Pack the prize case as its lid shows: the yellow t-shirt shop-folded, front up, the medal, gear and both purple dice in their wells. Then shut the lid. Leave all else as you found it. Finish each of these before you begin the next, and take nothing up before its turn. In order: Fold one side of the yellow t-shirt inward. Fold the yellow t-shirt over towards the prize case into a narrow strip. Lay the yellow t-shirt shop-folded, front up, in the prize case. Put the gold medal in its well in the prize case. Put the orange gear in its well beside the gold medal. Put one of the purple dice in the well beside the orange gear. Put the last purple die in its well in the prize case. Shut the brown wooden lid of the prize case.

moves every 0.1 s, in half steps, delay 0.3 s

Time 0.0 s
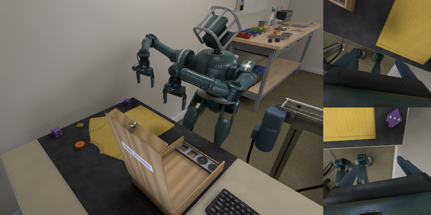C533 R472654562499600500418500558110e479598637 L518652491500600500419500559110e587615465

hold
L499498490497500503500
L501494475493502506500e520478490
L503490455488502510500e531470484
L502486439483502513500e540476480
L503484426478504517500
L503482420477504520500
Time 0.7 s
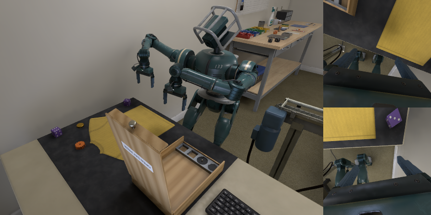C533 R472654562499600500418500558110e479598637 L518651487497600496419500559110e588614464

L504480415477504521500
L504480415475504522500
L504478415475504520500
L502478416475504520500
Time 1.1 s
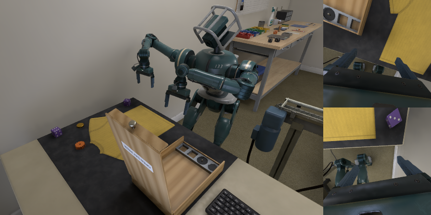C533 R472654562499600500418500558110e479597637 L519647469482596480421498561110e600609459

L504478415477502520500
L504480415477504520500
L504478415475504522500
L504478415475504522500
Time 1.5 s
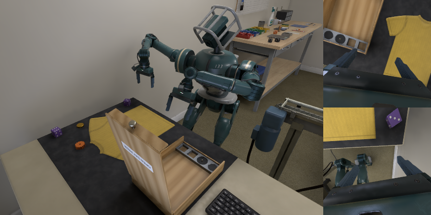C533 R472654562499600500418500558110e479597637 L519642452468588464423498564110e610609455

L504476417475504520500
L504476417475504520500
L504476417475502522500
L504478417477502521500
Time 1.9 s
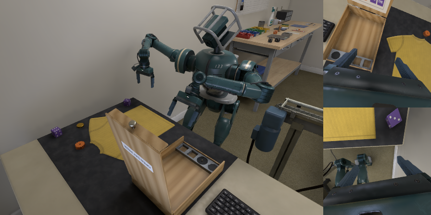C533 R472654562499600500418500558110e479597637 L520638436456576453425498566110e617610453

L505476419477504520500
L505476419475504520500
L505476421475504520500
L505478427479504519500
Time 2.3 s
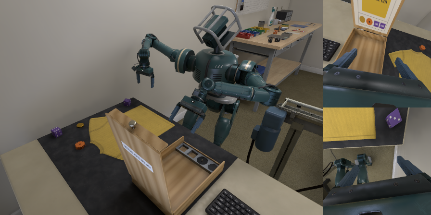C533 R472654562499600500418500558110e479597637 L521633417443557441427498569110e627614451

L504480438482502516500
L503484453485502513500
L502490470490502509500
hold
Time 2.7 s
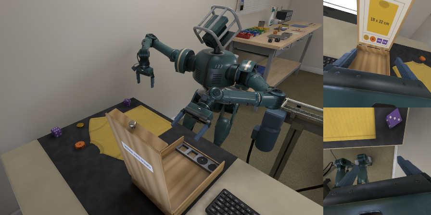C533 R472654562499600500418500558110e479597637 L522628402435540435429500571110e631618450

hold
hold
hold
B501500497
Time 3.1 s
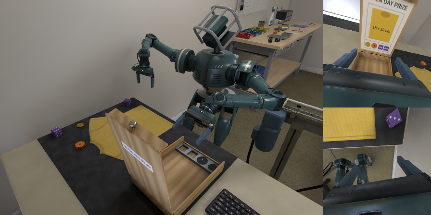C533 R472654562499600500418500558110e479597637 L522627398433534434430500571110e632619450

B502500490
B504500479
B507500468
B509500458
B511500449
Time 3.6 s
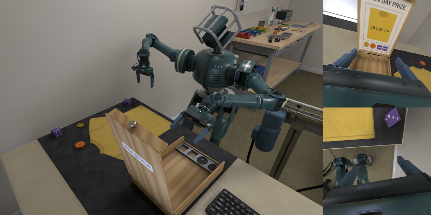C533 R472654564499600500419500559110e479597638 L518627399432534435431500573110e630619450

B513499441
B515499434
B516499428
B517499423
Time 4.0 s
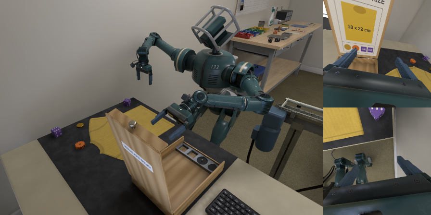C533 R469653579499600500429500571110e488597651 L490626408423534446443500582110e608619441

B517499419
B518499417
B518499416
B518499417
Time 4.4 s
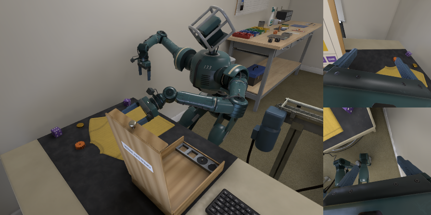C533 R469654597499600500444500583110e499598663 L457627426414534462460500591110e583619437

B517499420
B517499423
B516499428
B514499434
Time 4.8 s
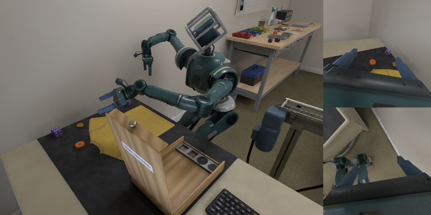C533 R474654620499600500466500594110e519598677 L421627457407534484483500598110e546619437

B512499442
B511499450
B509500460
B507500469
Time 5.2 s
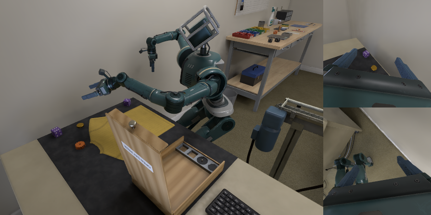C533 R482654639499600500485500599110e539598685 L398627490406534503503500600110e515619445

B504500480
B502500490
hold
hold
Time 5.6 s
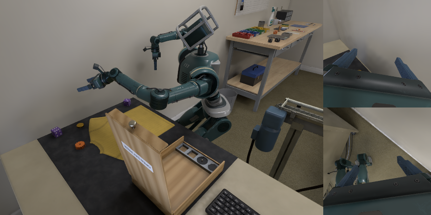C533 R488654648499600500496500600110e551598688 L388627509407534513514500599110e497619453

hold
hold
hold
hold
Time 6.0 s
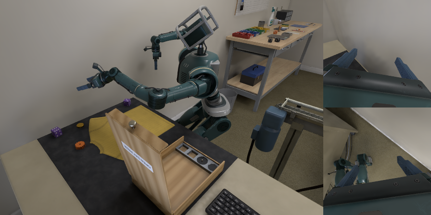C533 R489654649499600500497500600110e552597688 L387627510407534514515500599110e495619454

R499504498498504501500
R499508496494508500500e502522508
R500512492489514499500e502538512
R498516488485518500500e500548513
R496520480483520499500e496556514
R494522473480522498500e487568512
R490526461477524494500e478578511
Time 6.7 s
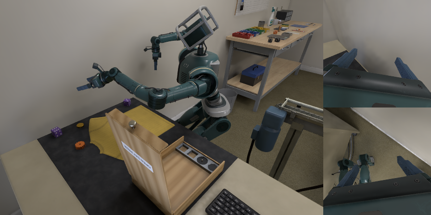C533 R489655648499600496503504600110e553601690 L387627510407534514515500599110e495619454

R487526450475522495500e466578506
R483524436477520492500e454582501
R481520424478518490500e441584491
R479514410479514487500e428576484
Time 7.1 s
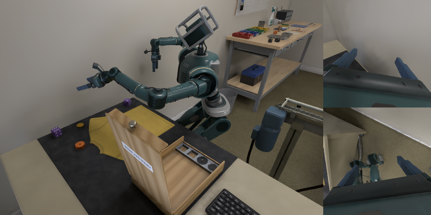C533 R487660642499598482519518597110e550615692 L387626511407534514515500599110e495619454

R481508401483510486500e412568470
R481500395490504488500e404552464
R486494391497500489500e394536453
R492488392502498491500e394518446
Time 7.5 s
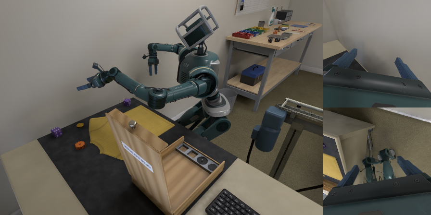C533 R483664625504594465534532589110e534635689 L387627511407534514515500599110e495619454

R500484396508498493500e393500436
R504484403513496496500e398484431
R507484412518496499500e405472428
R510486422520498502500e417462427
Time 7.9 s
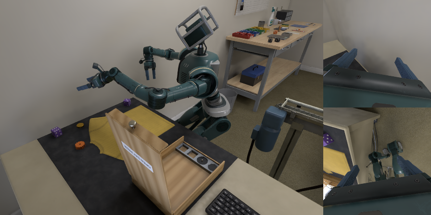C533 R480663605511592463536531588110e517640681 L387627511407534514515500599110e495619454

R513486433523498508500e428454428
R513488446524498510500e441450430
R512492457522500510500e454448437
R509494466520502511500
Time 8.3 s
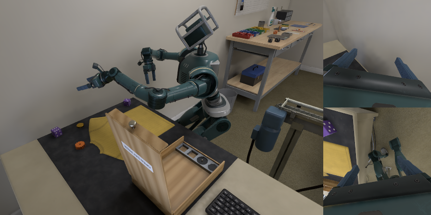C533 R482660586512596475535519592110e497635666 L387627511407534514515500599110e495619454

R507496475518502511500e472462454
R505494482514500511500e481464464 Le502498499
R503498489511500507500e488474474
Re495490489
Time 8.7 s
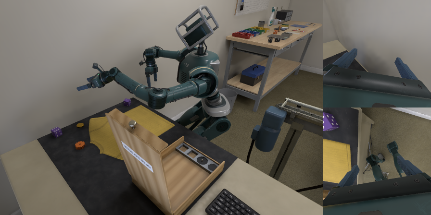C533 R484658576504600494534504594110e485623650 L387627510407534514515500599110e495619454

R499498498
hold
hold
hold
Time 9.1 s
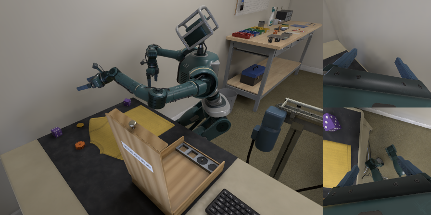C533 R484657574500600500535500594110e483619647 L387626510407534514515500599110e495618454

R496504495499504498460 L501510498501498496460
R490508488499506498460 L505520496501494489460
R484512480497508497460 L507534496502490485460
R480512475496510495460 L511540495502488480460
R476514470496512493460 L512548492501486477460
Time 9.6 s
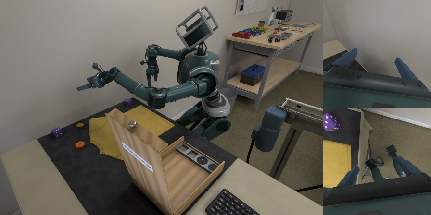C533 R484658573501600500536500593100e483620646 L387628510408536513514499599104e495619454

R476516468496514493462 L512550492503486474463
R474518468494514493500 L512552492503486474500
R473518466494514493500 L514552492503486474500
R473518466496514493500 L514552492503484474500
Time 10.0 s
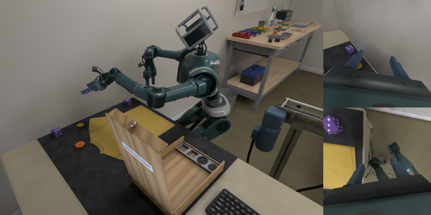C533 R480660568504600498542500591069e482622643 L389635509412547507506497600073e494619455

R476516468496514493500 L514552492503484474500
R474516468494514495500 L514552492501484475500
R473516466494514495500 L515552493501486475500
R473518466496514493500 L515550493503486474500
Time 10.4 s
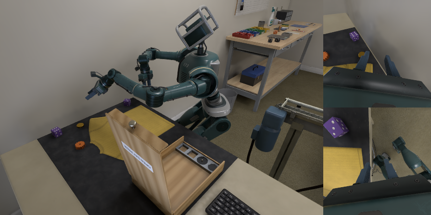C533 R475664562509599493551501586040e480625638 L392646507422562499495495600045e492619458

R475516466496514493500 L517550493503486474500
R474516468496514493500 L517550493503484476500
R474516468494514493500 L517550493503484476500
R476516468494514493500 L514548492503486476500
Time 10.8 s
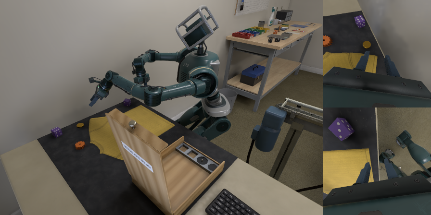C533 R469667555513599489560501580040e479627632 L395657506435576492483496598045e489621463

R479514471496512495500 L513542494502488479500
R483510478497510497500 L511532497501490483500
R487508483497508497500 L510524497500492487500
L505514496500496492500
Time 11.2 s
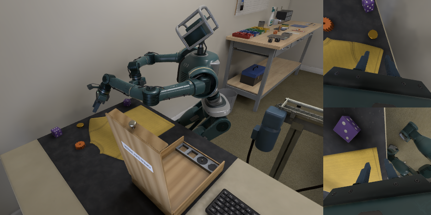C533 R464671548517597484567501574040e478630627 L398667504451586488472497596045e487623467

R497502497
hold
hold
R500506500 L498506501
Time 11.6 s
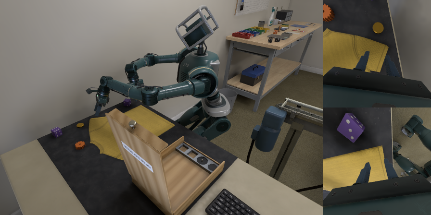C533 R461673544518597481571500570040e477631624 L400673503460591486466500594045e485624470

R500514500 L498512501
R498522501 L498520499
R496526499 L496524499
R496530499e499504498 L496528499
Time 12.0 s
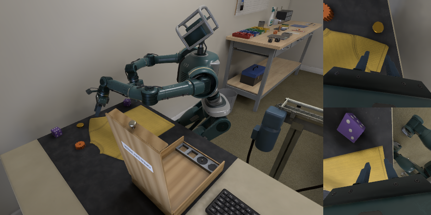C533 R461674544518597481571500570040e478632624 L400674503460591486467500594045e485625471

R497532497e499504498 L496532499
R496530499e501512498 L498530499
R498528499500498500500 L496526499
R498522499 L496520501
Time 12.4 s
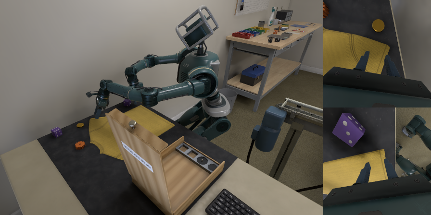C533 R460679544518597481571500570040e478634623 L399679503460591486467500594045e485627471

R498518499 L498518501
L500510500
L500502500501498502500
hold
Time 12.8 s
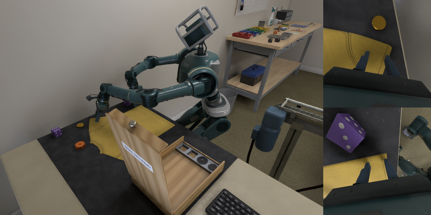C533 R459685544518597482571500571040e478636623 L398684503460591486467500594045e485630472

L500500500500500500500
hold
L500500500
hold
R502504499 L498502499
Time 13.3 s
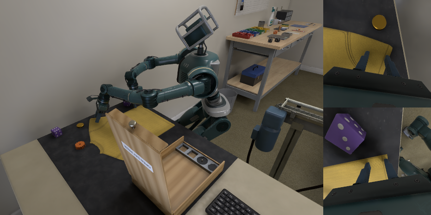C533 R459685544518597482571500571040e478637623 L398685503460591486466500594045e485630472

R502506499 L498504499
R502508499 L498506499
R501506498 L498506501
R501506498 L498506499
R501508498 L498508499
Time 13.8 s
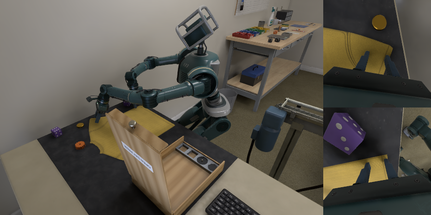C533 R460686544518597482571500571040e478637623 L398685503460591486466500594045e485630473

R502508499 L498508499
R502506499 L498506499
R502506499 L498504499
hold
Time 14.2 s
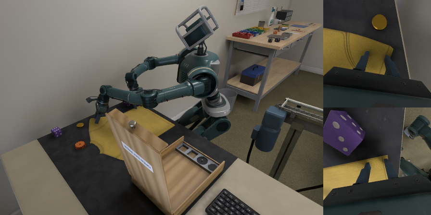C533 R460687543518597482571500571040e478638622 L397687503460591486466500594045e485631473

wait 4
L498506499
R502508499
hold
hold
R502506499 L499508498
R502506499500500500494 L499508498500500500493
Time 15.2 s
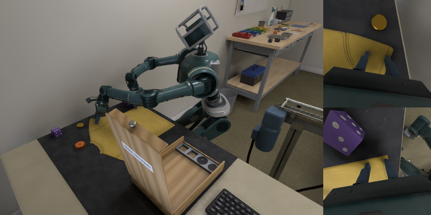C533 R460687543518597482571500571040e478638622 L397687503460591486466500594045e485631474

R501508498 L499508496
R499508498500500500493 L501508496500500500490
R499506496 L500508494
R497508497500500500495 L501510496500500500496
L502510493
R498506499500500500494 L502510493499500498494
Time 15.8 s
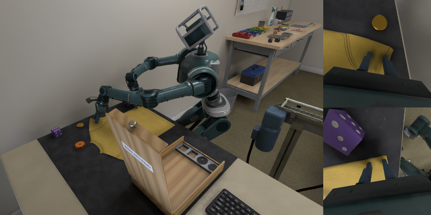C533 R460687543518597482571500571029e478638622 L397687502460590486466500594031e485631473

R497506497 L502510493
R497508497500500500495 L501510496501500498494
L502510493
R498508499500500500495 L502510493500500500494
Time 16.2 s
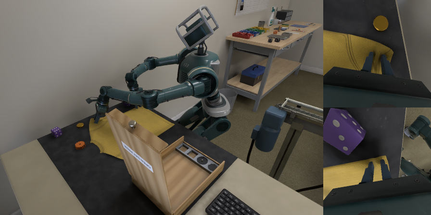C533 R460687543518597482571500571019e478638622 L397687501459590486466500594022e485631472

L502510493
R498508499502500499497 L501510496499500498497
L502510493
R498508499 L502510493499500498495
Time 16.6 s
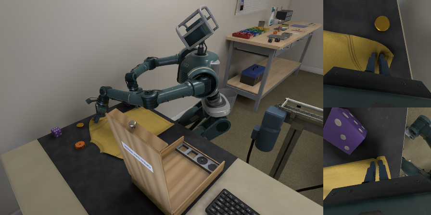C533 R459687542518597482571500571009e478638621 L397687501459590486466499594010e486631471

L502510493
R495506497 L502510493
hold
R498508499 L501512496
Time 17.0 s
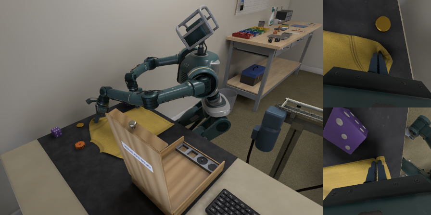C533 R459687542518597482571500571005e478638620 L398687500459590486466500594002e486631471

hold
hold
hold
hold
hold
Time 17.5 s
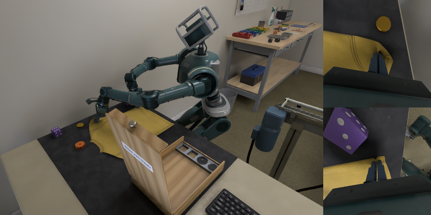C533 R459687542518597482571500571005e478638620 L398687500459590486467500594002e486631471

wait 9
R498504499 L501502496501496498500
R498498499501502504500 L503492495505494496500
R499492498504502505500 L504480493508492498500
R501484498507500508500 L504468493508490500500
R505480496509500510500 L508460491509488502500
R507478496509500510500 L513456488511488503500
R508478493512500511500 L518456484511488503500
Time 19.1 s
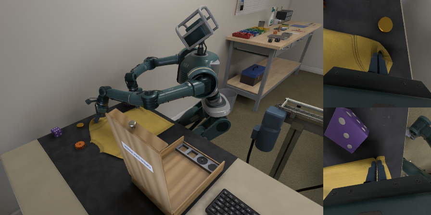C533 R459686542516597484571500570005e478636619 L398684499461591488462497593002e486630469

R510478491512500511500 L521458481511488503500
R512480490512500511500 L524462476513486502500
R512482490509500510500 L525466474513486502500
R513484488509500510500 L529472470511488503500
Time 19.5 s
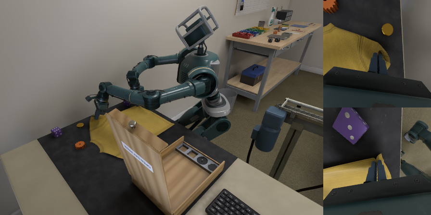C533 R460682541509599490571500570005e477632617 L401676496461591491456490589002e488627464

R515484487512500511500 L531476470511488503500
R518486484512500511500 L534478469511488503500
R518490484512500511500 L534482467511488503500
R518494484509500510500 L536488466512488505500
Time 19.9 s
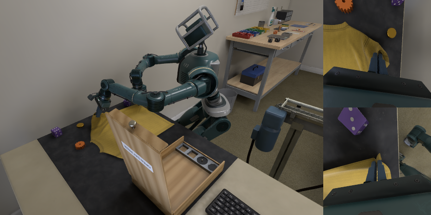C533 R463678538501600499571500570005e477627611 L407669490459591495447481583002e496625453

R516494485509500510500 L534494467511488503500
R510496491506500507500 L523498479507492502500
hold
hold
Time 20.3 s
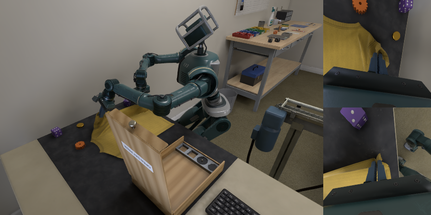C533 R466676535493600507571501570005e477624605 L414665483457590499441472576002e504625444

R500500500
hold
hold
hold
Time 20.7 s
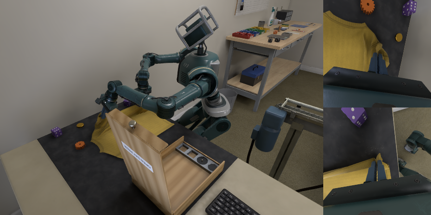C533 R467675534491599509571501570005e477624604 L416665481456590500440471574002e505625443

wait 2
R507496494505500503500 L510498491505498503500
R514494490508500506500 L520494482507494504500
R518496484509500508500 L529498472510492505500
R518500484509500510500 L531506472510490505500
R518504484512500511500 L534516467510488505500
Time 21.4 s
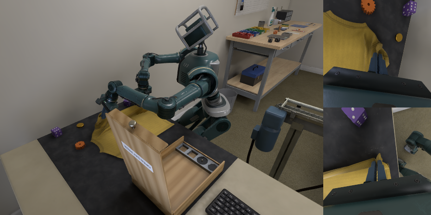C533 R469675533489599512571500570005e478623601 L418664480455589502439468572002e508625440

R520508482512500511500 L534522467512486507500
R518512484512500513500 L533526469512486507500
R515512487512500513500 L529530472512488507500
R513514488512500511500 L524532476511488507500
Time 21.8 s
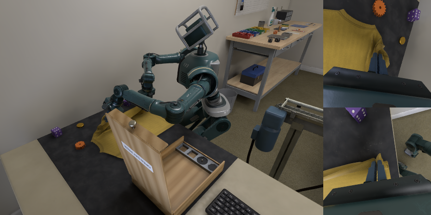C533 R472675530483597518571500570005e479622596 L424666474452587504435461565002e515626435

R512514490512500511500 L521534481511488507500
R510514493509498510500e512496469 L517534487511490507500
R507514494509500510500e512496471 L512532490509490508500
R503514497509500508500 L506530492506490507500
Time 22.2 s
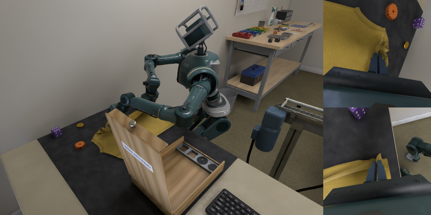C533 R475678527474593526571500570005e481621587 L430673468446584507432452556002e525628430

R503516497509500508500 L505530494506492505500
R504512499506500507500 L503526497506494505500
R502510499506500507500 L502522501506494505500
R500506500 L501514502
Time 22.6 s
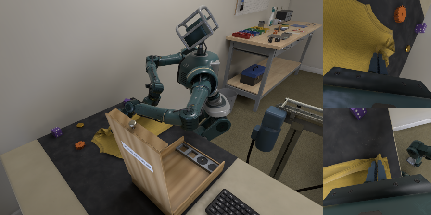C533 R476681526468589533571500570005e484621582 L432679466442581507431446548002e531630428

L500504500
hold
hold
hold
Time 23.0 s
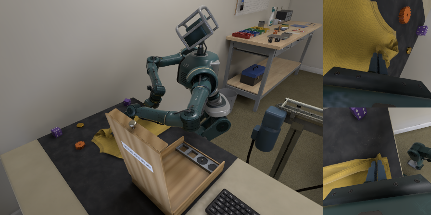C533 R476683526465587536571500570005e485622579 L432683466440579508431443544002e532631427

R500500500500500500513 L500500500501500502513
hold
L500500500500500500500
hold
hold
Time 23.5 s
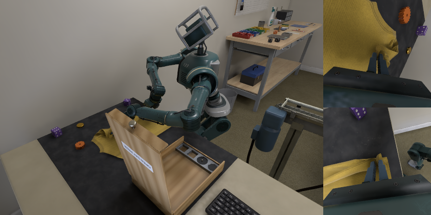C533 R476683526465587536571500570015e485622579 L432683466439579508431442544011e532631427

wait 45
R500500500500500500515 L500500500500500500512
L500498500
R500498500500500500516 L500494500500500500509
R502494499 L501490498
R503490497 L503488497
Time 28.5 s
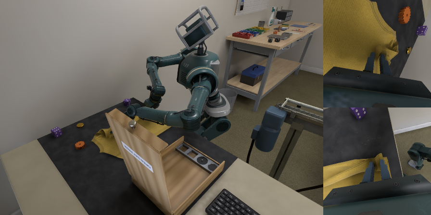C533 R476683526465587536571500570026e485622579 L432683466439579508431443544025e532631427

R505480494499498496500 L503482497497500497500
R507468494498494492500 L503472497494502493500
R505458494495490491500 L503462497489504491500
R505454494495488489500e496464514 L505456494486504489500
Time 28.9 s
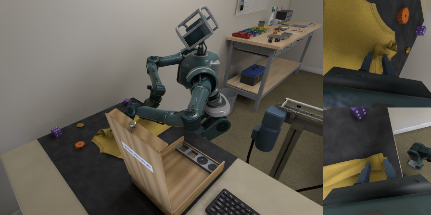C533 R477682526465587536571500570037e485621579 L432681466439579508431443544030e533630427

R505460494496484487500e497454518 L503458497486506488500
R503466497495480485500e495464518 L501462498483506486500
R501472498495478485500 L496466499483508486500
R499474498495478485500 L492468500483508486500
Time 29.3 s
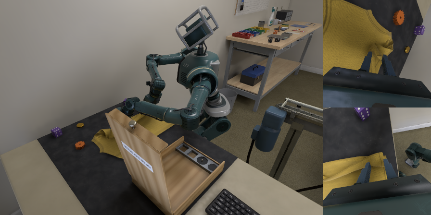C533 R478672524469590530566497575037e485614581 L433673465445584503428451550030e530628428

R499478498495478485500 L488472502483508486500
R500480500495478485500 L485472505481508487500
R498484501495478485500 L481476508481508487500
R498486501495478485500 L477480507481506487500
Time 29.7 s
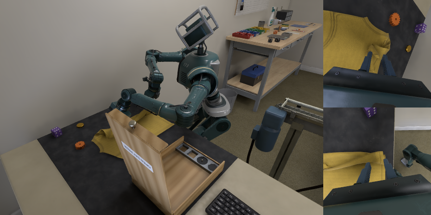C533 R478667523474594524554494584037e483612584 L433667465453588496427463558030e525626430

R497490503496480487500 L475486507483506486500
R497494503497482489500 L474490510486506488500
R497498503497486490500 L478496509489506491500
R497500503498490492500 L483498505490504495500
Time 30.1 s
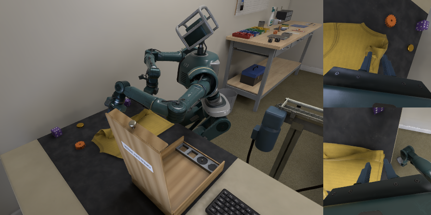C533 R478663523482597517539492592037e482612589 L429662466461591487428479566030e515624435

R499500502498494494500 L490500503
hold
L500500500500500500500
hold
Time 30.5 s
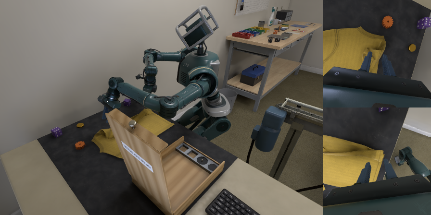C533 R477663524488598512527491596037e480613592 L424660468467592480430490570030e507622441

R498500501501500502515 L500500500500500500510
R498502501500494500500 L498502501
R501504502498488499500 L496504499498502499500
R499506502497482497500 L494508500
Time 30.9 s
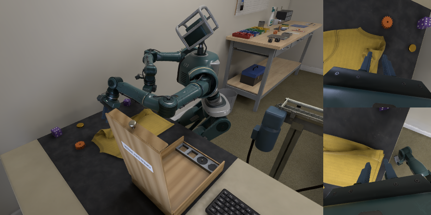C533 R477663524488599512527491596037e480613592 L424660468467592479430491570030e507622441

R497506505496478495500 L492508500498502499500
R499508504496472495500 L492510500497502497500
R499508504496470495500 L490512503495502497500
R497508505496470495500 L490512503495504497500
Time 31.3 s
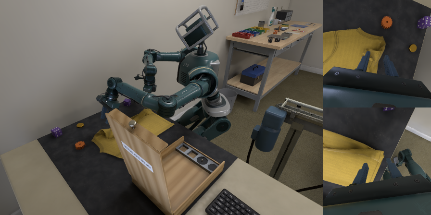C533 R477664525488599510517492598052e480614594 L423661468468592479430492571040e506623442

R497508505496470495500 L490512501496504499500
R500508506496470495500 L490512501496502499500
R500508506496470495500 L490512501495502497500
R500508506496470495500 L490510501495502497500
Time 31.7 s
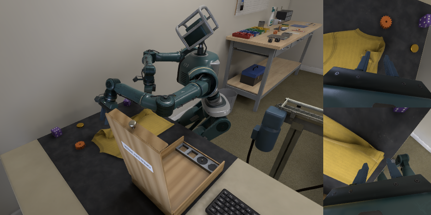C533 R477665526491599505496495600052e479616597 L421663468469592476432496573040e504623444

R497510505496470495500 L490510501496502499500
R499510504496470493500e497506518 L488510502496504499500
R498508507496470493500 L490512501497504497500
R498508507496470495500 L490512501497502497500
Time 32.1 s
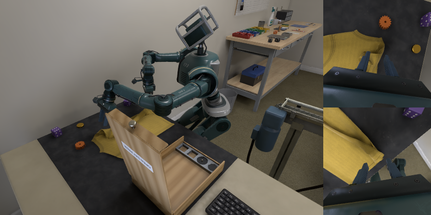C533 R477667527494600500471498596052e478619602 L419666469470591473433499574040e501624446

R500508506496470495500 L490510501495502497500
R500508506496472495500 L490510501496502499500
R500508506496472495500 L490510501496502499500
R500508506496472495500 L490510501495504497500
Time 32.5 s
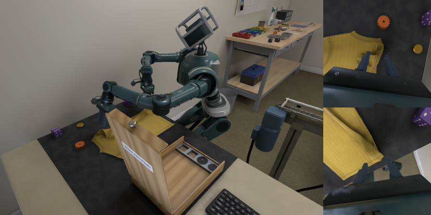C533 R476669528499600496451503587052e477621605 L416668469471591471435503576040e499624449

R499508504498474494500 L492510502
R499506504499480496500 L494508500498502499500
R501504502499484498500 L496506499
R499502502498492499500 L496504501
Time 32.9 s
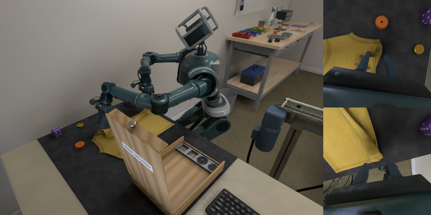C533 R476670530503600494437506577052e477623607 L415670469472591469436506577040e498625450

hold
R500500500500500500500
R502500499
hold
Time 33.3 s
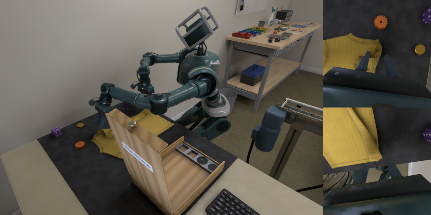C533 R476671530506600494430508571052e477624608 L414671469472591469437507577040e497625452

hold
R500506500 L500504500498500501507
R500512500 L499510498
R500518500 L499520498
R500522500 L501524498
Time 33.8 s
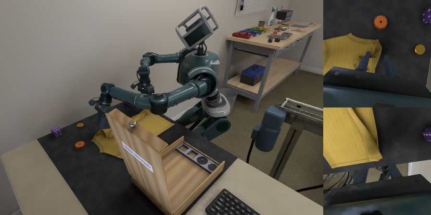C533 R476671530505600494430508571052e477625608 L414671469472591469436507577040e497625452

R502526499 L501528498
R502528499 L501528498
R501530498 L499530498
R499530498 L499528498
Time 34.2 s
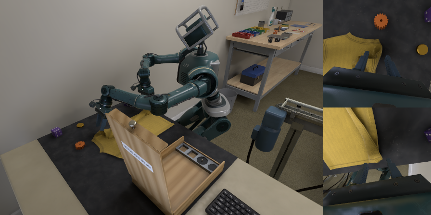C533 R476675530505600494430508571052e477626608 L414675469471590468436507577047e497627452

R502528499499500498500 L499526498
R502524499 L501526498
R500520500 L502522499
R500514500 L499516498
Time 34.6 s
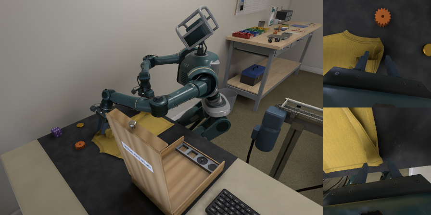C533 R476681530505600494430508571052e477630608 L414681468471590468436507577047e497629452

R500508500
L500502500
hold
hold
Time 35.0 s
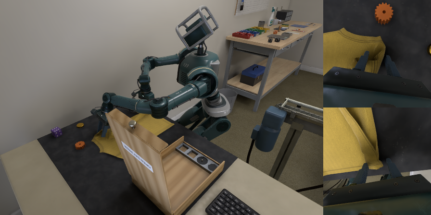C533 R477685530506600494430509571052e477632608 L414686468471590468436507577047e497631452

hold
R500502500
R500504500
R500506500
R500506500
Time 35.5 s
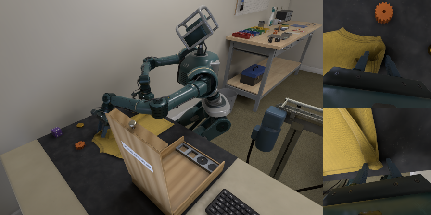C533 R476685530506600494430509571052e477632608 L414686468471590468436507577047e497631452

R500506500
R500506500
R499506498
R499506498
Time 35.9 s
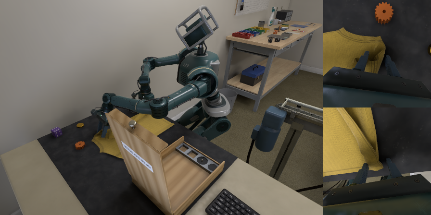C533 R476687530506600494430509571052e477633608 L414686468471590468436507577047e497631452

R502506499
R502506499500500500495
hold
R503506497500500500490
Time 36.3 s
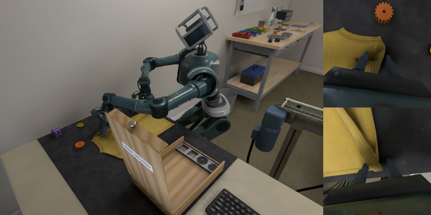C533 R476688530506600494430509571052e478634608 L414685468471590468436507577047e497631452

hold
R502504499500500500494
R502504499
R500506500502500499493
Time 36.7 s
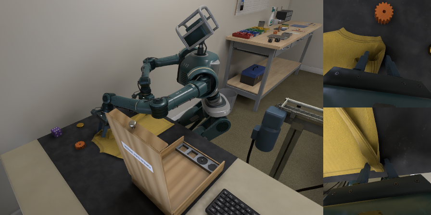C533 R477688529506600494430509571041e478634607 L414685468471590468436507577047e497631452

hold
R501506502501500502495
hold
R499506502502502501493
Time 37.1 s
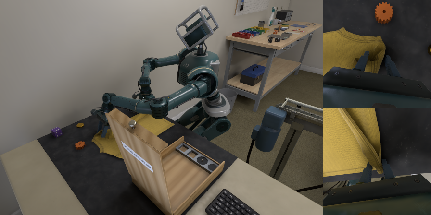C533 R477688529507600494430509571029e478634607 L414685468471590468436507577047e497631452

R500506500
R498506501502500501495
hold
R499506502501500502493
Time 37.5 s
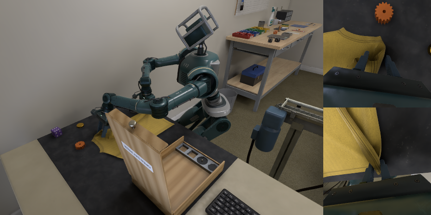C533 R478688528506600493430509571018e478634607 L414685468471590468436507577047e497631452

R499506502501500502493
hold
R499506502502500499500
hold
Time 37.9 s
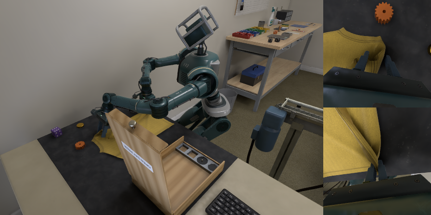C533 R478687528506600493430509571008e478634606 L414685468471590468436507577047e497631452

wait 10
R499504502
hold
R498506501
hold
hold
hold
hold
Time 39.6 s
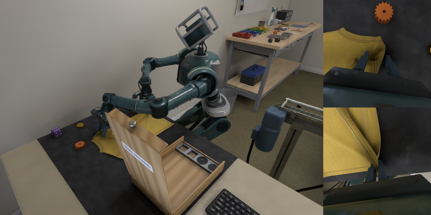C533 R478687528506600494430509571007e478634606 L414685468471590468436507577047e497631452

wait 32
L500502500499500498493
hold
L498500501
L498500501
L498500501500500500494
hold
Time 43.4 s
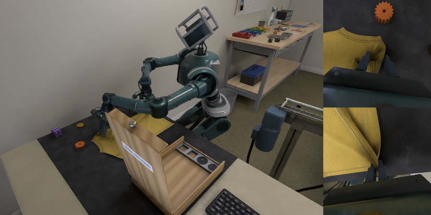C533 R478687528507600494430509571007e478634606 L414686468472590468437508577040e497631452

L498500501
hold
L498502501500500500492
L500502500
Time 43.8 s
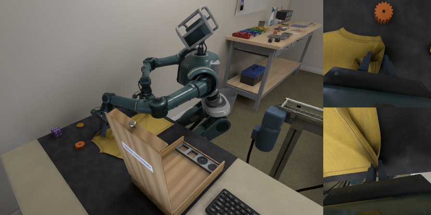C533 R478687528506600494430509571007e478634606 L414685468472590468437508577034e497631452

hold
L500500500
L498500501500500500494
hold
hold
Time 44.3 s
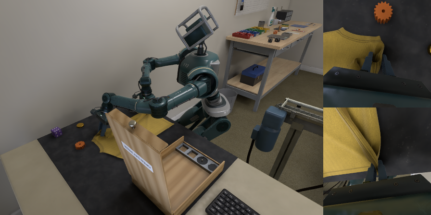C533 R478687528507600494430509571007e478634606 L414686468472590468437508577026e497631452

hold
L498502501500500500493
hold
L499502502
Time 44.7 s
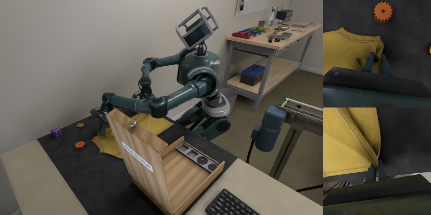C533 R478687528507600494430509571007e478634606 L413685468472590468437508577020e496631452

hold
L500500500500500500494
L500500500500500500494
hold
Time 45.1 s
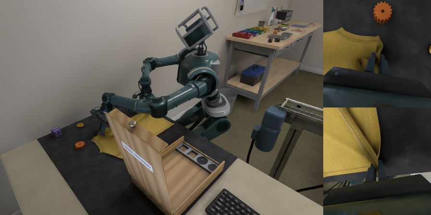C533 R478687528506600494430509571007e478634606 L413686469472590468437508577013e496631453

hold
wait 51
R499498502 L500496500501498502500
R501492502498500501500 L499488498
R502482499 L501478498499498504500
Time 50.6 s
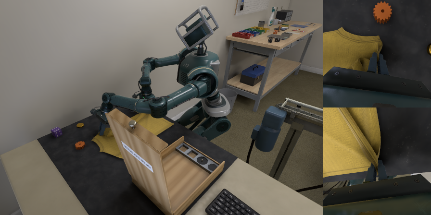C533 R478687528507600494430509571007e478634606 L413685469472590468436508577005e496631453

R503474497 L503472497
R507464494498500499500 L508466493499500504500
R512460490497500497500 L511462488499498504500
R514458485497500497500 L514458485497498505500
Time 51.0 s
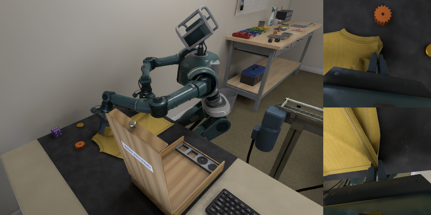C533 R478685528506600493430510571006e478633607 L413682469470590467435506576005e497630452

R520458482497500497500 L518458482497498505500
R521458479497500497500 L523460479497498505500
R524460476496500495500 L524462476499498504500
R524464476 L525464474499498504500
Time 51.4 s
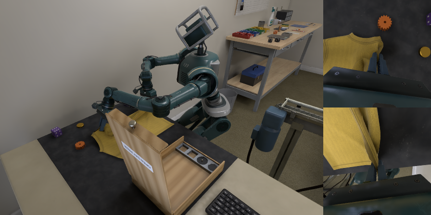C533 R481676526508599491430512571006e477630605 L416674466468588466435505575005e499627449

R524466476497500497500 L525466474497498505500
R526466475497500497500 L525466474497498505500
R525466474496500495500 L525468474497496505500
R527468471497500497500 L527470473497496505500
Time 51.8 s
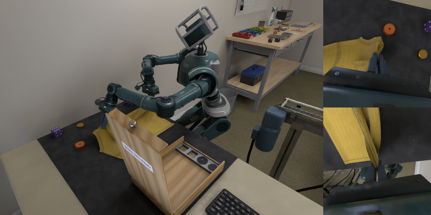C533 R486668521511599489431515570006e478627601 L421667461465587465433504574005e505624443

R527470473497500497500 L527470473497498505500
R529470472495500497500 L531470470497498505500
R531470470494500495500e508480472 L532472467499498504500
R533474465 L533474465499498504500
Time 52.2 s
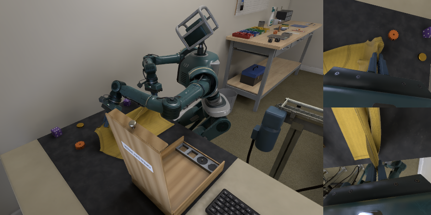C533 R492661514513598486431519570006e479623595 L427659455462584462432502573005e513622437

R535478464497500497500 L535478464497498505500
R536484466497500497500 L534484467497498505500
R531488470497500497500 L531490470497498505500
R524494476497500497500 L525494474499498502500
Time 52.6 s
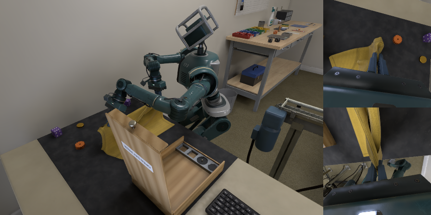C533 R499655508516597484432523569006e481620589 L434654447460582460431501572005e521621432

R518496482 L519498480
R510498491 L510500491500498500500
R505500496
L500500500
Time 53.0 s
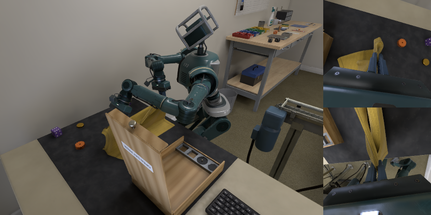C533 R504654503518597482432525569006e483619584 L439652442458581459430500571005e527621429

R500500500
hold
hold
hold
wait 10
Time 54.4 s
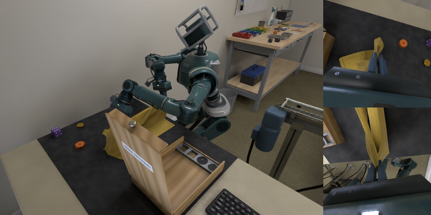C533 R505653502518597482432525569006e483619583 L440652442459581459429500571005e528621428

hold
R499500502 L497500503 B500500501
R495500506500502500500 L492500509500502500500 B499501503
R492500509 L488500514 B499501506
R490500509500504500500 L482500518500504500500 B498502509
R487500512500504500500 L478500523500504500500 B498502511
R484500517500506500500 L473500529501506502500e476494511 B497503513
R481500520500506500500 L470500532499506502500e472494512 B497503516
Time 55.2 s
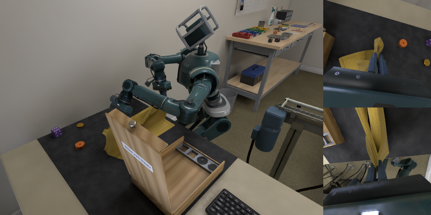C533 R505653502518597482432525569006e483619583 L440652442459581459429500571005e528621428

R482500522500506500500 L465500538498508501500e467494516 B497503518
R478500523500508500500 L463500543500508500500 B497504519
R477502528500508500500 L459500546500508500500 B496504520
R475500528500508500500 L458498546500508500500 B496504522
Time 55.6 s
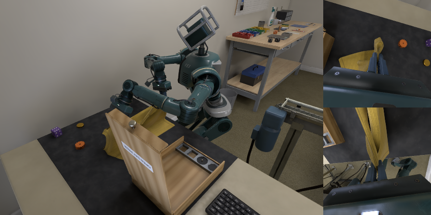C533 R505653502517597482432525569006e481620583 L440652442458581458429500571005e529620428

R475500528500508500500 L456500549500510500500 B495504524
R471500530500510500500 L453500552500510500500 B495505524
R472500531500510500500 L453502552500510500500 B495505524
R472500531500510500500 L453500552501510502500 B496505524
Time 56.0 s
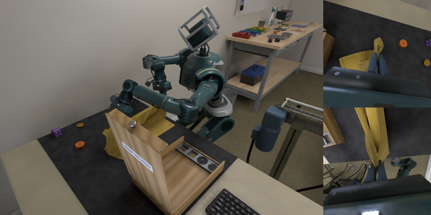C533 R505654502517597482432525568006e479621582 L440652442458581458429500571005e529619429

R472500531500510500500 L453500552501510502500 B496505525
R473500529502510499500 L453500552500508500500 B495505524
R475500528502508499500 L454500549500508500500 B495504523
R475500528500508500500 L456498549500508500500 B496504522
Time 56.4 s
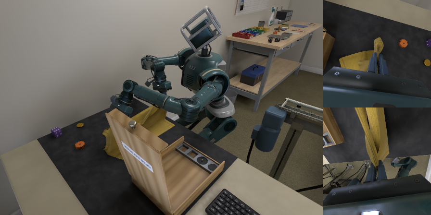C533 R505654502517597481432526569006e476622581 L440652441458581458429500571005e530619430

R475500528500508500500 L459498544500508500500 B496504521
R478500523500508500500 L462500541500508500500 B496504520
R482500522500506500500 L467500537501508502500 B497504518
R483500520500506500500 L469500535501506502500 B497503516
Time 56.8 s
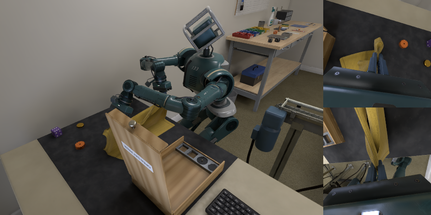C533 R505654502517597482432525568006e474622580 L441652441459581458429500570005e531619432

R482500518500506500500 L471502530500506500500 B497503514
R488500514500504500500e494496521 L478500523 B498502512
R491500511 L484498517500504500500 B499502509
R492500507500502500500 L487500512 B499501506
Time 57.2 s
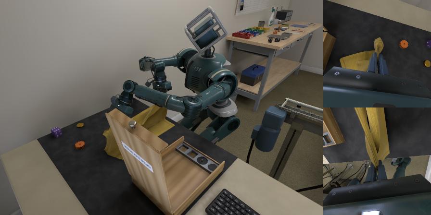C533 R505654501518597482432525568006e473623579 L441652441459581458429500570005e533618435

R495500506 L492500509 B499501504
R496500507500504500500 L491500513498502501500
R495500510 L487500519500504500500 B500501502
R493500512499504498500 L484500522500504500500 B500502505
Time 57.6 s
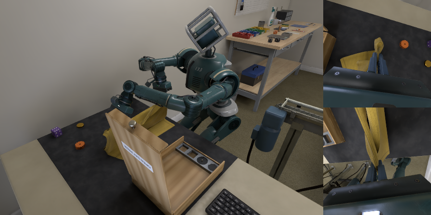C533 R505653501517597482431525568006e472623579 L441652440459581458429500570005e534618436

R493500517499504498500 L483498526500504500500 B501504509
R492500521500504500500 L481500533500504500500 B501505513
R489500526500506500500 L478500538501506502500 B501506515
R488500529500506500500 L475500543501506502500 B501507516
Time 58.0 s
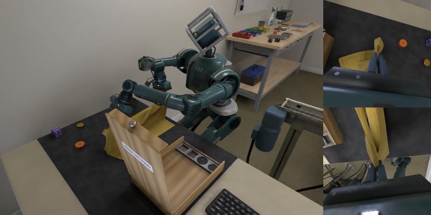C533 R505654502518597481432526569006e472623580 L440652442458581459430500571005e533618437

R486500531502506499500 L474500545500506500500 B502507516
R486500531502506499500 L473500544500506500500 B502507516
R488500529500506500500 L475500541500506500500 B501506515
R490500524500506500500 L479498535500506500500 B501505513
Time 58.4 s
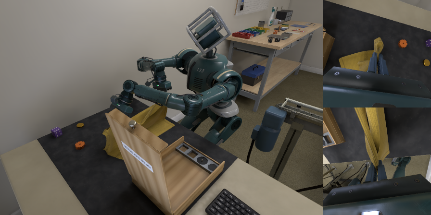C533 R505654502518597481432526569006e469624578 L440652442458581459429500571005e533618437

R493500517 L483500528 B501504511
R495500512500502500500 L489500518500504500500 B500503508
R498500507 L495500510
hold
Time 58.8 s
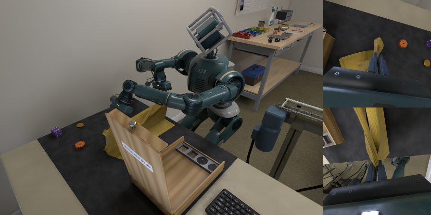C533 R505654501518597482432526569006e467625577 L440652441459581458429500571005e534617438

hold
hold
hold
L500500500
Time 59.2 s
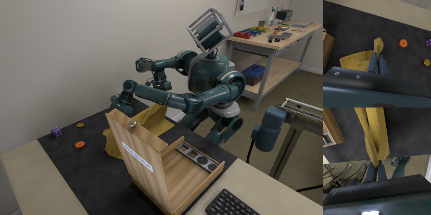C533 R505654502518597481432526569006e467625577 L440652442458581459430500571005e534617438

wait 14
R507500494502500501500 L507500494502500501500
R512500486 L513502488503500503500
R522502475506500505500 L521504479506500505500
R529506470506500507500 L526508475508500506500
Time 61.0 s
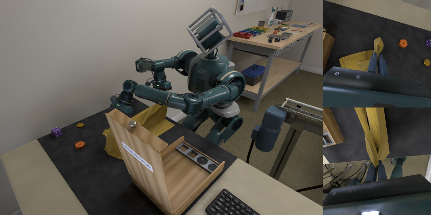C533 R505654501518597482432525569006e467624576 L441652441458581459430499571005e535617438

R536510466507500508500 L531510470511500507500
R537514464507500508500 L533514469512500507500
R535518464509500508500 L531518470512500507500
R534522467509500508500 L531522470511500507500
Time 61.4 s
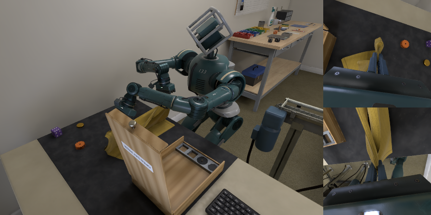C533 R510655496514598486431520569006e469623569 L445653437455581463430494571005e539618433

R534524467509500508500 L529526470511502507500
R533526469507500508500 L527528473512502507500
R531528470507500508500 L525528474512500507500
R529530472507500508500 L526530475511500507500
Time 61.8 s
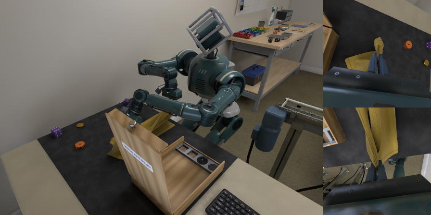C533 R518659488508599493430511571006e475621554 L452658430450582470431483570005e551623423

R527532473509500508500 L524532476511500509500
R526532475509500508500 L523534479513500509500
R522532477507500508500 L519534480512500507500
R521532479507500508500 L518532482511502507500
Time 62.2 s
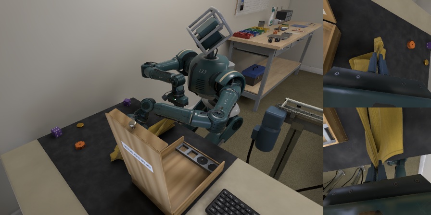C533 R524666482502600499430502571006e481621544 L457664425446581477432474569005e560627418

R518532482507500508500 L516532483508502506500
R516532485506500507500 L515534487508502506500
R513530488506500507500 L512530490508500506500
R510526491506500505500 L510526491508500506500
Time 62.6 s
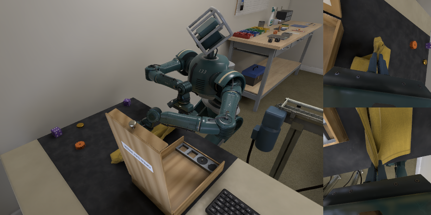C533 R528671478497600504430495571006e486622538 L461670421442580484434466567005e566631415

R507520494503500503500 L507520494
R505514496503500503500 L503516497505500503500
L502510499502500501500
hold
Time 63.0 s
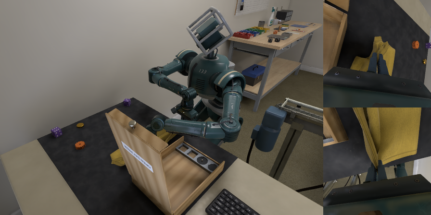C533 R530677475493599508430489571006e491624532 L463676419439578488436459565005e571634414

R498500501
hold
hold
hold
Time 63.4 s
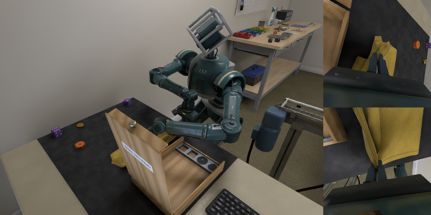C533 R531679475491599509430487571006e493624531 L464678419438578489436458565005e573635414

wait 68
R502502499 L501498498499500496500
R502504499 L503498495496500493500
R501508498 L507498494493502492500
R501508498498500499500 L510500491492502488500
R503510497 L511500488490502486500
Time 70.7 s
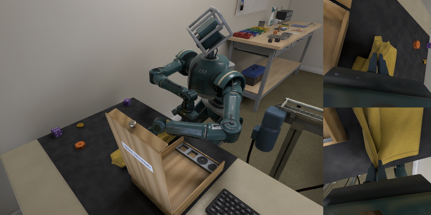C533 R531679475491599509430488571006e493625531 L464678418440579489435460565005e572634414

R503510497 L511502488489500484500
R503510497 L515506487489500484500
R503510497499500498500 L515506487489500484500
R503510497 L512508486490500486500
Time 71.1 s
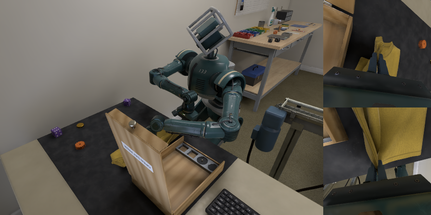C533 R531681475492599508430489571006e493626531 L466677416446583484433470568005e570633414

R501508498 L512512486490500486500
R501506498 L511514488491500490500
R502506499 L508510493494502493500
R502504499 L505506496496500495500
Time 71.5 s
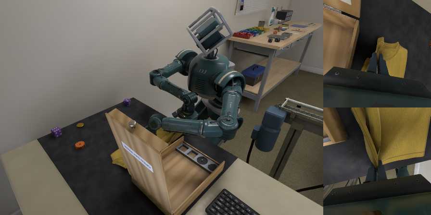C533 R532683474493599508430489571006e493627531 L468679414455587478431482570005e568631415

hold
L500500500500500500500
hold
hold
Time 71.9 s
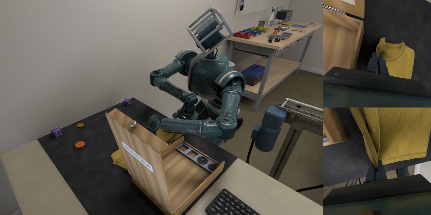C533 R532684474493599508430489571006e494628531 L470681412459588475430488571005e567631415

R503500497498498499509 L502502499499500498508
R507500494495498497520e497496503 L503504497498500499516
R510502491494500495500e495498506 L505506494494500495500
R510502491494500493500 L508506491494500493500
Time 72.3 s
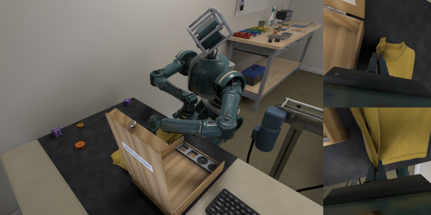C533 R532684474493599508430489571006e494628531 L470681412459588475430488571005e567631415

R511502488493500492500 L508504491494500493500
R511502488494500493500 L510504491494500493500
R513502488494500493500 L508504493494500493500
R515500487492500494500 L508502491492500494500
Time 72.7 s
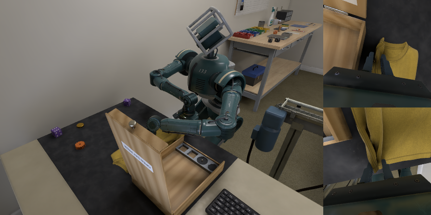C533 R534684472496600504429494571026e493628531 L471682411462588472430492571021e567631415

R514500485492500494500 L510502491491500492500
R512500486493500492500 L510500491494500493500
R511496488493500492500 L507498494496500495500
R508492493494500493500 L505496494496500495500
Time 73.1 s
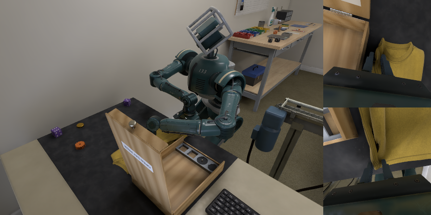C533 R536685469501600499429501571026e493629531 L473683409466588468430499571021e566631415

R505486496494500495500 L502488499
R499480498 L501482502499500498500
R498470501498500499500 L504470505502500499500
R500462500497500497500 L504464507503500497500
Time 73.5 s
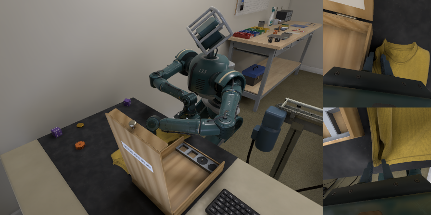C533 R539683467506600494429509570026e493630532 L474682408470588464430505571021e566630416

R498458501497502497500 L507458508
R496458501499504498500 L507456510503498497500
R493458504500508500500 L510456512506492498500
R488460508500512500500 L508458514510488497500
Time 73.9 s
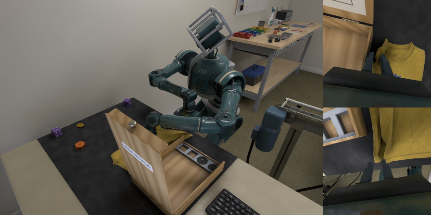C533 R539678467508599492430511570026e492628532 L475677409471589465430505571021e566628415

R479462513500514500500e482476516 L510460520510486497500
R471464515500514500500 L511462522510486497500
R467466516500512500500 L511464524508486498500
R467472516500510500500 L509468524508488498500
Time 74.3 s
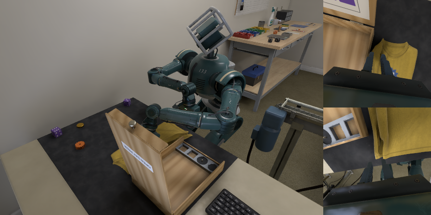C533 R538669468508599490434513574026e490625534 L477668411474591467427504568021e565624415

R471480515502508499500 L509474522506490498500
R478484511500508500500 L507482517506492498500
R487492506500504500500 L505490509
hold
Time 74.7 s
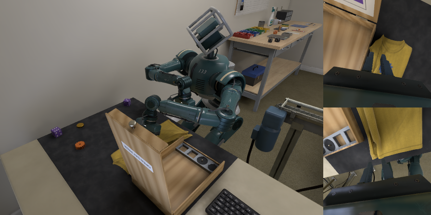C533 R531662471507599489440513579026e486621538 L479660416478593471421501561021e564621416

hold
R500500500
R500502500500500500510 L499502498500500500511
R502508499502498501500 L494508495498504501500
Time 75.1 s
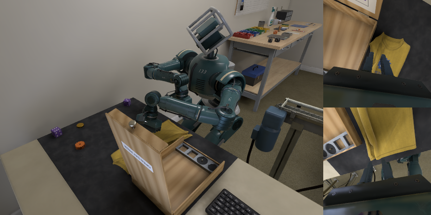C533 R528660473507599489443513581026e484620540 L480658418480594472419500558021e564620416

R506518498505494503500 L489516493497508503500
R510528499506488507500 L483526491495512504500
R510536499506486507500 L479534487495514504500
R510538497509484508500 L478536488495514504500
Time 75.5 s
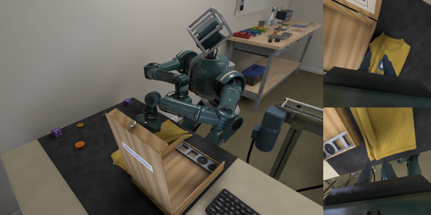C533 R528661473507599491442512581036e484620540 L479659418479594472420500559032e564620416

R511538497511486507500 L477534486493514506500
R510532497508488506500 L482528489495512506500
R506524498505490503500 L487522491497510503500
R504512499 L493512496
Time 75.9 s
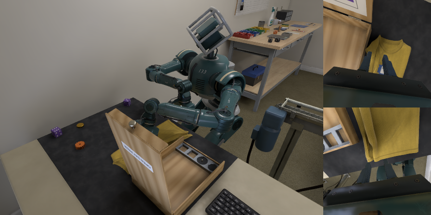C533 R530668472502600497434504575036e487622536 L475665415474592471426500567032e563623416

R502504499501498502500
hold
hold
R500504500500500500496 L499502496500500500496
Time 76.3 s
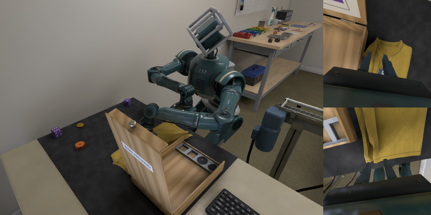C533 R532673472500600500430500571036e490624534 L473669414471591470430500571032e563625416

R500508500 L497508490
R500514500 L495514485503500497500
R501516498 L495518483503500495500
R501520498 L493520483503500495500
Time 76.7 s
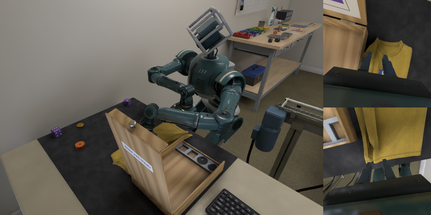C533 R532673472500600500430499571032e490624533 L472670413470591470430500571028e563626416

R499522498 L494524487505500494500
R500522500 L495526489505500494500
R500522500498502499500 L497528490503500495500
R502522499 L496530493501500496500
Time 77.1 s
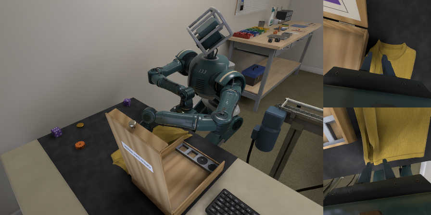C533 R532677471500600501430499571032e491625533 L471673410473592472430501571028e562627417

R499522498 L496530495501500496500
R499520498 L497528497503500495500
R499518498 L499526496
R502516499 L499522498501500498500
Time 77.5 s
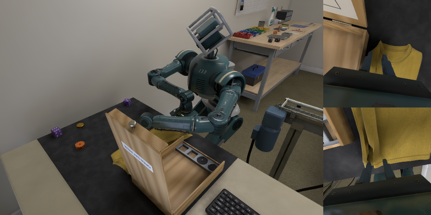C533 R532682471500600500430501572032e490629534 L470680408477594474430502571028e558629419

R502512499 L500516500
Re501494498 L500508500
hold
hold
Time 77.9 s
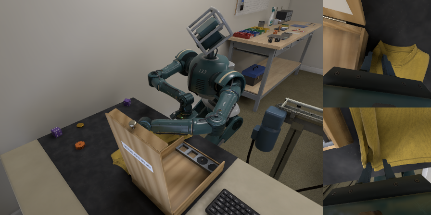C533 R532685471500600500430501572032e491630534 L470684408479595476430503571028e557631419

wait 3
L500502500
L499506498
L499508498
L499506498
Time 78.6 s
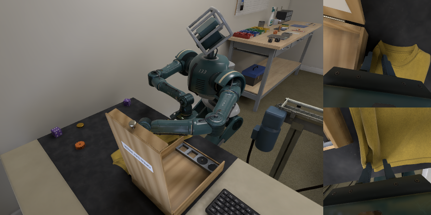C533 R532686471500600500430500572032e491629533 L470685408479595475430503571028e557631420

L498504499
L498506499
L498506501
L500506500
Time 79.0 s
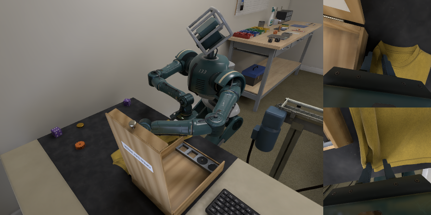C533 R532686471500600499430501572032e491629534 L470686407479595476430503571028e557631420

L499506498
L499506498
hold
L499506498499500498495
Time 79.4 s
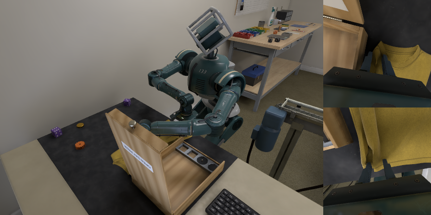C533 R532686471500600499430501572032e491629534 L470687407479595476430503571028e557632420

hold
hold
L501508498
L501508498500500500497
L501506498
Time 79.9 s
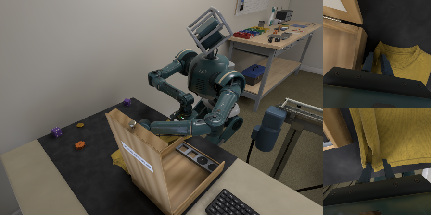C533 R532686471500600499430501572032e491630534 L469687407480595476430503571023e556632420

L501506498499500498496
hold
L503508495499498498495
hold
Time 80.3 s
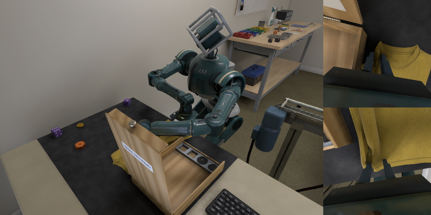C533 R532686471500600499430501572032e491630534 L469687407479595476430503572017e557632420

L503506497499500498494
L503508497499500498494
hold
hold
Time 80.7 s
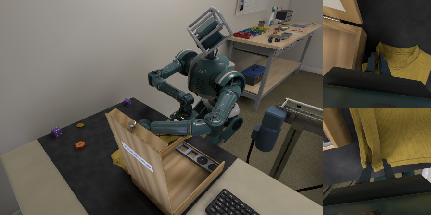C533 R532686471500600499430501572032e491629534 L469687407479595476430503571005e556632420

hold
L503508495
hold
hold
hold
hold
hold
L503506497
hold
L503508495
hold
hold
hold
hold
hold
hold
L503506497
L503508497
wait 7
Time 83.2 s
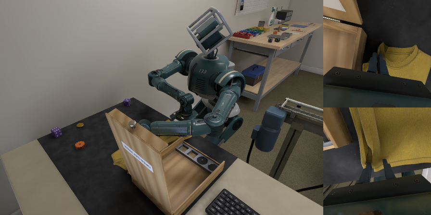C533 R532686471500600499430501572032e491629534 L469687407479595476430503571005e556632420

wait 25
R499502498500500500495
hold
hold
hold
R501500498500500500496
hold
R501500498500500500495
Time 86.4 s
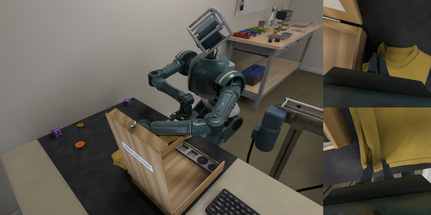C533 R532686471500600499430501572027e491630534 L469687407479595476430503571005e556632420

hold
hold
hold
R500500500500500500495
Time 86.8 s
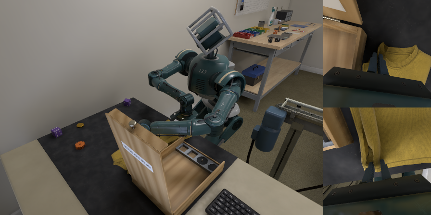C533 R532686471500600499430501572018e491630533 L469687407479595476430503571005e556632420

R501500498
hold
hold
hold
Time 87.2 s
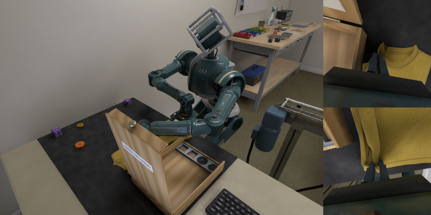C533 R532686471500600499430501572013e491630533 L469687407479595476430503571005e556632420

R500500500502500499493
R500500500502500499493
hold
hold
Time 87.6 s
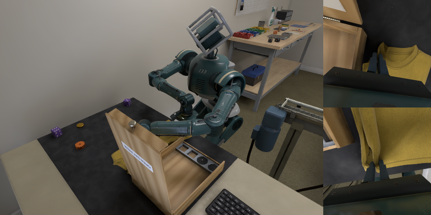C533 R532686470500600499430501572009e491630533 L469687407479595476430503571005e556632420

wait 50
R500494500498498501500 L503500497
R500486500 L503492497498498499500
R498476501 L501480498
R496470501499500498500 L499468502496500501500
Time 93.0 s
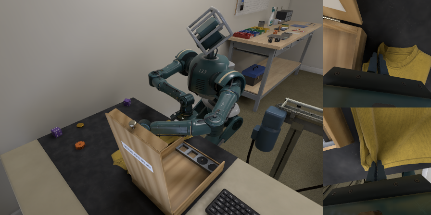C533 R532685470500600500430500571004e491629533 L469687407480595476430503571005e556632420

R493460504 L495458506496500501500
R492454507497500497500 L492450509494500502500
R491450511 L489446512495500504500
R486450515497500497500 L486446515495500504500
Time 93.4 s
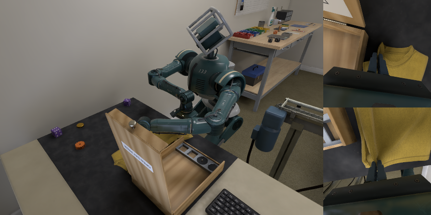C533 R532679471501600499430501571004e490627534 L469681407479594474430504571005e556629420

R482450518 L482448518495500504500
R480452518499500496500 L477448520495500504500
R477454521497500497500 L477452521495500504500
R474456525 L474454525495500504500
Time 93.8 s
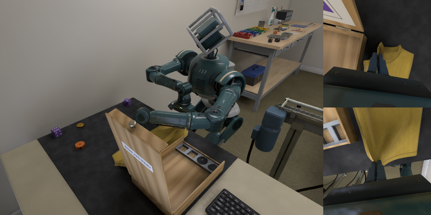C533 R529668474503600496430505571004e486623537 L467670410477593470429506571005e554625421

R473458527498500499500 L473458529494502502500
R471462530 L470460532494502502500
R467466531499500496500e474482539 L468464533495500504500
R466470533499500496500e473488542 L464468534495500504500
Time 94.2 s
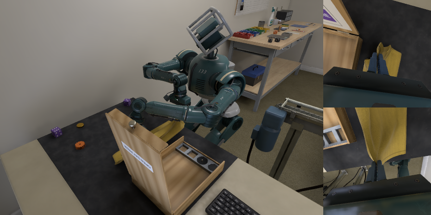C533 R525660478505600495430507571004e483620542 L462661415475591467429506571005e551621423

R464472534497500497500e473494544 L463472536493500504500
R463476536e474498545 L463474538493500504500
R462482539498500499500e475498549 L462482539495500504500
R462484539497500497500 L462482539495500504500
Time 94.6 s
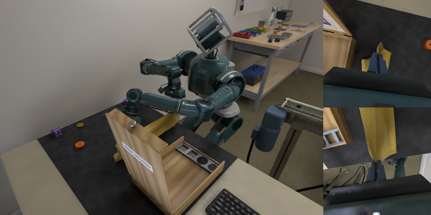C533 R517652486507599492430510570004e476617552 L454653423473589463430508571005e543616429

R463490536 L463488538495502504500
R466492531499500498500 L466492533495502504500
R474496525499500498500 L474498525
R483500520 L480498518
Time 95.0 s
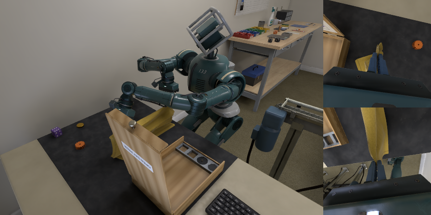C533 R509649494509599490430513570004e471617562 L447650431470587460430509571005e536615437

R491500511 L489500512498500501500
R497500503 L497500503
hold
hold
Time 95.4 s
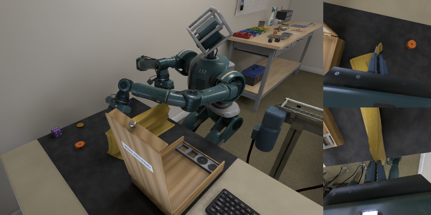C533 R505648498510599490430514570004e469618567 L443649435470586459430509571005e533614441

hold
hold
hold
hold
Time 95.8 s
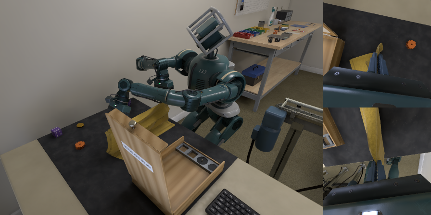C533 R505648498510599490430514570004e469618567 L442649435469585458430510570005e532614441

hold
R504510499 L500510500504500501500
R505522496502500501500 L502518499507500502500
R508532493503500503500 L507530494507500502500
R510536491504500505500 L510534491506500500500
R515540487504500505500 L514540485506500500500
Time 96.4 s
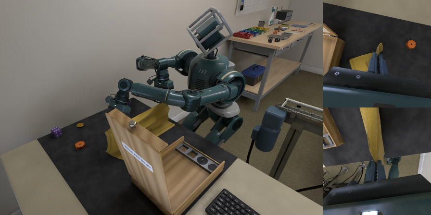C533 R505649498510599490430514570004e469618567 L442650435469586459430509571005e532614441

R518544482503500503500 L518542484506500500500
R521544479503500503500 L523544479506500500500
R522542477503500503500 L525544478508500500500
R526542475503500503500 L526542475508500500500
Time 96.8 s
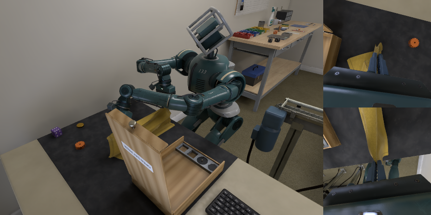C533 R508657495506600493430509571004e471622562 L445658433468588463430504571005e536619436

R527540473503500503500 L529542472506500500500
R531538470503500503500 L531538470506500500500
R532536467503500503500 L532536467506500500500
R534534467504500505500 L532532467506500500500
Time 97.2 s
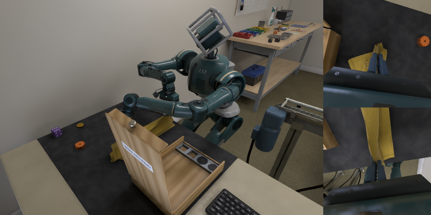C533 R513667490504600496430506571004e474625555 L450667428468589468430501571005e542624430

R534532469504500505500 L534534467506500500500
R534530467503500503500 L534530467506500500500
R532528467503500503500 L534526467508500500500
R531522470503500503500 L532522467506500500500
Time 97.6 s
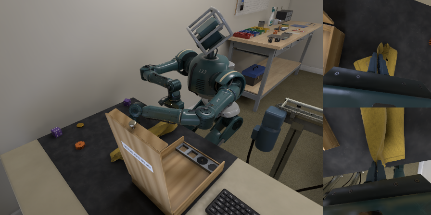C533 R519674483501600499430502571004e480628546 L456674421468591472430497571005e550628424

R529520472503500503500 L531520470506500500500
R525516474503500503500 L526518475506500500500
R522514477503500503500 L522512477506500500500
R520510482503500503500 L519510480506500500500
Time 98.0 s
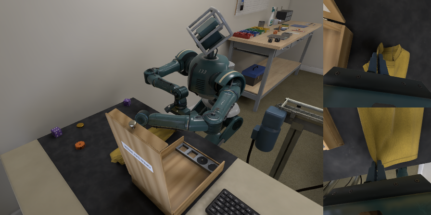C533 R525679478499600501430498571004e485629539 L462679415468592476430494571005e555630420

R516508485503500503500 L516508485506500500500
R511504488503500503500 L513506488506500500500
R508504491503500503500 L508502491506500500500
L505500494504500501500
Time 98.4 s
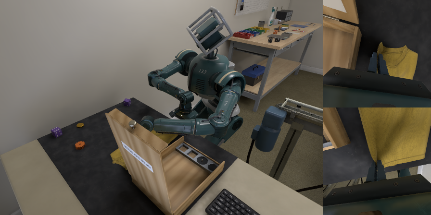C533 R530682473497600504430495571004e491630533 L467682410468593480430491571005e561631418

R502500499501500502500
hold
hold
hold
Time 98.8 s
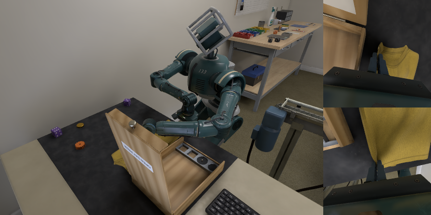C533 R532683471495600506430492571004e494630530 L469683408467593484430487570005e563632417

hold
R503502497499500498511e500494500 L501502498498502499509
R507504494497500497520 L503504495497502497514
R508506491494500495500 L505506494494500495500
R510506491494500493500 L507508494494500493500
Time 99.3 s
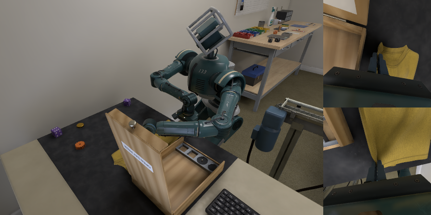C533 R532683471494600506430492571004e494629530 L469683408468593484430488570005e563632417

R509502489494500493500 L507504494493500492500
R511502488494500493500 L508502493493500492500
R511500488494500493500 L507500494492500494500
R511498488494500493500 L507498494494500493500
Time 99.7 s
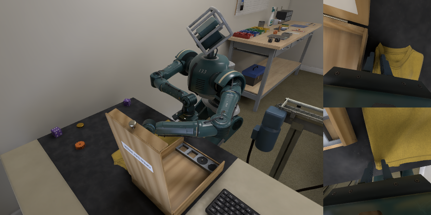C533 R534684469498600502430497571024e494630530 L470684407471594481430493571019e562631417

R510490491492500494500 L503492497494500495500
R507484494492500494500 L502484499497500497500
R503478497494500495500 L501478502
R502474499497500497500 L501474502499500498500
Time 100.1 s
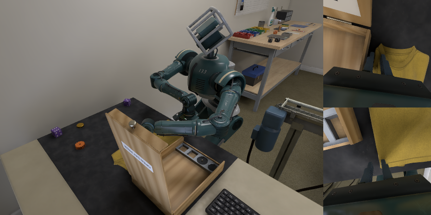C533 R536684467502600498430503571024e494631531 L472684406476594476430500571019e561631418

R500464500497500497500 L504468505
R497456503497502497500 L505460509
R493454504499506496500 L507454510500498500500
R489456505499510498500 L510452512502494499500
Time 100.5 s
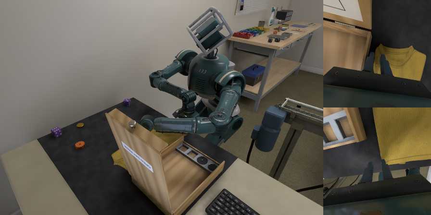C533 R537679466505600494430508571024e493630532 L472679406477594475430502571019e560629418

R482458510500514500500 L511452516506490498500
R475458514501516502500 L515454521507486496500
R463460517502518501500 L516456525507484496500
R458464519502518499500 L517458528507484496500
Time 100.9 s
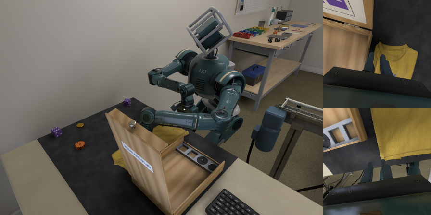C533 R535669467507599492434510574024e491627533 L474670408478594475428502569019e561625417

R452470521502518499500e473480529 L519460528507486496500e496490501
R454476522500516500500 L519466528505486496500e496488501
R460482518501512502500 L516474525505488496500
R469488514501508502500 L512480517503492497500
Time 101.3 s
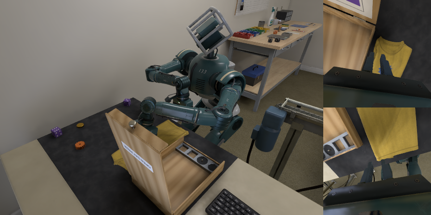C533 R527661471506600492444510582024e487623537 L477661413483596478421500561019e561621417

R481494508 L507490510
R495498504502502499500
R500500500 L500500500
R501502498500500500500
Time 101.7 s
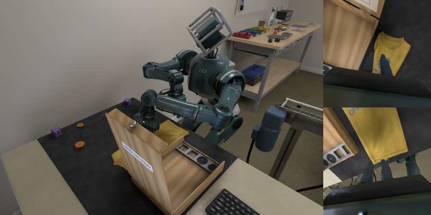C533 R520658474504600492450509586024e482620543 L480655418487597480417500555019e561619417

R500502500
hold
R498500501500500500522 L500500500500498500528
R492500500500494500500 L502500499502496499500
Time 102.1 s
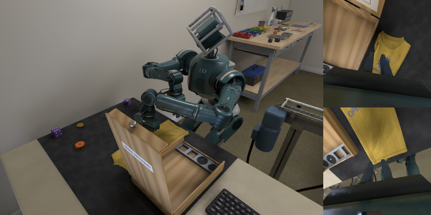C533 R520658474504600492451509587024e482620542 L480655418487597480417500555019e561619417

R484500503498488501500 L504500499504492501500
R476500505498480501500 L508502500509486502500
R473500506496472501500 L510502499511480501500
R466500506496468501500 L513502500510476499500
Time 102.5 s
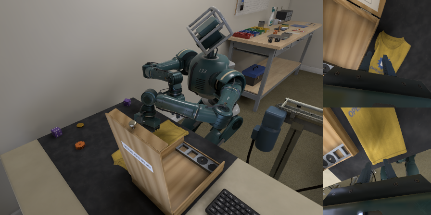C533 R518658475504600492448509585041e482620543 L481655418487597480416500554036e560619417

R464502507496466501500 L511502503512476498500
R462502507496466501500 L512502505513476500500
R464502505496466501500 L512504505513476500500
R463502503496466501500 L512504507513476500500
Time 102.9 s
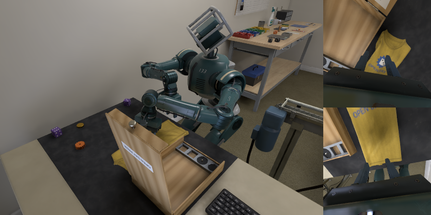C533 R512658476505599491432510573046e479621546 L483656418490598485409496541047e561619417

R465504502496466501500 L513504509513476500500
R467504502494466502500 L513504509513476500500
R468504499494466502500 L512504511513476500500
R468504497496466501500 L512506511513476500500
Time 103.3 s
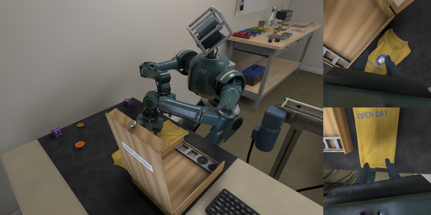C533 R505658477507599489416512554046e477622550 L485656419491599493403493524047e563620416

R470504497496466501500 L512506513513476500500
R472504496496466501500 L512506513513476500500
R473504494496466501500 L510504514513476500500
R474504491496466501500 L510506514513476500500
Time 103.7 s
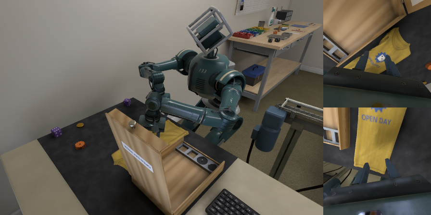C533 R497659477510599488405513528046e475624554 L488657422491600502400491504047e566622415

R476504489494466502500 L510506514512476498500
R478504488492466502500 L513508515510474499500
R477506486492466502500 L511506516508474500500
R477508486493466504500 L512508517506474500500
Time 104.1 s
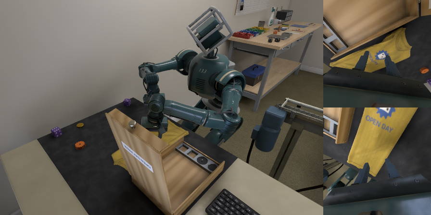C533 R492660475512599488401513507046e475624554 L490658424490599508401491488047e568623414

R477508486493466504500 L510510520506474500500
R477510486493466504500 L511512522508474500500
R476510484492466502500 L511512524508474500500
R476512482492466502500 L512514526508474498500
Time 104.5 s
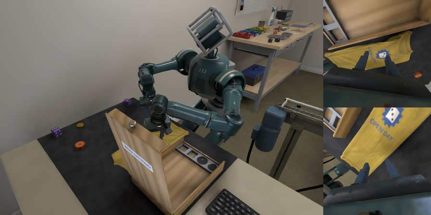C533 R487661472513598486403510478046e475625553 L493660428488599512406493466047e572625413

R478512482493466504500 L512514528506474498500
R478514482493466504500 L511514528506474500500
R478514484493468504500 L511516528506474500500
R480514483492470502500 L511516528508476500500
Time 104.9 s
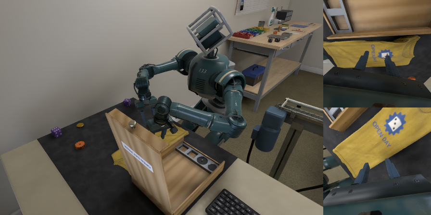C533 R483663469515598484410507458046e476626551 L495663433487598515413496451047e574627412

R482512482494470502500 L509514529506478500500
R485510486495476504500 L507512523504482499500
R491508490497482503500 L505510517504486499500
R493506496 L503504510
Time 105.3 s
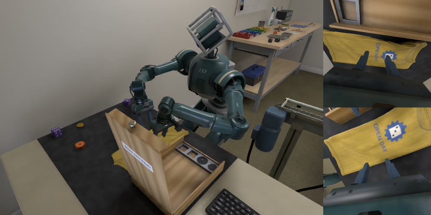C533 R478667465517597483423502436046e479627547 L497666440484597517425499434047e578629412

hold
R500500500498500501500 L500500500500500500500
L500500500
hold
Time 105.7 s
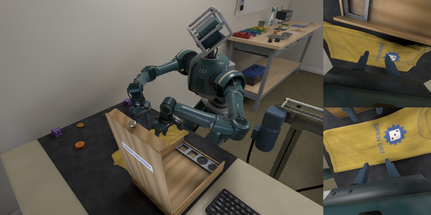C533 R476668464517597483429500430046e480627546 L498668442483597517429500430047e579630412

hold
R497500503 L495500504 B500501502
R491500511500502500500 L490500509500502500500 B500502504
R486500517500504500500 L484500515500504500500 B499503507
R482500524500504500500 L479500521500504500500 B499505510
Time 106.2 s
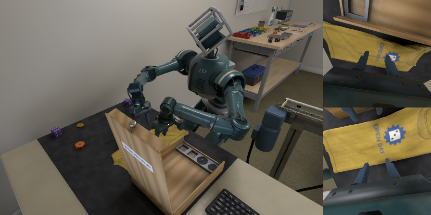C533 R476668464517597482429500430046e479628546 L498668442483597517429500429047e579630412

R480500529502504499500e482496530 L474500525500506500500 B499506513
R476500532502506499500 L472500525500506500500e465496508 B499507515
R473498535500508500500 L469500530500506500500 B498507516
R472498538500508500500 L466498533500506500500 B498508517
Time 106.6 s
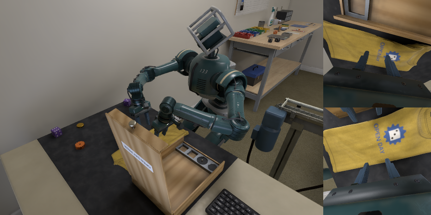C533 R476668464517597482429500430046e478628547 L498667442483597517429500430047e578630412

R472502538500506500500 L467502535500506500500 B498508517
R473502535500506500500 L466500531500506500500 B499508517
R475500535500506500500 L469500530501506502500 B499507515
R476498530500506500500 L472500525501506502500 B499506514
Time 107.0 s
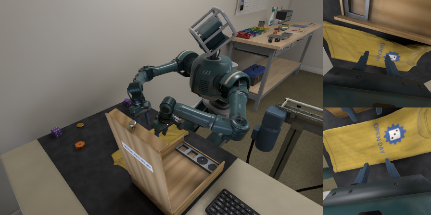C533 R476667464517597483429500430046e475628547 L498667442483597517429500430047e578630411

R480500525 L477500521500506500500 B499505512
R485500521500504500500 L482500518 B499504509
R489500514 L489500512500502500500 B499503506
R494500508 L493500506
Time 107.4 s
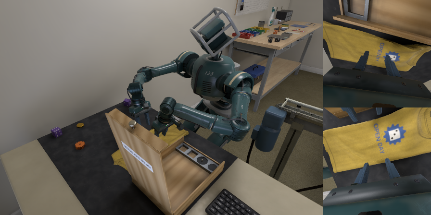C533 R476667464517597482429500430046e473629547 L498668442483597517429500430047e578630411

hold
hold
hold
hold
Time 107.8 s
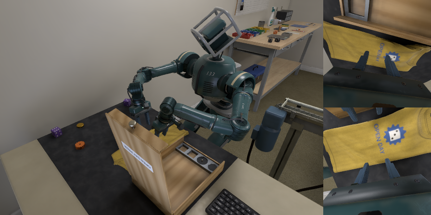C533 R476667464517597482429500430046e473629547 L498668442483597517429500430047e578630411

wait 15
R499500502 L497500503
R493500511500502500500 L490500509500502500500 B500502504
R485500519500504500500 L482500516500504500500 B499504509
R480500523500504500500 L479500519500504500500 B498505512
R482500522500504500500 L480500518500504500500 B498505512
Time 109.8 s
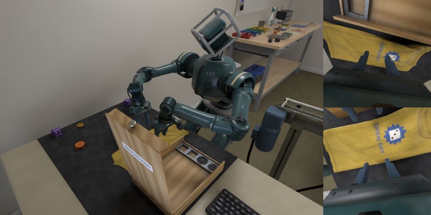C533 R476667465517597482429500430046e472630547 L497668443483597517429500430047e578630412

R488500516 L485500513 B499504508
R495500506
hold
R500500500
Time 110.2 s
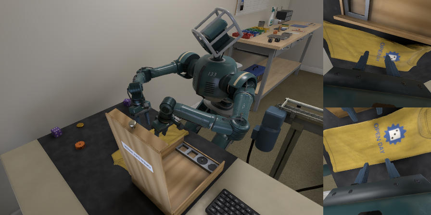C533 R476667464517597482429500430046e472630547 L498667442483597517429500429047e578630412

hold
hold
hold
hold
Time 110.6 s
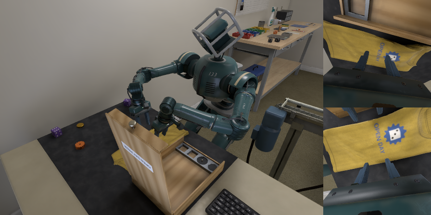C533 R476667464517597482429500430046e472630547 L498668442483597517429500429047e578630412

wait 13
L502500499
R499500498 L503500497 B500500499
B500500500
R501500498
hold
hold
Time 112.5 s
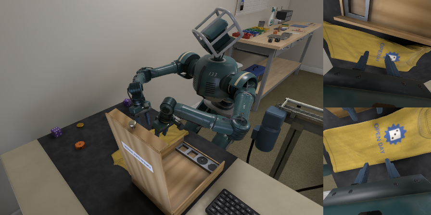C533 R476668464517597482429500430046e472630547 L498668442483597517429500429047e579630412

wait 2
R499500502 L499500502
R495500506500502500500 L495500504 B500500503
R494500508 L492500507500502500500 B500499506
R491500511500504500500 L490500507500504500500 B499499509
R490500516500504500500 L488500510500504500500 B499499511
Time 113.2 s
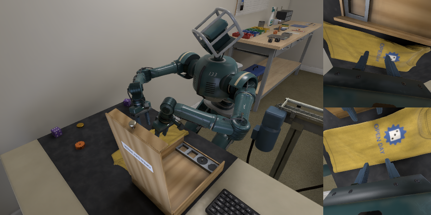C533 R477668464517597482429500430046e472630547 L498668442483597517429500429047e579630412

R489500518500506500500 L485500513500506500500 B499499513
R485500521500506500500 L480500516500506500500 B499498515
R484500524500506500500 L478500517500506500500 B498497516
R483500526500508500500 L477500520500508500500 B498496517
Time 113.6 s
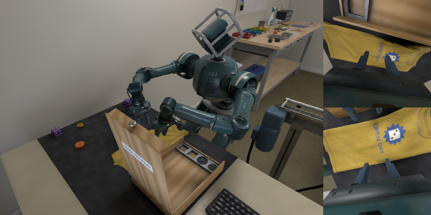C533 R476667464517597482429499430046e470631547 L498668442483597517429500429047e579630413

R481500529500508500500 L473498523500508500500 B498495519
R480500529500510500500 L471500523500508500500 B499496521
R480500529500510500500 L471500523500510500500 B499496522
R478500532500510500500 L472500525500510500500 B499497523
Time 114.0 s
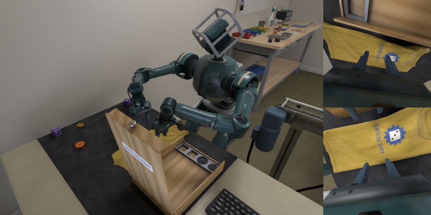C533 R476667464517597482429499430046e468631547 L498668442483597517429501429047e580629417

R477500534502508499500 L470500526500510500500 B499497524
R479500534502510499500 L470500526501510502500 B499497524
R478500532500510500500 L468500526501510502500 B499497525
R477500534500510500500 L469500528500510500500 B499497525
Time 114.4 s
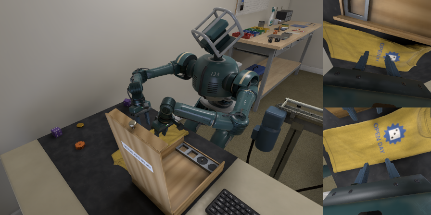C533 R476668465517597482428499430046e464632547 L498668442484597518429501430047e580629421

R477500534500510500500 L470500526498510501500 B500497524
R478500532500510500500e489494534 L471500523498508501500 B500497523
R480500529500508500500 L473500523500508500500 B499497522
R481500529500508500500 L475500522500508500500 B499498521
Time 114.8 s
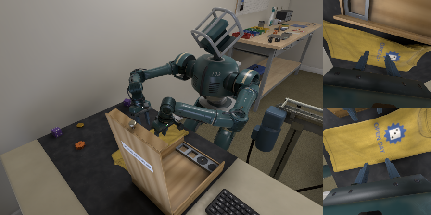C533 R476667465517597482429499430046e462632547 L498668443483597518429501430047e581628425

R483500528500508500500 L475500522500508500500 B499498520
R484500524500508500500 L476500518500508500500 B500498518
R485500521502506499500 L480500516500506500500 B500498516
R487500519502504499500 L484500515500506500500 B500498514
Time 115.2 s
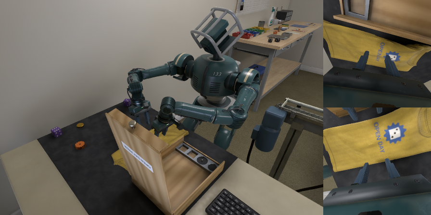C533 R476667465517597482428499430046e458632547 L498668443483597517429500429047e581628429

R488500516500504500500 L487500512500504500500 B499498512
R491500513500504500500 L488500510500504500500 B499499510
R493500511500504500500 L490500507 B500499507
L493500504501502502500 B500500505
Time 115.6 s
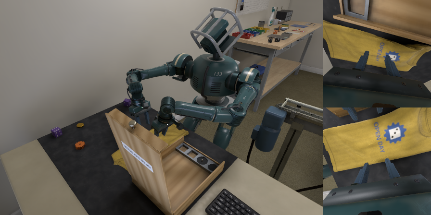C533 R476668465517597483429500430046e456632546 L498668442484597517429501430047e581627432

hold
R500500500
hold
hold
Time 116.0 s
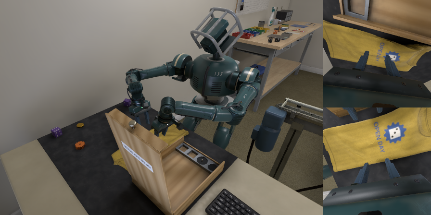C533 R476668465517597482428500430046e455632546 L497668442483597517429500429047e581627434

hold
R500506500 L500506500
R500514500 L500514500
R500524500 L498522501
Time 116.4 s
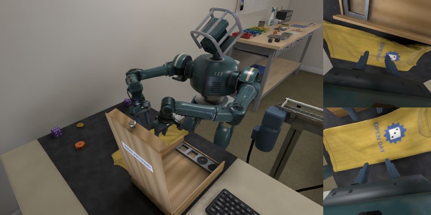C533 R476668465517597483428500430046e455632546 L498668442483597518429500430047e582627434

R498528499 L498528501
R498532499 L498532501
R498534499 L499534498
R500536500 L498536499
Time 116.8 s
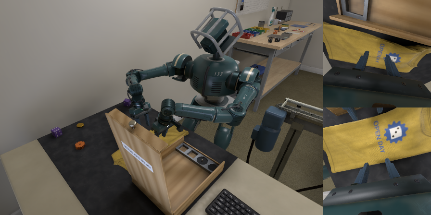C533 R476671465517597483429500430046e455633546 L497671443483597518429500429047e582628434

R498536499 L498536501
R498534499500498500500 L498534501
R499532498 L498530501
R499524498 L500524500
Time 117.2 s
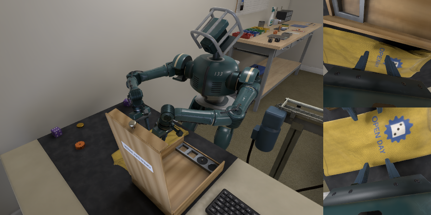C533 R475679464517597483428500430046e456637547 L497679442483597518429500429047e582633435

R500518500 L500518500
R500510500
L500504500
hold
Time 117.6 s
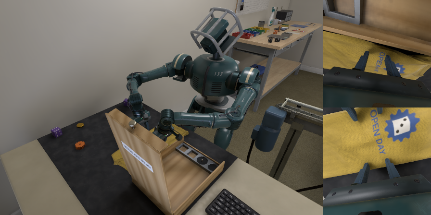C533 R475684464517597483429500429046e456639547 L497684442483597518429500430047e582635435

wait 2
L500502500
R500504500 L498504501
R500506500 L498508501
R502508499 L499508502
R501508498 L499508502
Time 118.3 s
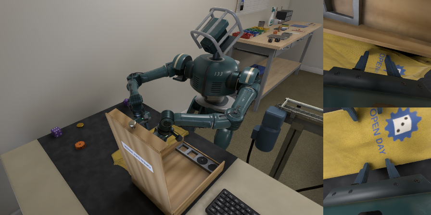C533 R475685464517597483429500429046e456639547 L497685442483597518429500429047e582635435

R501510498 L499508502
L498508501
L498508501
R501506502 L499510502
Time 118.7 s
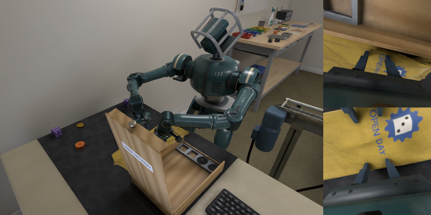C533 R476686464517597483429500429046e456640547 L496686443483597518429500429047e582636436

R501508502
hold
R500508500
R500510500502500499495 L499508502500500500494
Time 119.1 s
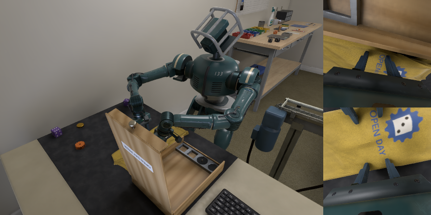C533 R476686464517597482429499430046e457640547 L496687443483597517429500429047e581637436

hold
L498508501
hold
R501508502502500499495 L498508501500500500496
hold
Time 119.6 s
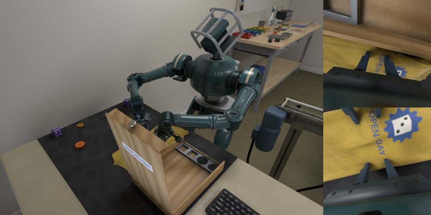C533 R476687463517597482429499430041e457640547 L496687443483597517429500429041e581637436

R501510502
hold
R501510502499500498495 L498508501500500500494
hold
R501508502502500499500
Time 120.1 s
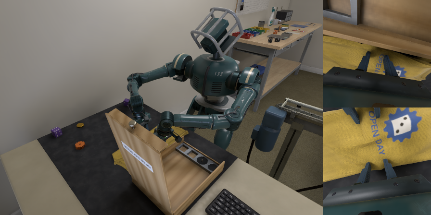C533 R476687464516597483429499430037e457640547 L496687443483597517429500429038e581637436

R502510499
R502510499502500499495 L500510500500500500495
hold
hold
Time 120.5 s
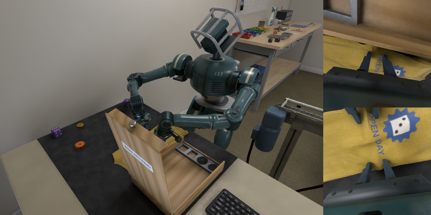C533 R476687464517597482429499430032e457640547 L496687443483597517429500429032e581637436

hold
R501508502502500499495 L499508498499500498495
R501510502 L499510498
hold
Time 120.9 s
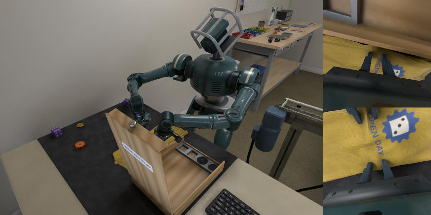C533 R476687464517597482429499430028e457640547 L496687443482597517429499429028e581637436

hold
R500510500500500500495 L499510498500500500495
hold
hold
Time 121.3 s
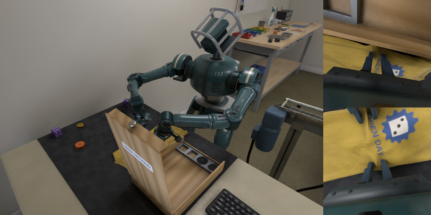C533 R476687464516597483429499430023e457640547 L496687443483597517429500430024e581636436

hold
R500510500501500498495 L500510500500500500495
hold
hold
R501510502
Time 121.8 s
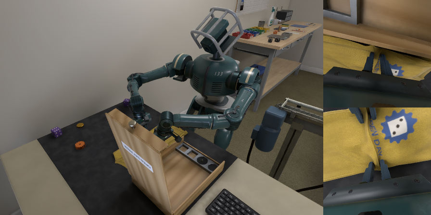C533 R476687464516597482429499430015e457640547 L496687443483597517429500430015e581637436

R501510502502500499493 L500508500502500499493
R501510502502500499493 L500510500502500499493
L499510498
hold
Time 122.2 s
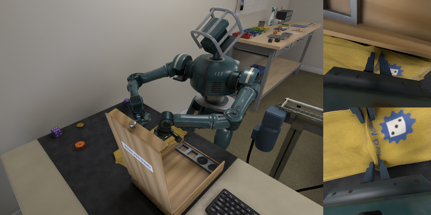C533 R476687464517597482429500430015e457640547 L496687443482597517429499430015e581637436

hold
hold
hold
hold
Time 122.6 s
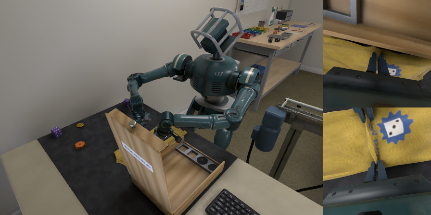C533 R476687464517597482429500430007e457640547 L496687443482597518429500430007e581637436

hold
hold
hold
hold
hold
hold
hold
hold
R500512500
hold
R501510502
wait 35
R501506502 L501502498499500498500
R501500502 L501496498
R499490502 L501486498499500498500
R499480502 L501476498
R499470502500500500495 L501468498500500500495
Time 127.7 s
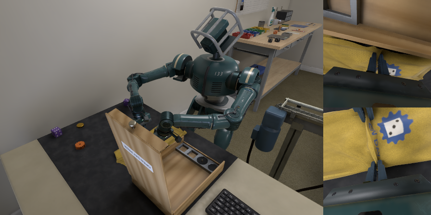C533 R476687464517597483429500430007e457640547 L496687443483597517429500430007e581637436

R498464501 L502464499
R498458501 L502458499
R498454501 L501454498
R498450501 L499450498
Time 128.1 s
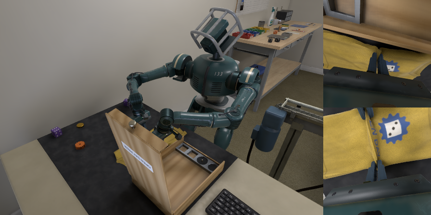C533 R476682464517597483429500430004e456639547 L496682443483597517429500430005e581634435

R498448501 L499448498
R498448501 L499448498
R498448501 L501448498
R498448501499500502500 L500448500497500503500
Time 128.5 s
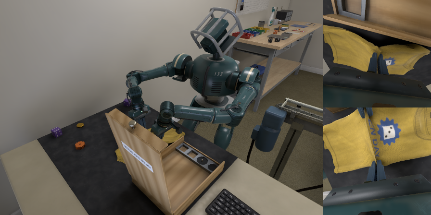C533 R475672464517597483429500430003e456636546 L497672442483597517429500430005e581629435

R498448501495500506500 L500448500493500506500
R500448500494500508500 L500448500492500507500
R500448500492500509500 L500448500493500506500
R500448500492500509500e498474501 L499446498493500506500
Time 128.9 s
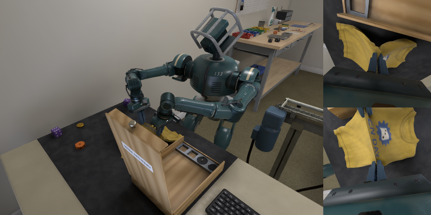C533 R475660464515597481429498430003e455630545 L497659442481597515429497430005e581622434

R498446501493500506500e498468501 L499446498492500507500
R499448498493500506500 L500448500492500509500
R499448498492500507500 L500448500492500509500
R500448500492498509500 L500448500494500508500
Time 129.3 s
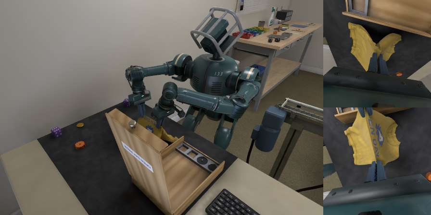C533 R475650465510597477429491430003e455627545 L497650442478597511429491430005e582618434

R498448501492500509500 L498446501493500506500
R499450498493500506500 L500450500493500506500
R499452498493500506500 L500452500492500507500
R500456500493500506500 L500456500492500507500
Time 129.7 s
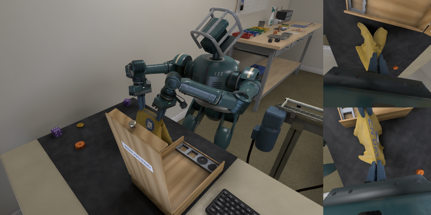C533 R475638464505596471430482431003e455620544 L497637442472596505430483431005e583611434

R500460500493500506500 L498460501493500506500
R500468500495500506500 L498468501495500506500
R500476500 L499476498
R500488500499500502500
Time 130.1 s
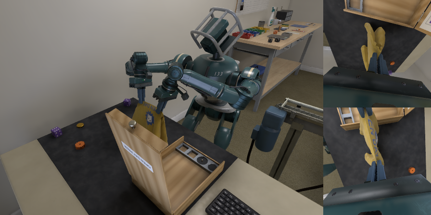C533 R475628464501594467431476432003e456616544 L497628442467595500431476432005e584606435

L500496500
hold
hold
hold
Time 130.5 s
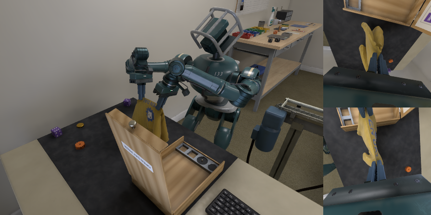C533 R475625464499594466431474432003e456614543 L497625442466594499431475432005e584604435

hold
hold
hold
hold
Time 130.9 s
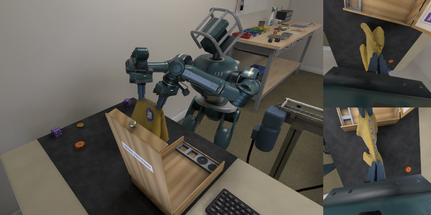C533 R475625464499594466431474432003e456614543 L497625442466594499431475432005e584604435

hold
hold
hold
hold
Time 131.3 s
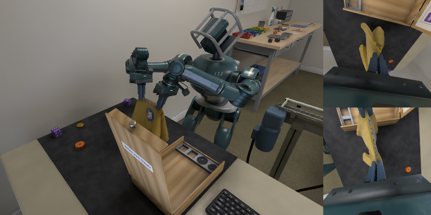C533 R475625464499594466431474432003e456615543 L497625442466594499431475432005e584604435

hold
hold
hold
hold
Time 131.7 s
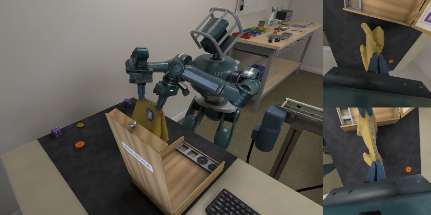C533 R475625464499594466431474432003e456615543 L497625442466594499431475432005e584604435

hold
hold
hold
hold
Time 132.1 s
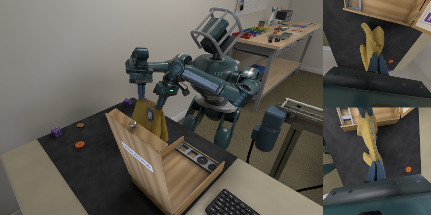C533 R475625464499594466431474432003e456615543 L497625442466594499431475432005e584604435

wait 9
R503482495498500501500 L503484497499500502500
R505464490496500501500 L508468491497500505500
R509456487495500504500 L511458486496500507500
R510462484495500506500e509466489 L510462484495500506500
R509468481495500506500e510462491 L511466480495500506500
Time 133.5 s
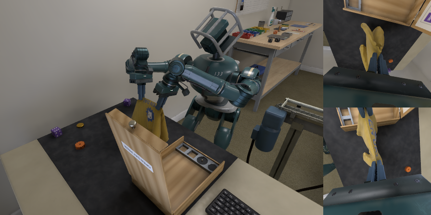C533 R475624464499594465431474432003e456614543 L497624442466594499431474432005e584604435

R510470478495500506500e510466491 L512470478495500506500
R513478475495500506500 L513478475495500506500
R513484473493500506500 L513484473493500504500
R514492471493500506500 L514490471493500506500
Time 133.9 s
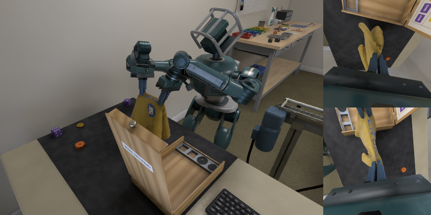C533 R477615460496592462432470433003e458606539 L499615438461592496432469433005e588600434

R517494466493500506500 L517494466493500506500
R523496458492500507500 L522498456493500506500
R527496450492500507500 L527498450492500507500
R528496446490500509500 L528498446490500509500
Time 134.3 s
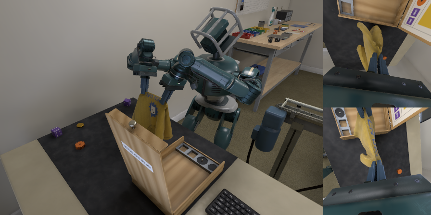C533 R480612455492591459434464434003e461604534 L502612433458590493434464434005e592600432

R530496441490500509500 L528498441490500509500
R530498439490500509500 L529498437490500509500
R529500437490500509500 L528498435490500509500
R527500438488500510500 L527498436490500509500
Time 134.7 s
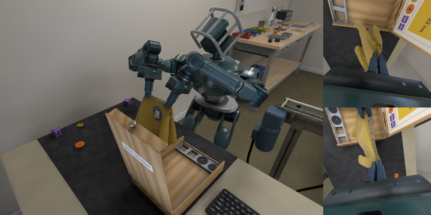C533 R485612444487587453436457436003e465602526 L507612422453587487436456437005e600602428

R525498438488500510500 L525498438491500511500
R520498442490500509500 L522500441491500511500
R519498444491500511500 L519500444490500509500
R513500446490500509500 L513500446490500509500
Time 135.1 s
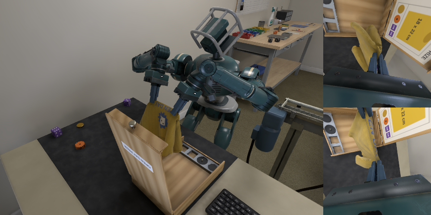C533 R491611432482584448438450439003e470601519 L512611410448584483438449440005e606604426

R511500447490500509500 L509500447490500509500
R507502446490500509500 L509502445490498509500
R506502444489498512500 L506500444490498509500
R504502444488498510500 L504502443488500510500
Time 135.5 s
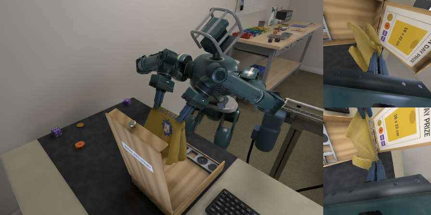C533 R494611420477579443442442443003e477600512 L516611398442578478442441443005e612607424

R504504444488500510500 L504504443488500510500
R500504446490500509500 L502504443491500511500
R499504448490500509500 L498502446491500511500
R496504453490500509500 L496504453490500509500
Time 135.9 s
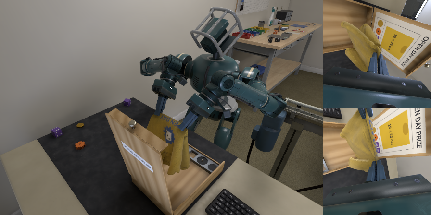C533 R496611409472573438447434447003e483601506 L517612387437573472446434447005e614609423

R494506458492500509500 L494506460490500507500
R492506467492500509500 L492506467492500507500
R490506474492500507500 L488506474493500506500
R488508481493500506500 L487508479495498506500
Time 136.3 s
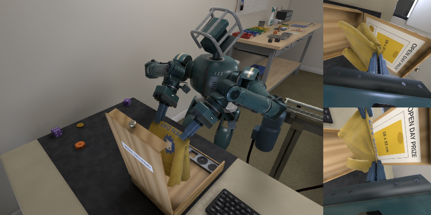C533 R495613398467567433451427452003e490602501 L517613376432566468451427452005e615612422

R485510486495500506500 L487510483495500506500
R488516487495500504500 L488516487495500506500
R488518487495500504500 L486518489495500506500
R488522489497500503500 L488522489495500504500
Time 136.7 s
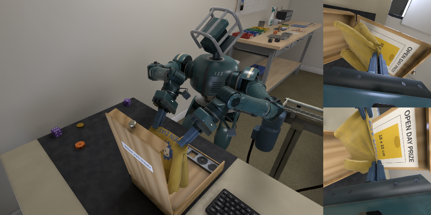C533 R493614391464561430455422455003e493604498 L514614369430561464455423455005e612614422

R491522490497500503500 L491524490497500503500
R491526492497500503500 L491524492497500503500
R494524493 L494524493497500503500
R495516497 L497516497
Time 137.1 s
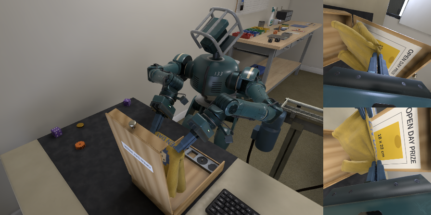C533 R491618389462559428457420457003e492606498 L512618367428558463457420458005e612616422

L499506498
hold
hold
hold
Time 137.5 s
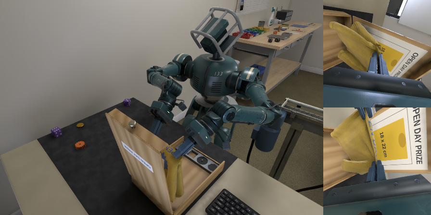C533 R489622388462557428458419458003e492609498 L511623366427557462458419459005e612619422

hold
hold
hold
hold
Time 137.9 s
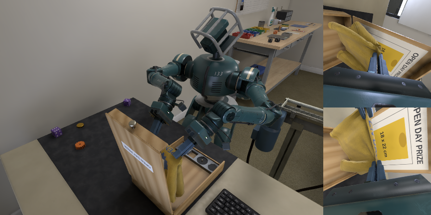C533 R489623388462557428458419458003e491609498 L511623366427557462458419459005e612619422

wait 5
R501512498499500502500 L501510498
R503522495499502502500 L503522495
R502528493499502502500 L504528493
R500522494 L502522493
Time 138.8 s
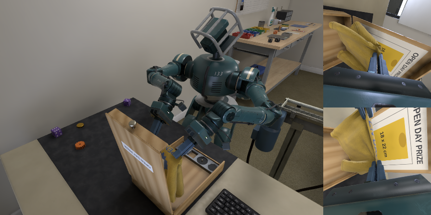C533 R489623388461557427458419459003e491610498 L511623366427556462458419459005e612619422

R498520494 L498516494
R496516495498500501500 L496516493499500502500
R491512492497500503500 L493514490497500503500
R488508487497500503500 L488510487
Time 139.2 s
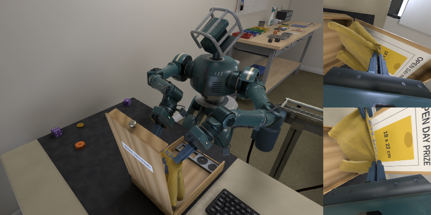C533 R489628386460556428459418459003e492612497 L511628364427556462458419459005e613622422

R483506484497500503500 L483506484497500503500
R482506482497500503500 L482504482497500503500
R483508484 L485506484497498503500
R488508489499500502500 L488508489
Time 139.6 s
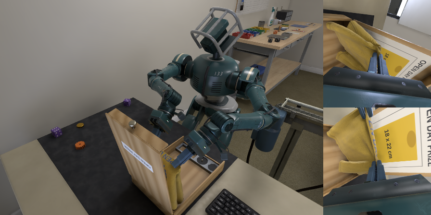C533 R487630384459555427460417461003e493613497 L509630362426555461459418460005e611623422

R497510497 L497512497
R504514505500500500500 L503516503500500500500
R508520512503500497500e487502506 L509520510503500497500
R511524516505500494500e484502511 L511524516505502496500
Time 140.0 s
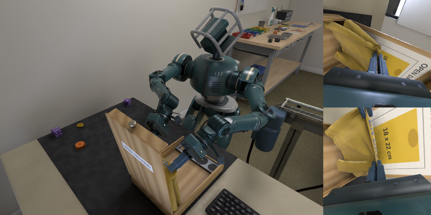C533 R484632382459553426461416462003e495615495 L506632360425553460461416461005e607624423

R513526517505500494500 L514526519505500494500
R516528520507500494500 L516528520507500494500
R520528523508500493500 L520528525508500491500
R523530529508500491500 L525530526508500491500
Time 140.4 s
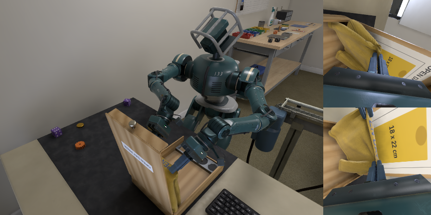C533 R487637384460556427459418460003e492616497 L508637362427556462459419459005e610626423

R526532530510500491500 L528532529508500491500
R526532530510500491500 L528532529510500491500
R528530529510500491500 L528532529510500491500
R527532527510500491500 L525530528510502491500
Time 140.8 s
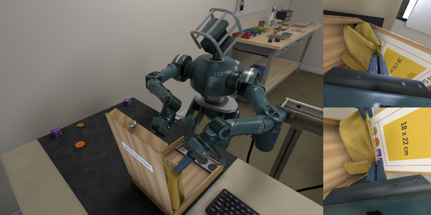C533 R491642389463561430455422456003e489618498 L512642367430562464455423455005e614627422

R525530526510500491500 L526530525510502491500
R522528525508500491500 L525528526510500491500
R522528525508500491500 L525528526508500491500
R524530524508500491500 L522528525508500491500
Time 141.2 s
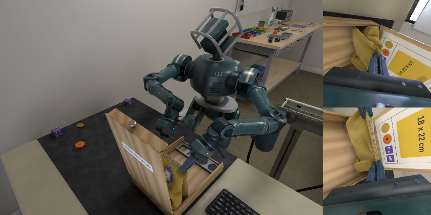C533 R496649395467568435450429450003e487620500 L518649373434568469450429451005e620629422

R524528524508500491500 L521528523508500493500
R522526525508500491500e493502504 L522528525508500493500
R520526525508500493500 L524526524508500491500
R521526523508500493500 L521526523508500491500
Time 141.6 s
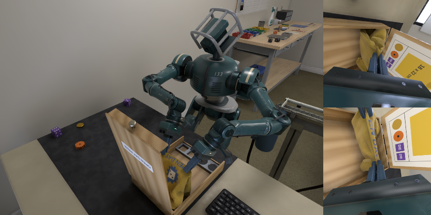C533 R501655400472573438446435447003e485623501 L523655378438574473446435447005e625631422

R523526522508500491500 L520526523508500493500
R521524523508500491500 L521526523508500493500
R521522523508500493500 L521522523506500492500
R519522521508500493500 L521522521506500492500
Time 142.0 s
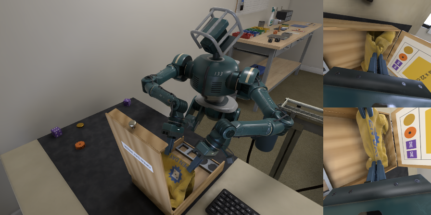C533 R506660405476578442443441443003e484624502 L527660383442578477443441443005e628632422

R521522521508500491500 L521522521508500491500
R519522521508500491500 L521522521508500493500
R518520520507500494500 L519520521508500493500
R518518520507500494500 L520518519508500491500
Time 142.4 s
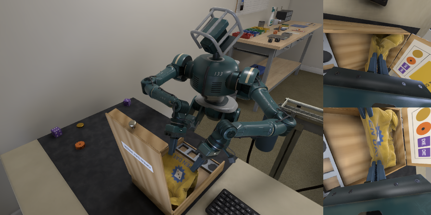C533 R511666410481583447439448440003e483627503 L533666388447583481439448440005e632633422

R518518520508500493500 L518516520508500491500
R518518520508500491500 L518516520508500493500
R520516519506500492500 L518516520508500493500
R518514518507500494500 L517514516507500494500
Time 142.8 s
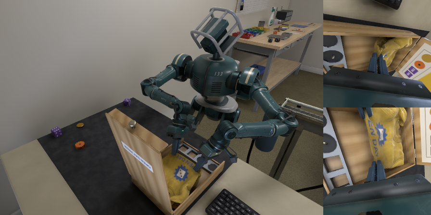C533 R514670414485586452437454438003e483629503 L536669392451586486437454437005e635634423

R510510512 L511510509
R504504505 L504504505501500498500
hold
hold
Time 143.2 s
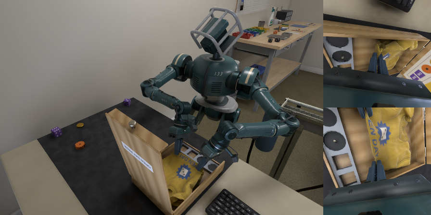C533 R518673417489589455435459436003e482631503 L540672395455588489435459436005e637634423

hold
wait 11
R506504505501500498500 L506506505501502498500
R509508510503500495500 L511512507503502497500
R512512513503502495500 L514516511505500496500
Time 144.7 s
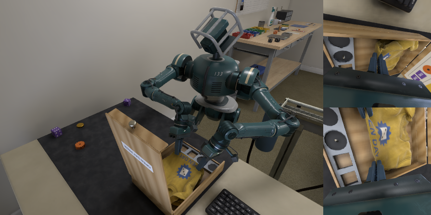C533 R518673417488589455435459436003e482631503 L540672395455589489435459436005e636634423

R510512512503502495500 L512514511505500496500
R510512512505500496500 L512512511503500495500
R509512510505500496500 L511512509503500495500
R511512509503500497500 L509512508503500497500
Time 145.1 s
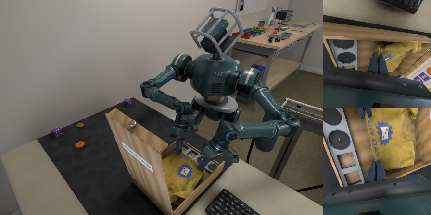C533 R520674419491589456434462436003e482632504 L542675397457590492434462435005e637635423

R511510509503500497500 L509510508505500496500
R509510510503500497500 L509510508
R507510508505500494500 L509510508503500495500
R507510508 L509510508503500495500
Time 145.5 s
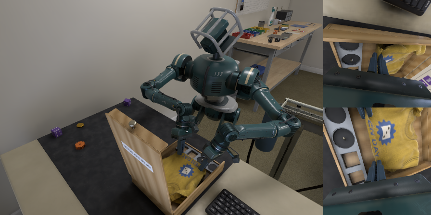C533 R522677421493591459433465435003e482634504 L543677399459591494433465434005e638635424

R506508507503500497500 L506508507505500496500
L506506505
R502504501
hold
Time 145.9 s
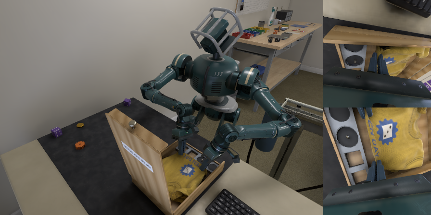C533 R523679423495592461432468434003e482635504 L545679401462592496432468434004e639636424

R500500500
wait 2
R500500500502500499512 L500500500500500500511
R501500502501498498500 L501500502499500498500
R501498504503498497521 L501500504501500498515
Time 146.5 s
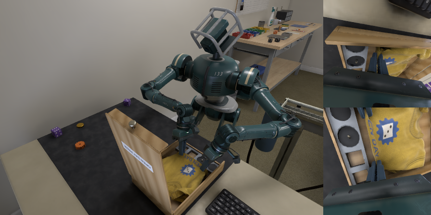C533 R524679423495592461432469434003e482636504 L546680401462592497432469433004e639636424

R504496505503498497500 L502496506503500497500
R506492505503500497500 L506492505503498497500
R504490505503500497500 L505488503503498497500
R503484503503500497500 L503484503503500497500
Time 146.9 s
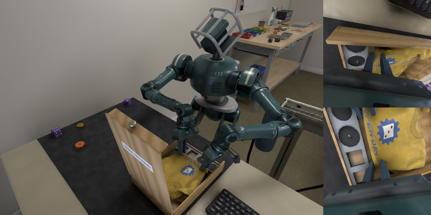C533 R524679424497593463432471433024e482636504 L546680402463593497432471433024e639636424

R501478502505500496500 L501478502503502495500
R500472500503500497500e501482496 L501472502503500497500
R500466500503500497500e498476499 L500466500503500497500
R498462501503500497500 L499460498503500497500
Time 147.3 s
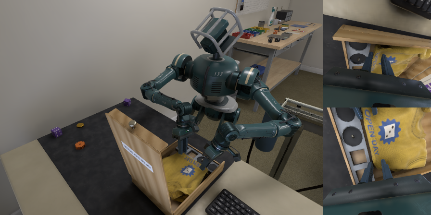C533 R525677424499594465432474432024e482635504 L547677402465594499432473432024e639635423

R495462504503500497500 L494454495501500496500
R492466509503500497500 L490450495496498495500
R488460514503500497500 L487442491493498496500
R483452520503500497500 L484436488490500495500
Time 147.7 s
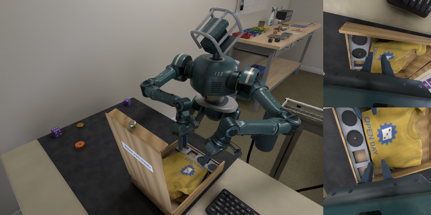C533 R525669425502595467431477431024e482630504 L547669402467595501431477432024e636631422

R480450525503500497500 L479448487489510493500
R478456530503502497500 L478468490488520489500
R476466530505506496500 L478482490488526487500
R474476533509512495500 L479484492488530487500
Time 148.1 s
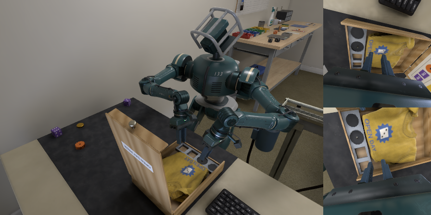C533 R522662427504595469431480431024e480627505 L544659401470595497430476432024e631626422

R473480535511518495500 L477484492488530487500
R473482535511520497500 L476484490488530489500
R471484536510520497500 L474486491488530489500
R472488538510520497500 L475490493488530487500
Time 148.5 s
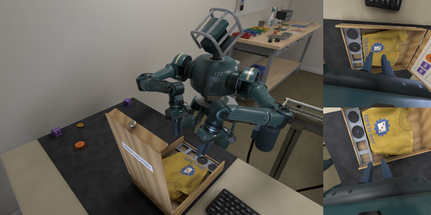C533 R518654434505596473427485433024e476624509 L540653399478597493418477447024e622621421

R470490538511522495500 L473490494488530487500
R468488539511522495500e478490525 L473490494488530487500
R468490541511520497500 L471492494488528489500
R469492543511520497500 L472494496488528489500
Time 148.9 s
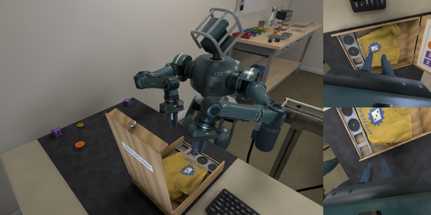C533 R511651443504598479417492445024e471623514 L534650397485598488406483471024e611617422

R467496543511520497500 L472496496488530487500
R465494542510520497500 L469494495488530487500
R467496541510520497500 L470496497488528489500
R470498538509518495500 L474498497489524491500
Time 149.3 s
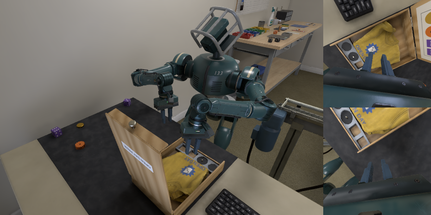C533 R505649450505599486410498456024e467622518 L529649396490598484401488490024e605614424

R476498532507514496500 L479498498491520492500
R480498525506510498500 L483498499494516493500
R489500514e489446526 L491500498e489498505
Le494504502
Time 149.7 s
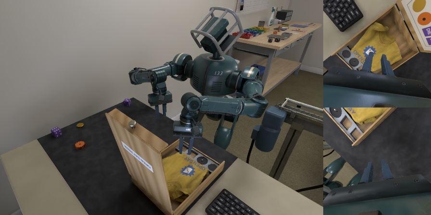C533 R499648459506599491405503470024e463622525 L523648395495597477401497511024e597612427

L500500500
hold
hold
hold
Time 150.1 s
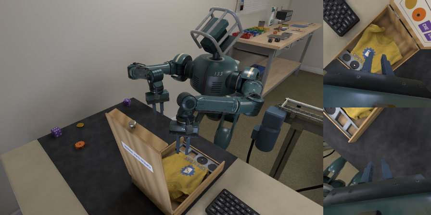C533 R496648462506600493404504474024e461616530 L521648395496597475402500518024e594611428

L496506501498506501531
L490514503498512501500
L483522505498518501500
L476524505496524501500
L473528506497528503500
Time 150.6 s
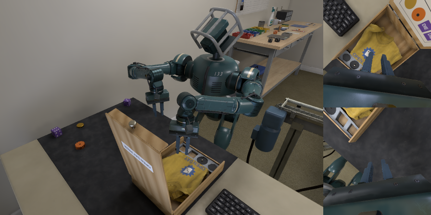C533 R496648462507600493404505474024e461616530 L520648395495597474402500519026e594612428

L473530508497530503500
L473532508497530503500
L471532509494530502500
L471534509494530502500
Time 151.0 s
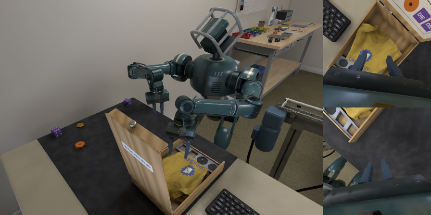C533 R496648462507600493404505474024e461616530 L516653396490596473406500535055e594614428

L471532509497530503500
L475528506497528503500
L476526505497526503500
L481522506496520501500
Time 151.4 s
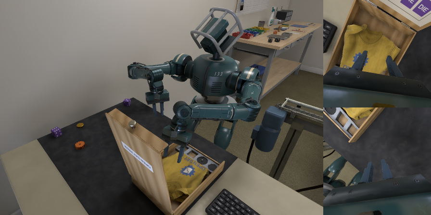C533 R496648462507600493404505474024e461616530 L509661398482595473418500557055e593619428

L487516504498514501500
L492508502
hold
L498500501500502500500
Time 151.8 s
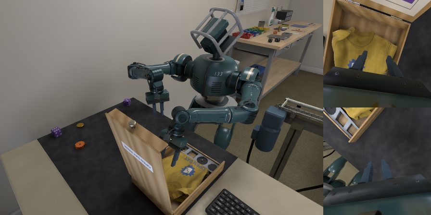C533 R496648462506600493404505474024e461616530 L505665399477594475427500569055e592621428

L500500500
hold
L500500500500500500483
L494502495
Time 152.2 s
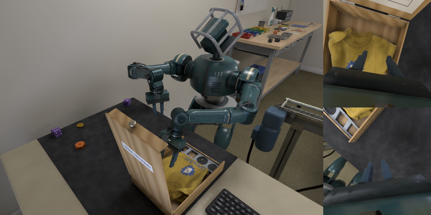C533 R496648462506600493404505474024e461616530 L504666400476594476430500571055e591622429

L490506488499498502500
L485512484
L482516480497500503500
L479520479497500503500
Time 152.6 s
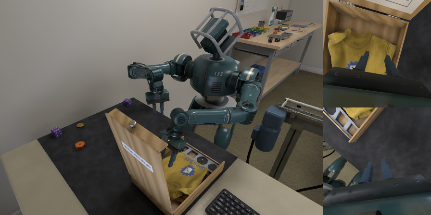C533 R496648462506600493404505474024e461616530 L503667399475594476430500572041e591622429

L479522479497500503500
L482526480497500503500
L485526486497500503500
L488528487
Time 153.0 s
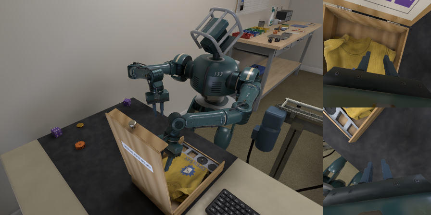C533 R496648462506600493404505474024e461616530 L499670395474593474430500571038e587624431

L491530490499500502500
L491534492
L494532495498500501500
L495526497
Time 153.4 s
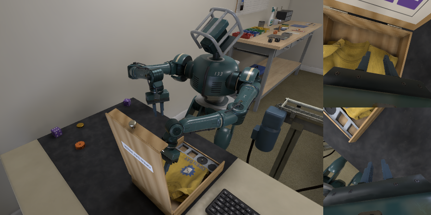C533 R496648462506600493404505474024e461616530 L496676392472592473430500571038e583626433

L499520498
L499510498499500502500
hold
hold
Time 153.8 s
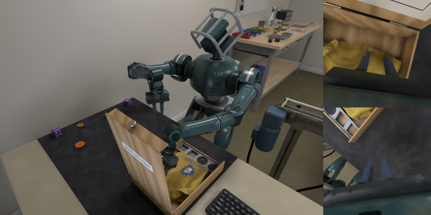C533 R496648462506600493404505474024e461616530 L495682391472592472430500571038e581630435

hold
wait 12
L502506501
L503512503
L503514503
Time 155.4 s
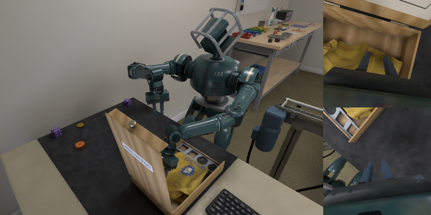C533 R496648462506600493404505474024e461616530 L495683391471591471430500571038e582630434

L501510502
L501508502
L501508502
hold
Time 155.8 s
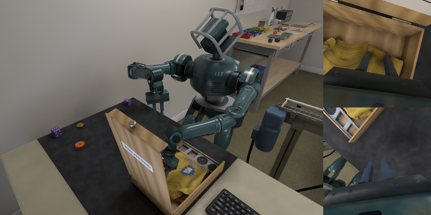C533 R496648462506600493404505474024e461616530 L496685391470591471430500571038e582631434

L500508500
hold
hold
hold
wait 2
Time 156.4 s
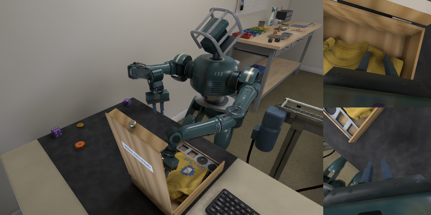C533 R496648462506600493404505474024e461616530 L496685391470591471430500571038e582631434

L502508501502500499494
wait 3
L500508500501500498495
hold
L499506502500500500494
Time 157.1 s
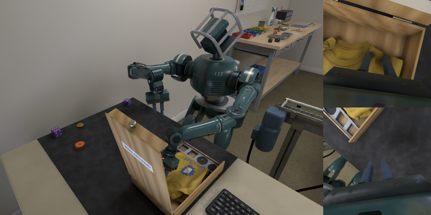C533 R496648462506600493404505474024e461616530 L496685391470591471430500571032e583631434

hold
L500508500502500499495
hold
L500508500500500500494
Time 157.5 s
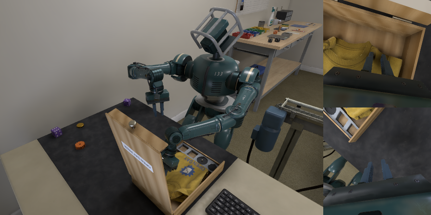C533 R496648462506600493404505474024e461616530 L496685391470591471430500571022e583631434

L500508500500500500500
L500508500500500500494
L500508500502500499494
hold
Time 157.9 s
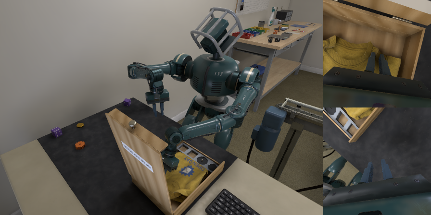C533 R496648462506600493404505474024e461616530 L496685391470591471430500571013e582631434

hold
hold
hold
hold
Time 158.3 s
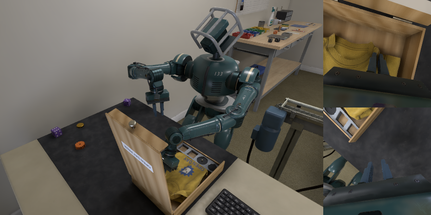C533 R496648462506600493404505474024e461616530 L496685391470591471430499571006e582631434

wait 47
R500502494500498500516 L502500501
R502504485498494501500 L504490501
R504506478498492501500 L506478498
R505508475496488501500 L508466498
R506508471494486502500 L512462498499500498500
R507510467494486502500 L514460498
R507510467496486501500 L516462499
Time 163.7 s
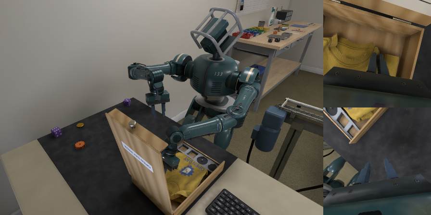C533 R497648459507600493405504470040e462616527 L497682391471591472430500571006e584629433

R509510466494486502500 L518462499
R509508466494486502500 L523464501
R507508467494484502500 L526464503
R507510467494484502500 L528466502
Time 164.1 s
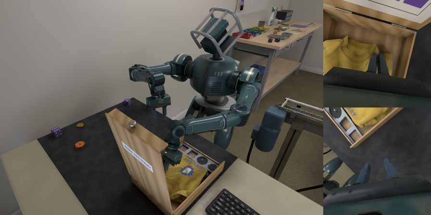C533 R498650452506599490408502460040e465617522 L500674391471591471430500571006e588625430

R507510467494486502500 L530468503
R507510467494486502500 L533470505
R507508467494486502500 L533470505
R509508466494486500500 L533472505502498499500
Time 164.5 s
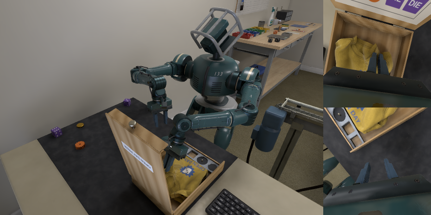C533 R499652446506599487413499451040e467618519 L505667391471591471430500571006e593623428

R509508466494486500500 L533474505504494499500
R509510466494484502500 L535474506503492497500
R507508469494484502500 L535476506501492498500
R508508470496486501500 L536480508501494498500
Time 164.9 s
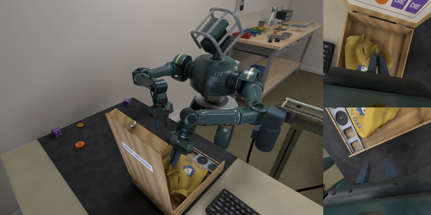C533 R501654438507598484419496441040e471619514 L512660392472592471429500570006e602619425

R506508471496488501500 L533482507503494497500
R505506475496490501500 L529486506503494497500
R503504482496494501500 L520490504
L511496503500498500500
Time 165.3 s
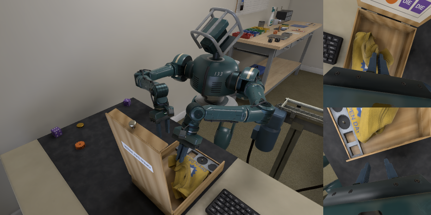C533 R502655432508598481425494434040e473620511 L519656393474592471426500567006e606618423

R501502498498498501500
hold
R498500501500500500500
hold
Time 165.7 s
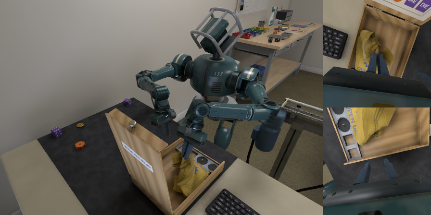C533 R503656428509598480429492430040e476620509 L523654394476593471424500565006e610616423

hold
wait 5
R497498505 L497502497
R495496512 L494506495
R491494517 L493510492
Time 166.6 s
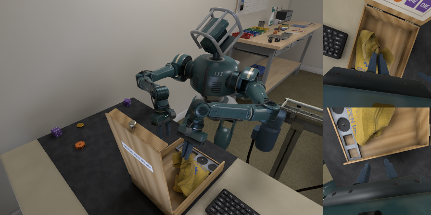C533 R503657429509598480429492430040e475620509 L523654394476593471424500565006e610617423

R488492522499500498500 L490512488
R485490527e476492526 L490514486
R484490530 L488516487
R484490530 L488516487
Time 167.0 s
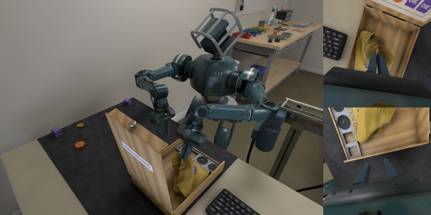C533 R501655432509597479429492430040e473620512 L522656393476593472424500565006e608617423

R484492530499500498500 L486518488
R484490530 L486514488
R486490529 L486514488
R486490529498500501500 L485514486
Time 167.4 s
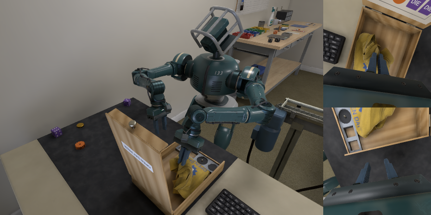C533 R499653437509597479429492430040e469619516 L519659390476593472424500565006e606618423

R484490530 L485514486
R484490530 L484512488
R484490530499500498500 L483514491
R484490530 L483514491
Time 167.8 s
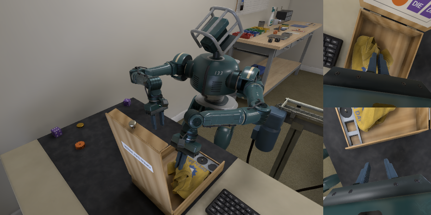C533 R495651444510597478429491430040e464619524 L516662387476593472424500565006e601619425

R484492530 L483514491
R485492527 L483512491
R487492525 L483510491
R489492520 L486508494
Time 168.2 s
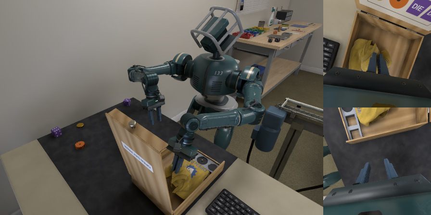C533 R492649451510597477429491431040e461619530 L512665385476593472424500565006e596621426

R494494514499498498500 L490506495
R496498507
R499500502
hold
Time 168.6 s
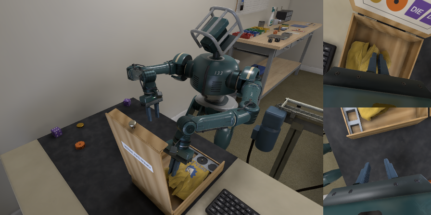C533 R490648455511597477429491430040e459619534 L509667384476593472424500565006e592621428

hold
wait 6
Re501508498 L494502502e495508504
L489502505
L482504510498500501500
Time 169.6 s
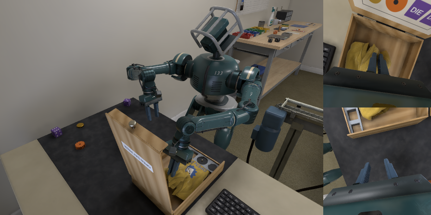C533 R489648455511597477429492430040e459620534 L509667384476593472424500565006e592621428

L478502511497500503500
L476508511
L476510509499500502500
L474510512497500503500
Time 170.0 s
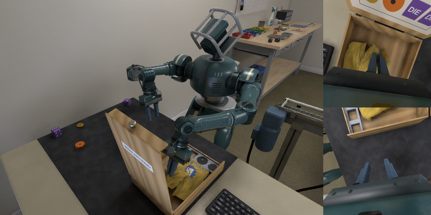C533 R489647455511597477429492430040e459620534 L507667385475592471424500565006e590622429

L474510512
L474510510
L474512510
L476514509
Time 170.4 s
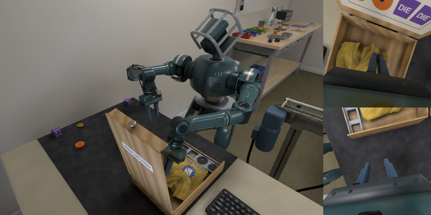C533 R489648455511597477429492430040e459621534 L502669387474592470424500565006e587623431

L476514511
L476514511
L478516511
L480518510
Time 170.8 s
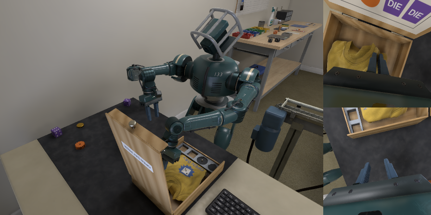C533 R489648455511597477429492430040e459621534 L497672389474591469424500565006e581624434

L481518512
L483518513
L484518511
L488516508
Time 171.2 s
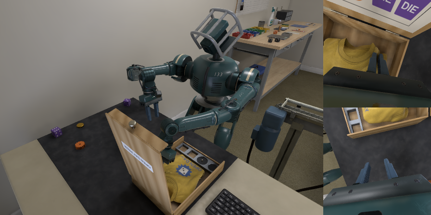C533 R489648455511597477429492430040e459621534 L492675392474591469424500565006e575626439

L492512507
hold
hold
hold
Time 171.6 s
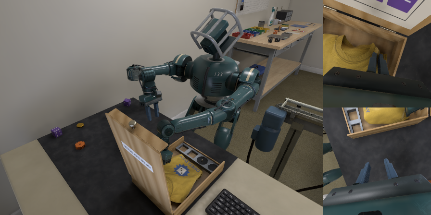C533 R489648455511597477429492430040e459621534 L489679394474591469424500565006e572628441

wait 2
L499498502
L497498503501500502500
L495496506503500503500
L496494507504500505500
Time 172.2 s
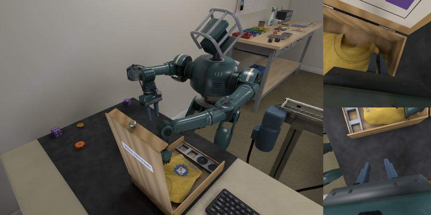C533 R489648455511597477429492430040e459621534 L489679394474591469424500565006e572628441

L495494510504500507500
L492494509506500507500
L490498509506500507500
L489500512506500507500
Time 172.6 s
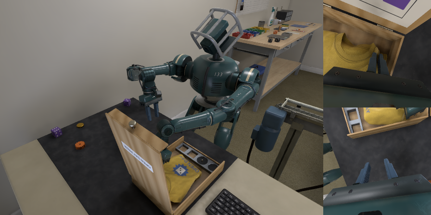C533 R489648455511597477429492430040e459621534 L488678396470591471424496565006e574628440

L492502509507500508500
L492502509506500507500
L494504508504500505500
L493504506504500505500
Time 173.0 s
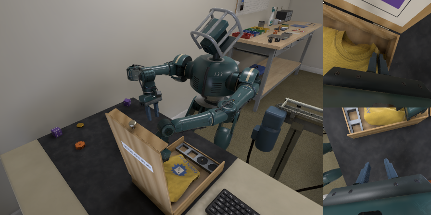C533 R489648455511597477429492430040e459621534 L486678397467591475424490564006e574628440

L497504503
hold
hold
hold
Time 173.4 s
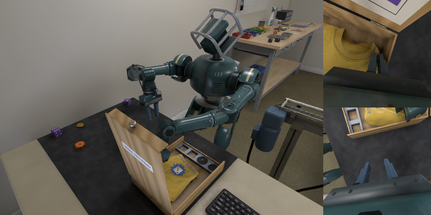C533 R489648455511597477429492430040e459621534 L485678399463590478425485564006e575629439

hold
L500504500
L500508500
L500512500502500501500
L499512498
L499510498
L500508500500500500504
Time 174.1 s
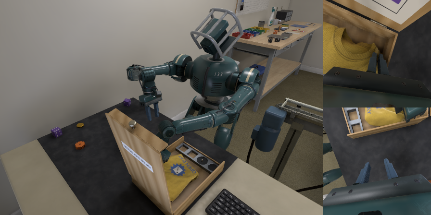C533 R489648455511597477429492430040e459621534 L485680399463590478425485564006e575630439

L500506500
L503504497500500500505
L503502497
L505502496500500500505
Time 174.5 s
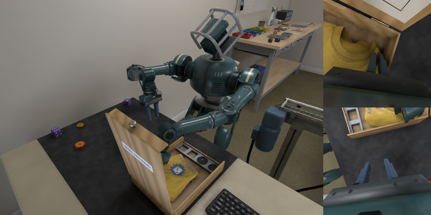C533 R489648455511597477429492430040e459621534 L485682399463590479425484564010e575631439

L505502496
L505502494
L503500497
L502498499
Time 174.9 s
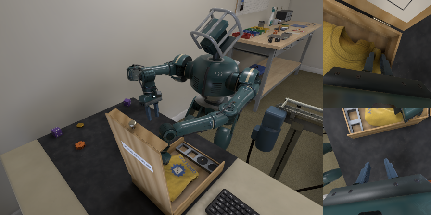C533 R489648455511597477429492430040e459621534 L485682398463590479425484564020e576631439

L505490503
L507480504
L514468506
L521458506
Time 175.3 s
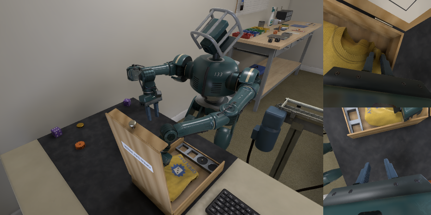C533 R489648455511597477429492430040e459621534 L486682398463590479425484564020e577631438

L526454505499500498500
L528452504499500496500
L531450499498500494500
L534452496498500494500
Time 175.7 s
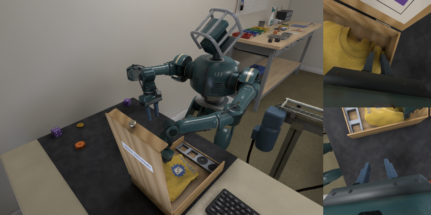C533 R489648455511597477429492430040e459621534 L490675399463590478425484564020e583627433

L538452493498500494500
L538454493498500492500
L539454492500500492500
L540458494500500494500
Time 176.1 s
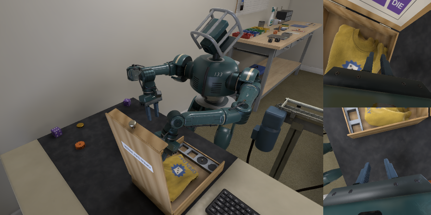C533 R489648455511597477429492430040e459621534 L496665398466591477424488564020e589622430

L542460494498500494500
L542460494498500492500
L544460495498500492500
L544462495500500494500
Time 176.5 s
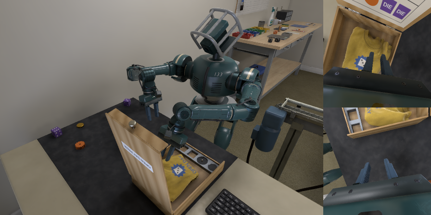C533 R489648455511597477429492430040e459621534 L505656397470592476424492564020e595617427

L546466494500500494500
L543470496498500494500
L534478496
L526484496499500496500
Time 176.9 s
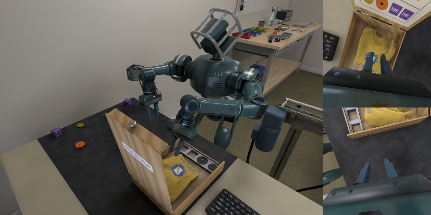C533 R489648455511597477429492430040e459621534 L513648396474593475423496564020e599613426

L512490498
L504496501
hold
hold
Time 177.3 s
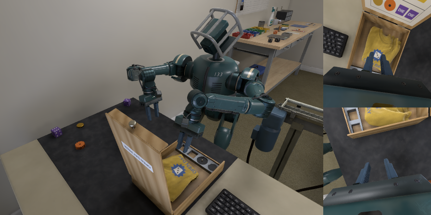C533 R489648455511597477429492430040e459621534 L520643395477594474423499564020e605611425

hold
R498500501
R498500501500502500500 B500500502
R497500503 B499499503
R497500503500502500500 B499498504
R493500504500502500500 B499498505
R493500504500502500500 B499498507
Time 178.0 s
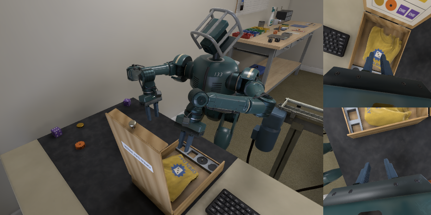C533 R489648455511597477429492430040e459621534 L521643395478594474423500564020e605610425

R493500506500504500500 B499498508
R492500507 B498498509
R490500507500504500500 B498497510
R490500507500504500500 B498497511
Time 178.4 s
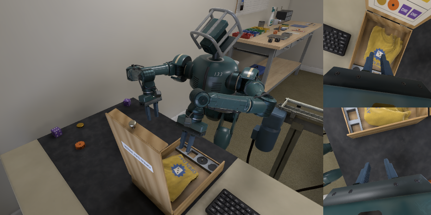C533 R489648455511597477429492430040e458621534 L523643395478594473422500563020e606610426

R488500510500506500500 B498496513
R486502508500506500500 B498496514
R486500510500506500500 B497495515
R486500510500506500500 B497495515
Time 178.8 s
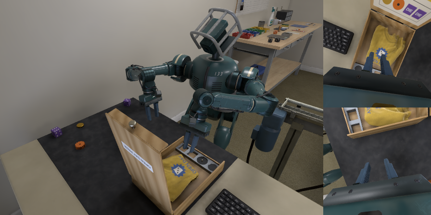C533 R489647455511597477429492430040e457621533 L527643394479594473420500561020e610610428

R484500511501506502500 B497495516
R483500512501506502500 B497495517
R483500513500508500500 B497495519
R483500513499508498500 B496495520
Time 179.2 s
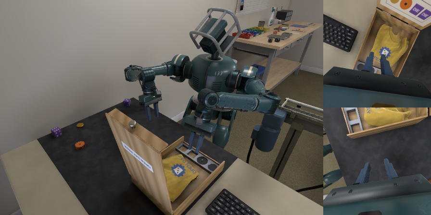C533 R489648455511597477429491430040e455621532 L533643394480594472418500557020e614610432

R481500514500508500500 B496494520
R481500514500508500500 B496494521
R479498515500508500500 B496493521
R479500515500508500500 B496493522
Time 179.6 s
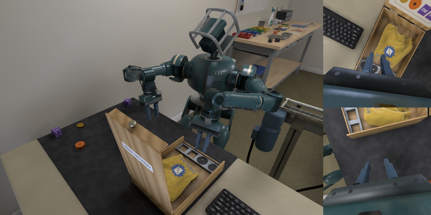C533 R489648455511597477429491430040e453621531 L539643394482594471415500553020e618610435

R480500516500510500500 B496493523
R478500517500510500500 B496493524
R477500515500510500500 B496493524
R475500516500510500500 B496493524
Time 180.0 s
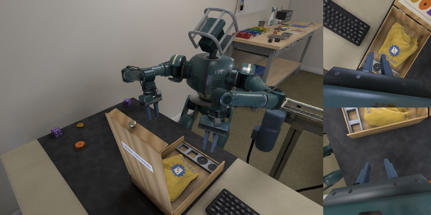C533 R489648455511597477429491430040e450622530 L548643394484594470412500547020e625610442

R476500518502510499500 B496493525
R478500517502510499500 B495493525
R478500517500510500500 B495493526
R476500518500510500500 B495492526
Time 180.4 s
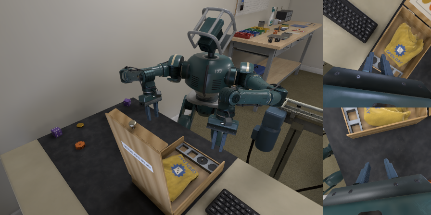C533 R489648455511597476429491431040e448622528 L557643395486594469409500541020e630610448

R476500518500510500500 B496492526
R476500518500510500500 B496492526
R474500518501510502500 B495492526
R476500518501510502500 B495492526
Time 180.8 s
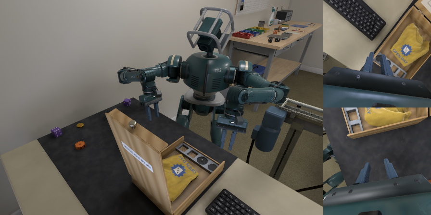C533 R489647455511597477429492430040e446622526 L566643397488594468406500534020e634610453

R476500518500510500500e488496529 B495492526
R476500518500510500500e488494529 B496493526
R476500518500510500500 B496493526
R476500518500510500500 B496493526
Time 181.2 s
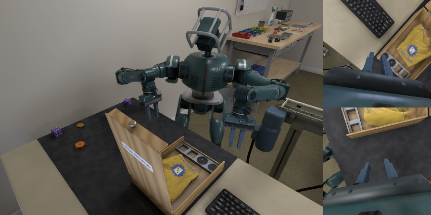C533 R489647455511597477429491430040e443622524 L576643399491594467404500526020e640610462

R476500518500510500500 B495492525
R476500518500510500500 B495492525
R478498517500510500500 B495493524
R477500515500510500500 B496493524
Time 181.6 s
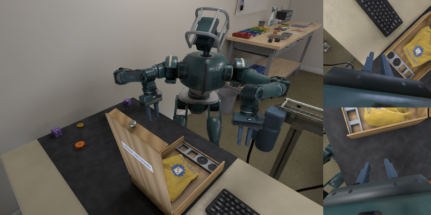C533 R489648454511597477429491430040e440622522 L585643402493594466402500519020e645611470

R479500515500510500500 B496493523
R479500515500508500500 B496493523
R479500515500508500500 B496494523
R480500516502508499500 B496494522
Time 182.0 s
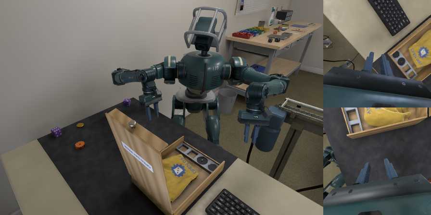C533 R489647455511597477429491430040e438622521 L593643405495594466401500513020e647611476

R479500515502508499500 B496494521
R481500514500508500500 B496494520
R483500513500508500500 B497494519
R483500512500508500500 B497494518
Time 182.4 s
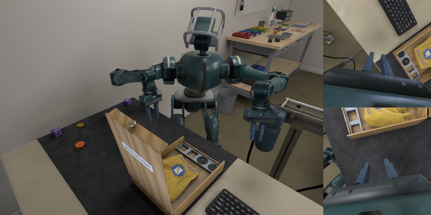C533 R490648454511597477429492430040e437622519 L600643409498594466400500506020e650611483

R483500512501508502500 B497495518
R484500511501506502500 B497495517
R486500510500506500500 B497495516
R486500508500506500500 B497496514
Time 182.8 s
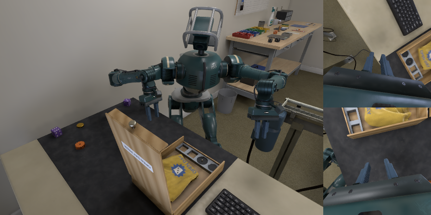C533 R489648454512597477429492430040e435622516 L607643413500594466400500500020e652611491

R486500508500506500500 B498496513
R490498507500504500500 B498497512
R490500507500504500500 B498497512
R490500507500504500500 B498497510
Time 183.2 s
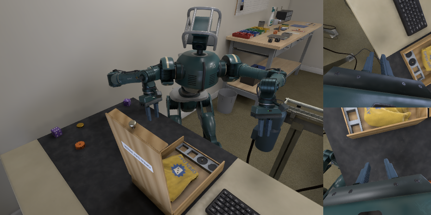C533 R489648454511597477429491430040e433622515 L612643417501594466400500496020e654611496

R492500507500504500500 L500500500 B498497509
R493502504 B498497508
R495500506500502500500 B499498507
R495500504500502500500 B499499505
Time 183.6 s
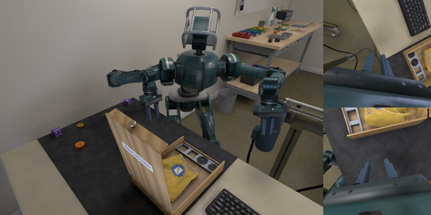C533 R490647454511597477429491430040e433622514 L615643419502594466400500493020e654611499

R496500501500502500500 B500499504
R499500502
R499500502 B500499502
R498500501
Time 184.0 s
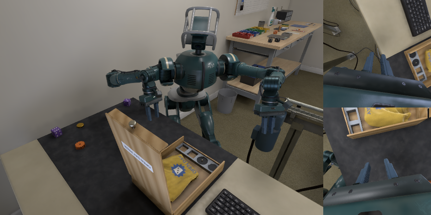C533 R490648454511597477429491430040e432622514 L617643420503594466400500491020e655611501

hold
hold
hold
R485500505502500501522
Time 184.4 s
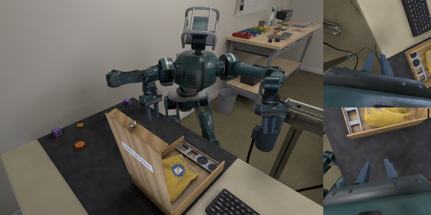C533 R490647454511597477430491429040e432622514 L618643421503594466401500490020e655611501

R467502510
R446502516504500501500
R432504518505500503500
R423506521507500504500
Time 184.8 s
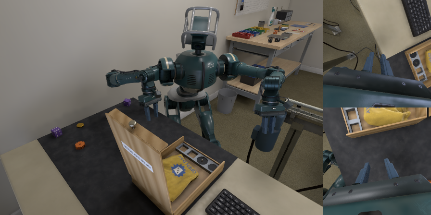C533 R486648455511597478430492429051e431622516 L618643420503594466400500490020e655611501

R419508522507502504500
R416508525507502504500
R416510525508500506500
R416512525508500506500
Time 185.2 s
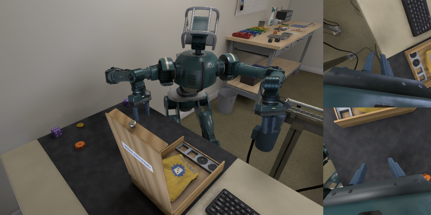C533 R474649459509598482430494429062e428621524 L618643421503594466400500490020e655611501

R418514525507500504500
R418514527507502504500
R418514527507502504500
R418516527510500505500e498502528
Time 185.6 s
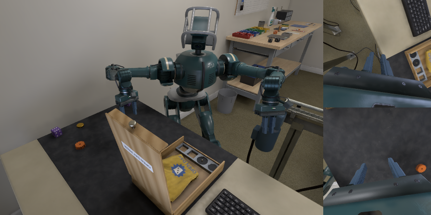C533 R454651465506599488430496429062e426620538 L618643421503594466400500490020e655611501

R418518527510500505500
R420518526507500504500
R420518526507502504500
R420518526507502504500
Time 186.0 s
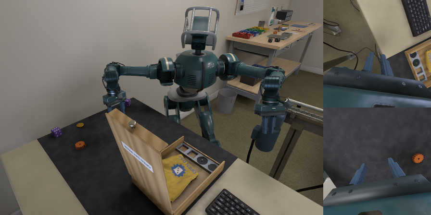C533 R439654470504600493430498429062e425620544 L618643421503594466400500490020e655610501

R420518526507500504500
R421520528
R424520525
R424524525501500502500
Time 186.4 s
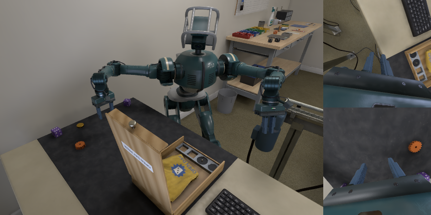C533 R423658475502600499429500430062e425619548 L618643420503594466400500490020e655610501

R424526525e500502508
R425530527e500506506
R425530527
R425532527
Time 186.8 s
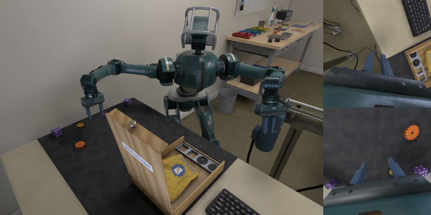C533 R404664481501600500429501429062e426618552 L618643421503594466400500490020e655611501

R426534526
R432534525
R438532523
R449526519
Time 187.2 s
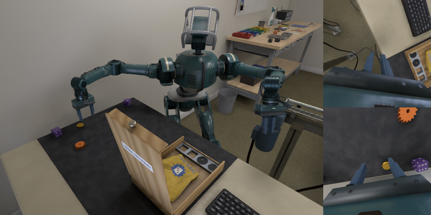C533 R391669486501600500429500429062e426619552 L618643421503594466400500490020e655610501

R462520513
R480510508
hold
hold
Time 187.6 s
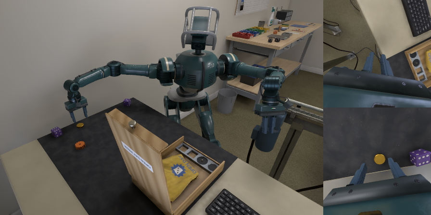C533 R379676491501600500429500430062e426619549 L618643421503594466400500490020e655610501

hold
R499502498500500500492
R501506498
R501510498
R501512498
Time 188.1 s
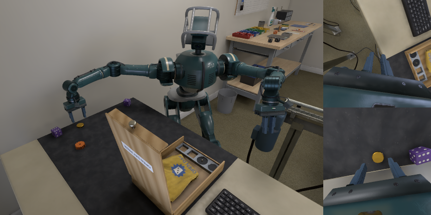C533 R377676492500600500429500429062e425620549 L618643421503594466401500490020e655610501

R499512498
R499512498501502502500
R499512498
R500512500
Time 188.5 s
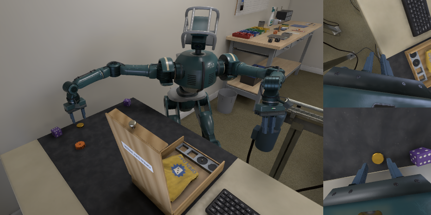C533 R377678491500600500429500429054e425620548 L618643421503594466400500490020e655610501

R500512500
R500512500
R499512498
R500510500
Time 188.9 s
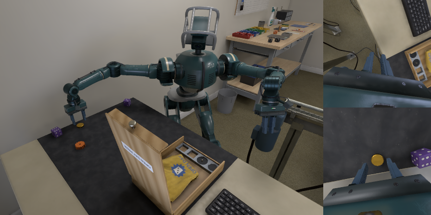C533 R377681491499600500429500430054e425620548 L618643421503594466400500490020e655610501

R500512500
R500512500
R500512500
R500508500
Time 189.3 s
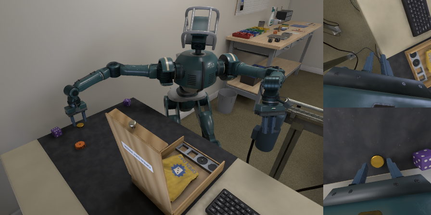C533 R377683491500600500428500430054e425620547 L618643421503594466400500490020e655610501

R500506500
R500504500
R500504500
R502504499
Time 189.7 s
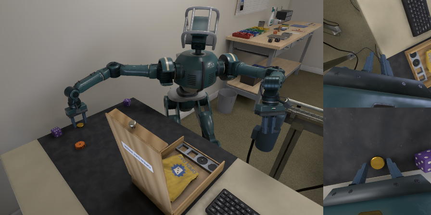C533 R377686491499600500428500430054e425620547 L618643421503594466400500490020e655610501

hold
R500504500
hold
R500504500
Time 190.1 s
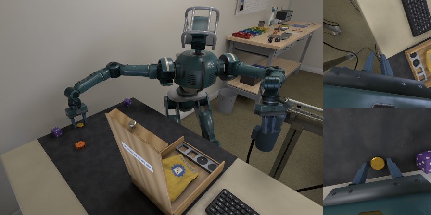C533 R377686491499600500428500430054e425621547 L618643421503594466400500490020e655610501

R500504500
R500504500
R500504500
hold
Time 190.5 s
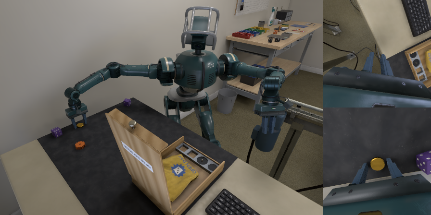C533 R377687491499600500428500430054e425621547 L618643421503594466400500490020e655610501

R500504500
hold
R500504500
hold
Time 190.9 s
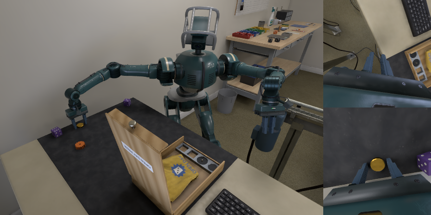C533 R377688491499600500428500430054e425621547 L618643421503594466400500490020e655610501

R500504500
R500504500
R500504500
R500500500
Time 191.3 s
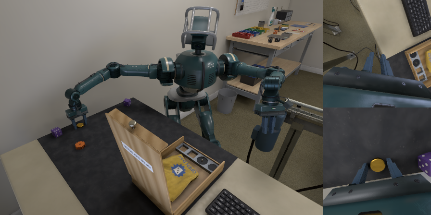C533 R377689491499600500428500430054e425621547 L618643421503594466400500490020e655610501

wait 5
R499498498500498500495
hold
hold
hold
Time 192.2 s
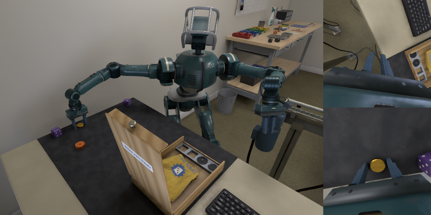C533 R377689491499600500429500430054e425621547 L618643421503594466400500490020e655610501

hold
hold
R500500500501500498495
hold
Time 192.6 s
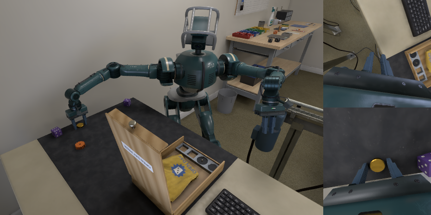C533 R377688491499600500429500430053e425621546 L618643421503594466400500490020e655610501

R499500498500500500495
hold
R500500500500500500495
hold
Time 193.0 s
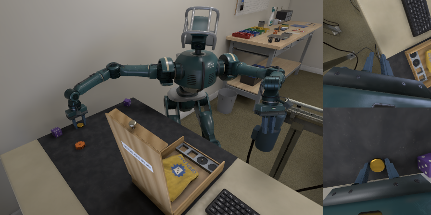C533 R377688490501600501429501429044e425621546 L618643421503594466400500490020e655610501

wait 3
R502484499
R504466499
R510452499499502502500
R520448496
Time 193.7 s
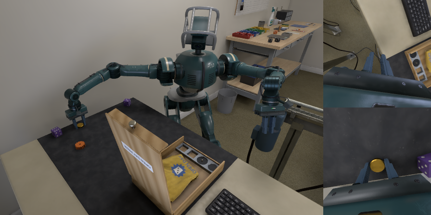C533 R377688490500600501429501429041e425621546 L618643421503594466400500490020e655610501

R534446490
R547448482
R560452478
R570458475499500498500
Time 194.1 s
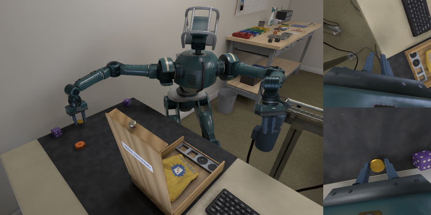C533 R380678490499600500429499430041e426619550 L618643421503594466400500490020e655610501

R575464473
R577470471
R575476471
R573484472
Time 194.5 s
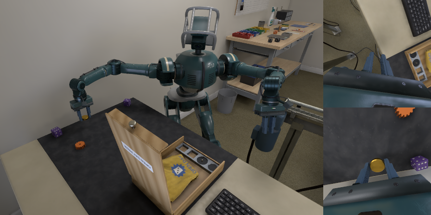C533 R391670486499600500429499430041e426618552 L618643421503594466400500490020e655610501

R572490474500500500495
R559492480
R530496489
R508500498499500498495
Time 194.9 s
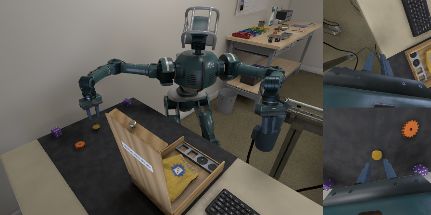C533 R408664479499600500429499430036e426617551 L618643421503594466401500490020e655610501

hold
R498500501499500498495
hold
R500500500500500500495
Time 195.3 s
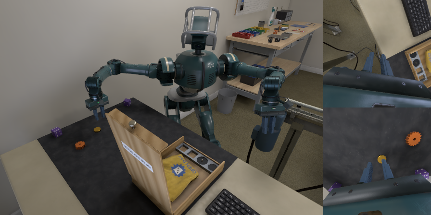C533 R414664477499600500429499430026e426617550 L618643421503594466400500490020e655610501

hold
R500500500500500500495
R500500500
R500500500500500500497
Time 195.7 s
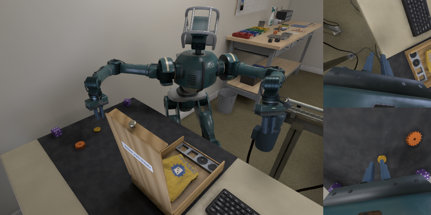C533 R414664477500600500429500430016e426617550 L618643421503594466400500490020e655610501

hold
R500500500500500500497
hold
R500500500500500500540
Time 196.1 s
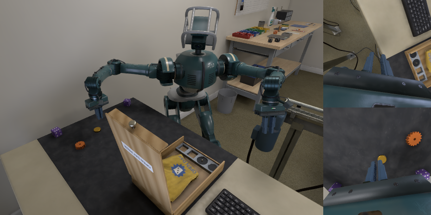C533 R414664477500600500429500430006e426617550 L618643421503594466400500490020e655610501

R496504501500500500540
R492510502500500500540
R487516504500500500540
R483522505500500500537
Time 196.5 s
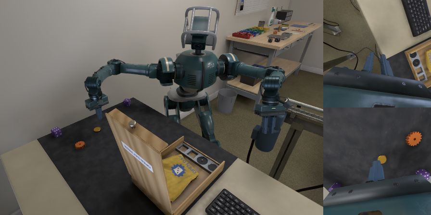C533 R414664477500600500429500430006e426617551 L618643421503594466400500490020e655610501

R481528508
R480530508
R481532506
R483532505
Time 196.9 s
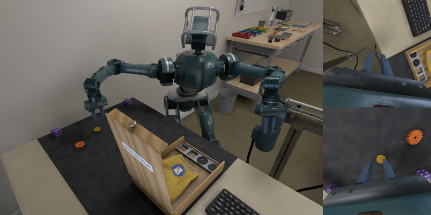C533 R412667478500600500429500430037e426617551 L618643421503594466400500490020e655610501

R487534504500498500500
R487534506
R489534505
R491536505
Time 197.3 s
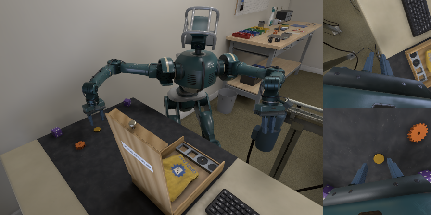C533 R407674479500600500429500430056e426617552 L618643421503594466400500490020e655610501

R494534502
R498534501
R500528500
R500520500
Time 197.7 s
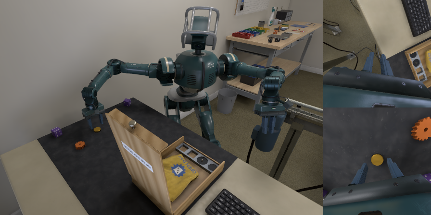C533 R405680480500600500429500429056e426617552 L618643421503594466400500490020e655610501

R500512500
hold
hold
hold
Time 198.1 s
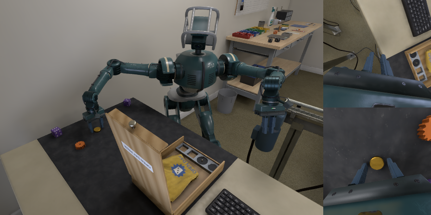C533 R405687480500600500429500430056e426617551 L618643421503594466400500490020e655610501

R501500498500500500497
R503502497502500499500
R505506496502500499497
R503508497500500500497
R500508500
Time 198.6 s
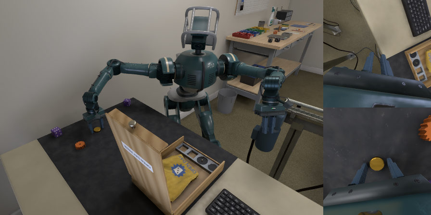C533 R405687480500600500429500430055e426617550 L618643421503594466400500490020e655610501

hold
R500504500
R500504500
R500506500
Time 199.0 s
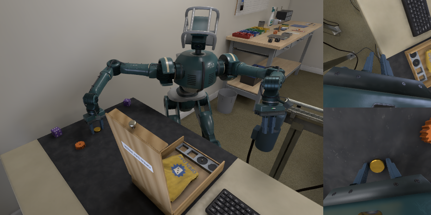C533 R406688479500600500429500429050e426617550 L618643421503594466400500490020e655610501

hold
R500504500
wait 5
R500504500502500499497
hold
hold
R501502502502500499497
hold
R501502502500500500497
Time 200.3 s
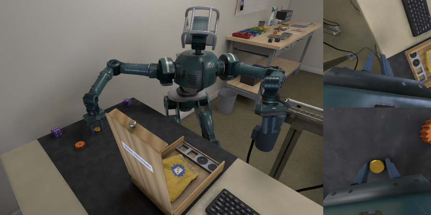C533 R406688479500600500429500430047e426618549 L618643421503594466401500490020e655610501

hold
R501502502502500499497
hold
R500504500
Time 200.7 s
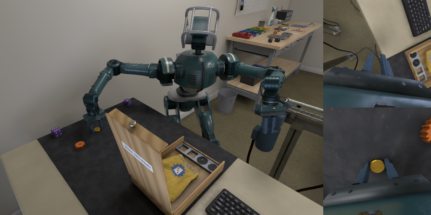C533 R406688479500600500429500430041e426617550 L618643421503594466400500490020e655610501

hold
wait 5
R500492500500500500500
R502484499499500498500
R506480498
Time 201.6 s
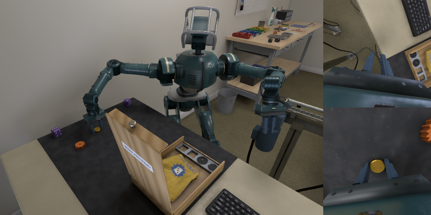C533 R406688479500600501429500430041e426618549 L618643421503594466400500490020e655610501

R511484495
R526488490
R539490484
R549492481
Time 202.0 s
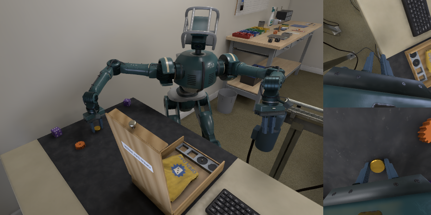C533 R407685479501600500429501430041e426617550 L618643421503594466401500490020e655610501

R551496481
R547498482
R543498483
R541498483
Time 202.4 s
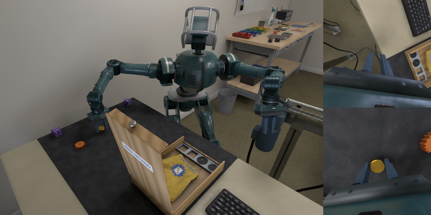C533 R416684476500600500429501430041e426617548 L618643421503594466401500490020e655610501

R543498483
R543498483
R543498483
R542498485
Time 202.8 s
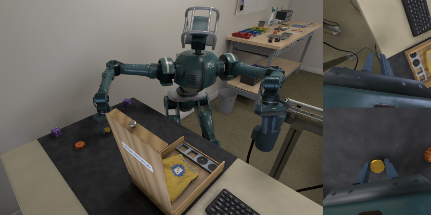C533 R425684472500600501429501430041e426618546 L618643421503594466400500490020e655610501

R542500485
R542500485
R541498483
R543498483
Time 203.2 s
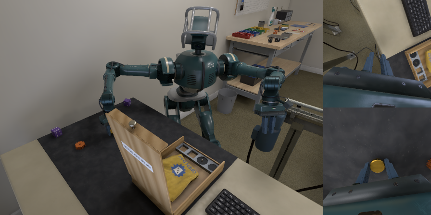C533 R434683469500600500429501430041e426619542 L618643421503594466400500490020e655610501

R541500483
R541500483
R541498483
R543498483
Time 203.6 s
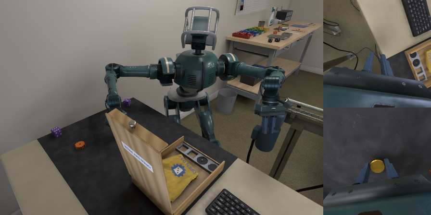C533 R441683466500600501429501430041e426619538 L618643421503594466400500490020e655610501

R542500485498500501500
R540500486
R536500487
R529500487
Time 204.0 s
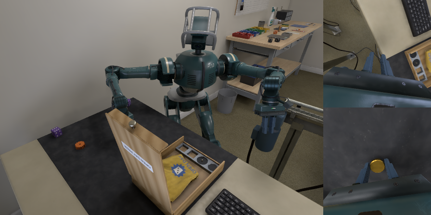C533 R450683462500600500429501430041e426621533 L618643421503594466401500490020e655610501

R522500491
R511498495
R504498499
hold
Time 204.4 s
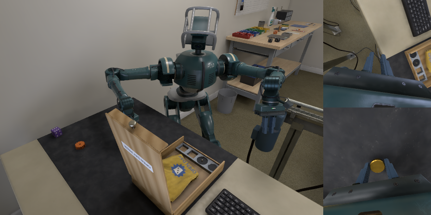C533 R457683459500600500429500430041e427623528 L618643420503594466401500490020e655610501

hold
R508496498
R518492497
R531488493
R537488491
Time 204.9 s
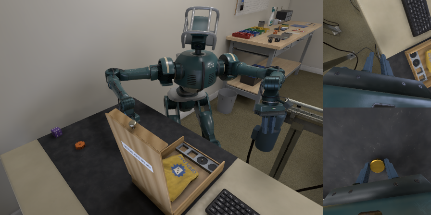C533 R458683459500600500429500430041e427623527 L618643421503594466400500490020e655610501

R543486489
R547484488
R548482488
R548482488
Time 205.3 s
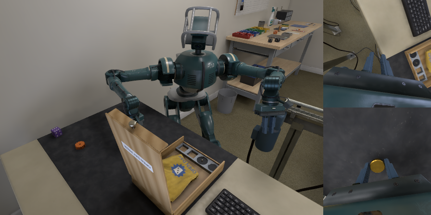C533 R464681457500600500429500430041e428624524 L618643421503594466401500490020e655610501

R548484488
R548484488e514500462
R547484488
R547484488
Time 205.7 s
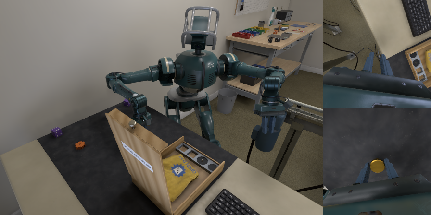C533 R474677455500600500429500430041e431626517 L618643421503594466401500490020e655610501

R548484488
R548482488
R548482488
R548482488
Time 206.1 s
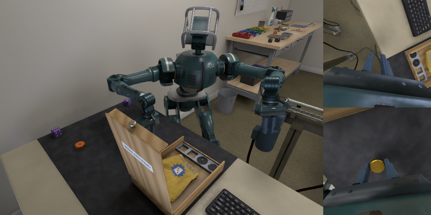C533 R485674452500600500429500430041e435626507 L618643421503594466401500490020e655610501

R549482489
R549482489
R548482488
R548484486
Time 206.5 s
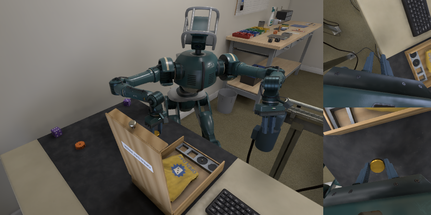C533 R494671450500600500429500430041e439627501 L618643420503594466401500490020e655610501

R548488486
R545490484
R547494482
R547496482499500498500
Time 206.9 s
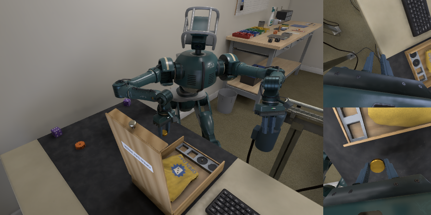C533 R505667447500600500429500430041e447627491 L618643421503594466401500490020e655610501

R546498480
R546498478e539494470
R547498475e543490468
R547498475
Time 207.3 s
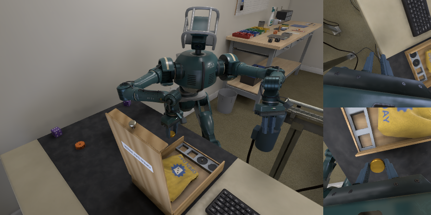C533 R515666443501600500429501430041e455627484 L618643421503594466401500490020e655610501

R547500475
R544500474
R544500474
R543502475
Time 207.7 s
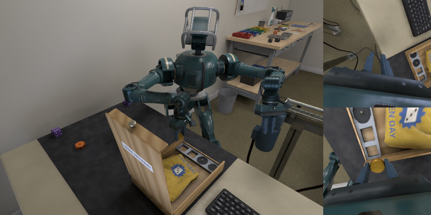C533 R524666438501600500429501430041e461626480 L618643421503594466401500490020e655611501

R542504473
R541506471
R540508473
R537510476
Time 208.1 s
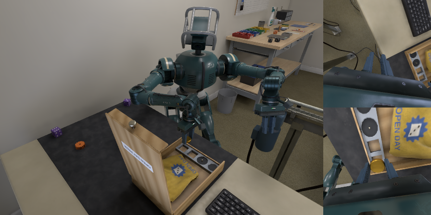C533 R533666433501600500429501430041e471626474 L618643421503594466401500490020e655611501

R530508481
R520506484
R510502491
hold
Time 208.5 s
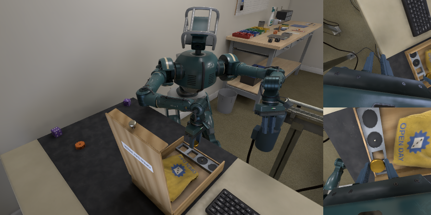C533 R541668427501600500429501430041e480626471 L618643421503594466401500490020e655611501

hold
R505502494
R511504488
R520508482
R522510477501500502500
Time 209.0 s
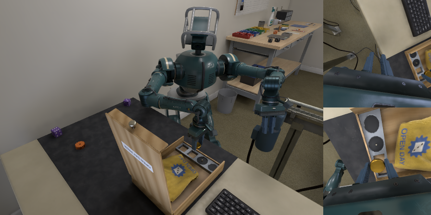C533 R543669425501600500429501430041e484626470 L618643421503594466400500490020e655611501

R525512472
R527514471
R529514470
R529516470
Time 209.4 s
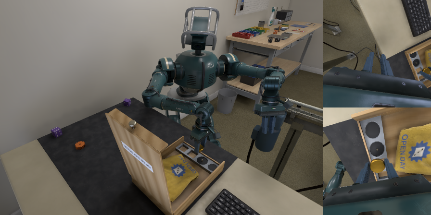C533 R546670422500600500429501430041e489627469 L618643421503594466401500490020e655611501

R527516471498500501500
R527516471
R525516472
R524514476
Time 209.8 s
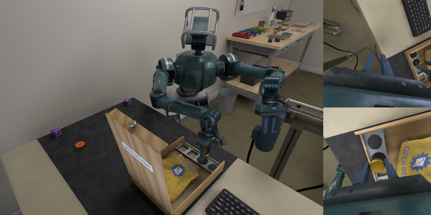C533 R552673416500600501429500430041e499627468 L618643421503594466401500490020e655611501

R520512482
R514508485
R508504491
hold
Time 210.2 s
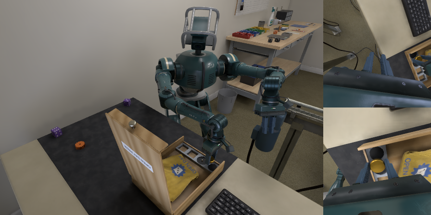C533 R557677410500600500429500430041e510627468 L618643420503594466401500490020e655611501

hold
R499500498
R499502496
R500504494
R501506496
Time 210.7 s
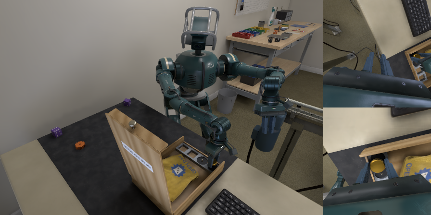C533 R559678408500600500429500430041e515627468 L618643421503594466400500490020e655611501

R501508498
R500508500
R500508500
R500506500
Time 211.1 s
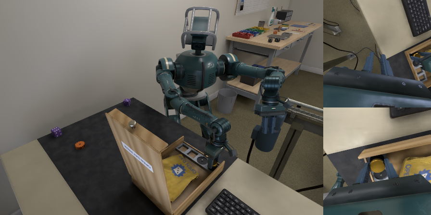C533 R559679407500600500429500430041e516628469 L618643421503594466400500490020e655611501

hold
R500504500
hold
R500500500
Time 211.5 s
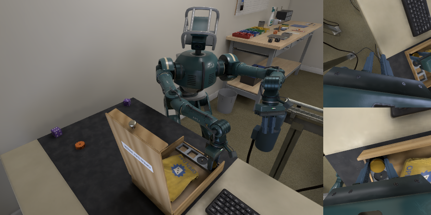C533 R559680407500600500429500430041e516628469 L618643421503594466400500490020e655611501

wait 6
R502500499
hold
R503500497
hold
hold
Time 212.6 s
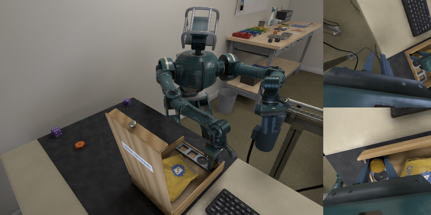C533 R559680407500600500429500430041e517628469 L618643421503594466400500490020e655611501

R500502500
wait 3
R502500499
R502498499502500499500
hold
R500500500500500500505
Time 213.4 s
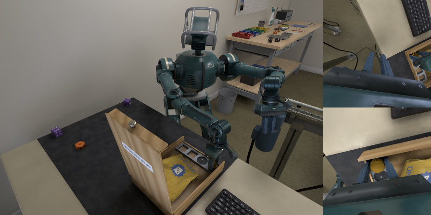C533 R559680407500600500429500430041e518628469 L618643421503594466400500490020e655611501

hold
R499500498
hold
R500500500500500500504
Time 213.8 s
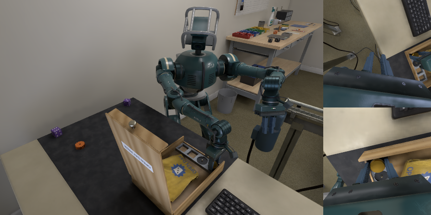C533 R560680407500600501429501430045e519628469 L618643421503594466400500490020e655611501

hold
R500500500
hold
R500498500
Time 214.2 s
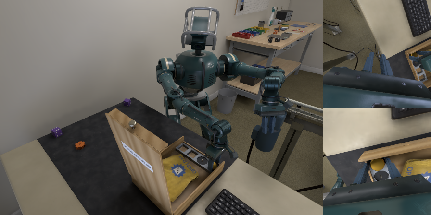C533 R560680406500600500429501430050e519628469 L618643421503594466400500490020e655611501

R498490501
R498478501
R497466503
R492462507
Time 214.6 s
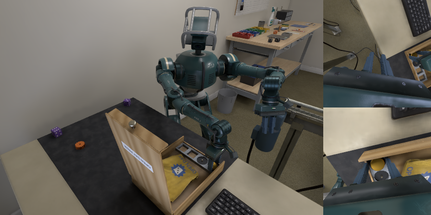C533 R560680406500600501429501430050e519628469 L618643421503594466400500490020e655611501

R485460513
R478464517
R477472520
R478482517
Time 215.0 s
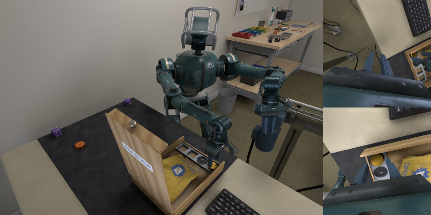C533 R559674407500600500429500430050e516625469 L618643421503594466400500490020e655611501

R488492510
hold
hold
R500500500
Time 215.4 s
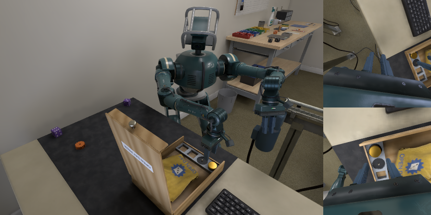C533 R554668411500600500429500430050e506624467 L618643421503594466400500490020e655611501

R500500500500500500497
R503500503500496500500
R508500506500492500497
R511500507500490500500
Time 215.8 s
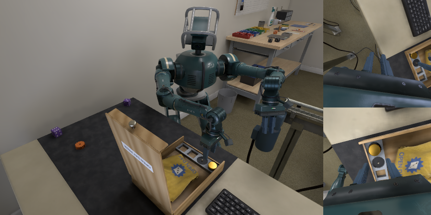C533 R554668411500600501429501430047e506624467 L618643421503594466400500490020e655611501

R511502507500488500497
R510502505500488500500
R510502505500488500497
R511502507500488500500
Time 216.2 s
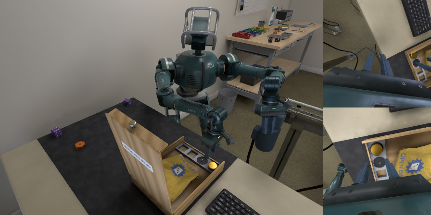C533 R555668412500600500433500426041e506624467 L618643421503594466400500490020e655611501

R511502507500488500497
R508504506500488500500
R508504506500486500497
R508504506500486500500
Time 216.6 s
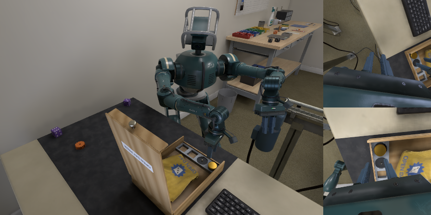C533 R558668414500600500441500420035e507625468 L618643421503594466400500490020e655611501

R510504505500486500497
R508506506500486500500
R508508506500484500497
R506508505500484500500
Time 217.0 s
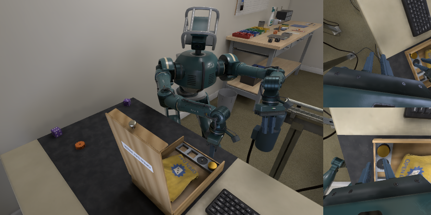C533 R560669415500600500449500414029e507625468 L618643421503594466400500490020e655611501

R507510504500484500497
R505510503500484500500
R505512503500484500497
R502512501500484500500e498498501
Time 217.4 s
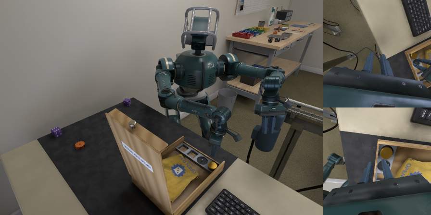C533 R561671416500600500459500409023e508626468 L618643421503594466400500490020e655611501

R502512501500488500497
R500510500500492500500
R501512502500494500497
R501512502500494500500
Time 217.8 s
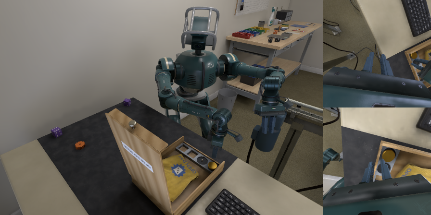C533 R562673416500600500469500405017e508627468 L618643420503594466400500490020e655611501

R500512500500496500497
R500512500
R500512500500498500497
R500512500
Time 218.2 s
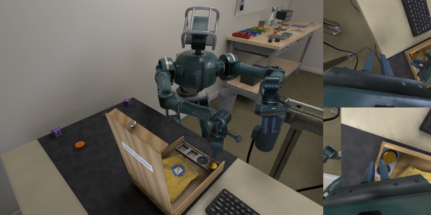C533 R562676417500600500473500404011e508628468 L618643421503594466400500490020e655611501

R500512500500500500497
R500512500
R500510500
R500506500
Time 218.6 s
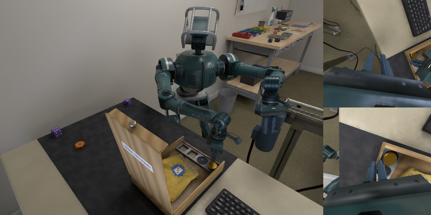C533 R562678417500600500474500403002e508629468 L618643421503594466401500490020e655611501

hold
hold
R500500500
R499500498499500498500
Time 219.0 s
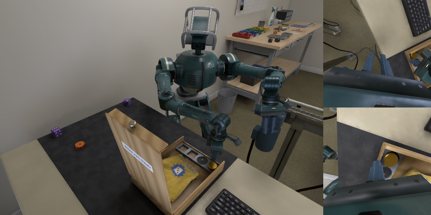C533 R562680417500600500474500404000e508630468 L618643421503594466400500490020e655611501

R498500494
R498500494
R500500494
R498500494
R498500494
R499500496
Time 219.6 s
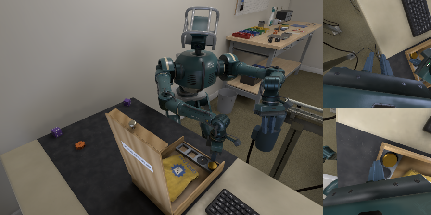C533 R562680416500600500474500404000e508630468 L618643421503594466400500490020e655611501

R499500496
R499500496
R499500496
hold
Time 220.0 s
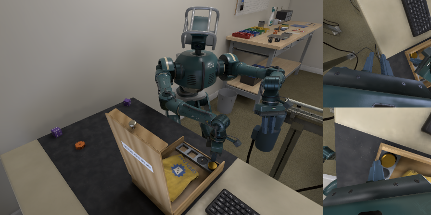C533 R561680415500600500474500404000e508630468 L618643421503594466400500490020e655611501

R499500496
R499500496
R499500496
R499500496
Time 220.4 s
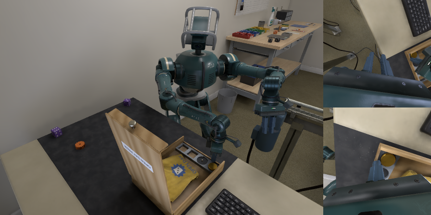C533 R561680414500600500474500404000e509630468 L618643421503594466400500490020e655611501

R499500496
R499500496
hold
R500498500
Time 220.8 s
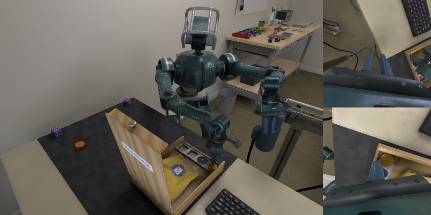C533 R561680413500600500474500404000e510629468 L618643421503594466400500490020e655611501

R501494504
R502492506
R502490506
R501488504
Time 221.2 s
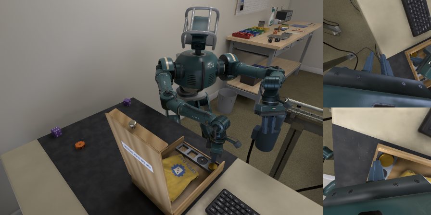C533 R561680413500600500474500404000e510629468 L618643421503594466400500490020e655611501

R501488502
hold
hold
hold
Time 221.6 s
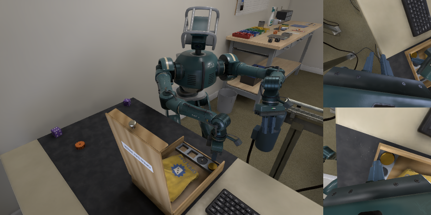C533 R561677414500600500474500404000e509629468 L618643421503594466400500490020e655611501

R496492501500506500500
R492486502500512500540
R487478504500518500540
R483474507500522500540
R480474508500526500540
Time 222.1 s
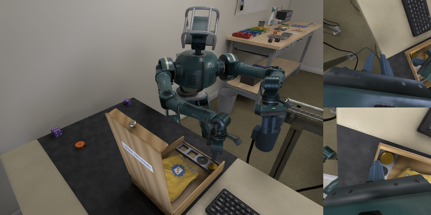C533 R561676414500600500472500404000e509628468 L618643421503594466400500490020e655611501

R476478509501528502540
R474482510501530502540
R472484511500530500534
R471486509500528500500e465494502
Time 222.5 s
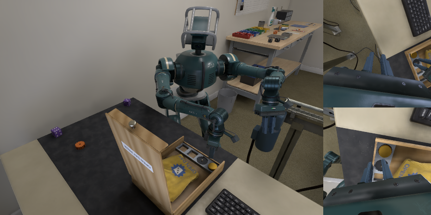C533 R558671415500600500458500409029e504627468 L618643421503594466400500490020e655611501

R473490508500524500500e469490501
R480494508500520500500e477496501
R483496507502514499500
R490498503502508499500
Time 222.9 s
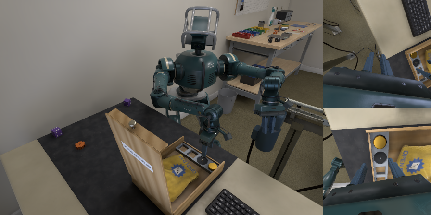C533 R551668418500600500438500422070e496625468 L618643421503594466400500490020e655611501

hold
hold
R486496510
R471492521
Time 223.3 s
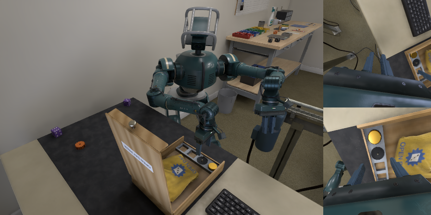C533 R548667419500600500431500427072e494625468 L617643421503594466400500490020e655611501

R453486533500502500500
R445482540
R434480543500504500500
R428482545
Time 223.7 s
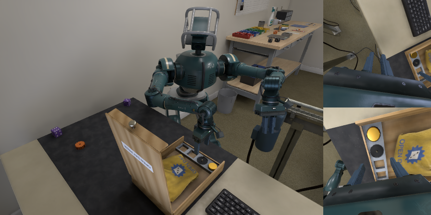C533 R545666421500600500431500427072e490626469 L618643421503594466400500490020e655611501

R425488541500502500500
R424494538e427498535
R422498534e430496538
R421498530
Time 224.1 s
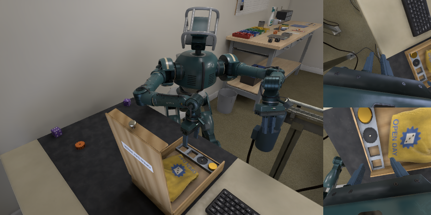C533 R532662430500600499430500429072e474626473 L618643421503594466400500490020e655611501

R418502525
R414502520
R412504514
R411504510
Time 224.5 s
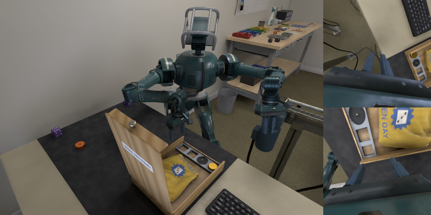C533 R514662438500600499429499429072e456626484 L618643421503594466400500490020e655611501

R409506509
R408506507
R407506505
R407506503
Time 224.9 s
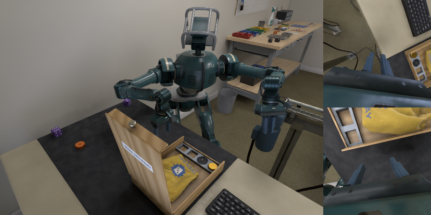C533 R496663441500600499430500429072e444627494 L618643421503594466400500490020e655611501

R407506503
R409506502e471488544
R409508504501502502500
R410508506
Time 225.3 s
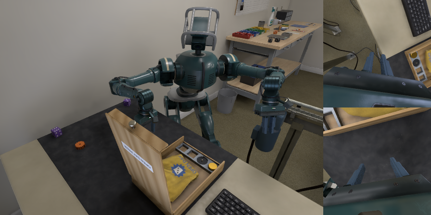C533 R477664442500600500430500429072e437626505 L618643421503594466400500490020e655611501

R411510508
R411508508
R411508508
R410510506
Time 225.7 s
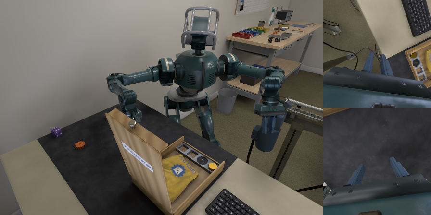C533 R460665443500600500429500430072e433625511 L618643421503594466401500490020e655611501

R410512506
R410514506
R412514506
R412516506
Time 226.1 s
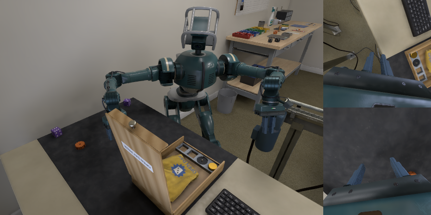C533 R439667445500600500429500430072e430624519 L618643421503594466400500490020e655611501

R412516506
R413518503
R415520501
R416524500
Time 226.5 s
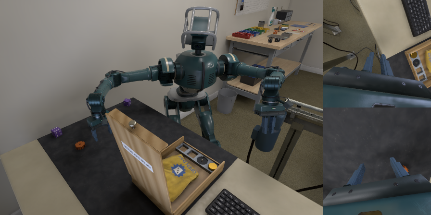C533 R420671446500600500429500430072e430624520 L618643421503594466400500490020e655611501

R422528498
R430528496501500502500
R444526496
R460520498
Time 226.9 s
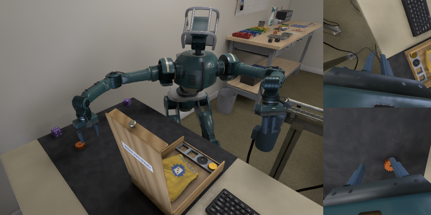C533 R403675447500600499429500430072e432626515 L618643421503594466400500490020e655611501

R479510498
R491502498
hold
hold
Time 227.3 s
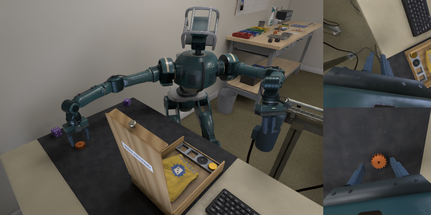C533 R392680446500600500429500430072e435627508 L618643421503594466400500490020e655611501

R502504499500500500497
R500510500
R500516500500500500497
R502522501
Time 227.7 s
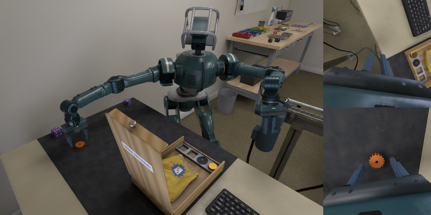C533 R392680446500600500429499430069e435627507 L618643421503594466400500490020e655611501

R502524501502500499497
R500522500
R500518500
R501512502
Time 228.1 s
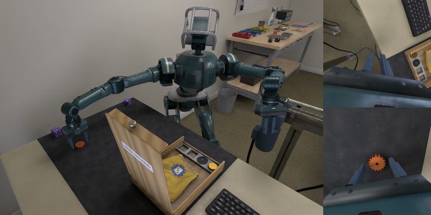C533 R392684446500600500429500430063e435628508 L618643421503594466400500490020e655611501

R500506500
hold
hold
R500500500500500500497
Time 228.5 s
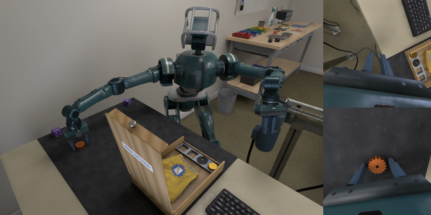C533 R392687446500600500429500430063e436630507 L618643421503594466400500490020e655611501

hold
R500500500500500500497
hold
R500500500500500500497
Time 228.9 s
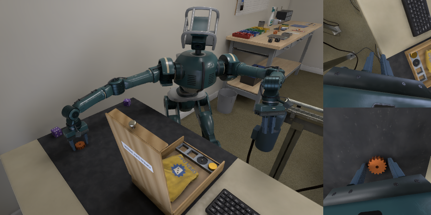C533 R392687446500600500429500430060e436630507 L618643421503594466400500490020e655611501

hold
R500500500500500500497
hold
R500500500500500500497
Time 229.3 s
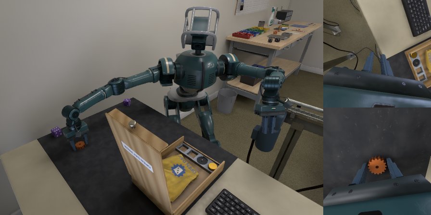C533 R392687446500600500429500430054e436630507 L618643421503594466400500490020e655611501

hold
R500500500500500500497
hold
hold
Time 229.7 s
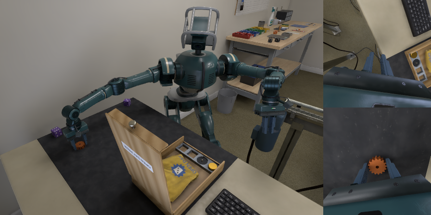C533 R392687446500600500429500430048e436630507 L618643421503594466400500490020e655611501

hold
R500488500
R502478501
R511478501498498501500
R518486499498496501500
R535492498500492500500
R549496498500492500500
R562498498500492500500
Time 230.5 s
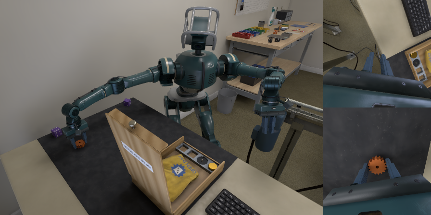C533 R393684446500600500429500429048e435629508 L618643421503594466400500490020e655611501

R566498499499492498500
R566498497501490498500
R560498499499490498500
R558498497500490500500
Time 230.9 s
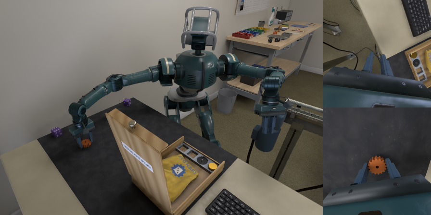C533 R402683446499600500433499426048e432627515 L618643421503594466400500490020e655611501

R554496500500490500500
R556498498499488498500
R554498498499488498500
R554498498500490500500
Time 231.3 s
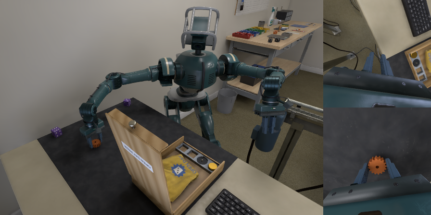C533 R416682445499600500439499421048e430626519 L618643421503594466400500490020e655611501

R556498500502490499500
R556498500502488499500
R554498500499488498500
R554498500499490498500
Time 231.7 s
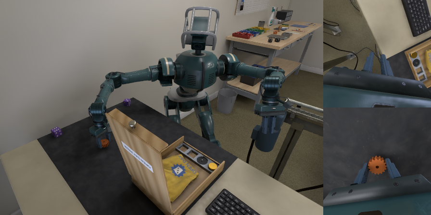C533 R426682445499600499445499416048e430626520 L618643421503594466400500490020e655611501

R554498500500490500500e502494493 Le501500502
R556500500500488500500
R554498500500488500500
R554500500502488499500
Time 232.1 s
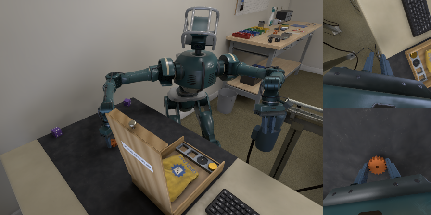C533 R439681445500600500453500412048e430626519 L618643421503594466400500490020e655611501

R554500500500490500500
R552500501499490498500
R546500501499490498500
R538500501500492500500
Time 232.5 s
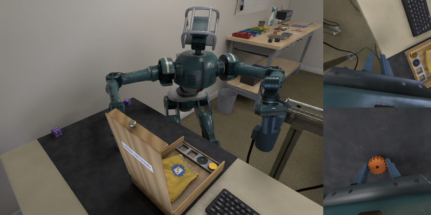C533 R451681445500600500460500408048e431626516 L618643421503594466401500490020e655611501

R528500502500494500500
R515498500
hold
R500500500
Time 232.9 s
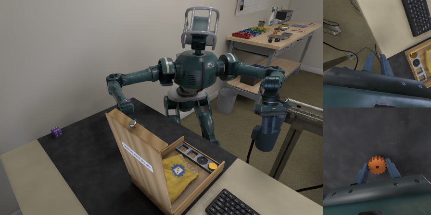C533 R459681445500600500466500406048e432627515 L618643420503594466401500490020e655611501

hold
R502500499
R510496499500498500500
R520490498500496500500
R534484496500494500500
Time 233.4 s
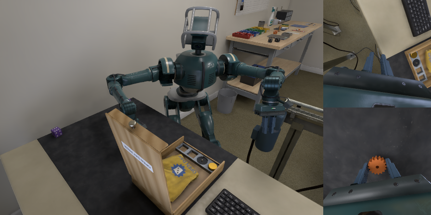C533 R461681445500600500467500406048e432627514 L618643421503594466400500490020e655611501

R544480495500492500500
R551478495500492500500
R555478494500492500500
R557480493500490500500
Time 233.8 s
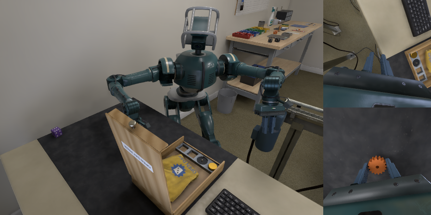C533 R466679444500600500470500405048e433627512 L618643421503594466400500490020e655611501

R556480492500490500500
R556480492502490499500
R556482492502490499500e526496461
R556482492500490500500
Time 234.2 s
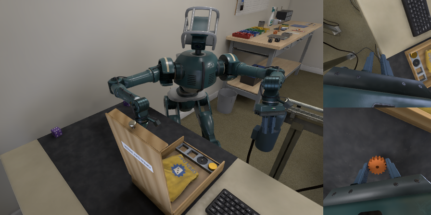C533 R477675443500600500476500403048e436628506 L618643421503594466401500490020e655611501

R555482490500490500500
R557482489500488500500
R559482488500488500500
R557484489500488500500
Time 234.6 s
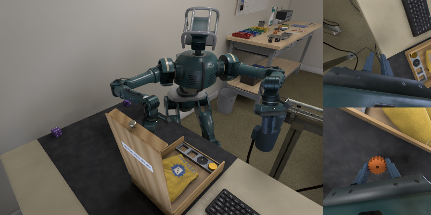C533 R491670441500600500484500401048e443628496 L618643421503594466400500490020e655611501

R557484487500488500500
R556486485500486500500
R558490485500486500500
R557496483499488498500
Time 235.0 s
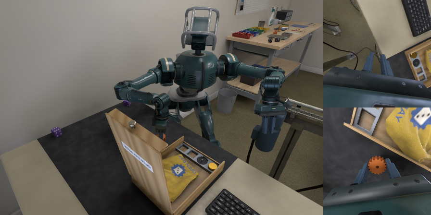C533 R501667439500600500492500400048e448628490 L618643421503594466400500490020e655611501

R557500481499488498500
R556502479500488500500
R556504479500488500500
R556506477500488500500e546494474
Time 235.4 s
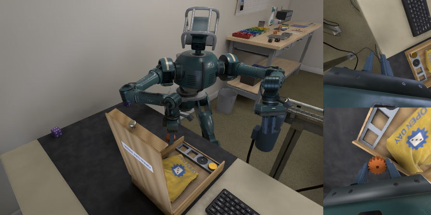C533 R513665435500600500501500400048e457628483 L618643421503594466401500490020e655611501

R555506475498488501500
R555506475498488501500
R553510476500488500500
R551512474499488498500
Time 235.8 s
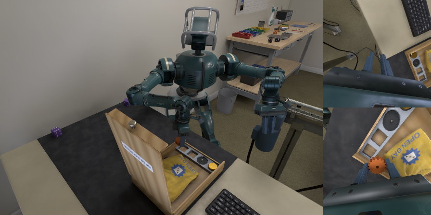C533 R526666430500600500511500401048e469627475 L618643421503594466401500490020e655611501

R550516472499488498500
R548520471500490500500
R546526472500490500500
R541528475498492501500
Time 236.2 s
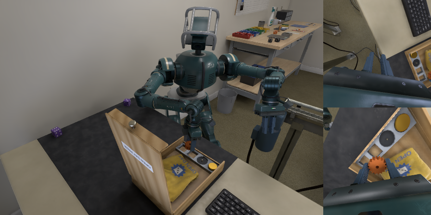C533 R536668425500600500519500402048e478628472 L618643421503594466401500490020e655611501

R537528476498492501500
R530524481500494500500
R523520485500496500500
hold
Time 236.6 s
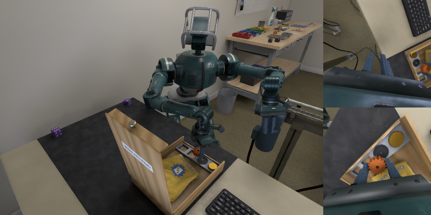C533 R546674419499600500526500403048e491629469 L618643421503594466401500490020e655611501

R503504497498498499500
R500500500
R500500500500500500500
hold
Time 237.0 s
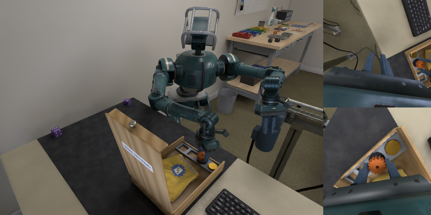C533 R549677417499600500528500404048e495630468 L618643421503594466400500490020e655611501

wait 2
R500502500
R501508502
R501512502
R500510500
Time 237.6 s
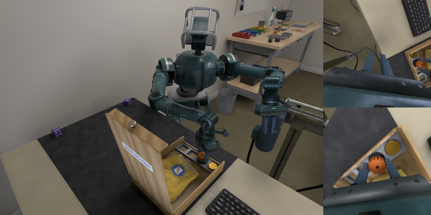C533 R549677417500600500528500404048e495630468 L618643421503594466400500490020e655611501

R500508500
R502508499
R500506500
R500504500
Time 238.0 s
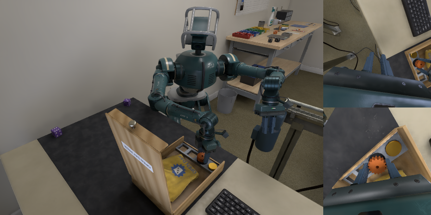C533 R549679417500600500528500404048e495631468 L618643421503594466400500490020e655611501

R500504500
R500504500
R500504500
hold
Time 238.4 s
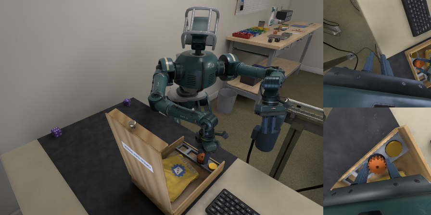C533 R549680417500600500528500404048e495632468 L618643421503594466400500490020e655611501

R500502500
R500504500
R500506500
hold
R498500501
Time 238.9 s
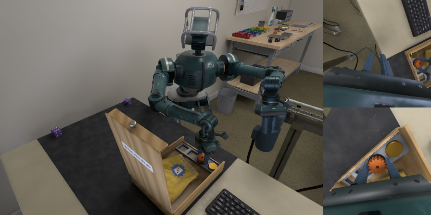C533 R549681417500600500528500404048e495632468 L618643421503594466400500490020e655611501

hold
R498496499
hold
hold
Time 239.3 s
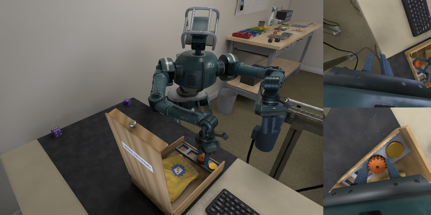C533 R549681417500600500528500404048e495633468 L618643420503594466400500490020e655611501

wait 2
R500500500
hold
R500502500
hold
R500504500
R500504500
R500504500
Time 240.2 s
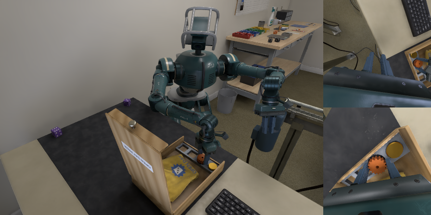C533 R549681417500600500528500404048e495633468 L618643421503594466400500490020e655611501

hold
R500502500
R500504500
R500504500
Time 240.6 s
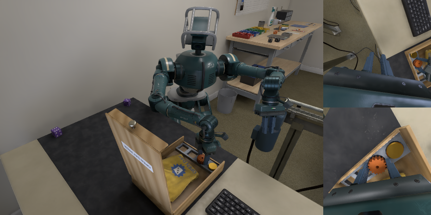C533 R549682417500600500528500404048e495633468 L618643421503594466400500490020e655611501

R500504500
hold
R500504500
R500506500
R500500500
hold
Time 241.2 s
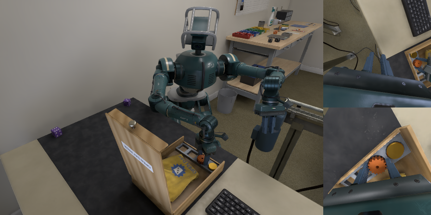C533 R549683417500600500528500404048e495633468 L618643421503594466400500490020e655611501

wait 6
R500498500500498500504
hold
hold
hold
hold
hold
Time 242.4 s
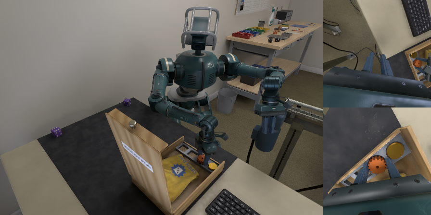C533 R549682417500600500529500404048e495633468 L618643421503594466400500490020e655611501

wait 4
R500498500
R500486500
R500472500500502500500
R498464501500508500500
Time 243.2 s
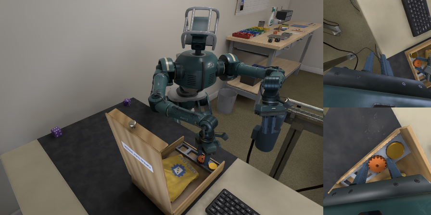C533 R549682417500600500529500404052e495633468 L618643421503594466400500490020e655611501

R496462501500516500500
R492464502502522499500
R489464505500524500500
R484472509500526500500
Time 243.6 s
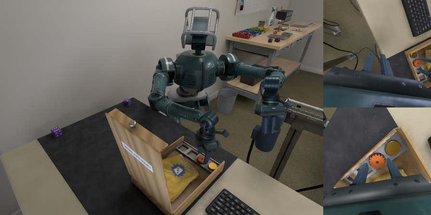C533 R549677417500600500525500403052e495631468 L618643421503594466400500490020e655611501

R482480510500524500500
R481490508500518500500
R485496507500512500500
R493500504500508500500
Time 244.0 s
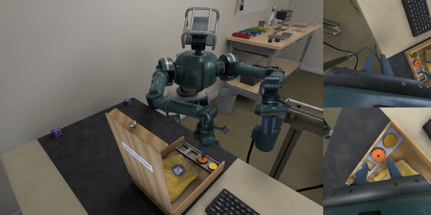C533 R546670419500600500506500400052e492628468 L618643421503594466400500490020e655611501

hold
R500500500
hold
R496500501
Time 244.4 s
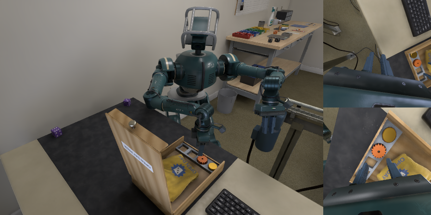C533 R544669419500600500500500400052e489628469 L618643421503594466400500490020e655611501

R484494509499504498500
R470488519499512496500
R450482530499518496500
R436476536499524496500e423496523
R424474540499528496500e412492533
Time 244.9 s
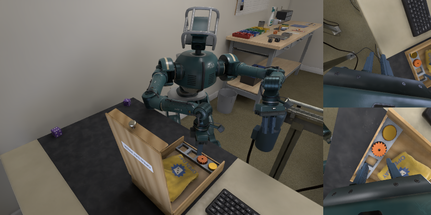C533 R542668421501600500498500400052e488629469 L618643420503594466400500490020e655611501

R418476541498530494510
R417482542498530494500
R414488540498530494500
R411494537498530494500
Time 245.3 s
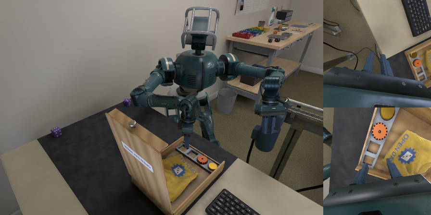C533 R526663429504600497477498403057e467628476 L618643421503594466400500490020e655611501

R410496535496530495500
R409496531497530497500
R409498530497530497500
R406498528497530497500
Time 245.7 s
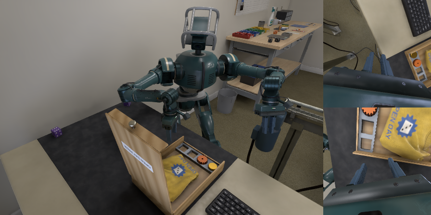C533 R508661438508599493456497410062e450629489 L618643420503594466400500490020e655611501

R404500527496530495500
R403498525494530495500
R403498525495530497500
R405498524495530497500
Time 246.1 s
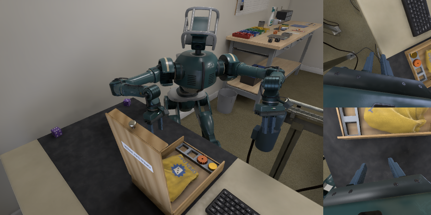C533 R491661443508599489440496420062e440628500 L618643421503594466400500490020e655611501

R403500523497532497500
R402500521496532495500
R403500523496530495500
R403498523495530497500
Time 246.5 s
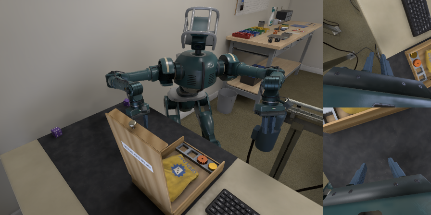C533 R471661448508598483424495435062e430624518 L618643421503594466400500490020e655611501

R403498523495530497500e490486566
R403500523495532497500e495488560
R405502524493532498500e497492559
R406502526492532500500
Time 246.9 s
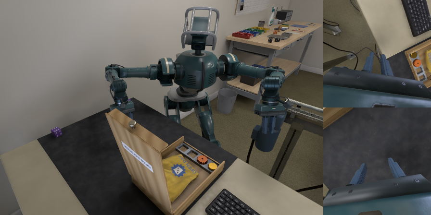C533 R448660454507597478410497457062e426619537 L618643421503594466400500490020e655611501

R404502527492532500500
R404504527494532500500
R404504527494532500500
R404506527492532500500
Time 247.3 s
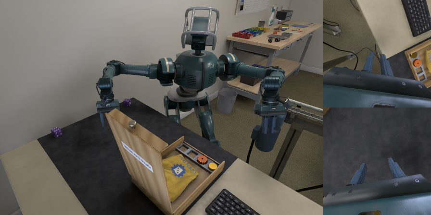C533 R428661459502596472402496479062e426617549 L618643421503594466400500490020e655611501

R403506525492532500500
R403508525492532500500
R404508522492532500500
R404510522492532500500e499510504
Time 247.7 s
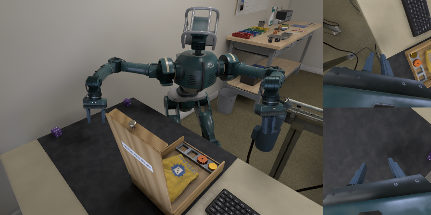C533 R410662464497594467400496499062e426616555 L618643421503594466400500490020e655611501

R404510521492532500500
R405512518492532500500
R405514518492532502500
R406518514492532502500
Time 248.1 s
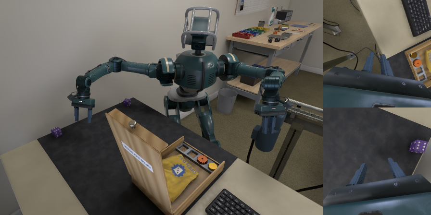C533 R390664469489592463403498522062e427616557 L618643421503594466400500490020e655611501

R407524509494528502500
R410528506494526502500
R418532504495524504500
R434528501495520504500
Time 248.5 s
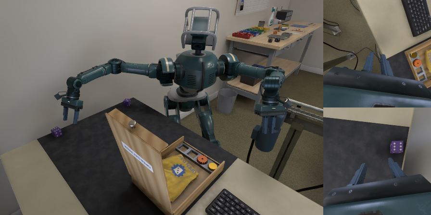C533 R368668473480590462411499546062e426618552 L618643421503594466400500490020e655611501

R453520497496514501500
R475510499
hold
R500500500501500502500
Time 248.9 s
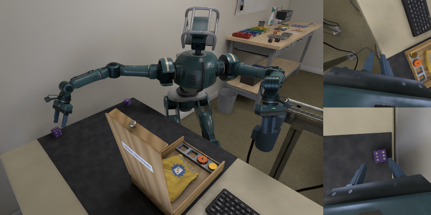C533 R355673474474589462418500558062e425620545 L618643421503594466400500490020e655611501

R501500498
hold
R500502500500500500497
R499504498500500500497
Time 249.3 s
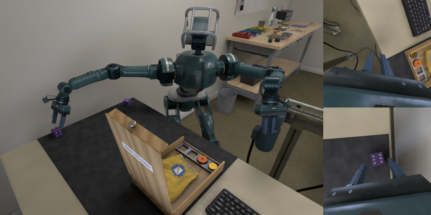C533 R353674474473589462419500559062e425621542 L618643421503594466400500490020e655611501

R497508497500500500497
R496514493
R493520492
R493522492
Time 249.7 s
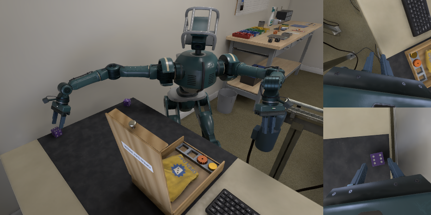C533 R352675473472589463419500559056e425621541 L618643421503594466400500490020e655611501

R493522490
R493522492
R493520492498502501497
R494516493
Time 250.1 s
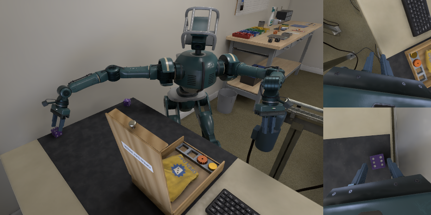C533 R351679472473589462419500559056e426622538 L618643421503594466400500490020e655611501

R496510495
R499506496
hold
hold
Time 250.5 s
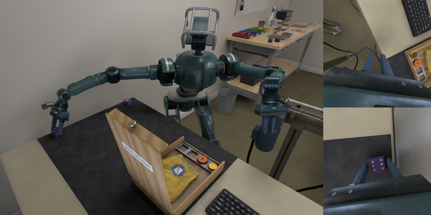C533 R350682470472588462420500560053e426623534 L618643421503594466400500490020e655611501

R500500500500500500497
hold
R500500500500500500496
hold
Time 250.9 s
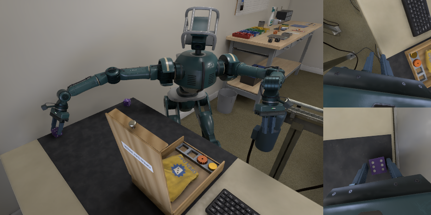C533 R350683470472588462420500560053e426624533 L618643421503594466400500490020e655611501

R500500500500500500497
hold
R500500500500500500497
hold
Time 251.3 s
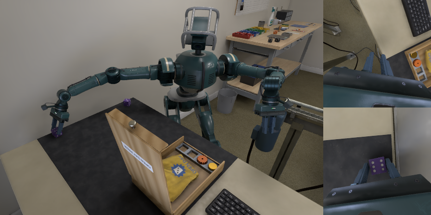C533 R350683470472588462420500560045e426624533 L618643421503594466400500490020e655611501

R500500500500500500497
hold
R500500500500500500497
hold
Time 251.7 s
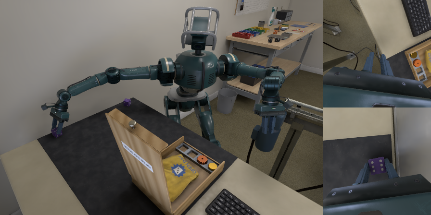C533 R350683470472588462420500560040e426624533 L618643421503594466400500490020e655611501

R500500500500500500497
R500500500500500500497
R500500500500500500497
R500500500500500500497
R500500500500500500497
R502498499500500500497
R505484503502500499497
R510468505502498499497
R521464508500494500497
R536470508500490500497
R556478506500484500497
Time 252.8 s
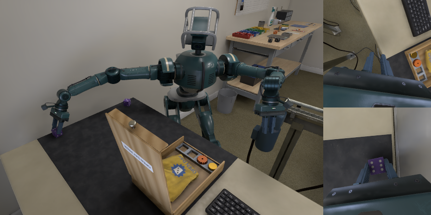C533 R350682470472588462420500560039e426623533 L618643420503594466400500490020e655611501

R575484500500482500497
R590488494500480500497e503490566
R599490489499480498497
R602492486499480498497
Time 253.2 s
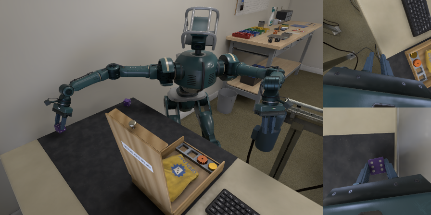C533 R357676471475589461416500554039e425621544 L618643421503594466400500490020e655611501

R600492487499480498497
R595492488499480498497
R590492487499480498497
R588492486500478500500
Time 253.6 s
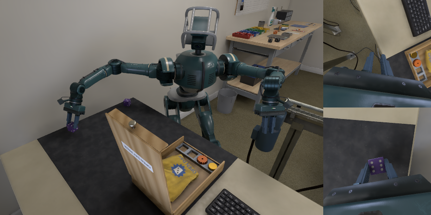C533 R380673469481588457408499540039e427618558 L618643421503594466401500490020e655611501

R587492484500480500500
R586492487501480498500
R585492485501480498500e500502500
R587492484500480500500e499506498
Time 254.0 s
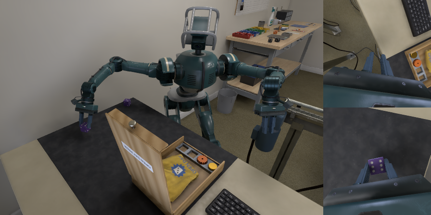C533 R398671466487588455403499526039e428616562 L618643421503594466401500490020e655611501

R588492482500480500500
R587492482499480498500
R587492482499480498500
R587494482499480498500
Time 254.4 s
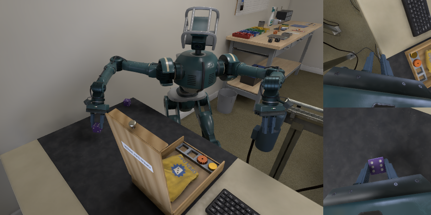C533 R414670463493589454401499514039e428616562 L618643421503594466401500490020e655611501

R586492480500480500500
R586492480500480500500
R586492480500480500500
R587494482499480498500
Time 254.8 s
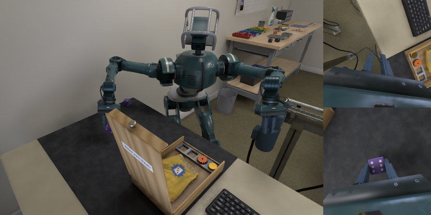C533 R434668459501588453400500498039e427616558 L618643421503594466400500490020e655611501

R587492482499480498500
R587492482500480500500
R586492480500480500500
R586492480499482498500
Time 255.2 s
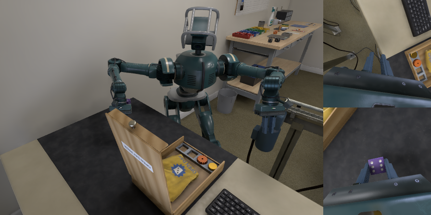C533 R450667455506588454401500486039e426617553 L618643421503594466400500490020e655611501

R587490482499482498500
R585488485500480500500
R587488484500480500500
R587488482499480498500
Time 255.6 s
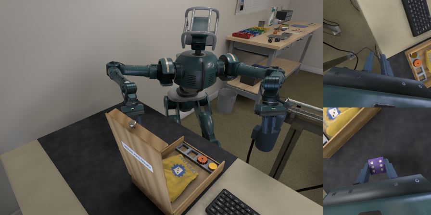C533 R470665451514588455404500471039e426619539 L618643421503594466401500490020e655611501

R587490482499480498500
R584490481500480500500
R586490480500482500500e526512421
R584492479500482500500e533506421
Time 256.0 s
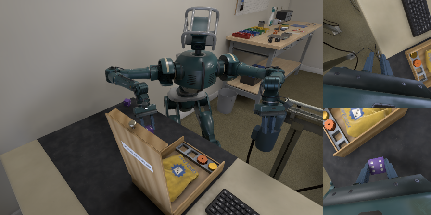C533 R488662447520588458410500457039e428623524 L618643421503594466401500490020e655611501

R583494477500482500500
R582498473500482500500
R583502469499482498500
R582508467499484498500
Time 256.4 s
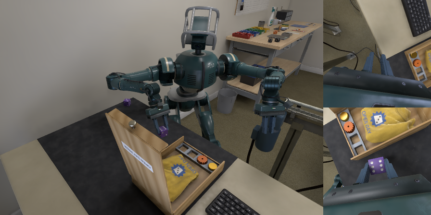C533 R506661443525589461416500445039e435626508 L618643421503594466401500490020e655611501

R583514464499486498500
R579520464500486500500
R569526465500486500500
R552536472
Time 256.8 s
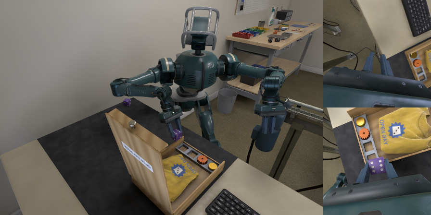C533 R523662436530589465424501435039e446628493 L618643421503594466401500490020e655611501

R539544478498496499500
R526546484
R516540489
R507524496
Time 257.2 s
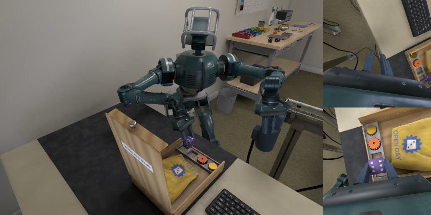C533 R536668430533589467429501430039e455632484 L618643420503594466401500490020e655611501

R501508498500500500500
hold
hold
hold
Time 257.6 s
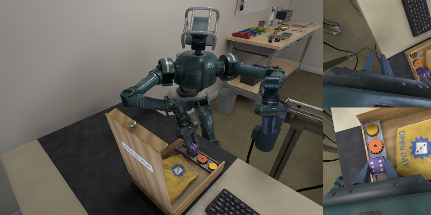C533 R539675427533588467429500430039e457635484 L618643420503594466400500490020e655611501

R500500500
R499502498
R499504496
R499506498
hold
R500504500
R500504500
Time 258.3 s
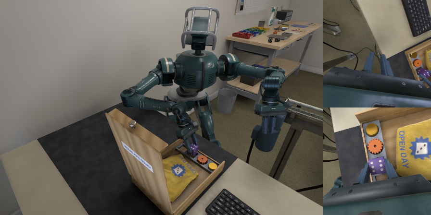C533 R539675427533588467429500429039e457635484 L618643421503594466400500490020e655611501

R500504500
R500502500
R500502500
R500504500
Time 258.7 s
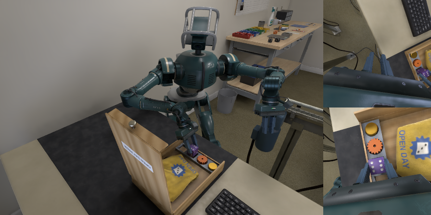C533 R539677427533588467429500429039e457636484 L618643421503594466400500490020e655611501

R500504500
R500504500e501492498
R500506500e501492498
R500500500e502502499
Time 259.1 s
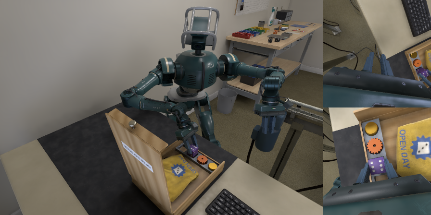C533 R539677427533588467429500429039e457636484 L618643421503594466400500490020e655611501

Re501510502
hold
hold
hold
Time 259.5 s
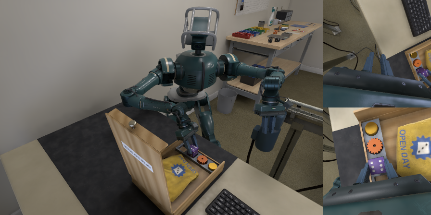C533 R539677427533588467429500429040e457635483 L618643421503594466400500490020e655611501

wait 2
R500500500500502500500
R501500498
hold
R500502500
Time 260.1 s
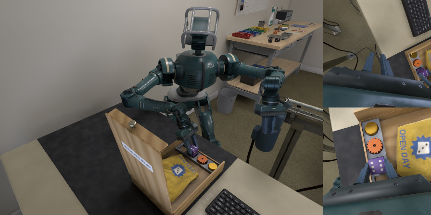C533 R539677427533588467429500430039e457636484 L618643421503594466400500490020e655611501

R500504500
hold
R500506500
hold
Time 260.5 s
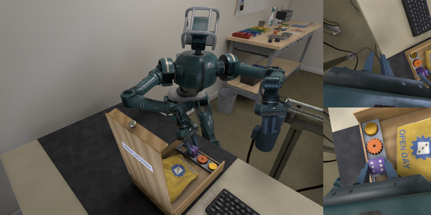C533 R539677427533588466429500430039e457636483 L618643421503594466401500490020e655611501

R499506502
R499508502
hold
R498500501
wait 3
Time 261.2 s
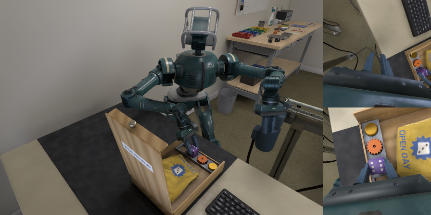C533 R539677426533588466429500430039e457636484 L618643421503594466400500490020e655611501

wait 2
R499500502
R499502502
R501504502
R501506502
R499506502
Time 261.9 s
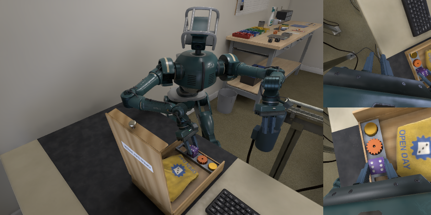C533 R539678426533588466428500430039e457636483 L618643420503594466400500490020e655611501

R499504502
R499504502
R499506502
R499506502
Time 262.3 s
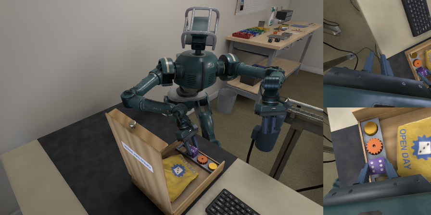C533 R539679426533588466428500430039e457637484 L618643420503594466400500490020e655611501

R499506502
hold
R499504502
hold
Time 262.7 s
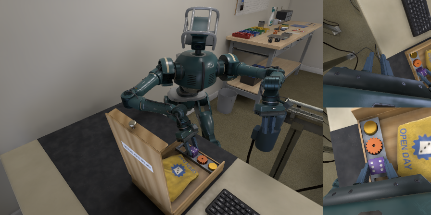C533 R539679426533588466428500430039e457637484 L618643420503594466400500490020e655611501

R499504502
hold
R499506502
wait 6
R500500500
R500500500501500502510
R500500500501500502505
hold
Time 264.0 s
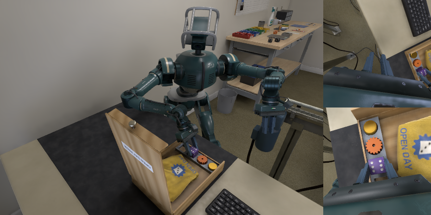C533 R539680426533588466428500430040e457637484 L618643421503594466400500490020e655611501

hold
hold
hold
hold
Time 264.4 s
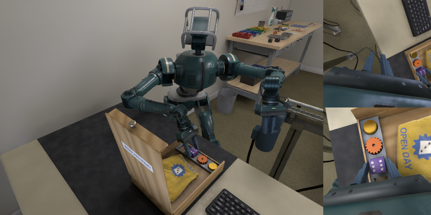C533 R539680426532588467428500430049e458637483 L618643421503594466400500490020e655611501

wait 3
R500498500
R499490502
R497478503
R493466504
R492460507502502501500
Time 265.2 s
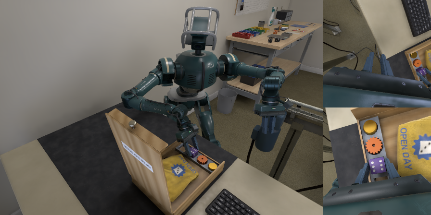C533 R539679426532589467428500430045e458637483 L618643421503594466400500490020e655611501

R485456513506502507500
R480456518509502510500
R477456520512502511500
R477462520512504511500
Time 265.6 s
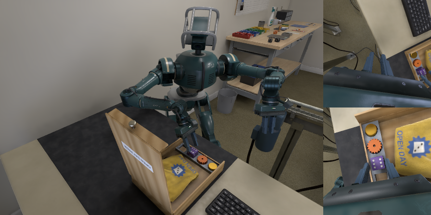C533 R537671428531590468428500431045e457634483 L618643421503594466400500490020e655611501

R478472517509502508500
R483480513506502507500
R490490507
R497496503
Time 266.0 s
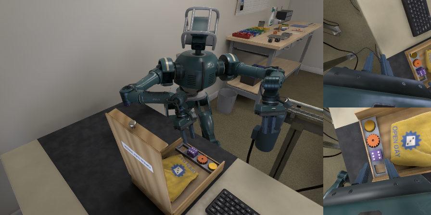C533 R533664432524593474427500432045e457630483 L618643421503594466400500490020e655611501

hold
hold
B500500499
B504504492
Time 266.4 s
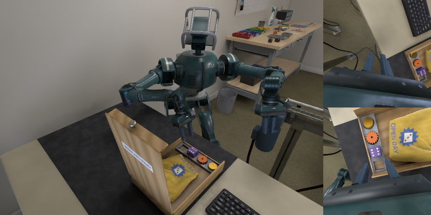C533 R531662434522594475426500432045e456628483 L618643421503594466400500490020e655611501

B511511479
B519519463
B526525449
B531529440
B533531436
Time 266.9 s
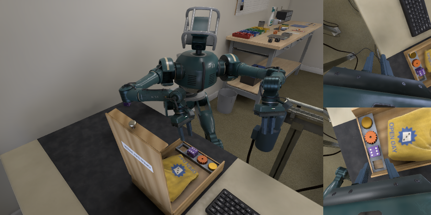C533 R530662433522594475425500434045e456628484 L616642418503594465400500493020e655611498

B533531436
B531529441
B526524450
B519518462
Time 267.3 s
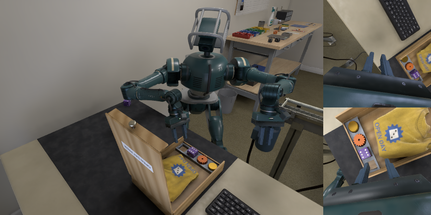C533 R522662429517594472415500448045e457628492 L604643400497594466400500509020e655611473

B511511477
hold
hold
hold
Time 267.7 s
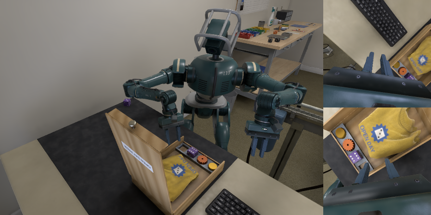C533 R513662426513594470408500461045e459629498 L590643385492594467403500524020e652611450

hold
hold
hold
hold
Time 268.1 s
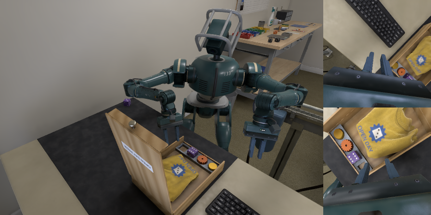C533 R512662427512594469407500462045e459628499 L589643385491594467403500525020e652611448

L500498500
R500502500e500496500 L500494500e500494500
Re499492502 L500488500e500488500
Re499490502 L500482500e500482500
Re499488502 L500478500e500478500
Re499484504 L500474500e500472500
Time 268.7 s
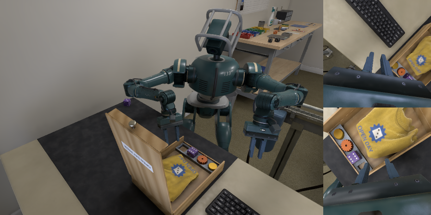C533 R513662427512594469407500462045e459628499 L589642385491594467403500525020e652610448

Re499480504 L500470500e500468500
Re499478504 L500466500e500466500
Re499476504 L500464500e500464500
R501502502e499476504 L500460500e500460500
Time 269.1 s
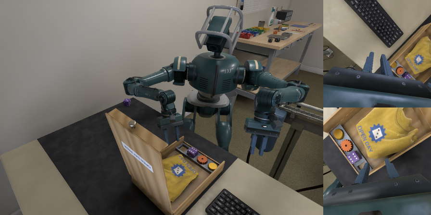C533 R512662426512594469407500462045e459624500 L589637384491594467403500525020e652604448

Re499476504 L500458500e500458500
Re499476504 L500454500e498458501
Re501478504 L500454500e498460501
R500500500e501476504 L500454500e498458501
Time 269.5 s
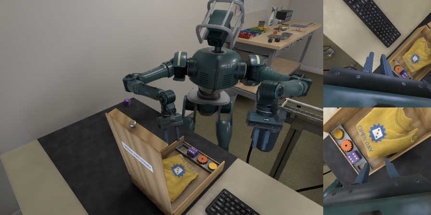C533 R512662426512594469407500462045e459621501 L589630384491594467403500525020e652598448

Re501474504 L500458500e500458500
Re501474504 L500460500e500458500
R501500502e501474504 L500460500e500460500
Re502474501 L500460500e500460500
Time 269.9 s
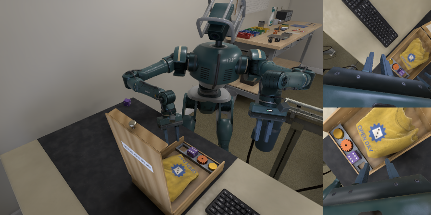C533 R512662426512594469407500462045e459614502 L589619385491594467403500525020e651587448

Re502474501 L500462500e500460500
Re502476501 L500466500e502462499
R502498499e502476501 L500468500e502466499
R502498499e502476501 L500474500e502470499
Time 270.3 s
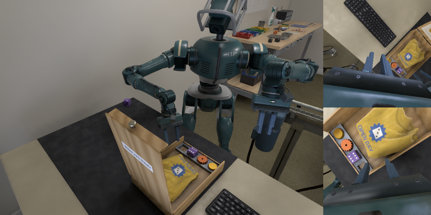C533 R512662427512594469407500462045e459610502 L589612385491594467403500525020e651581448

Re502482501 L500480500e502476499
L500484500e500482500
R500498500 L500488500e500490500
hold
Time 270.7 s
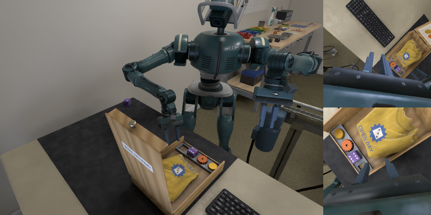C533 R513662426512594469407500462045e460605502 L589605385491594467403500525020e652573448

hold
hold
hold
R489496514502502499518
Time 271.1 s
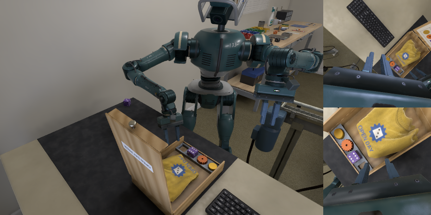C533 R513662426512594469407500462045e460603502 L589603385491594467403500525020e652571448

R480496531
R471494548504506499500
R464494561506508500500
R458492569508508500500
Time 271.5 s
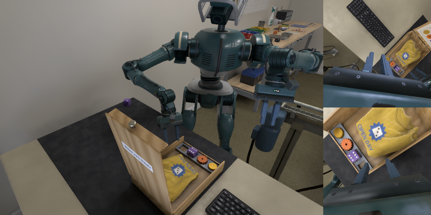C533 R511662428512595470407500463051e460603503 L589603384491594467403500525020e652571448

R455494574508508500500
R452494577506510500500
R453496579506510500500
R455498578508510500500
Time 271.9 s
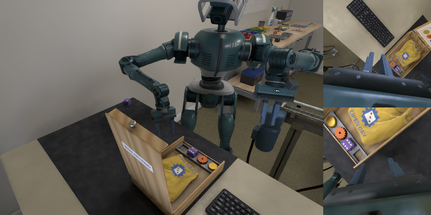C533 R503660443511596474405502469063e452599517 L589603385491594467403500525020e652571448

R455500578508510500500
R454500576508512500500
R455502578509512502500
R455502578509512502500
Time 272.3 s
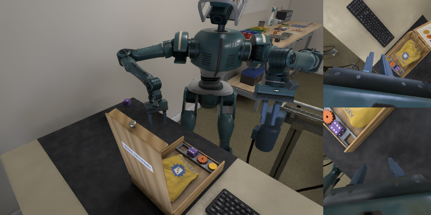C533 R493660460509597477403503476063e448593534 L589603385491594467403500525020e652571448

R457504580506512500500
R457504580506514500500
R455504580508514500500
R455504578509512502500
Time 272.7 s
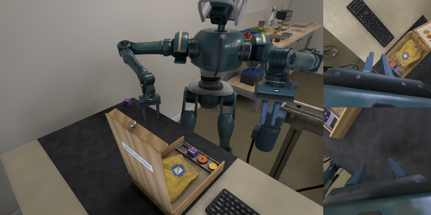C533 R485660474507598482401504484063e447587546 L589603385491594467403500525020e652571448

R457506578507512502500e522460566
R457506578506512500500e526462567
R455506578506512500500
R455506580508512500500
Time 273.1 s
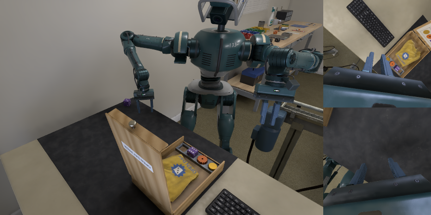C533 R475662493504599486400504495063e451575564 L589603384491594467403500525020e652571448

R455506578509514502500
R455508578509514502500
R454508576507512502500e531470541
R456510576506512500500
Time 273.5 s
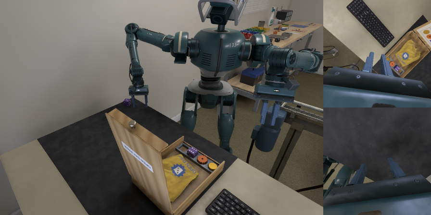C533 R467663507504599490400504503063e456569574 L589603385491594467403500525020e652571448

R456512576504512501500
R454516576504510501500
R454518575505510503500
R454522575505510503500e515494516
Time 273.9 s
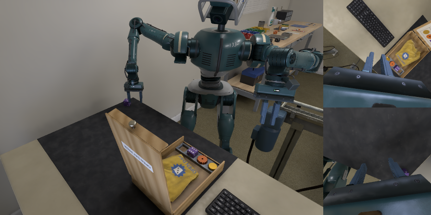C533 R457665523503600494401503512063e462562582 L589603385491594467403500525020e652571448

R454524575505510503500e513500517
R456524570504510501500e511502516
R461522564504510501500
R469518551502508501500
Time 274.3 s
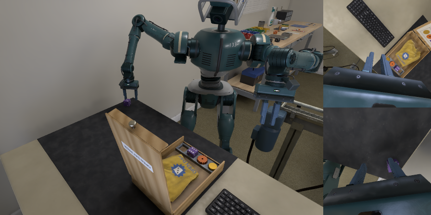C533 R448669539501600497402502519063e466558586 L589603384491594467403500525020e652571448

R476514537502506501500
R487508519
R495502506
hold
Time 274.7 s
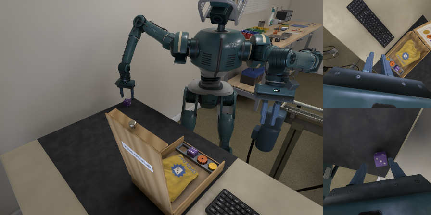C533 R441673551501600499403501526063e468559589 L589603385491594467403500525020e652571448

hold
R500504500500500500497
R500510500500500500497
R500516500500500500497
R500520500500500500497
R501522498
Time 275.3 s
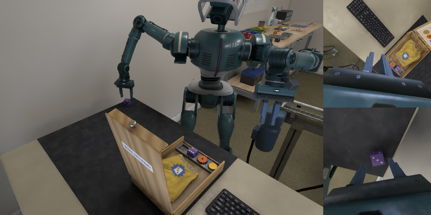C533 R439674553500600500404500526062e468560589 L589603385491594467403500525020e652571448

R501524498
R499522498501502502500
R500520500
R500516500
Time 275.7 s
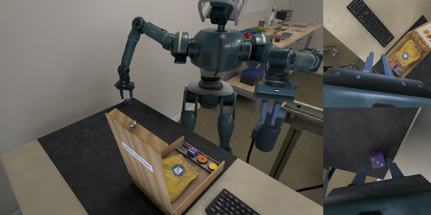C533 R439678553500600500404500526057e466562587 L589603385491594467403500525020e652571448

R500512500500500500497
R500508500
hold
hold
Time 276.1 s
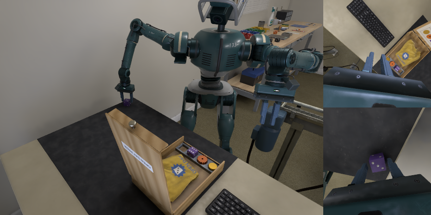C533 R439682552500600500404500527057e463564585 L589603385491594467403500525020e652571448

R500498500500500500497
R500500500500500500497
R500500500
R500500500500500500497
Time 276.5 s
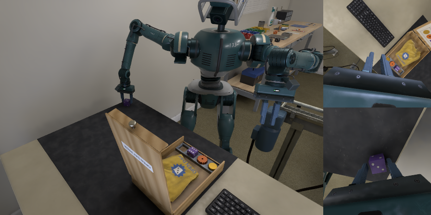C533 R439683552500600500404500527051e463564584 L589603385491594467403500525020e652571448

hold
R500500500500500500497
hold
R500500500500500500497
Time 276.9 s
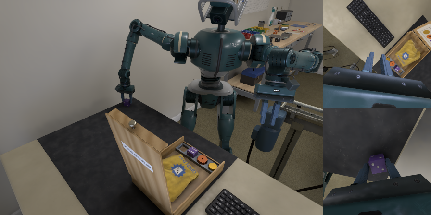C533 R439683552500600500404500527048e463564584 L589603385491594467403500525020e652571448

hold
R500500500500500500497
hold
R500500500500500500497
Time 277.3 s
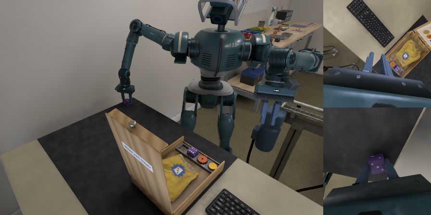C533 R439683552500600500404500527042e463564584 L589603385491594467403500525020e652571448

hold
R500500500500500500497
R500500500500500500497
R500500500500500500497
R500500500500500500497
R500500500500500500497
R500498500500500500497
R501482498500500500497
R505466494499500498497
R511464486499496498497e517484516
R520470475500490500497e511488507
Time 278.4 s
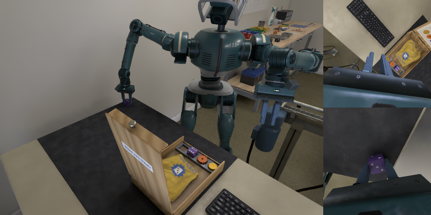C533 R439683552500600500404500527039e463564585 L589603385491594467403500525020e652571448

R531476457500484500497e501490498
R544482445500482500497e495494491
R555486433500482500497
R562488427500482500497
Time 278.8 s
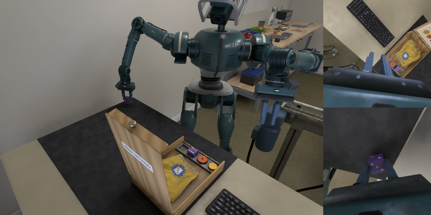C533 R442677550500600500403500524039e466561587 L589603385491594467403500525020e652571448

R564490422499482498497
R564492422499482498497
R562490423500480500500
R557488426500480500500
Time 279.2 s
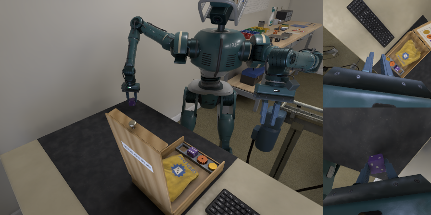C533 R452673537500600500401500511039e463561583 L589603385491594467403500525020e652571448

R554488429500480500497
R553488432499480498500
R553486432498480499500
R550486431498482501500
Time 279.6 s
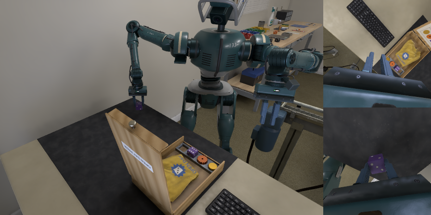C533 R465671521500600501400500497039e457566576 L589603385491594467403500525020e652571448

R550488429500480500500
R550490429500480500500
R548490431499480498500
R548488431499480498500
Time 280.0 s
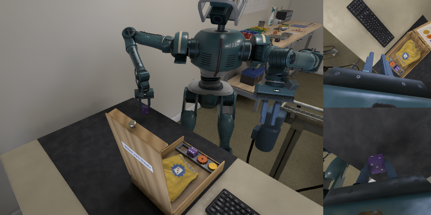C533 R477668504500600500402500482039e450577562 L589603385491594467403500525020e652571448

R550488431500480500500
R550490431498480501500
R552490430498480501500e505538411
R550492431500480500500e510534409
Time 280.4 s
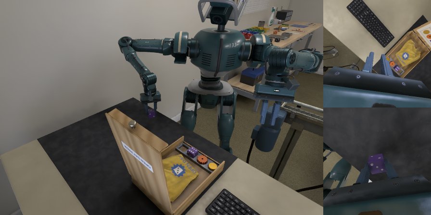C533 R487666490501600500405501467039e447588546 L589603385491594467403500525020e652571448

R550490431500480500500e517530409
R550492431500480500500e522528412
R552492430498480501500
R552492430498480501500
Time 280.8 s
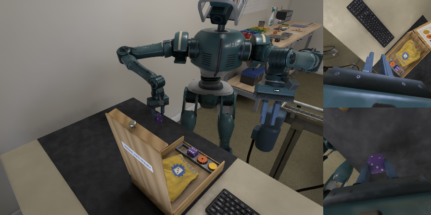C533 R497664475500600500411500454039e449595527 L589603385491594467403500525020e652571448

R552492430499480498500
R553494432500482500500
R557498433498484501500
R560502434498486501500
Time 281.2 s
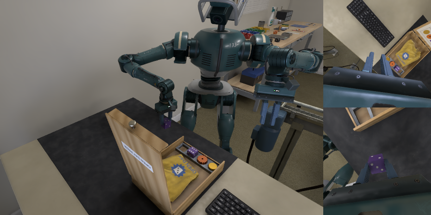C533 R507662462500600500418500443039e453599514 L589603385491594467403500525020e652571448

R561512433499488498500
R558520437500490500500
R543534456
R524544476498498501500
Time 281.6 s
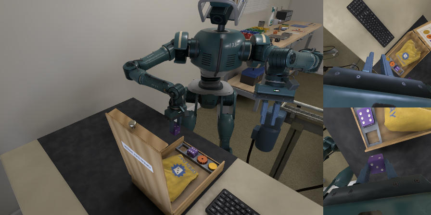C533 R518662448500600500425500434039e463603498 L589603385491594467403500525020e652571448

R510550491e513516494
R503544497
R501526498
R500510500
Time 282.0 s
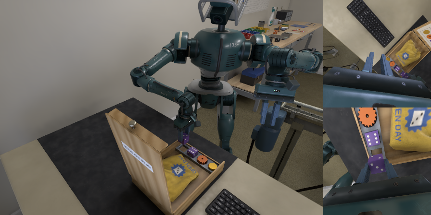C533 R527668438500600500428500430039e472607488 L589603384491594467403500525020e652571448

hold
hold
R500500500
R500504500
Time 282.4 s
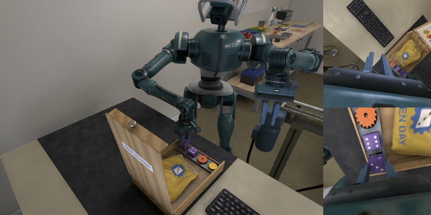C533 R528674438500600500429500430039e474609488 L589603385491594467403500525020e652571448

R500510500
R500510500
R502508499
R502506499
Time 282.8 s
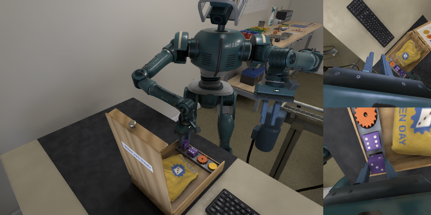C533 R528675438500600500428500430039e474609488 L589603385491594467403500525020e652571448

R501504502
R500504500
R500504500
R500506500
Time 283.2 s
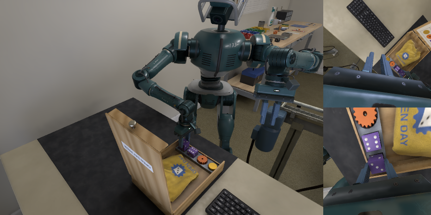C533 R528677438500600500429500430039e474610488 L589603385491594467403500525020e652571448

R500506500
R500504500
R500504500
R500506500
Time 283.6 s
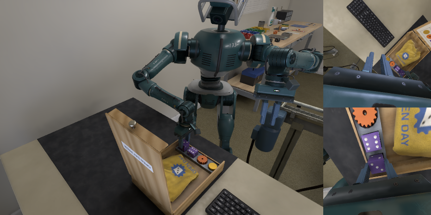C533 R528678438500600500428500430039e474610488 L589603385491594467403500525020e652571448

R500506500
R500504500
R500504500
R500506500
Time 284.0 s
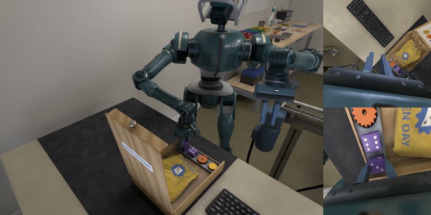C533 R528679438500600500429500430039e474611488 L589603385491594467403500525020e652571448

R500506500
R500504500
R501504502
R501506502
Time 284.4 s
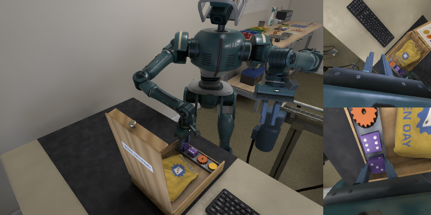C533 R528680438500600500428500430039e475612488 L589603385491594467403500525020e652571448

R500506500
R500504500
R500506500
hold
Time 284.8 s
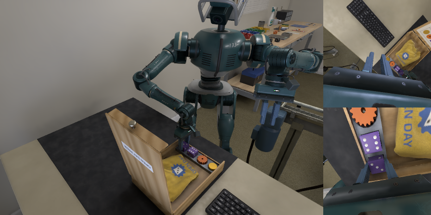C533 R528681438500600500428500430039e475612488 L589603385491594467403500525020e652571448

hold
R500498500
R500498500500498500510
R500498500500498500505
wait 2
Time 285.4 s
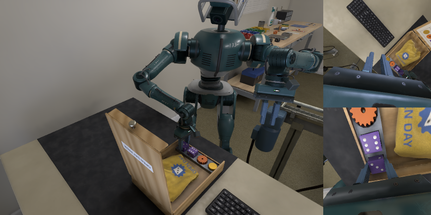C533 R528681438500600500429500430040e475612488 L589603385491594467403500525020e652571448

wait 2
R498498501500500500503
R500486500
R500472500
R501458498500504500500
R504450493498508501500
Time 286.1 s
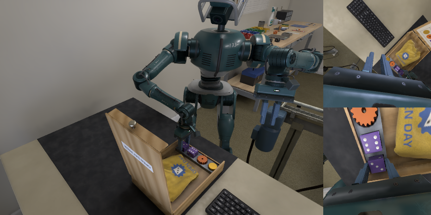C533 R528680438500600500429500430045e475611488 L589603385491594467403500525020e652571448

R508442485496516499500
R510442478496524499500
R512442471496528499500
R513446467494528500500
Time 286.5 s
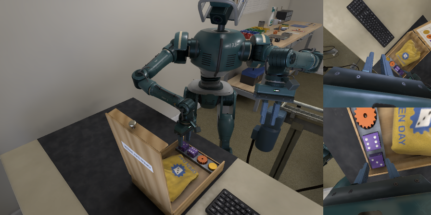C533 R528673437500600499427499431048e474609488 L589603385491594467403500525020e652571448

R511448467494528500500
R509452468494528500500
R507452469494528500500e513476481
R504454472494528500500
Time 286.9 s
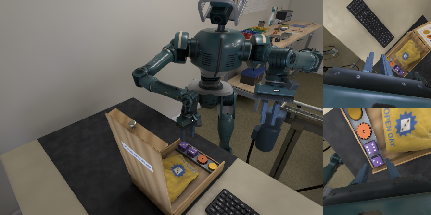C533 R531661432500600495416498446048e475605485 L589603385491594467403500525020e652571448

R504456472494528502500
R502458472494528502500
R502458472492528502500
R500460473492528500500
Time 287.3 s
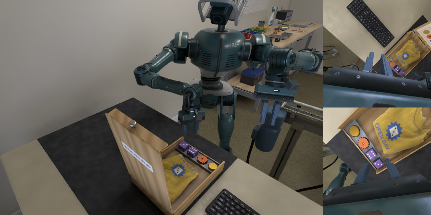C533 R532649425499600491406496467048e479600480 L589603385491594467403500525020e652571448

R500462473494528500500
R501468475496524501500
R501476481496520501500
R500484485496514501500
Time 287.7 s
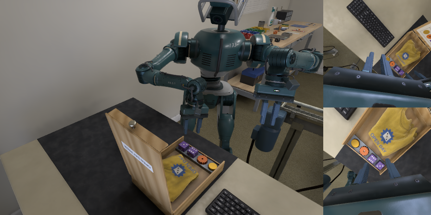C533 R532641419495599486401494487048e482596477 L589603385491594467403500525020e652571448

R498490492
hold
hold
hold
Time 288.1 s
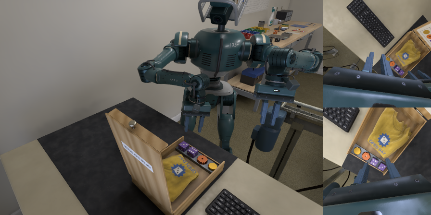C533 R533636416493599485400493499048e484595476 L589603385491594467403500525020e652571448

R497490497496504501500
R494478493492508502500
R490466488487512504500
R487458485485514507500
R484450482483516507500e498472499
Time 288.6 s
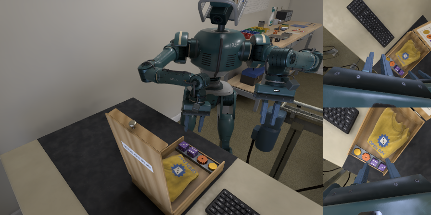C533 R532635415492598484400492501048e484594476 L589603385491594467403500525020e652571448

R483446478481516508500e498466499
R480446477480518508500
R480446477480518510500
R480446477482518510500
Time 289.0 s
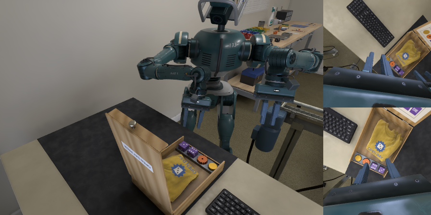C533 R529625412486595473402489513048e483588475 L589603385491594467403500525020e652571448

R478446475481518508500
R477446473481518508500
R477446473480516508500
R477446473480516508500
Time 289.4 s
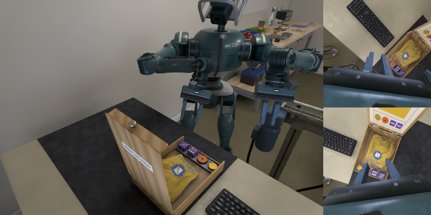C533 R525614407475590463405485528048e484583475 L589603385491594467403500525020e652571448

R475444472480516508500
R474442470478516509500
R476440470478514509500
R476440468478514509500e510468499
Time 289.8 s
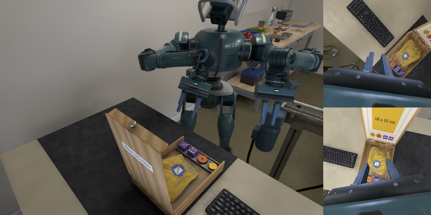C533 R521604402467583455410485540048e485579474 L589603385491594467403500525020e652571448

R473440466478514509500
R471446465478514509500
R468452464478514509500
R464462463478514509500
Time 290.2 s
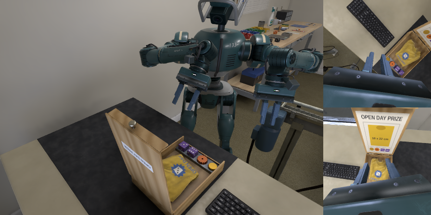C533 R515590395455572447416487553048e488572474 L589603385491594467403500525020e652571448

R463470459478512509500
R456476453480510508500
R451480448479510506500
R448486447479508506500
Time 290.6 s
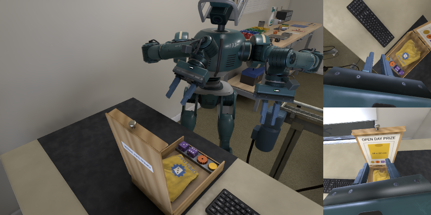C533 R509581389446561442422491562048e490570473 L589603385491594467403500525020e652571448

R451490448481508508500
R460492456485506507500e511498497
R469496467489504503500
R482498482
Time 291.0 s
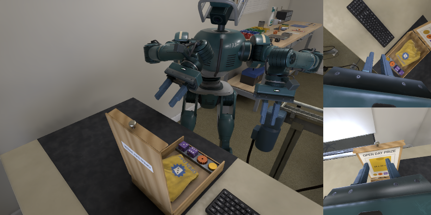C533 R497577377438548438428497569048e493570471 L589603385491594467403500525020e652571448

hold
hold
hold
R495500497500500500497
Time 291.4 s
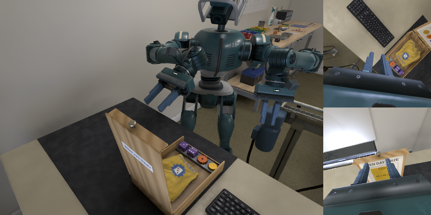C533 R492576371435542437430500571048e494570471 L589603385491594467403500525020e652571448

R489504491500500500497
R483506484500500500497
R480508481
R475510478
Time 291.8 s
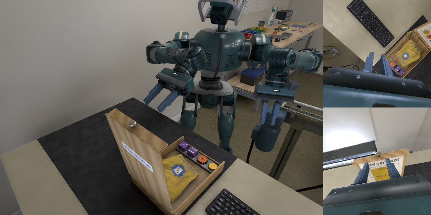C533 R492576371435542436430500571045e494570471 L589603385491594467403500525020e652571448

R472512477
R474514476
R476514476
R476514476
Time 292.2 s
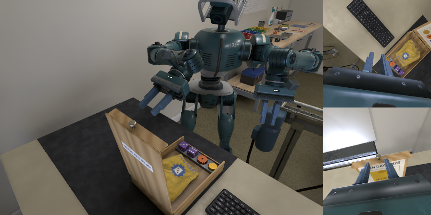C533 R486578367435542437430500571042e496571470 L589603385491594467403500525020e652571448

R476514476
R479516477
R479516479
R482512482
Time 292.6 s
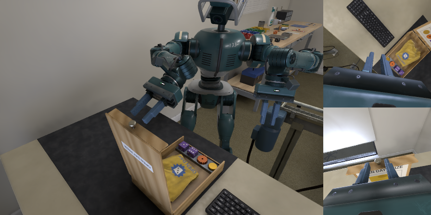C533 R482580362435542437430500571042e499573468 L589603385491594467403500525020e652571448

R488508487
R496504493
hold
R500500500
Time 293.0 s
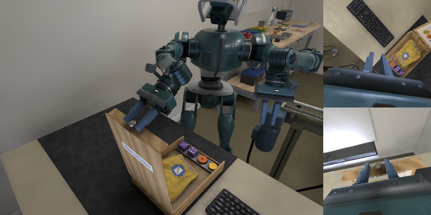C533 R477584358435542436430500571042e506574466 L589603385491594467403500525020e652571448

R500500500501500502500
hold
hold
R501500504500498500496
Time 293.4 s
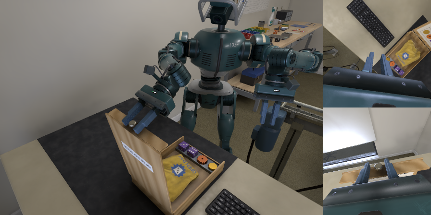C533 R477584357435542436430500571042e508574466 L589603385491594467403500525020e652571448

R502502506
R499502504499500498496
hold
R502498499500500500496
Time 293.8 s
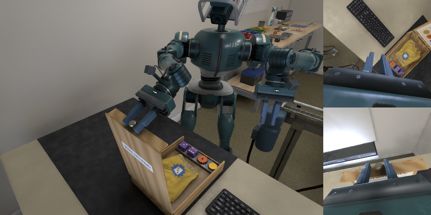C533 R477584358436542436429500571038e505574466 L589603385491594467403500525020e652571448

hold
R500500500500500500496
hold
R500500500500500500496
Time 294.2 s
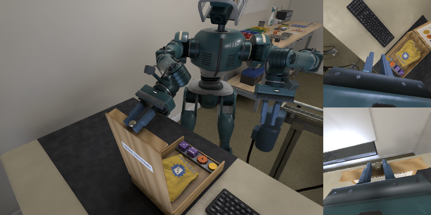C533 R477584358436542436429500571030e505574466 L589603385491594467403500525020e652571448

R500500500
R502500499500500500496
hold
R504500499500500500496
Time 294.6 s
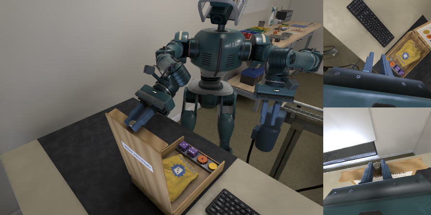C533 R477584358436542436430500571022e505574466 L589603385491594467403500525020e652571448

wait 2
R506500500
R511500503500498500500
R517498507
R521498513501498498500
R525498520
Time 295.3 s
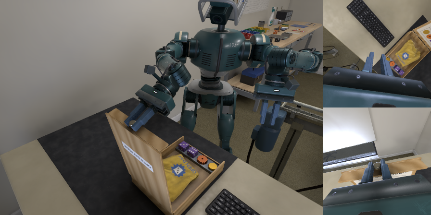C533 R477584358435542436430500571021e505574466 L589603385491594467403500525020e652571448

R528498523501498498500
R531498526503498497500
R534500529
R535500531503498497500
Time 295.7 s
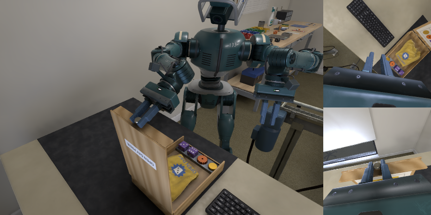C533 R481584362436543436429500571022e500574468 L589603385491594467403500525020e652571448

R535502531
R535502531503500497500
R536504531503500497500
R532504530503500497500
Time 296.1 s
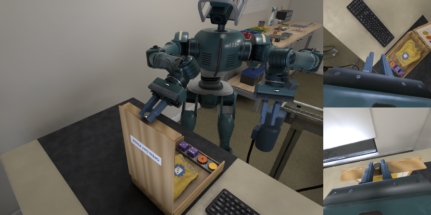C533 R487583368438546437429500570022e494575470 L589603385491594467403500525020e652571448

R530504529
R526504525501500498500
R523504520501498498500
R517502514
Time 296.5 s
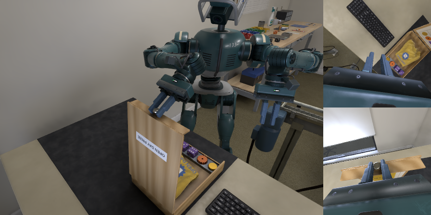C533 R494584375438548438429500570022e491575471 L589603385491594467403500525020e652571448

R508502506501500498500
hold
R502500499
hold
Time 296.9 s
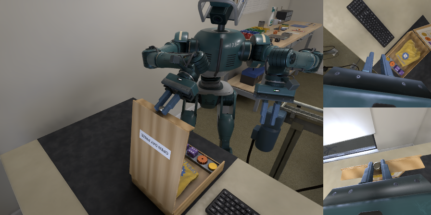C533 R498585378439549438428500570022e490576472 L589603385491594467403500525020e652571448

R505500503
R509502510499502498500
R518504520501504498500
R525508528503502497500
R533510532503500497500
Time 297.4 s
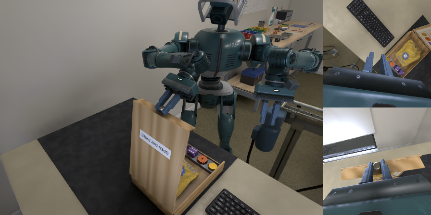C533 R498585378439549438429500570021e490576472 L589603385491594467403500525020e652571448

R536514535503500497500
R537516539503500497500
R539518540503500495500
R537520539503500495500
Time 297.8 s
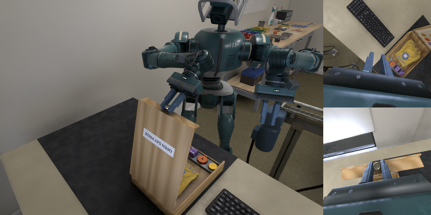C533 R503587383439551439429500571022e489577472 L589603384491594467403500525020e652571448

R537522539503500497500
R536522537503500497500
R536524537503502497500
R536526537503502497500
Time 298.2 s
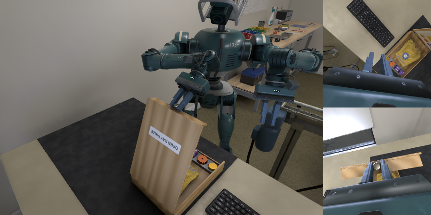C533 R511591391441554440429500571022e489579472 L589603384491594467403500525020e652571448

R536530535503500497500
R535532533505500496500
R535532531505500496500
R535534531503500495500
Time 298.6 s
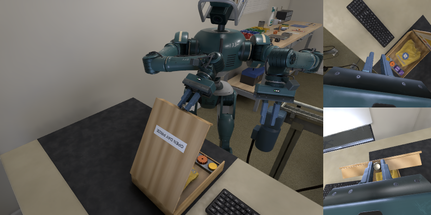C533 R520597399441557442430500571022e491583471 L589603384491594467403500525020e652571448

R534536529503500495500
R534538529
R533540528503498497500
R533540526503498497500
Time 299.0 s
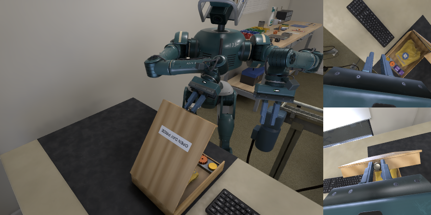C533 R526603405443559443430500571022e493587470 L589603385491594467403500525020e652571448

R530538522505498496500
R524532518
R518526511501500498500
R512516507501500498500
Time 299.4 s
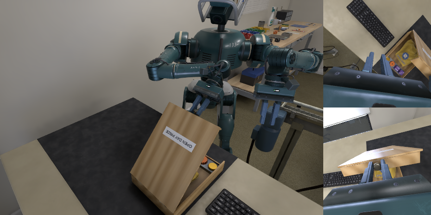C533 R533612412444562445430500571022e495589469 L589603385491594467403500525020e652571448

hold
hold
hold
R504502499499498498500
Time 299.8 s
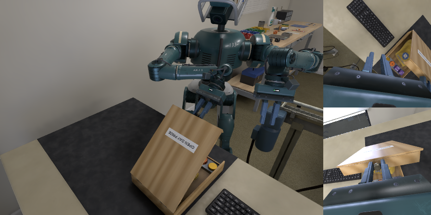C533 R536617415445564446430500571022e496590469 L589603385491594467403500525020e652571448

R506508505501498498500
R511518509505498494500
R515526514506498492500
R518532518508498491500
R520536519510500491500
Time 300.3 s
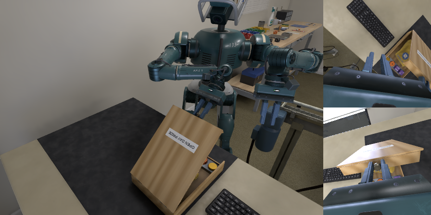C533 R536617415446564446430500571022e496590469 L589603385491594467403500525020e652571448

R520540519510500491500
R520540519510500491500
R520540517510500491500
R521542515509500489500
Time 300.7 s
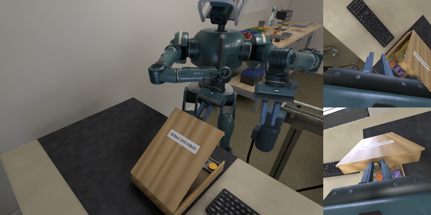C533 R540624419450570449429500571022e497595469 L589603384491594467403500525020e652571448

R521544513509498489500
R519546513509498489500
R518548511507498489500
R516548510507500489500
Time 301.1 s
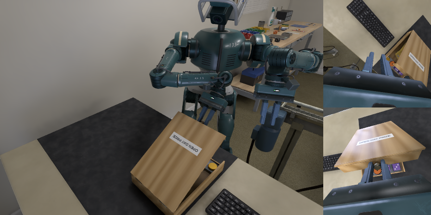C533 R543633422454577455430500571022e498600470 L589603385491594467403500525020e652571448

R515548508508500491500
R514548506508498491500
R512548505506498492500
R510548505506498492500
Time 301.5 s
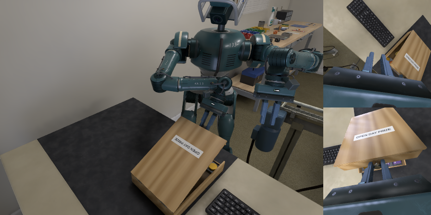C533 R547642425460582459429500571022e499606471 L589603385491594467403500525020e652571448

R509548503504498493500
R509548502504498493500
R507550502505500494500
R506548500505500494500
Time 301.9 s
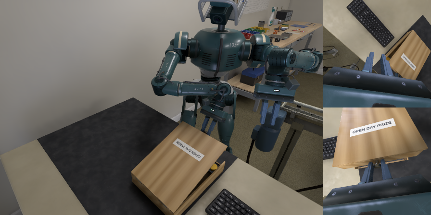C533 R550652427464586464429500571022e500612473 L589603385491594467403500525020e652571448

R504548499503498495500
R504542499501498496500
R501536498
R501526498501500498500
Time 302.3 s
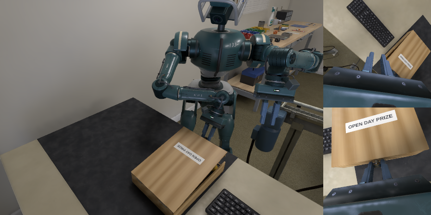C533 R551663429468589468429500571022e500618476 L589603385491594467403500525020e652571448

R501516496
R501506496
hold
hold
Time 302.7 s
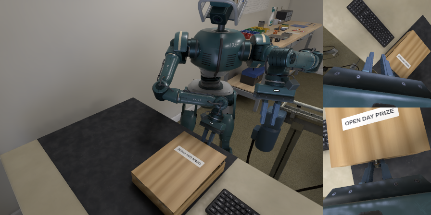C533 R552671429470590469429500571022e501621477 L589603385491594467403500525020e652571448

R499500496
R499502498
R498506499
R498508499
R498510499
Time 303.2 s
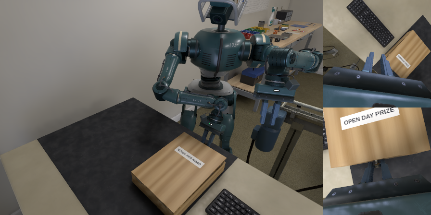C533 R552671429470590469429500571021e501621477 L589603385491594467403500525020e652571448

R498510499
R498510499
R498510499
R498508499
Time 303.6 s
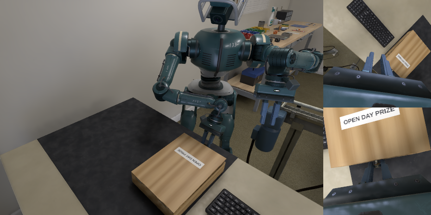C533 R552673429470590469429501571021e501622478 L589603385491594467403500525020e652571448

R498506499
R498506499
R498506499
R498506501
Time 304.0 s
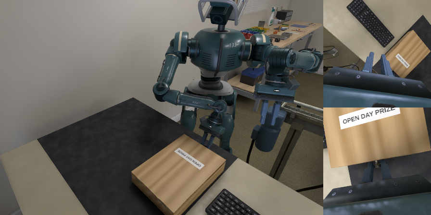C533 R552675429470590469429501571021e501623478 L589603385491594467403500525020e652571448

R498504501
R498504501
R498504501
R498504501
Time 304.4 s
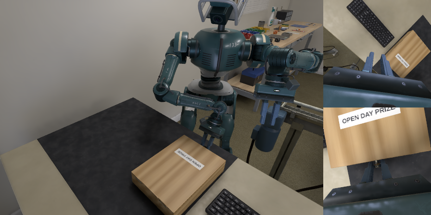C533 R552676429470590469429501571021e501623478 L589603384491594467403500525020e652571448

R498506501
R498508501
R500500500
hold
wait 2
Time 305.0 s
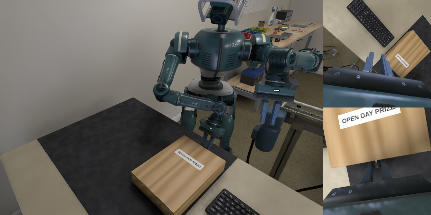C533 R552677429470590468429501571021e501624479 L589603385491594467403500525020e652571448

hold
hold
R498500501
R498504501
R498506501
R498508501
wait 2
R498510501
hold
R498508501
hold
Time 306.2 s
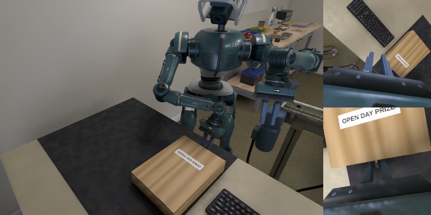C533 R552677429470590468429501571021e501624479 L589603385491594467403500525020e652571448

hold
hold
R500502500
R498504501500500500512
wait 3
R499500498500500500510
hold
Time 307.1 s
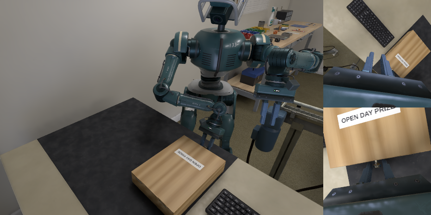C533 R552677429470590468429501571033e501624479 L589603385491594467403500525020e652571448

hold
hold
R498500499500498500507
hold
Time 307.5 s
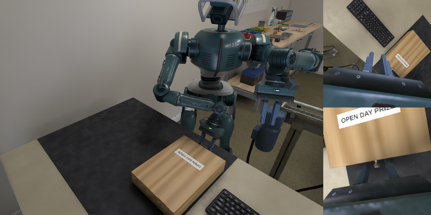C533 R552677429470590468429501571043e501624479 L589603385491594467403500525020e652571448

R499500498500500500540
R505492503501500502540
R512482511501500502540
R518468520500498500540
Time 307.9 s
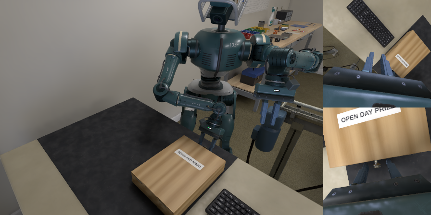C533 R552677429470590468429501570055e501624479 L589603385491594467403500525020e652571448

R522460525499498498533
R519454530503496497500
R515454537507492494500
R507452544508490493500e480480496
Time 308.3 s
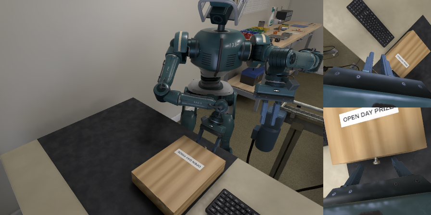C533 R554674431470590469429501570086e502624478 L589603385491594467403500525020e652571448

R498452549508490493500e470462490
R490452551508490493500e461446487
R486454550510488493500e457440490
R480454546511488495500e456434492
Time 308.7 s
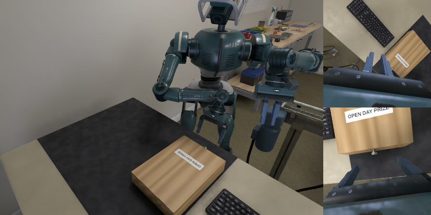C533 R557663440476592470425501566110e498619477 L589603385491594467403500525020e652571448

R477456540509488495500e457430496
R476456537509488495500e458428500
R474456537508486498500e458438506
R470456538508486498500e457456515
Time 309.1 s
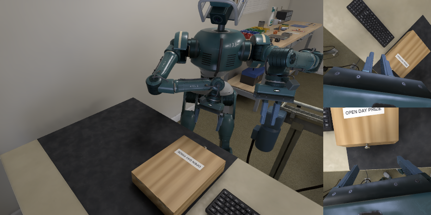C533 R555654449482595474420501560110e492609476 L589603385491594467403500525020e652571448

R470458538508486498500
R469460536508486498500
R471464534508486498500e461470524
R475472526506490498500e465460521
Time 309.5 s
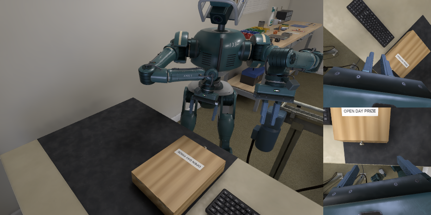C533 R548644458487597478414500551110e480596478 L589603385491594467403500525020e652571448

R481480520504494499500e472466517
R489490512
R497496505502498499500
R500500500
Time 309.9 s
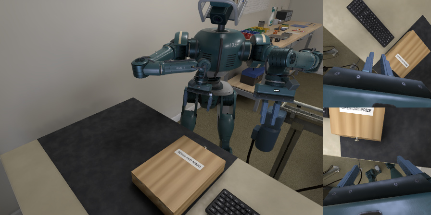C533 R543638464490598480410500544110e475591482 L589603385491594467403500525020e652571448

hold
hold
hold
hold
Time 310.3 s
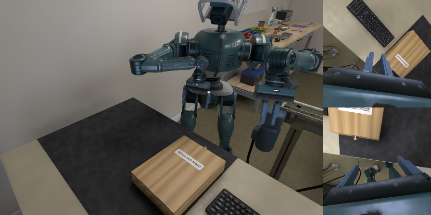C533 R542636465491598482409500542110e473589483 L589603385491594467403500525020e652571448

hold
hold
hold
hold
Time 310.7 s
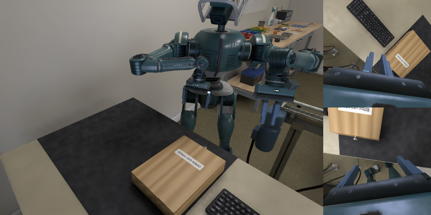C533 R542636465491598482409500542110e473589483 L589603385491594467403500525020e652571448

hold
hold
hold
hold
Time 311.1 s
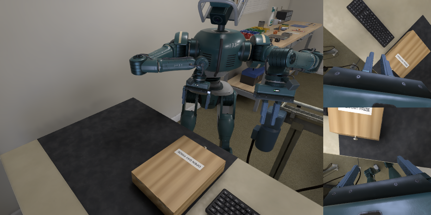C533 R542636465491598482409500542110e473589483 L589603385491594467403500525020e652571448

done
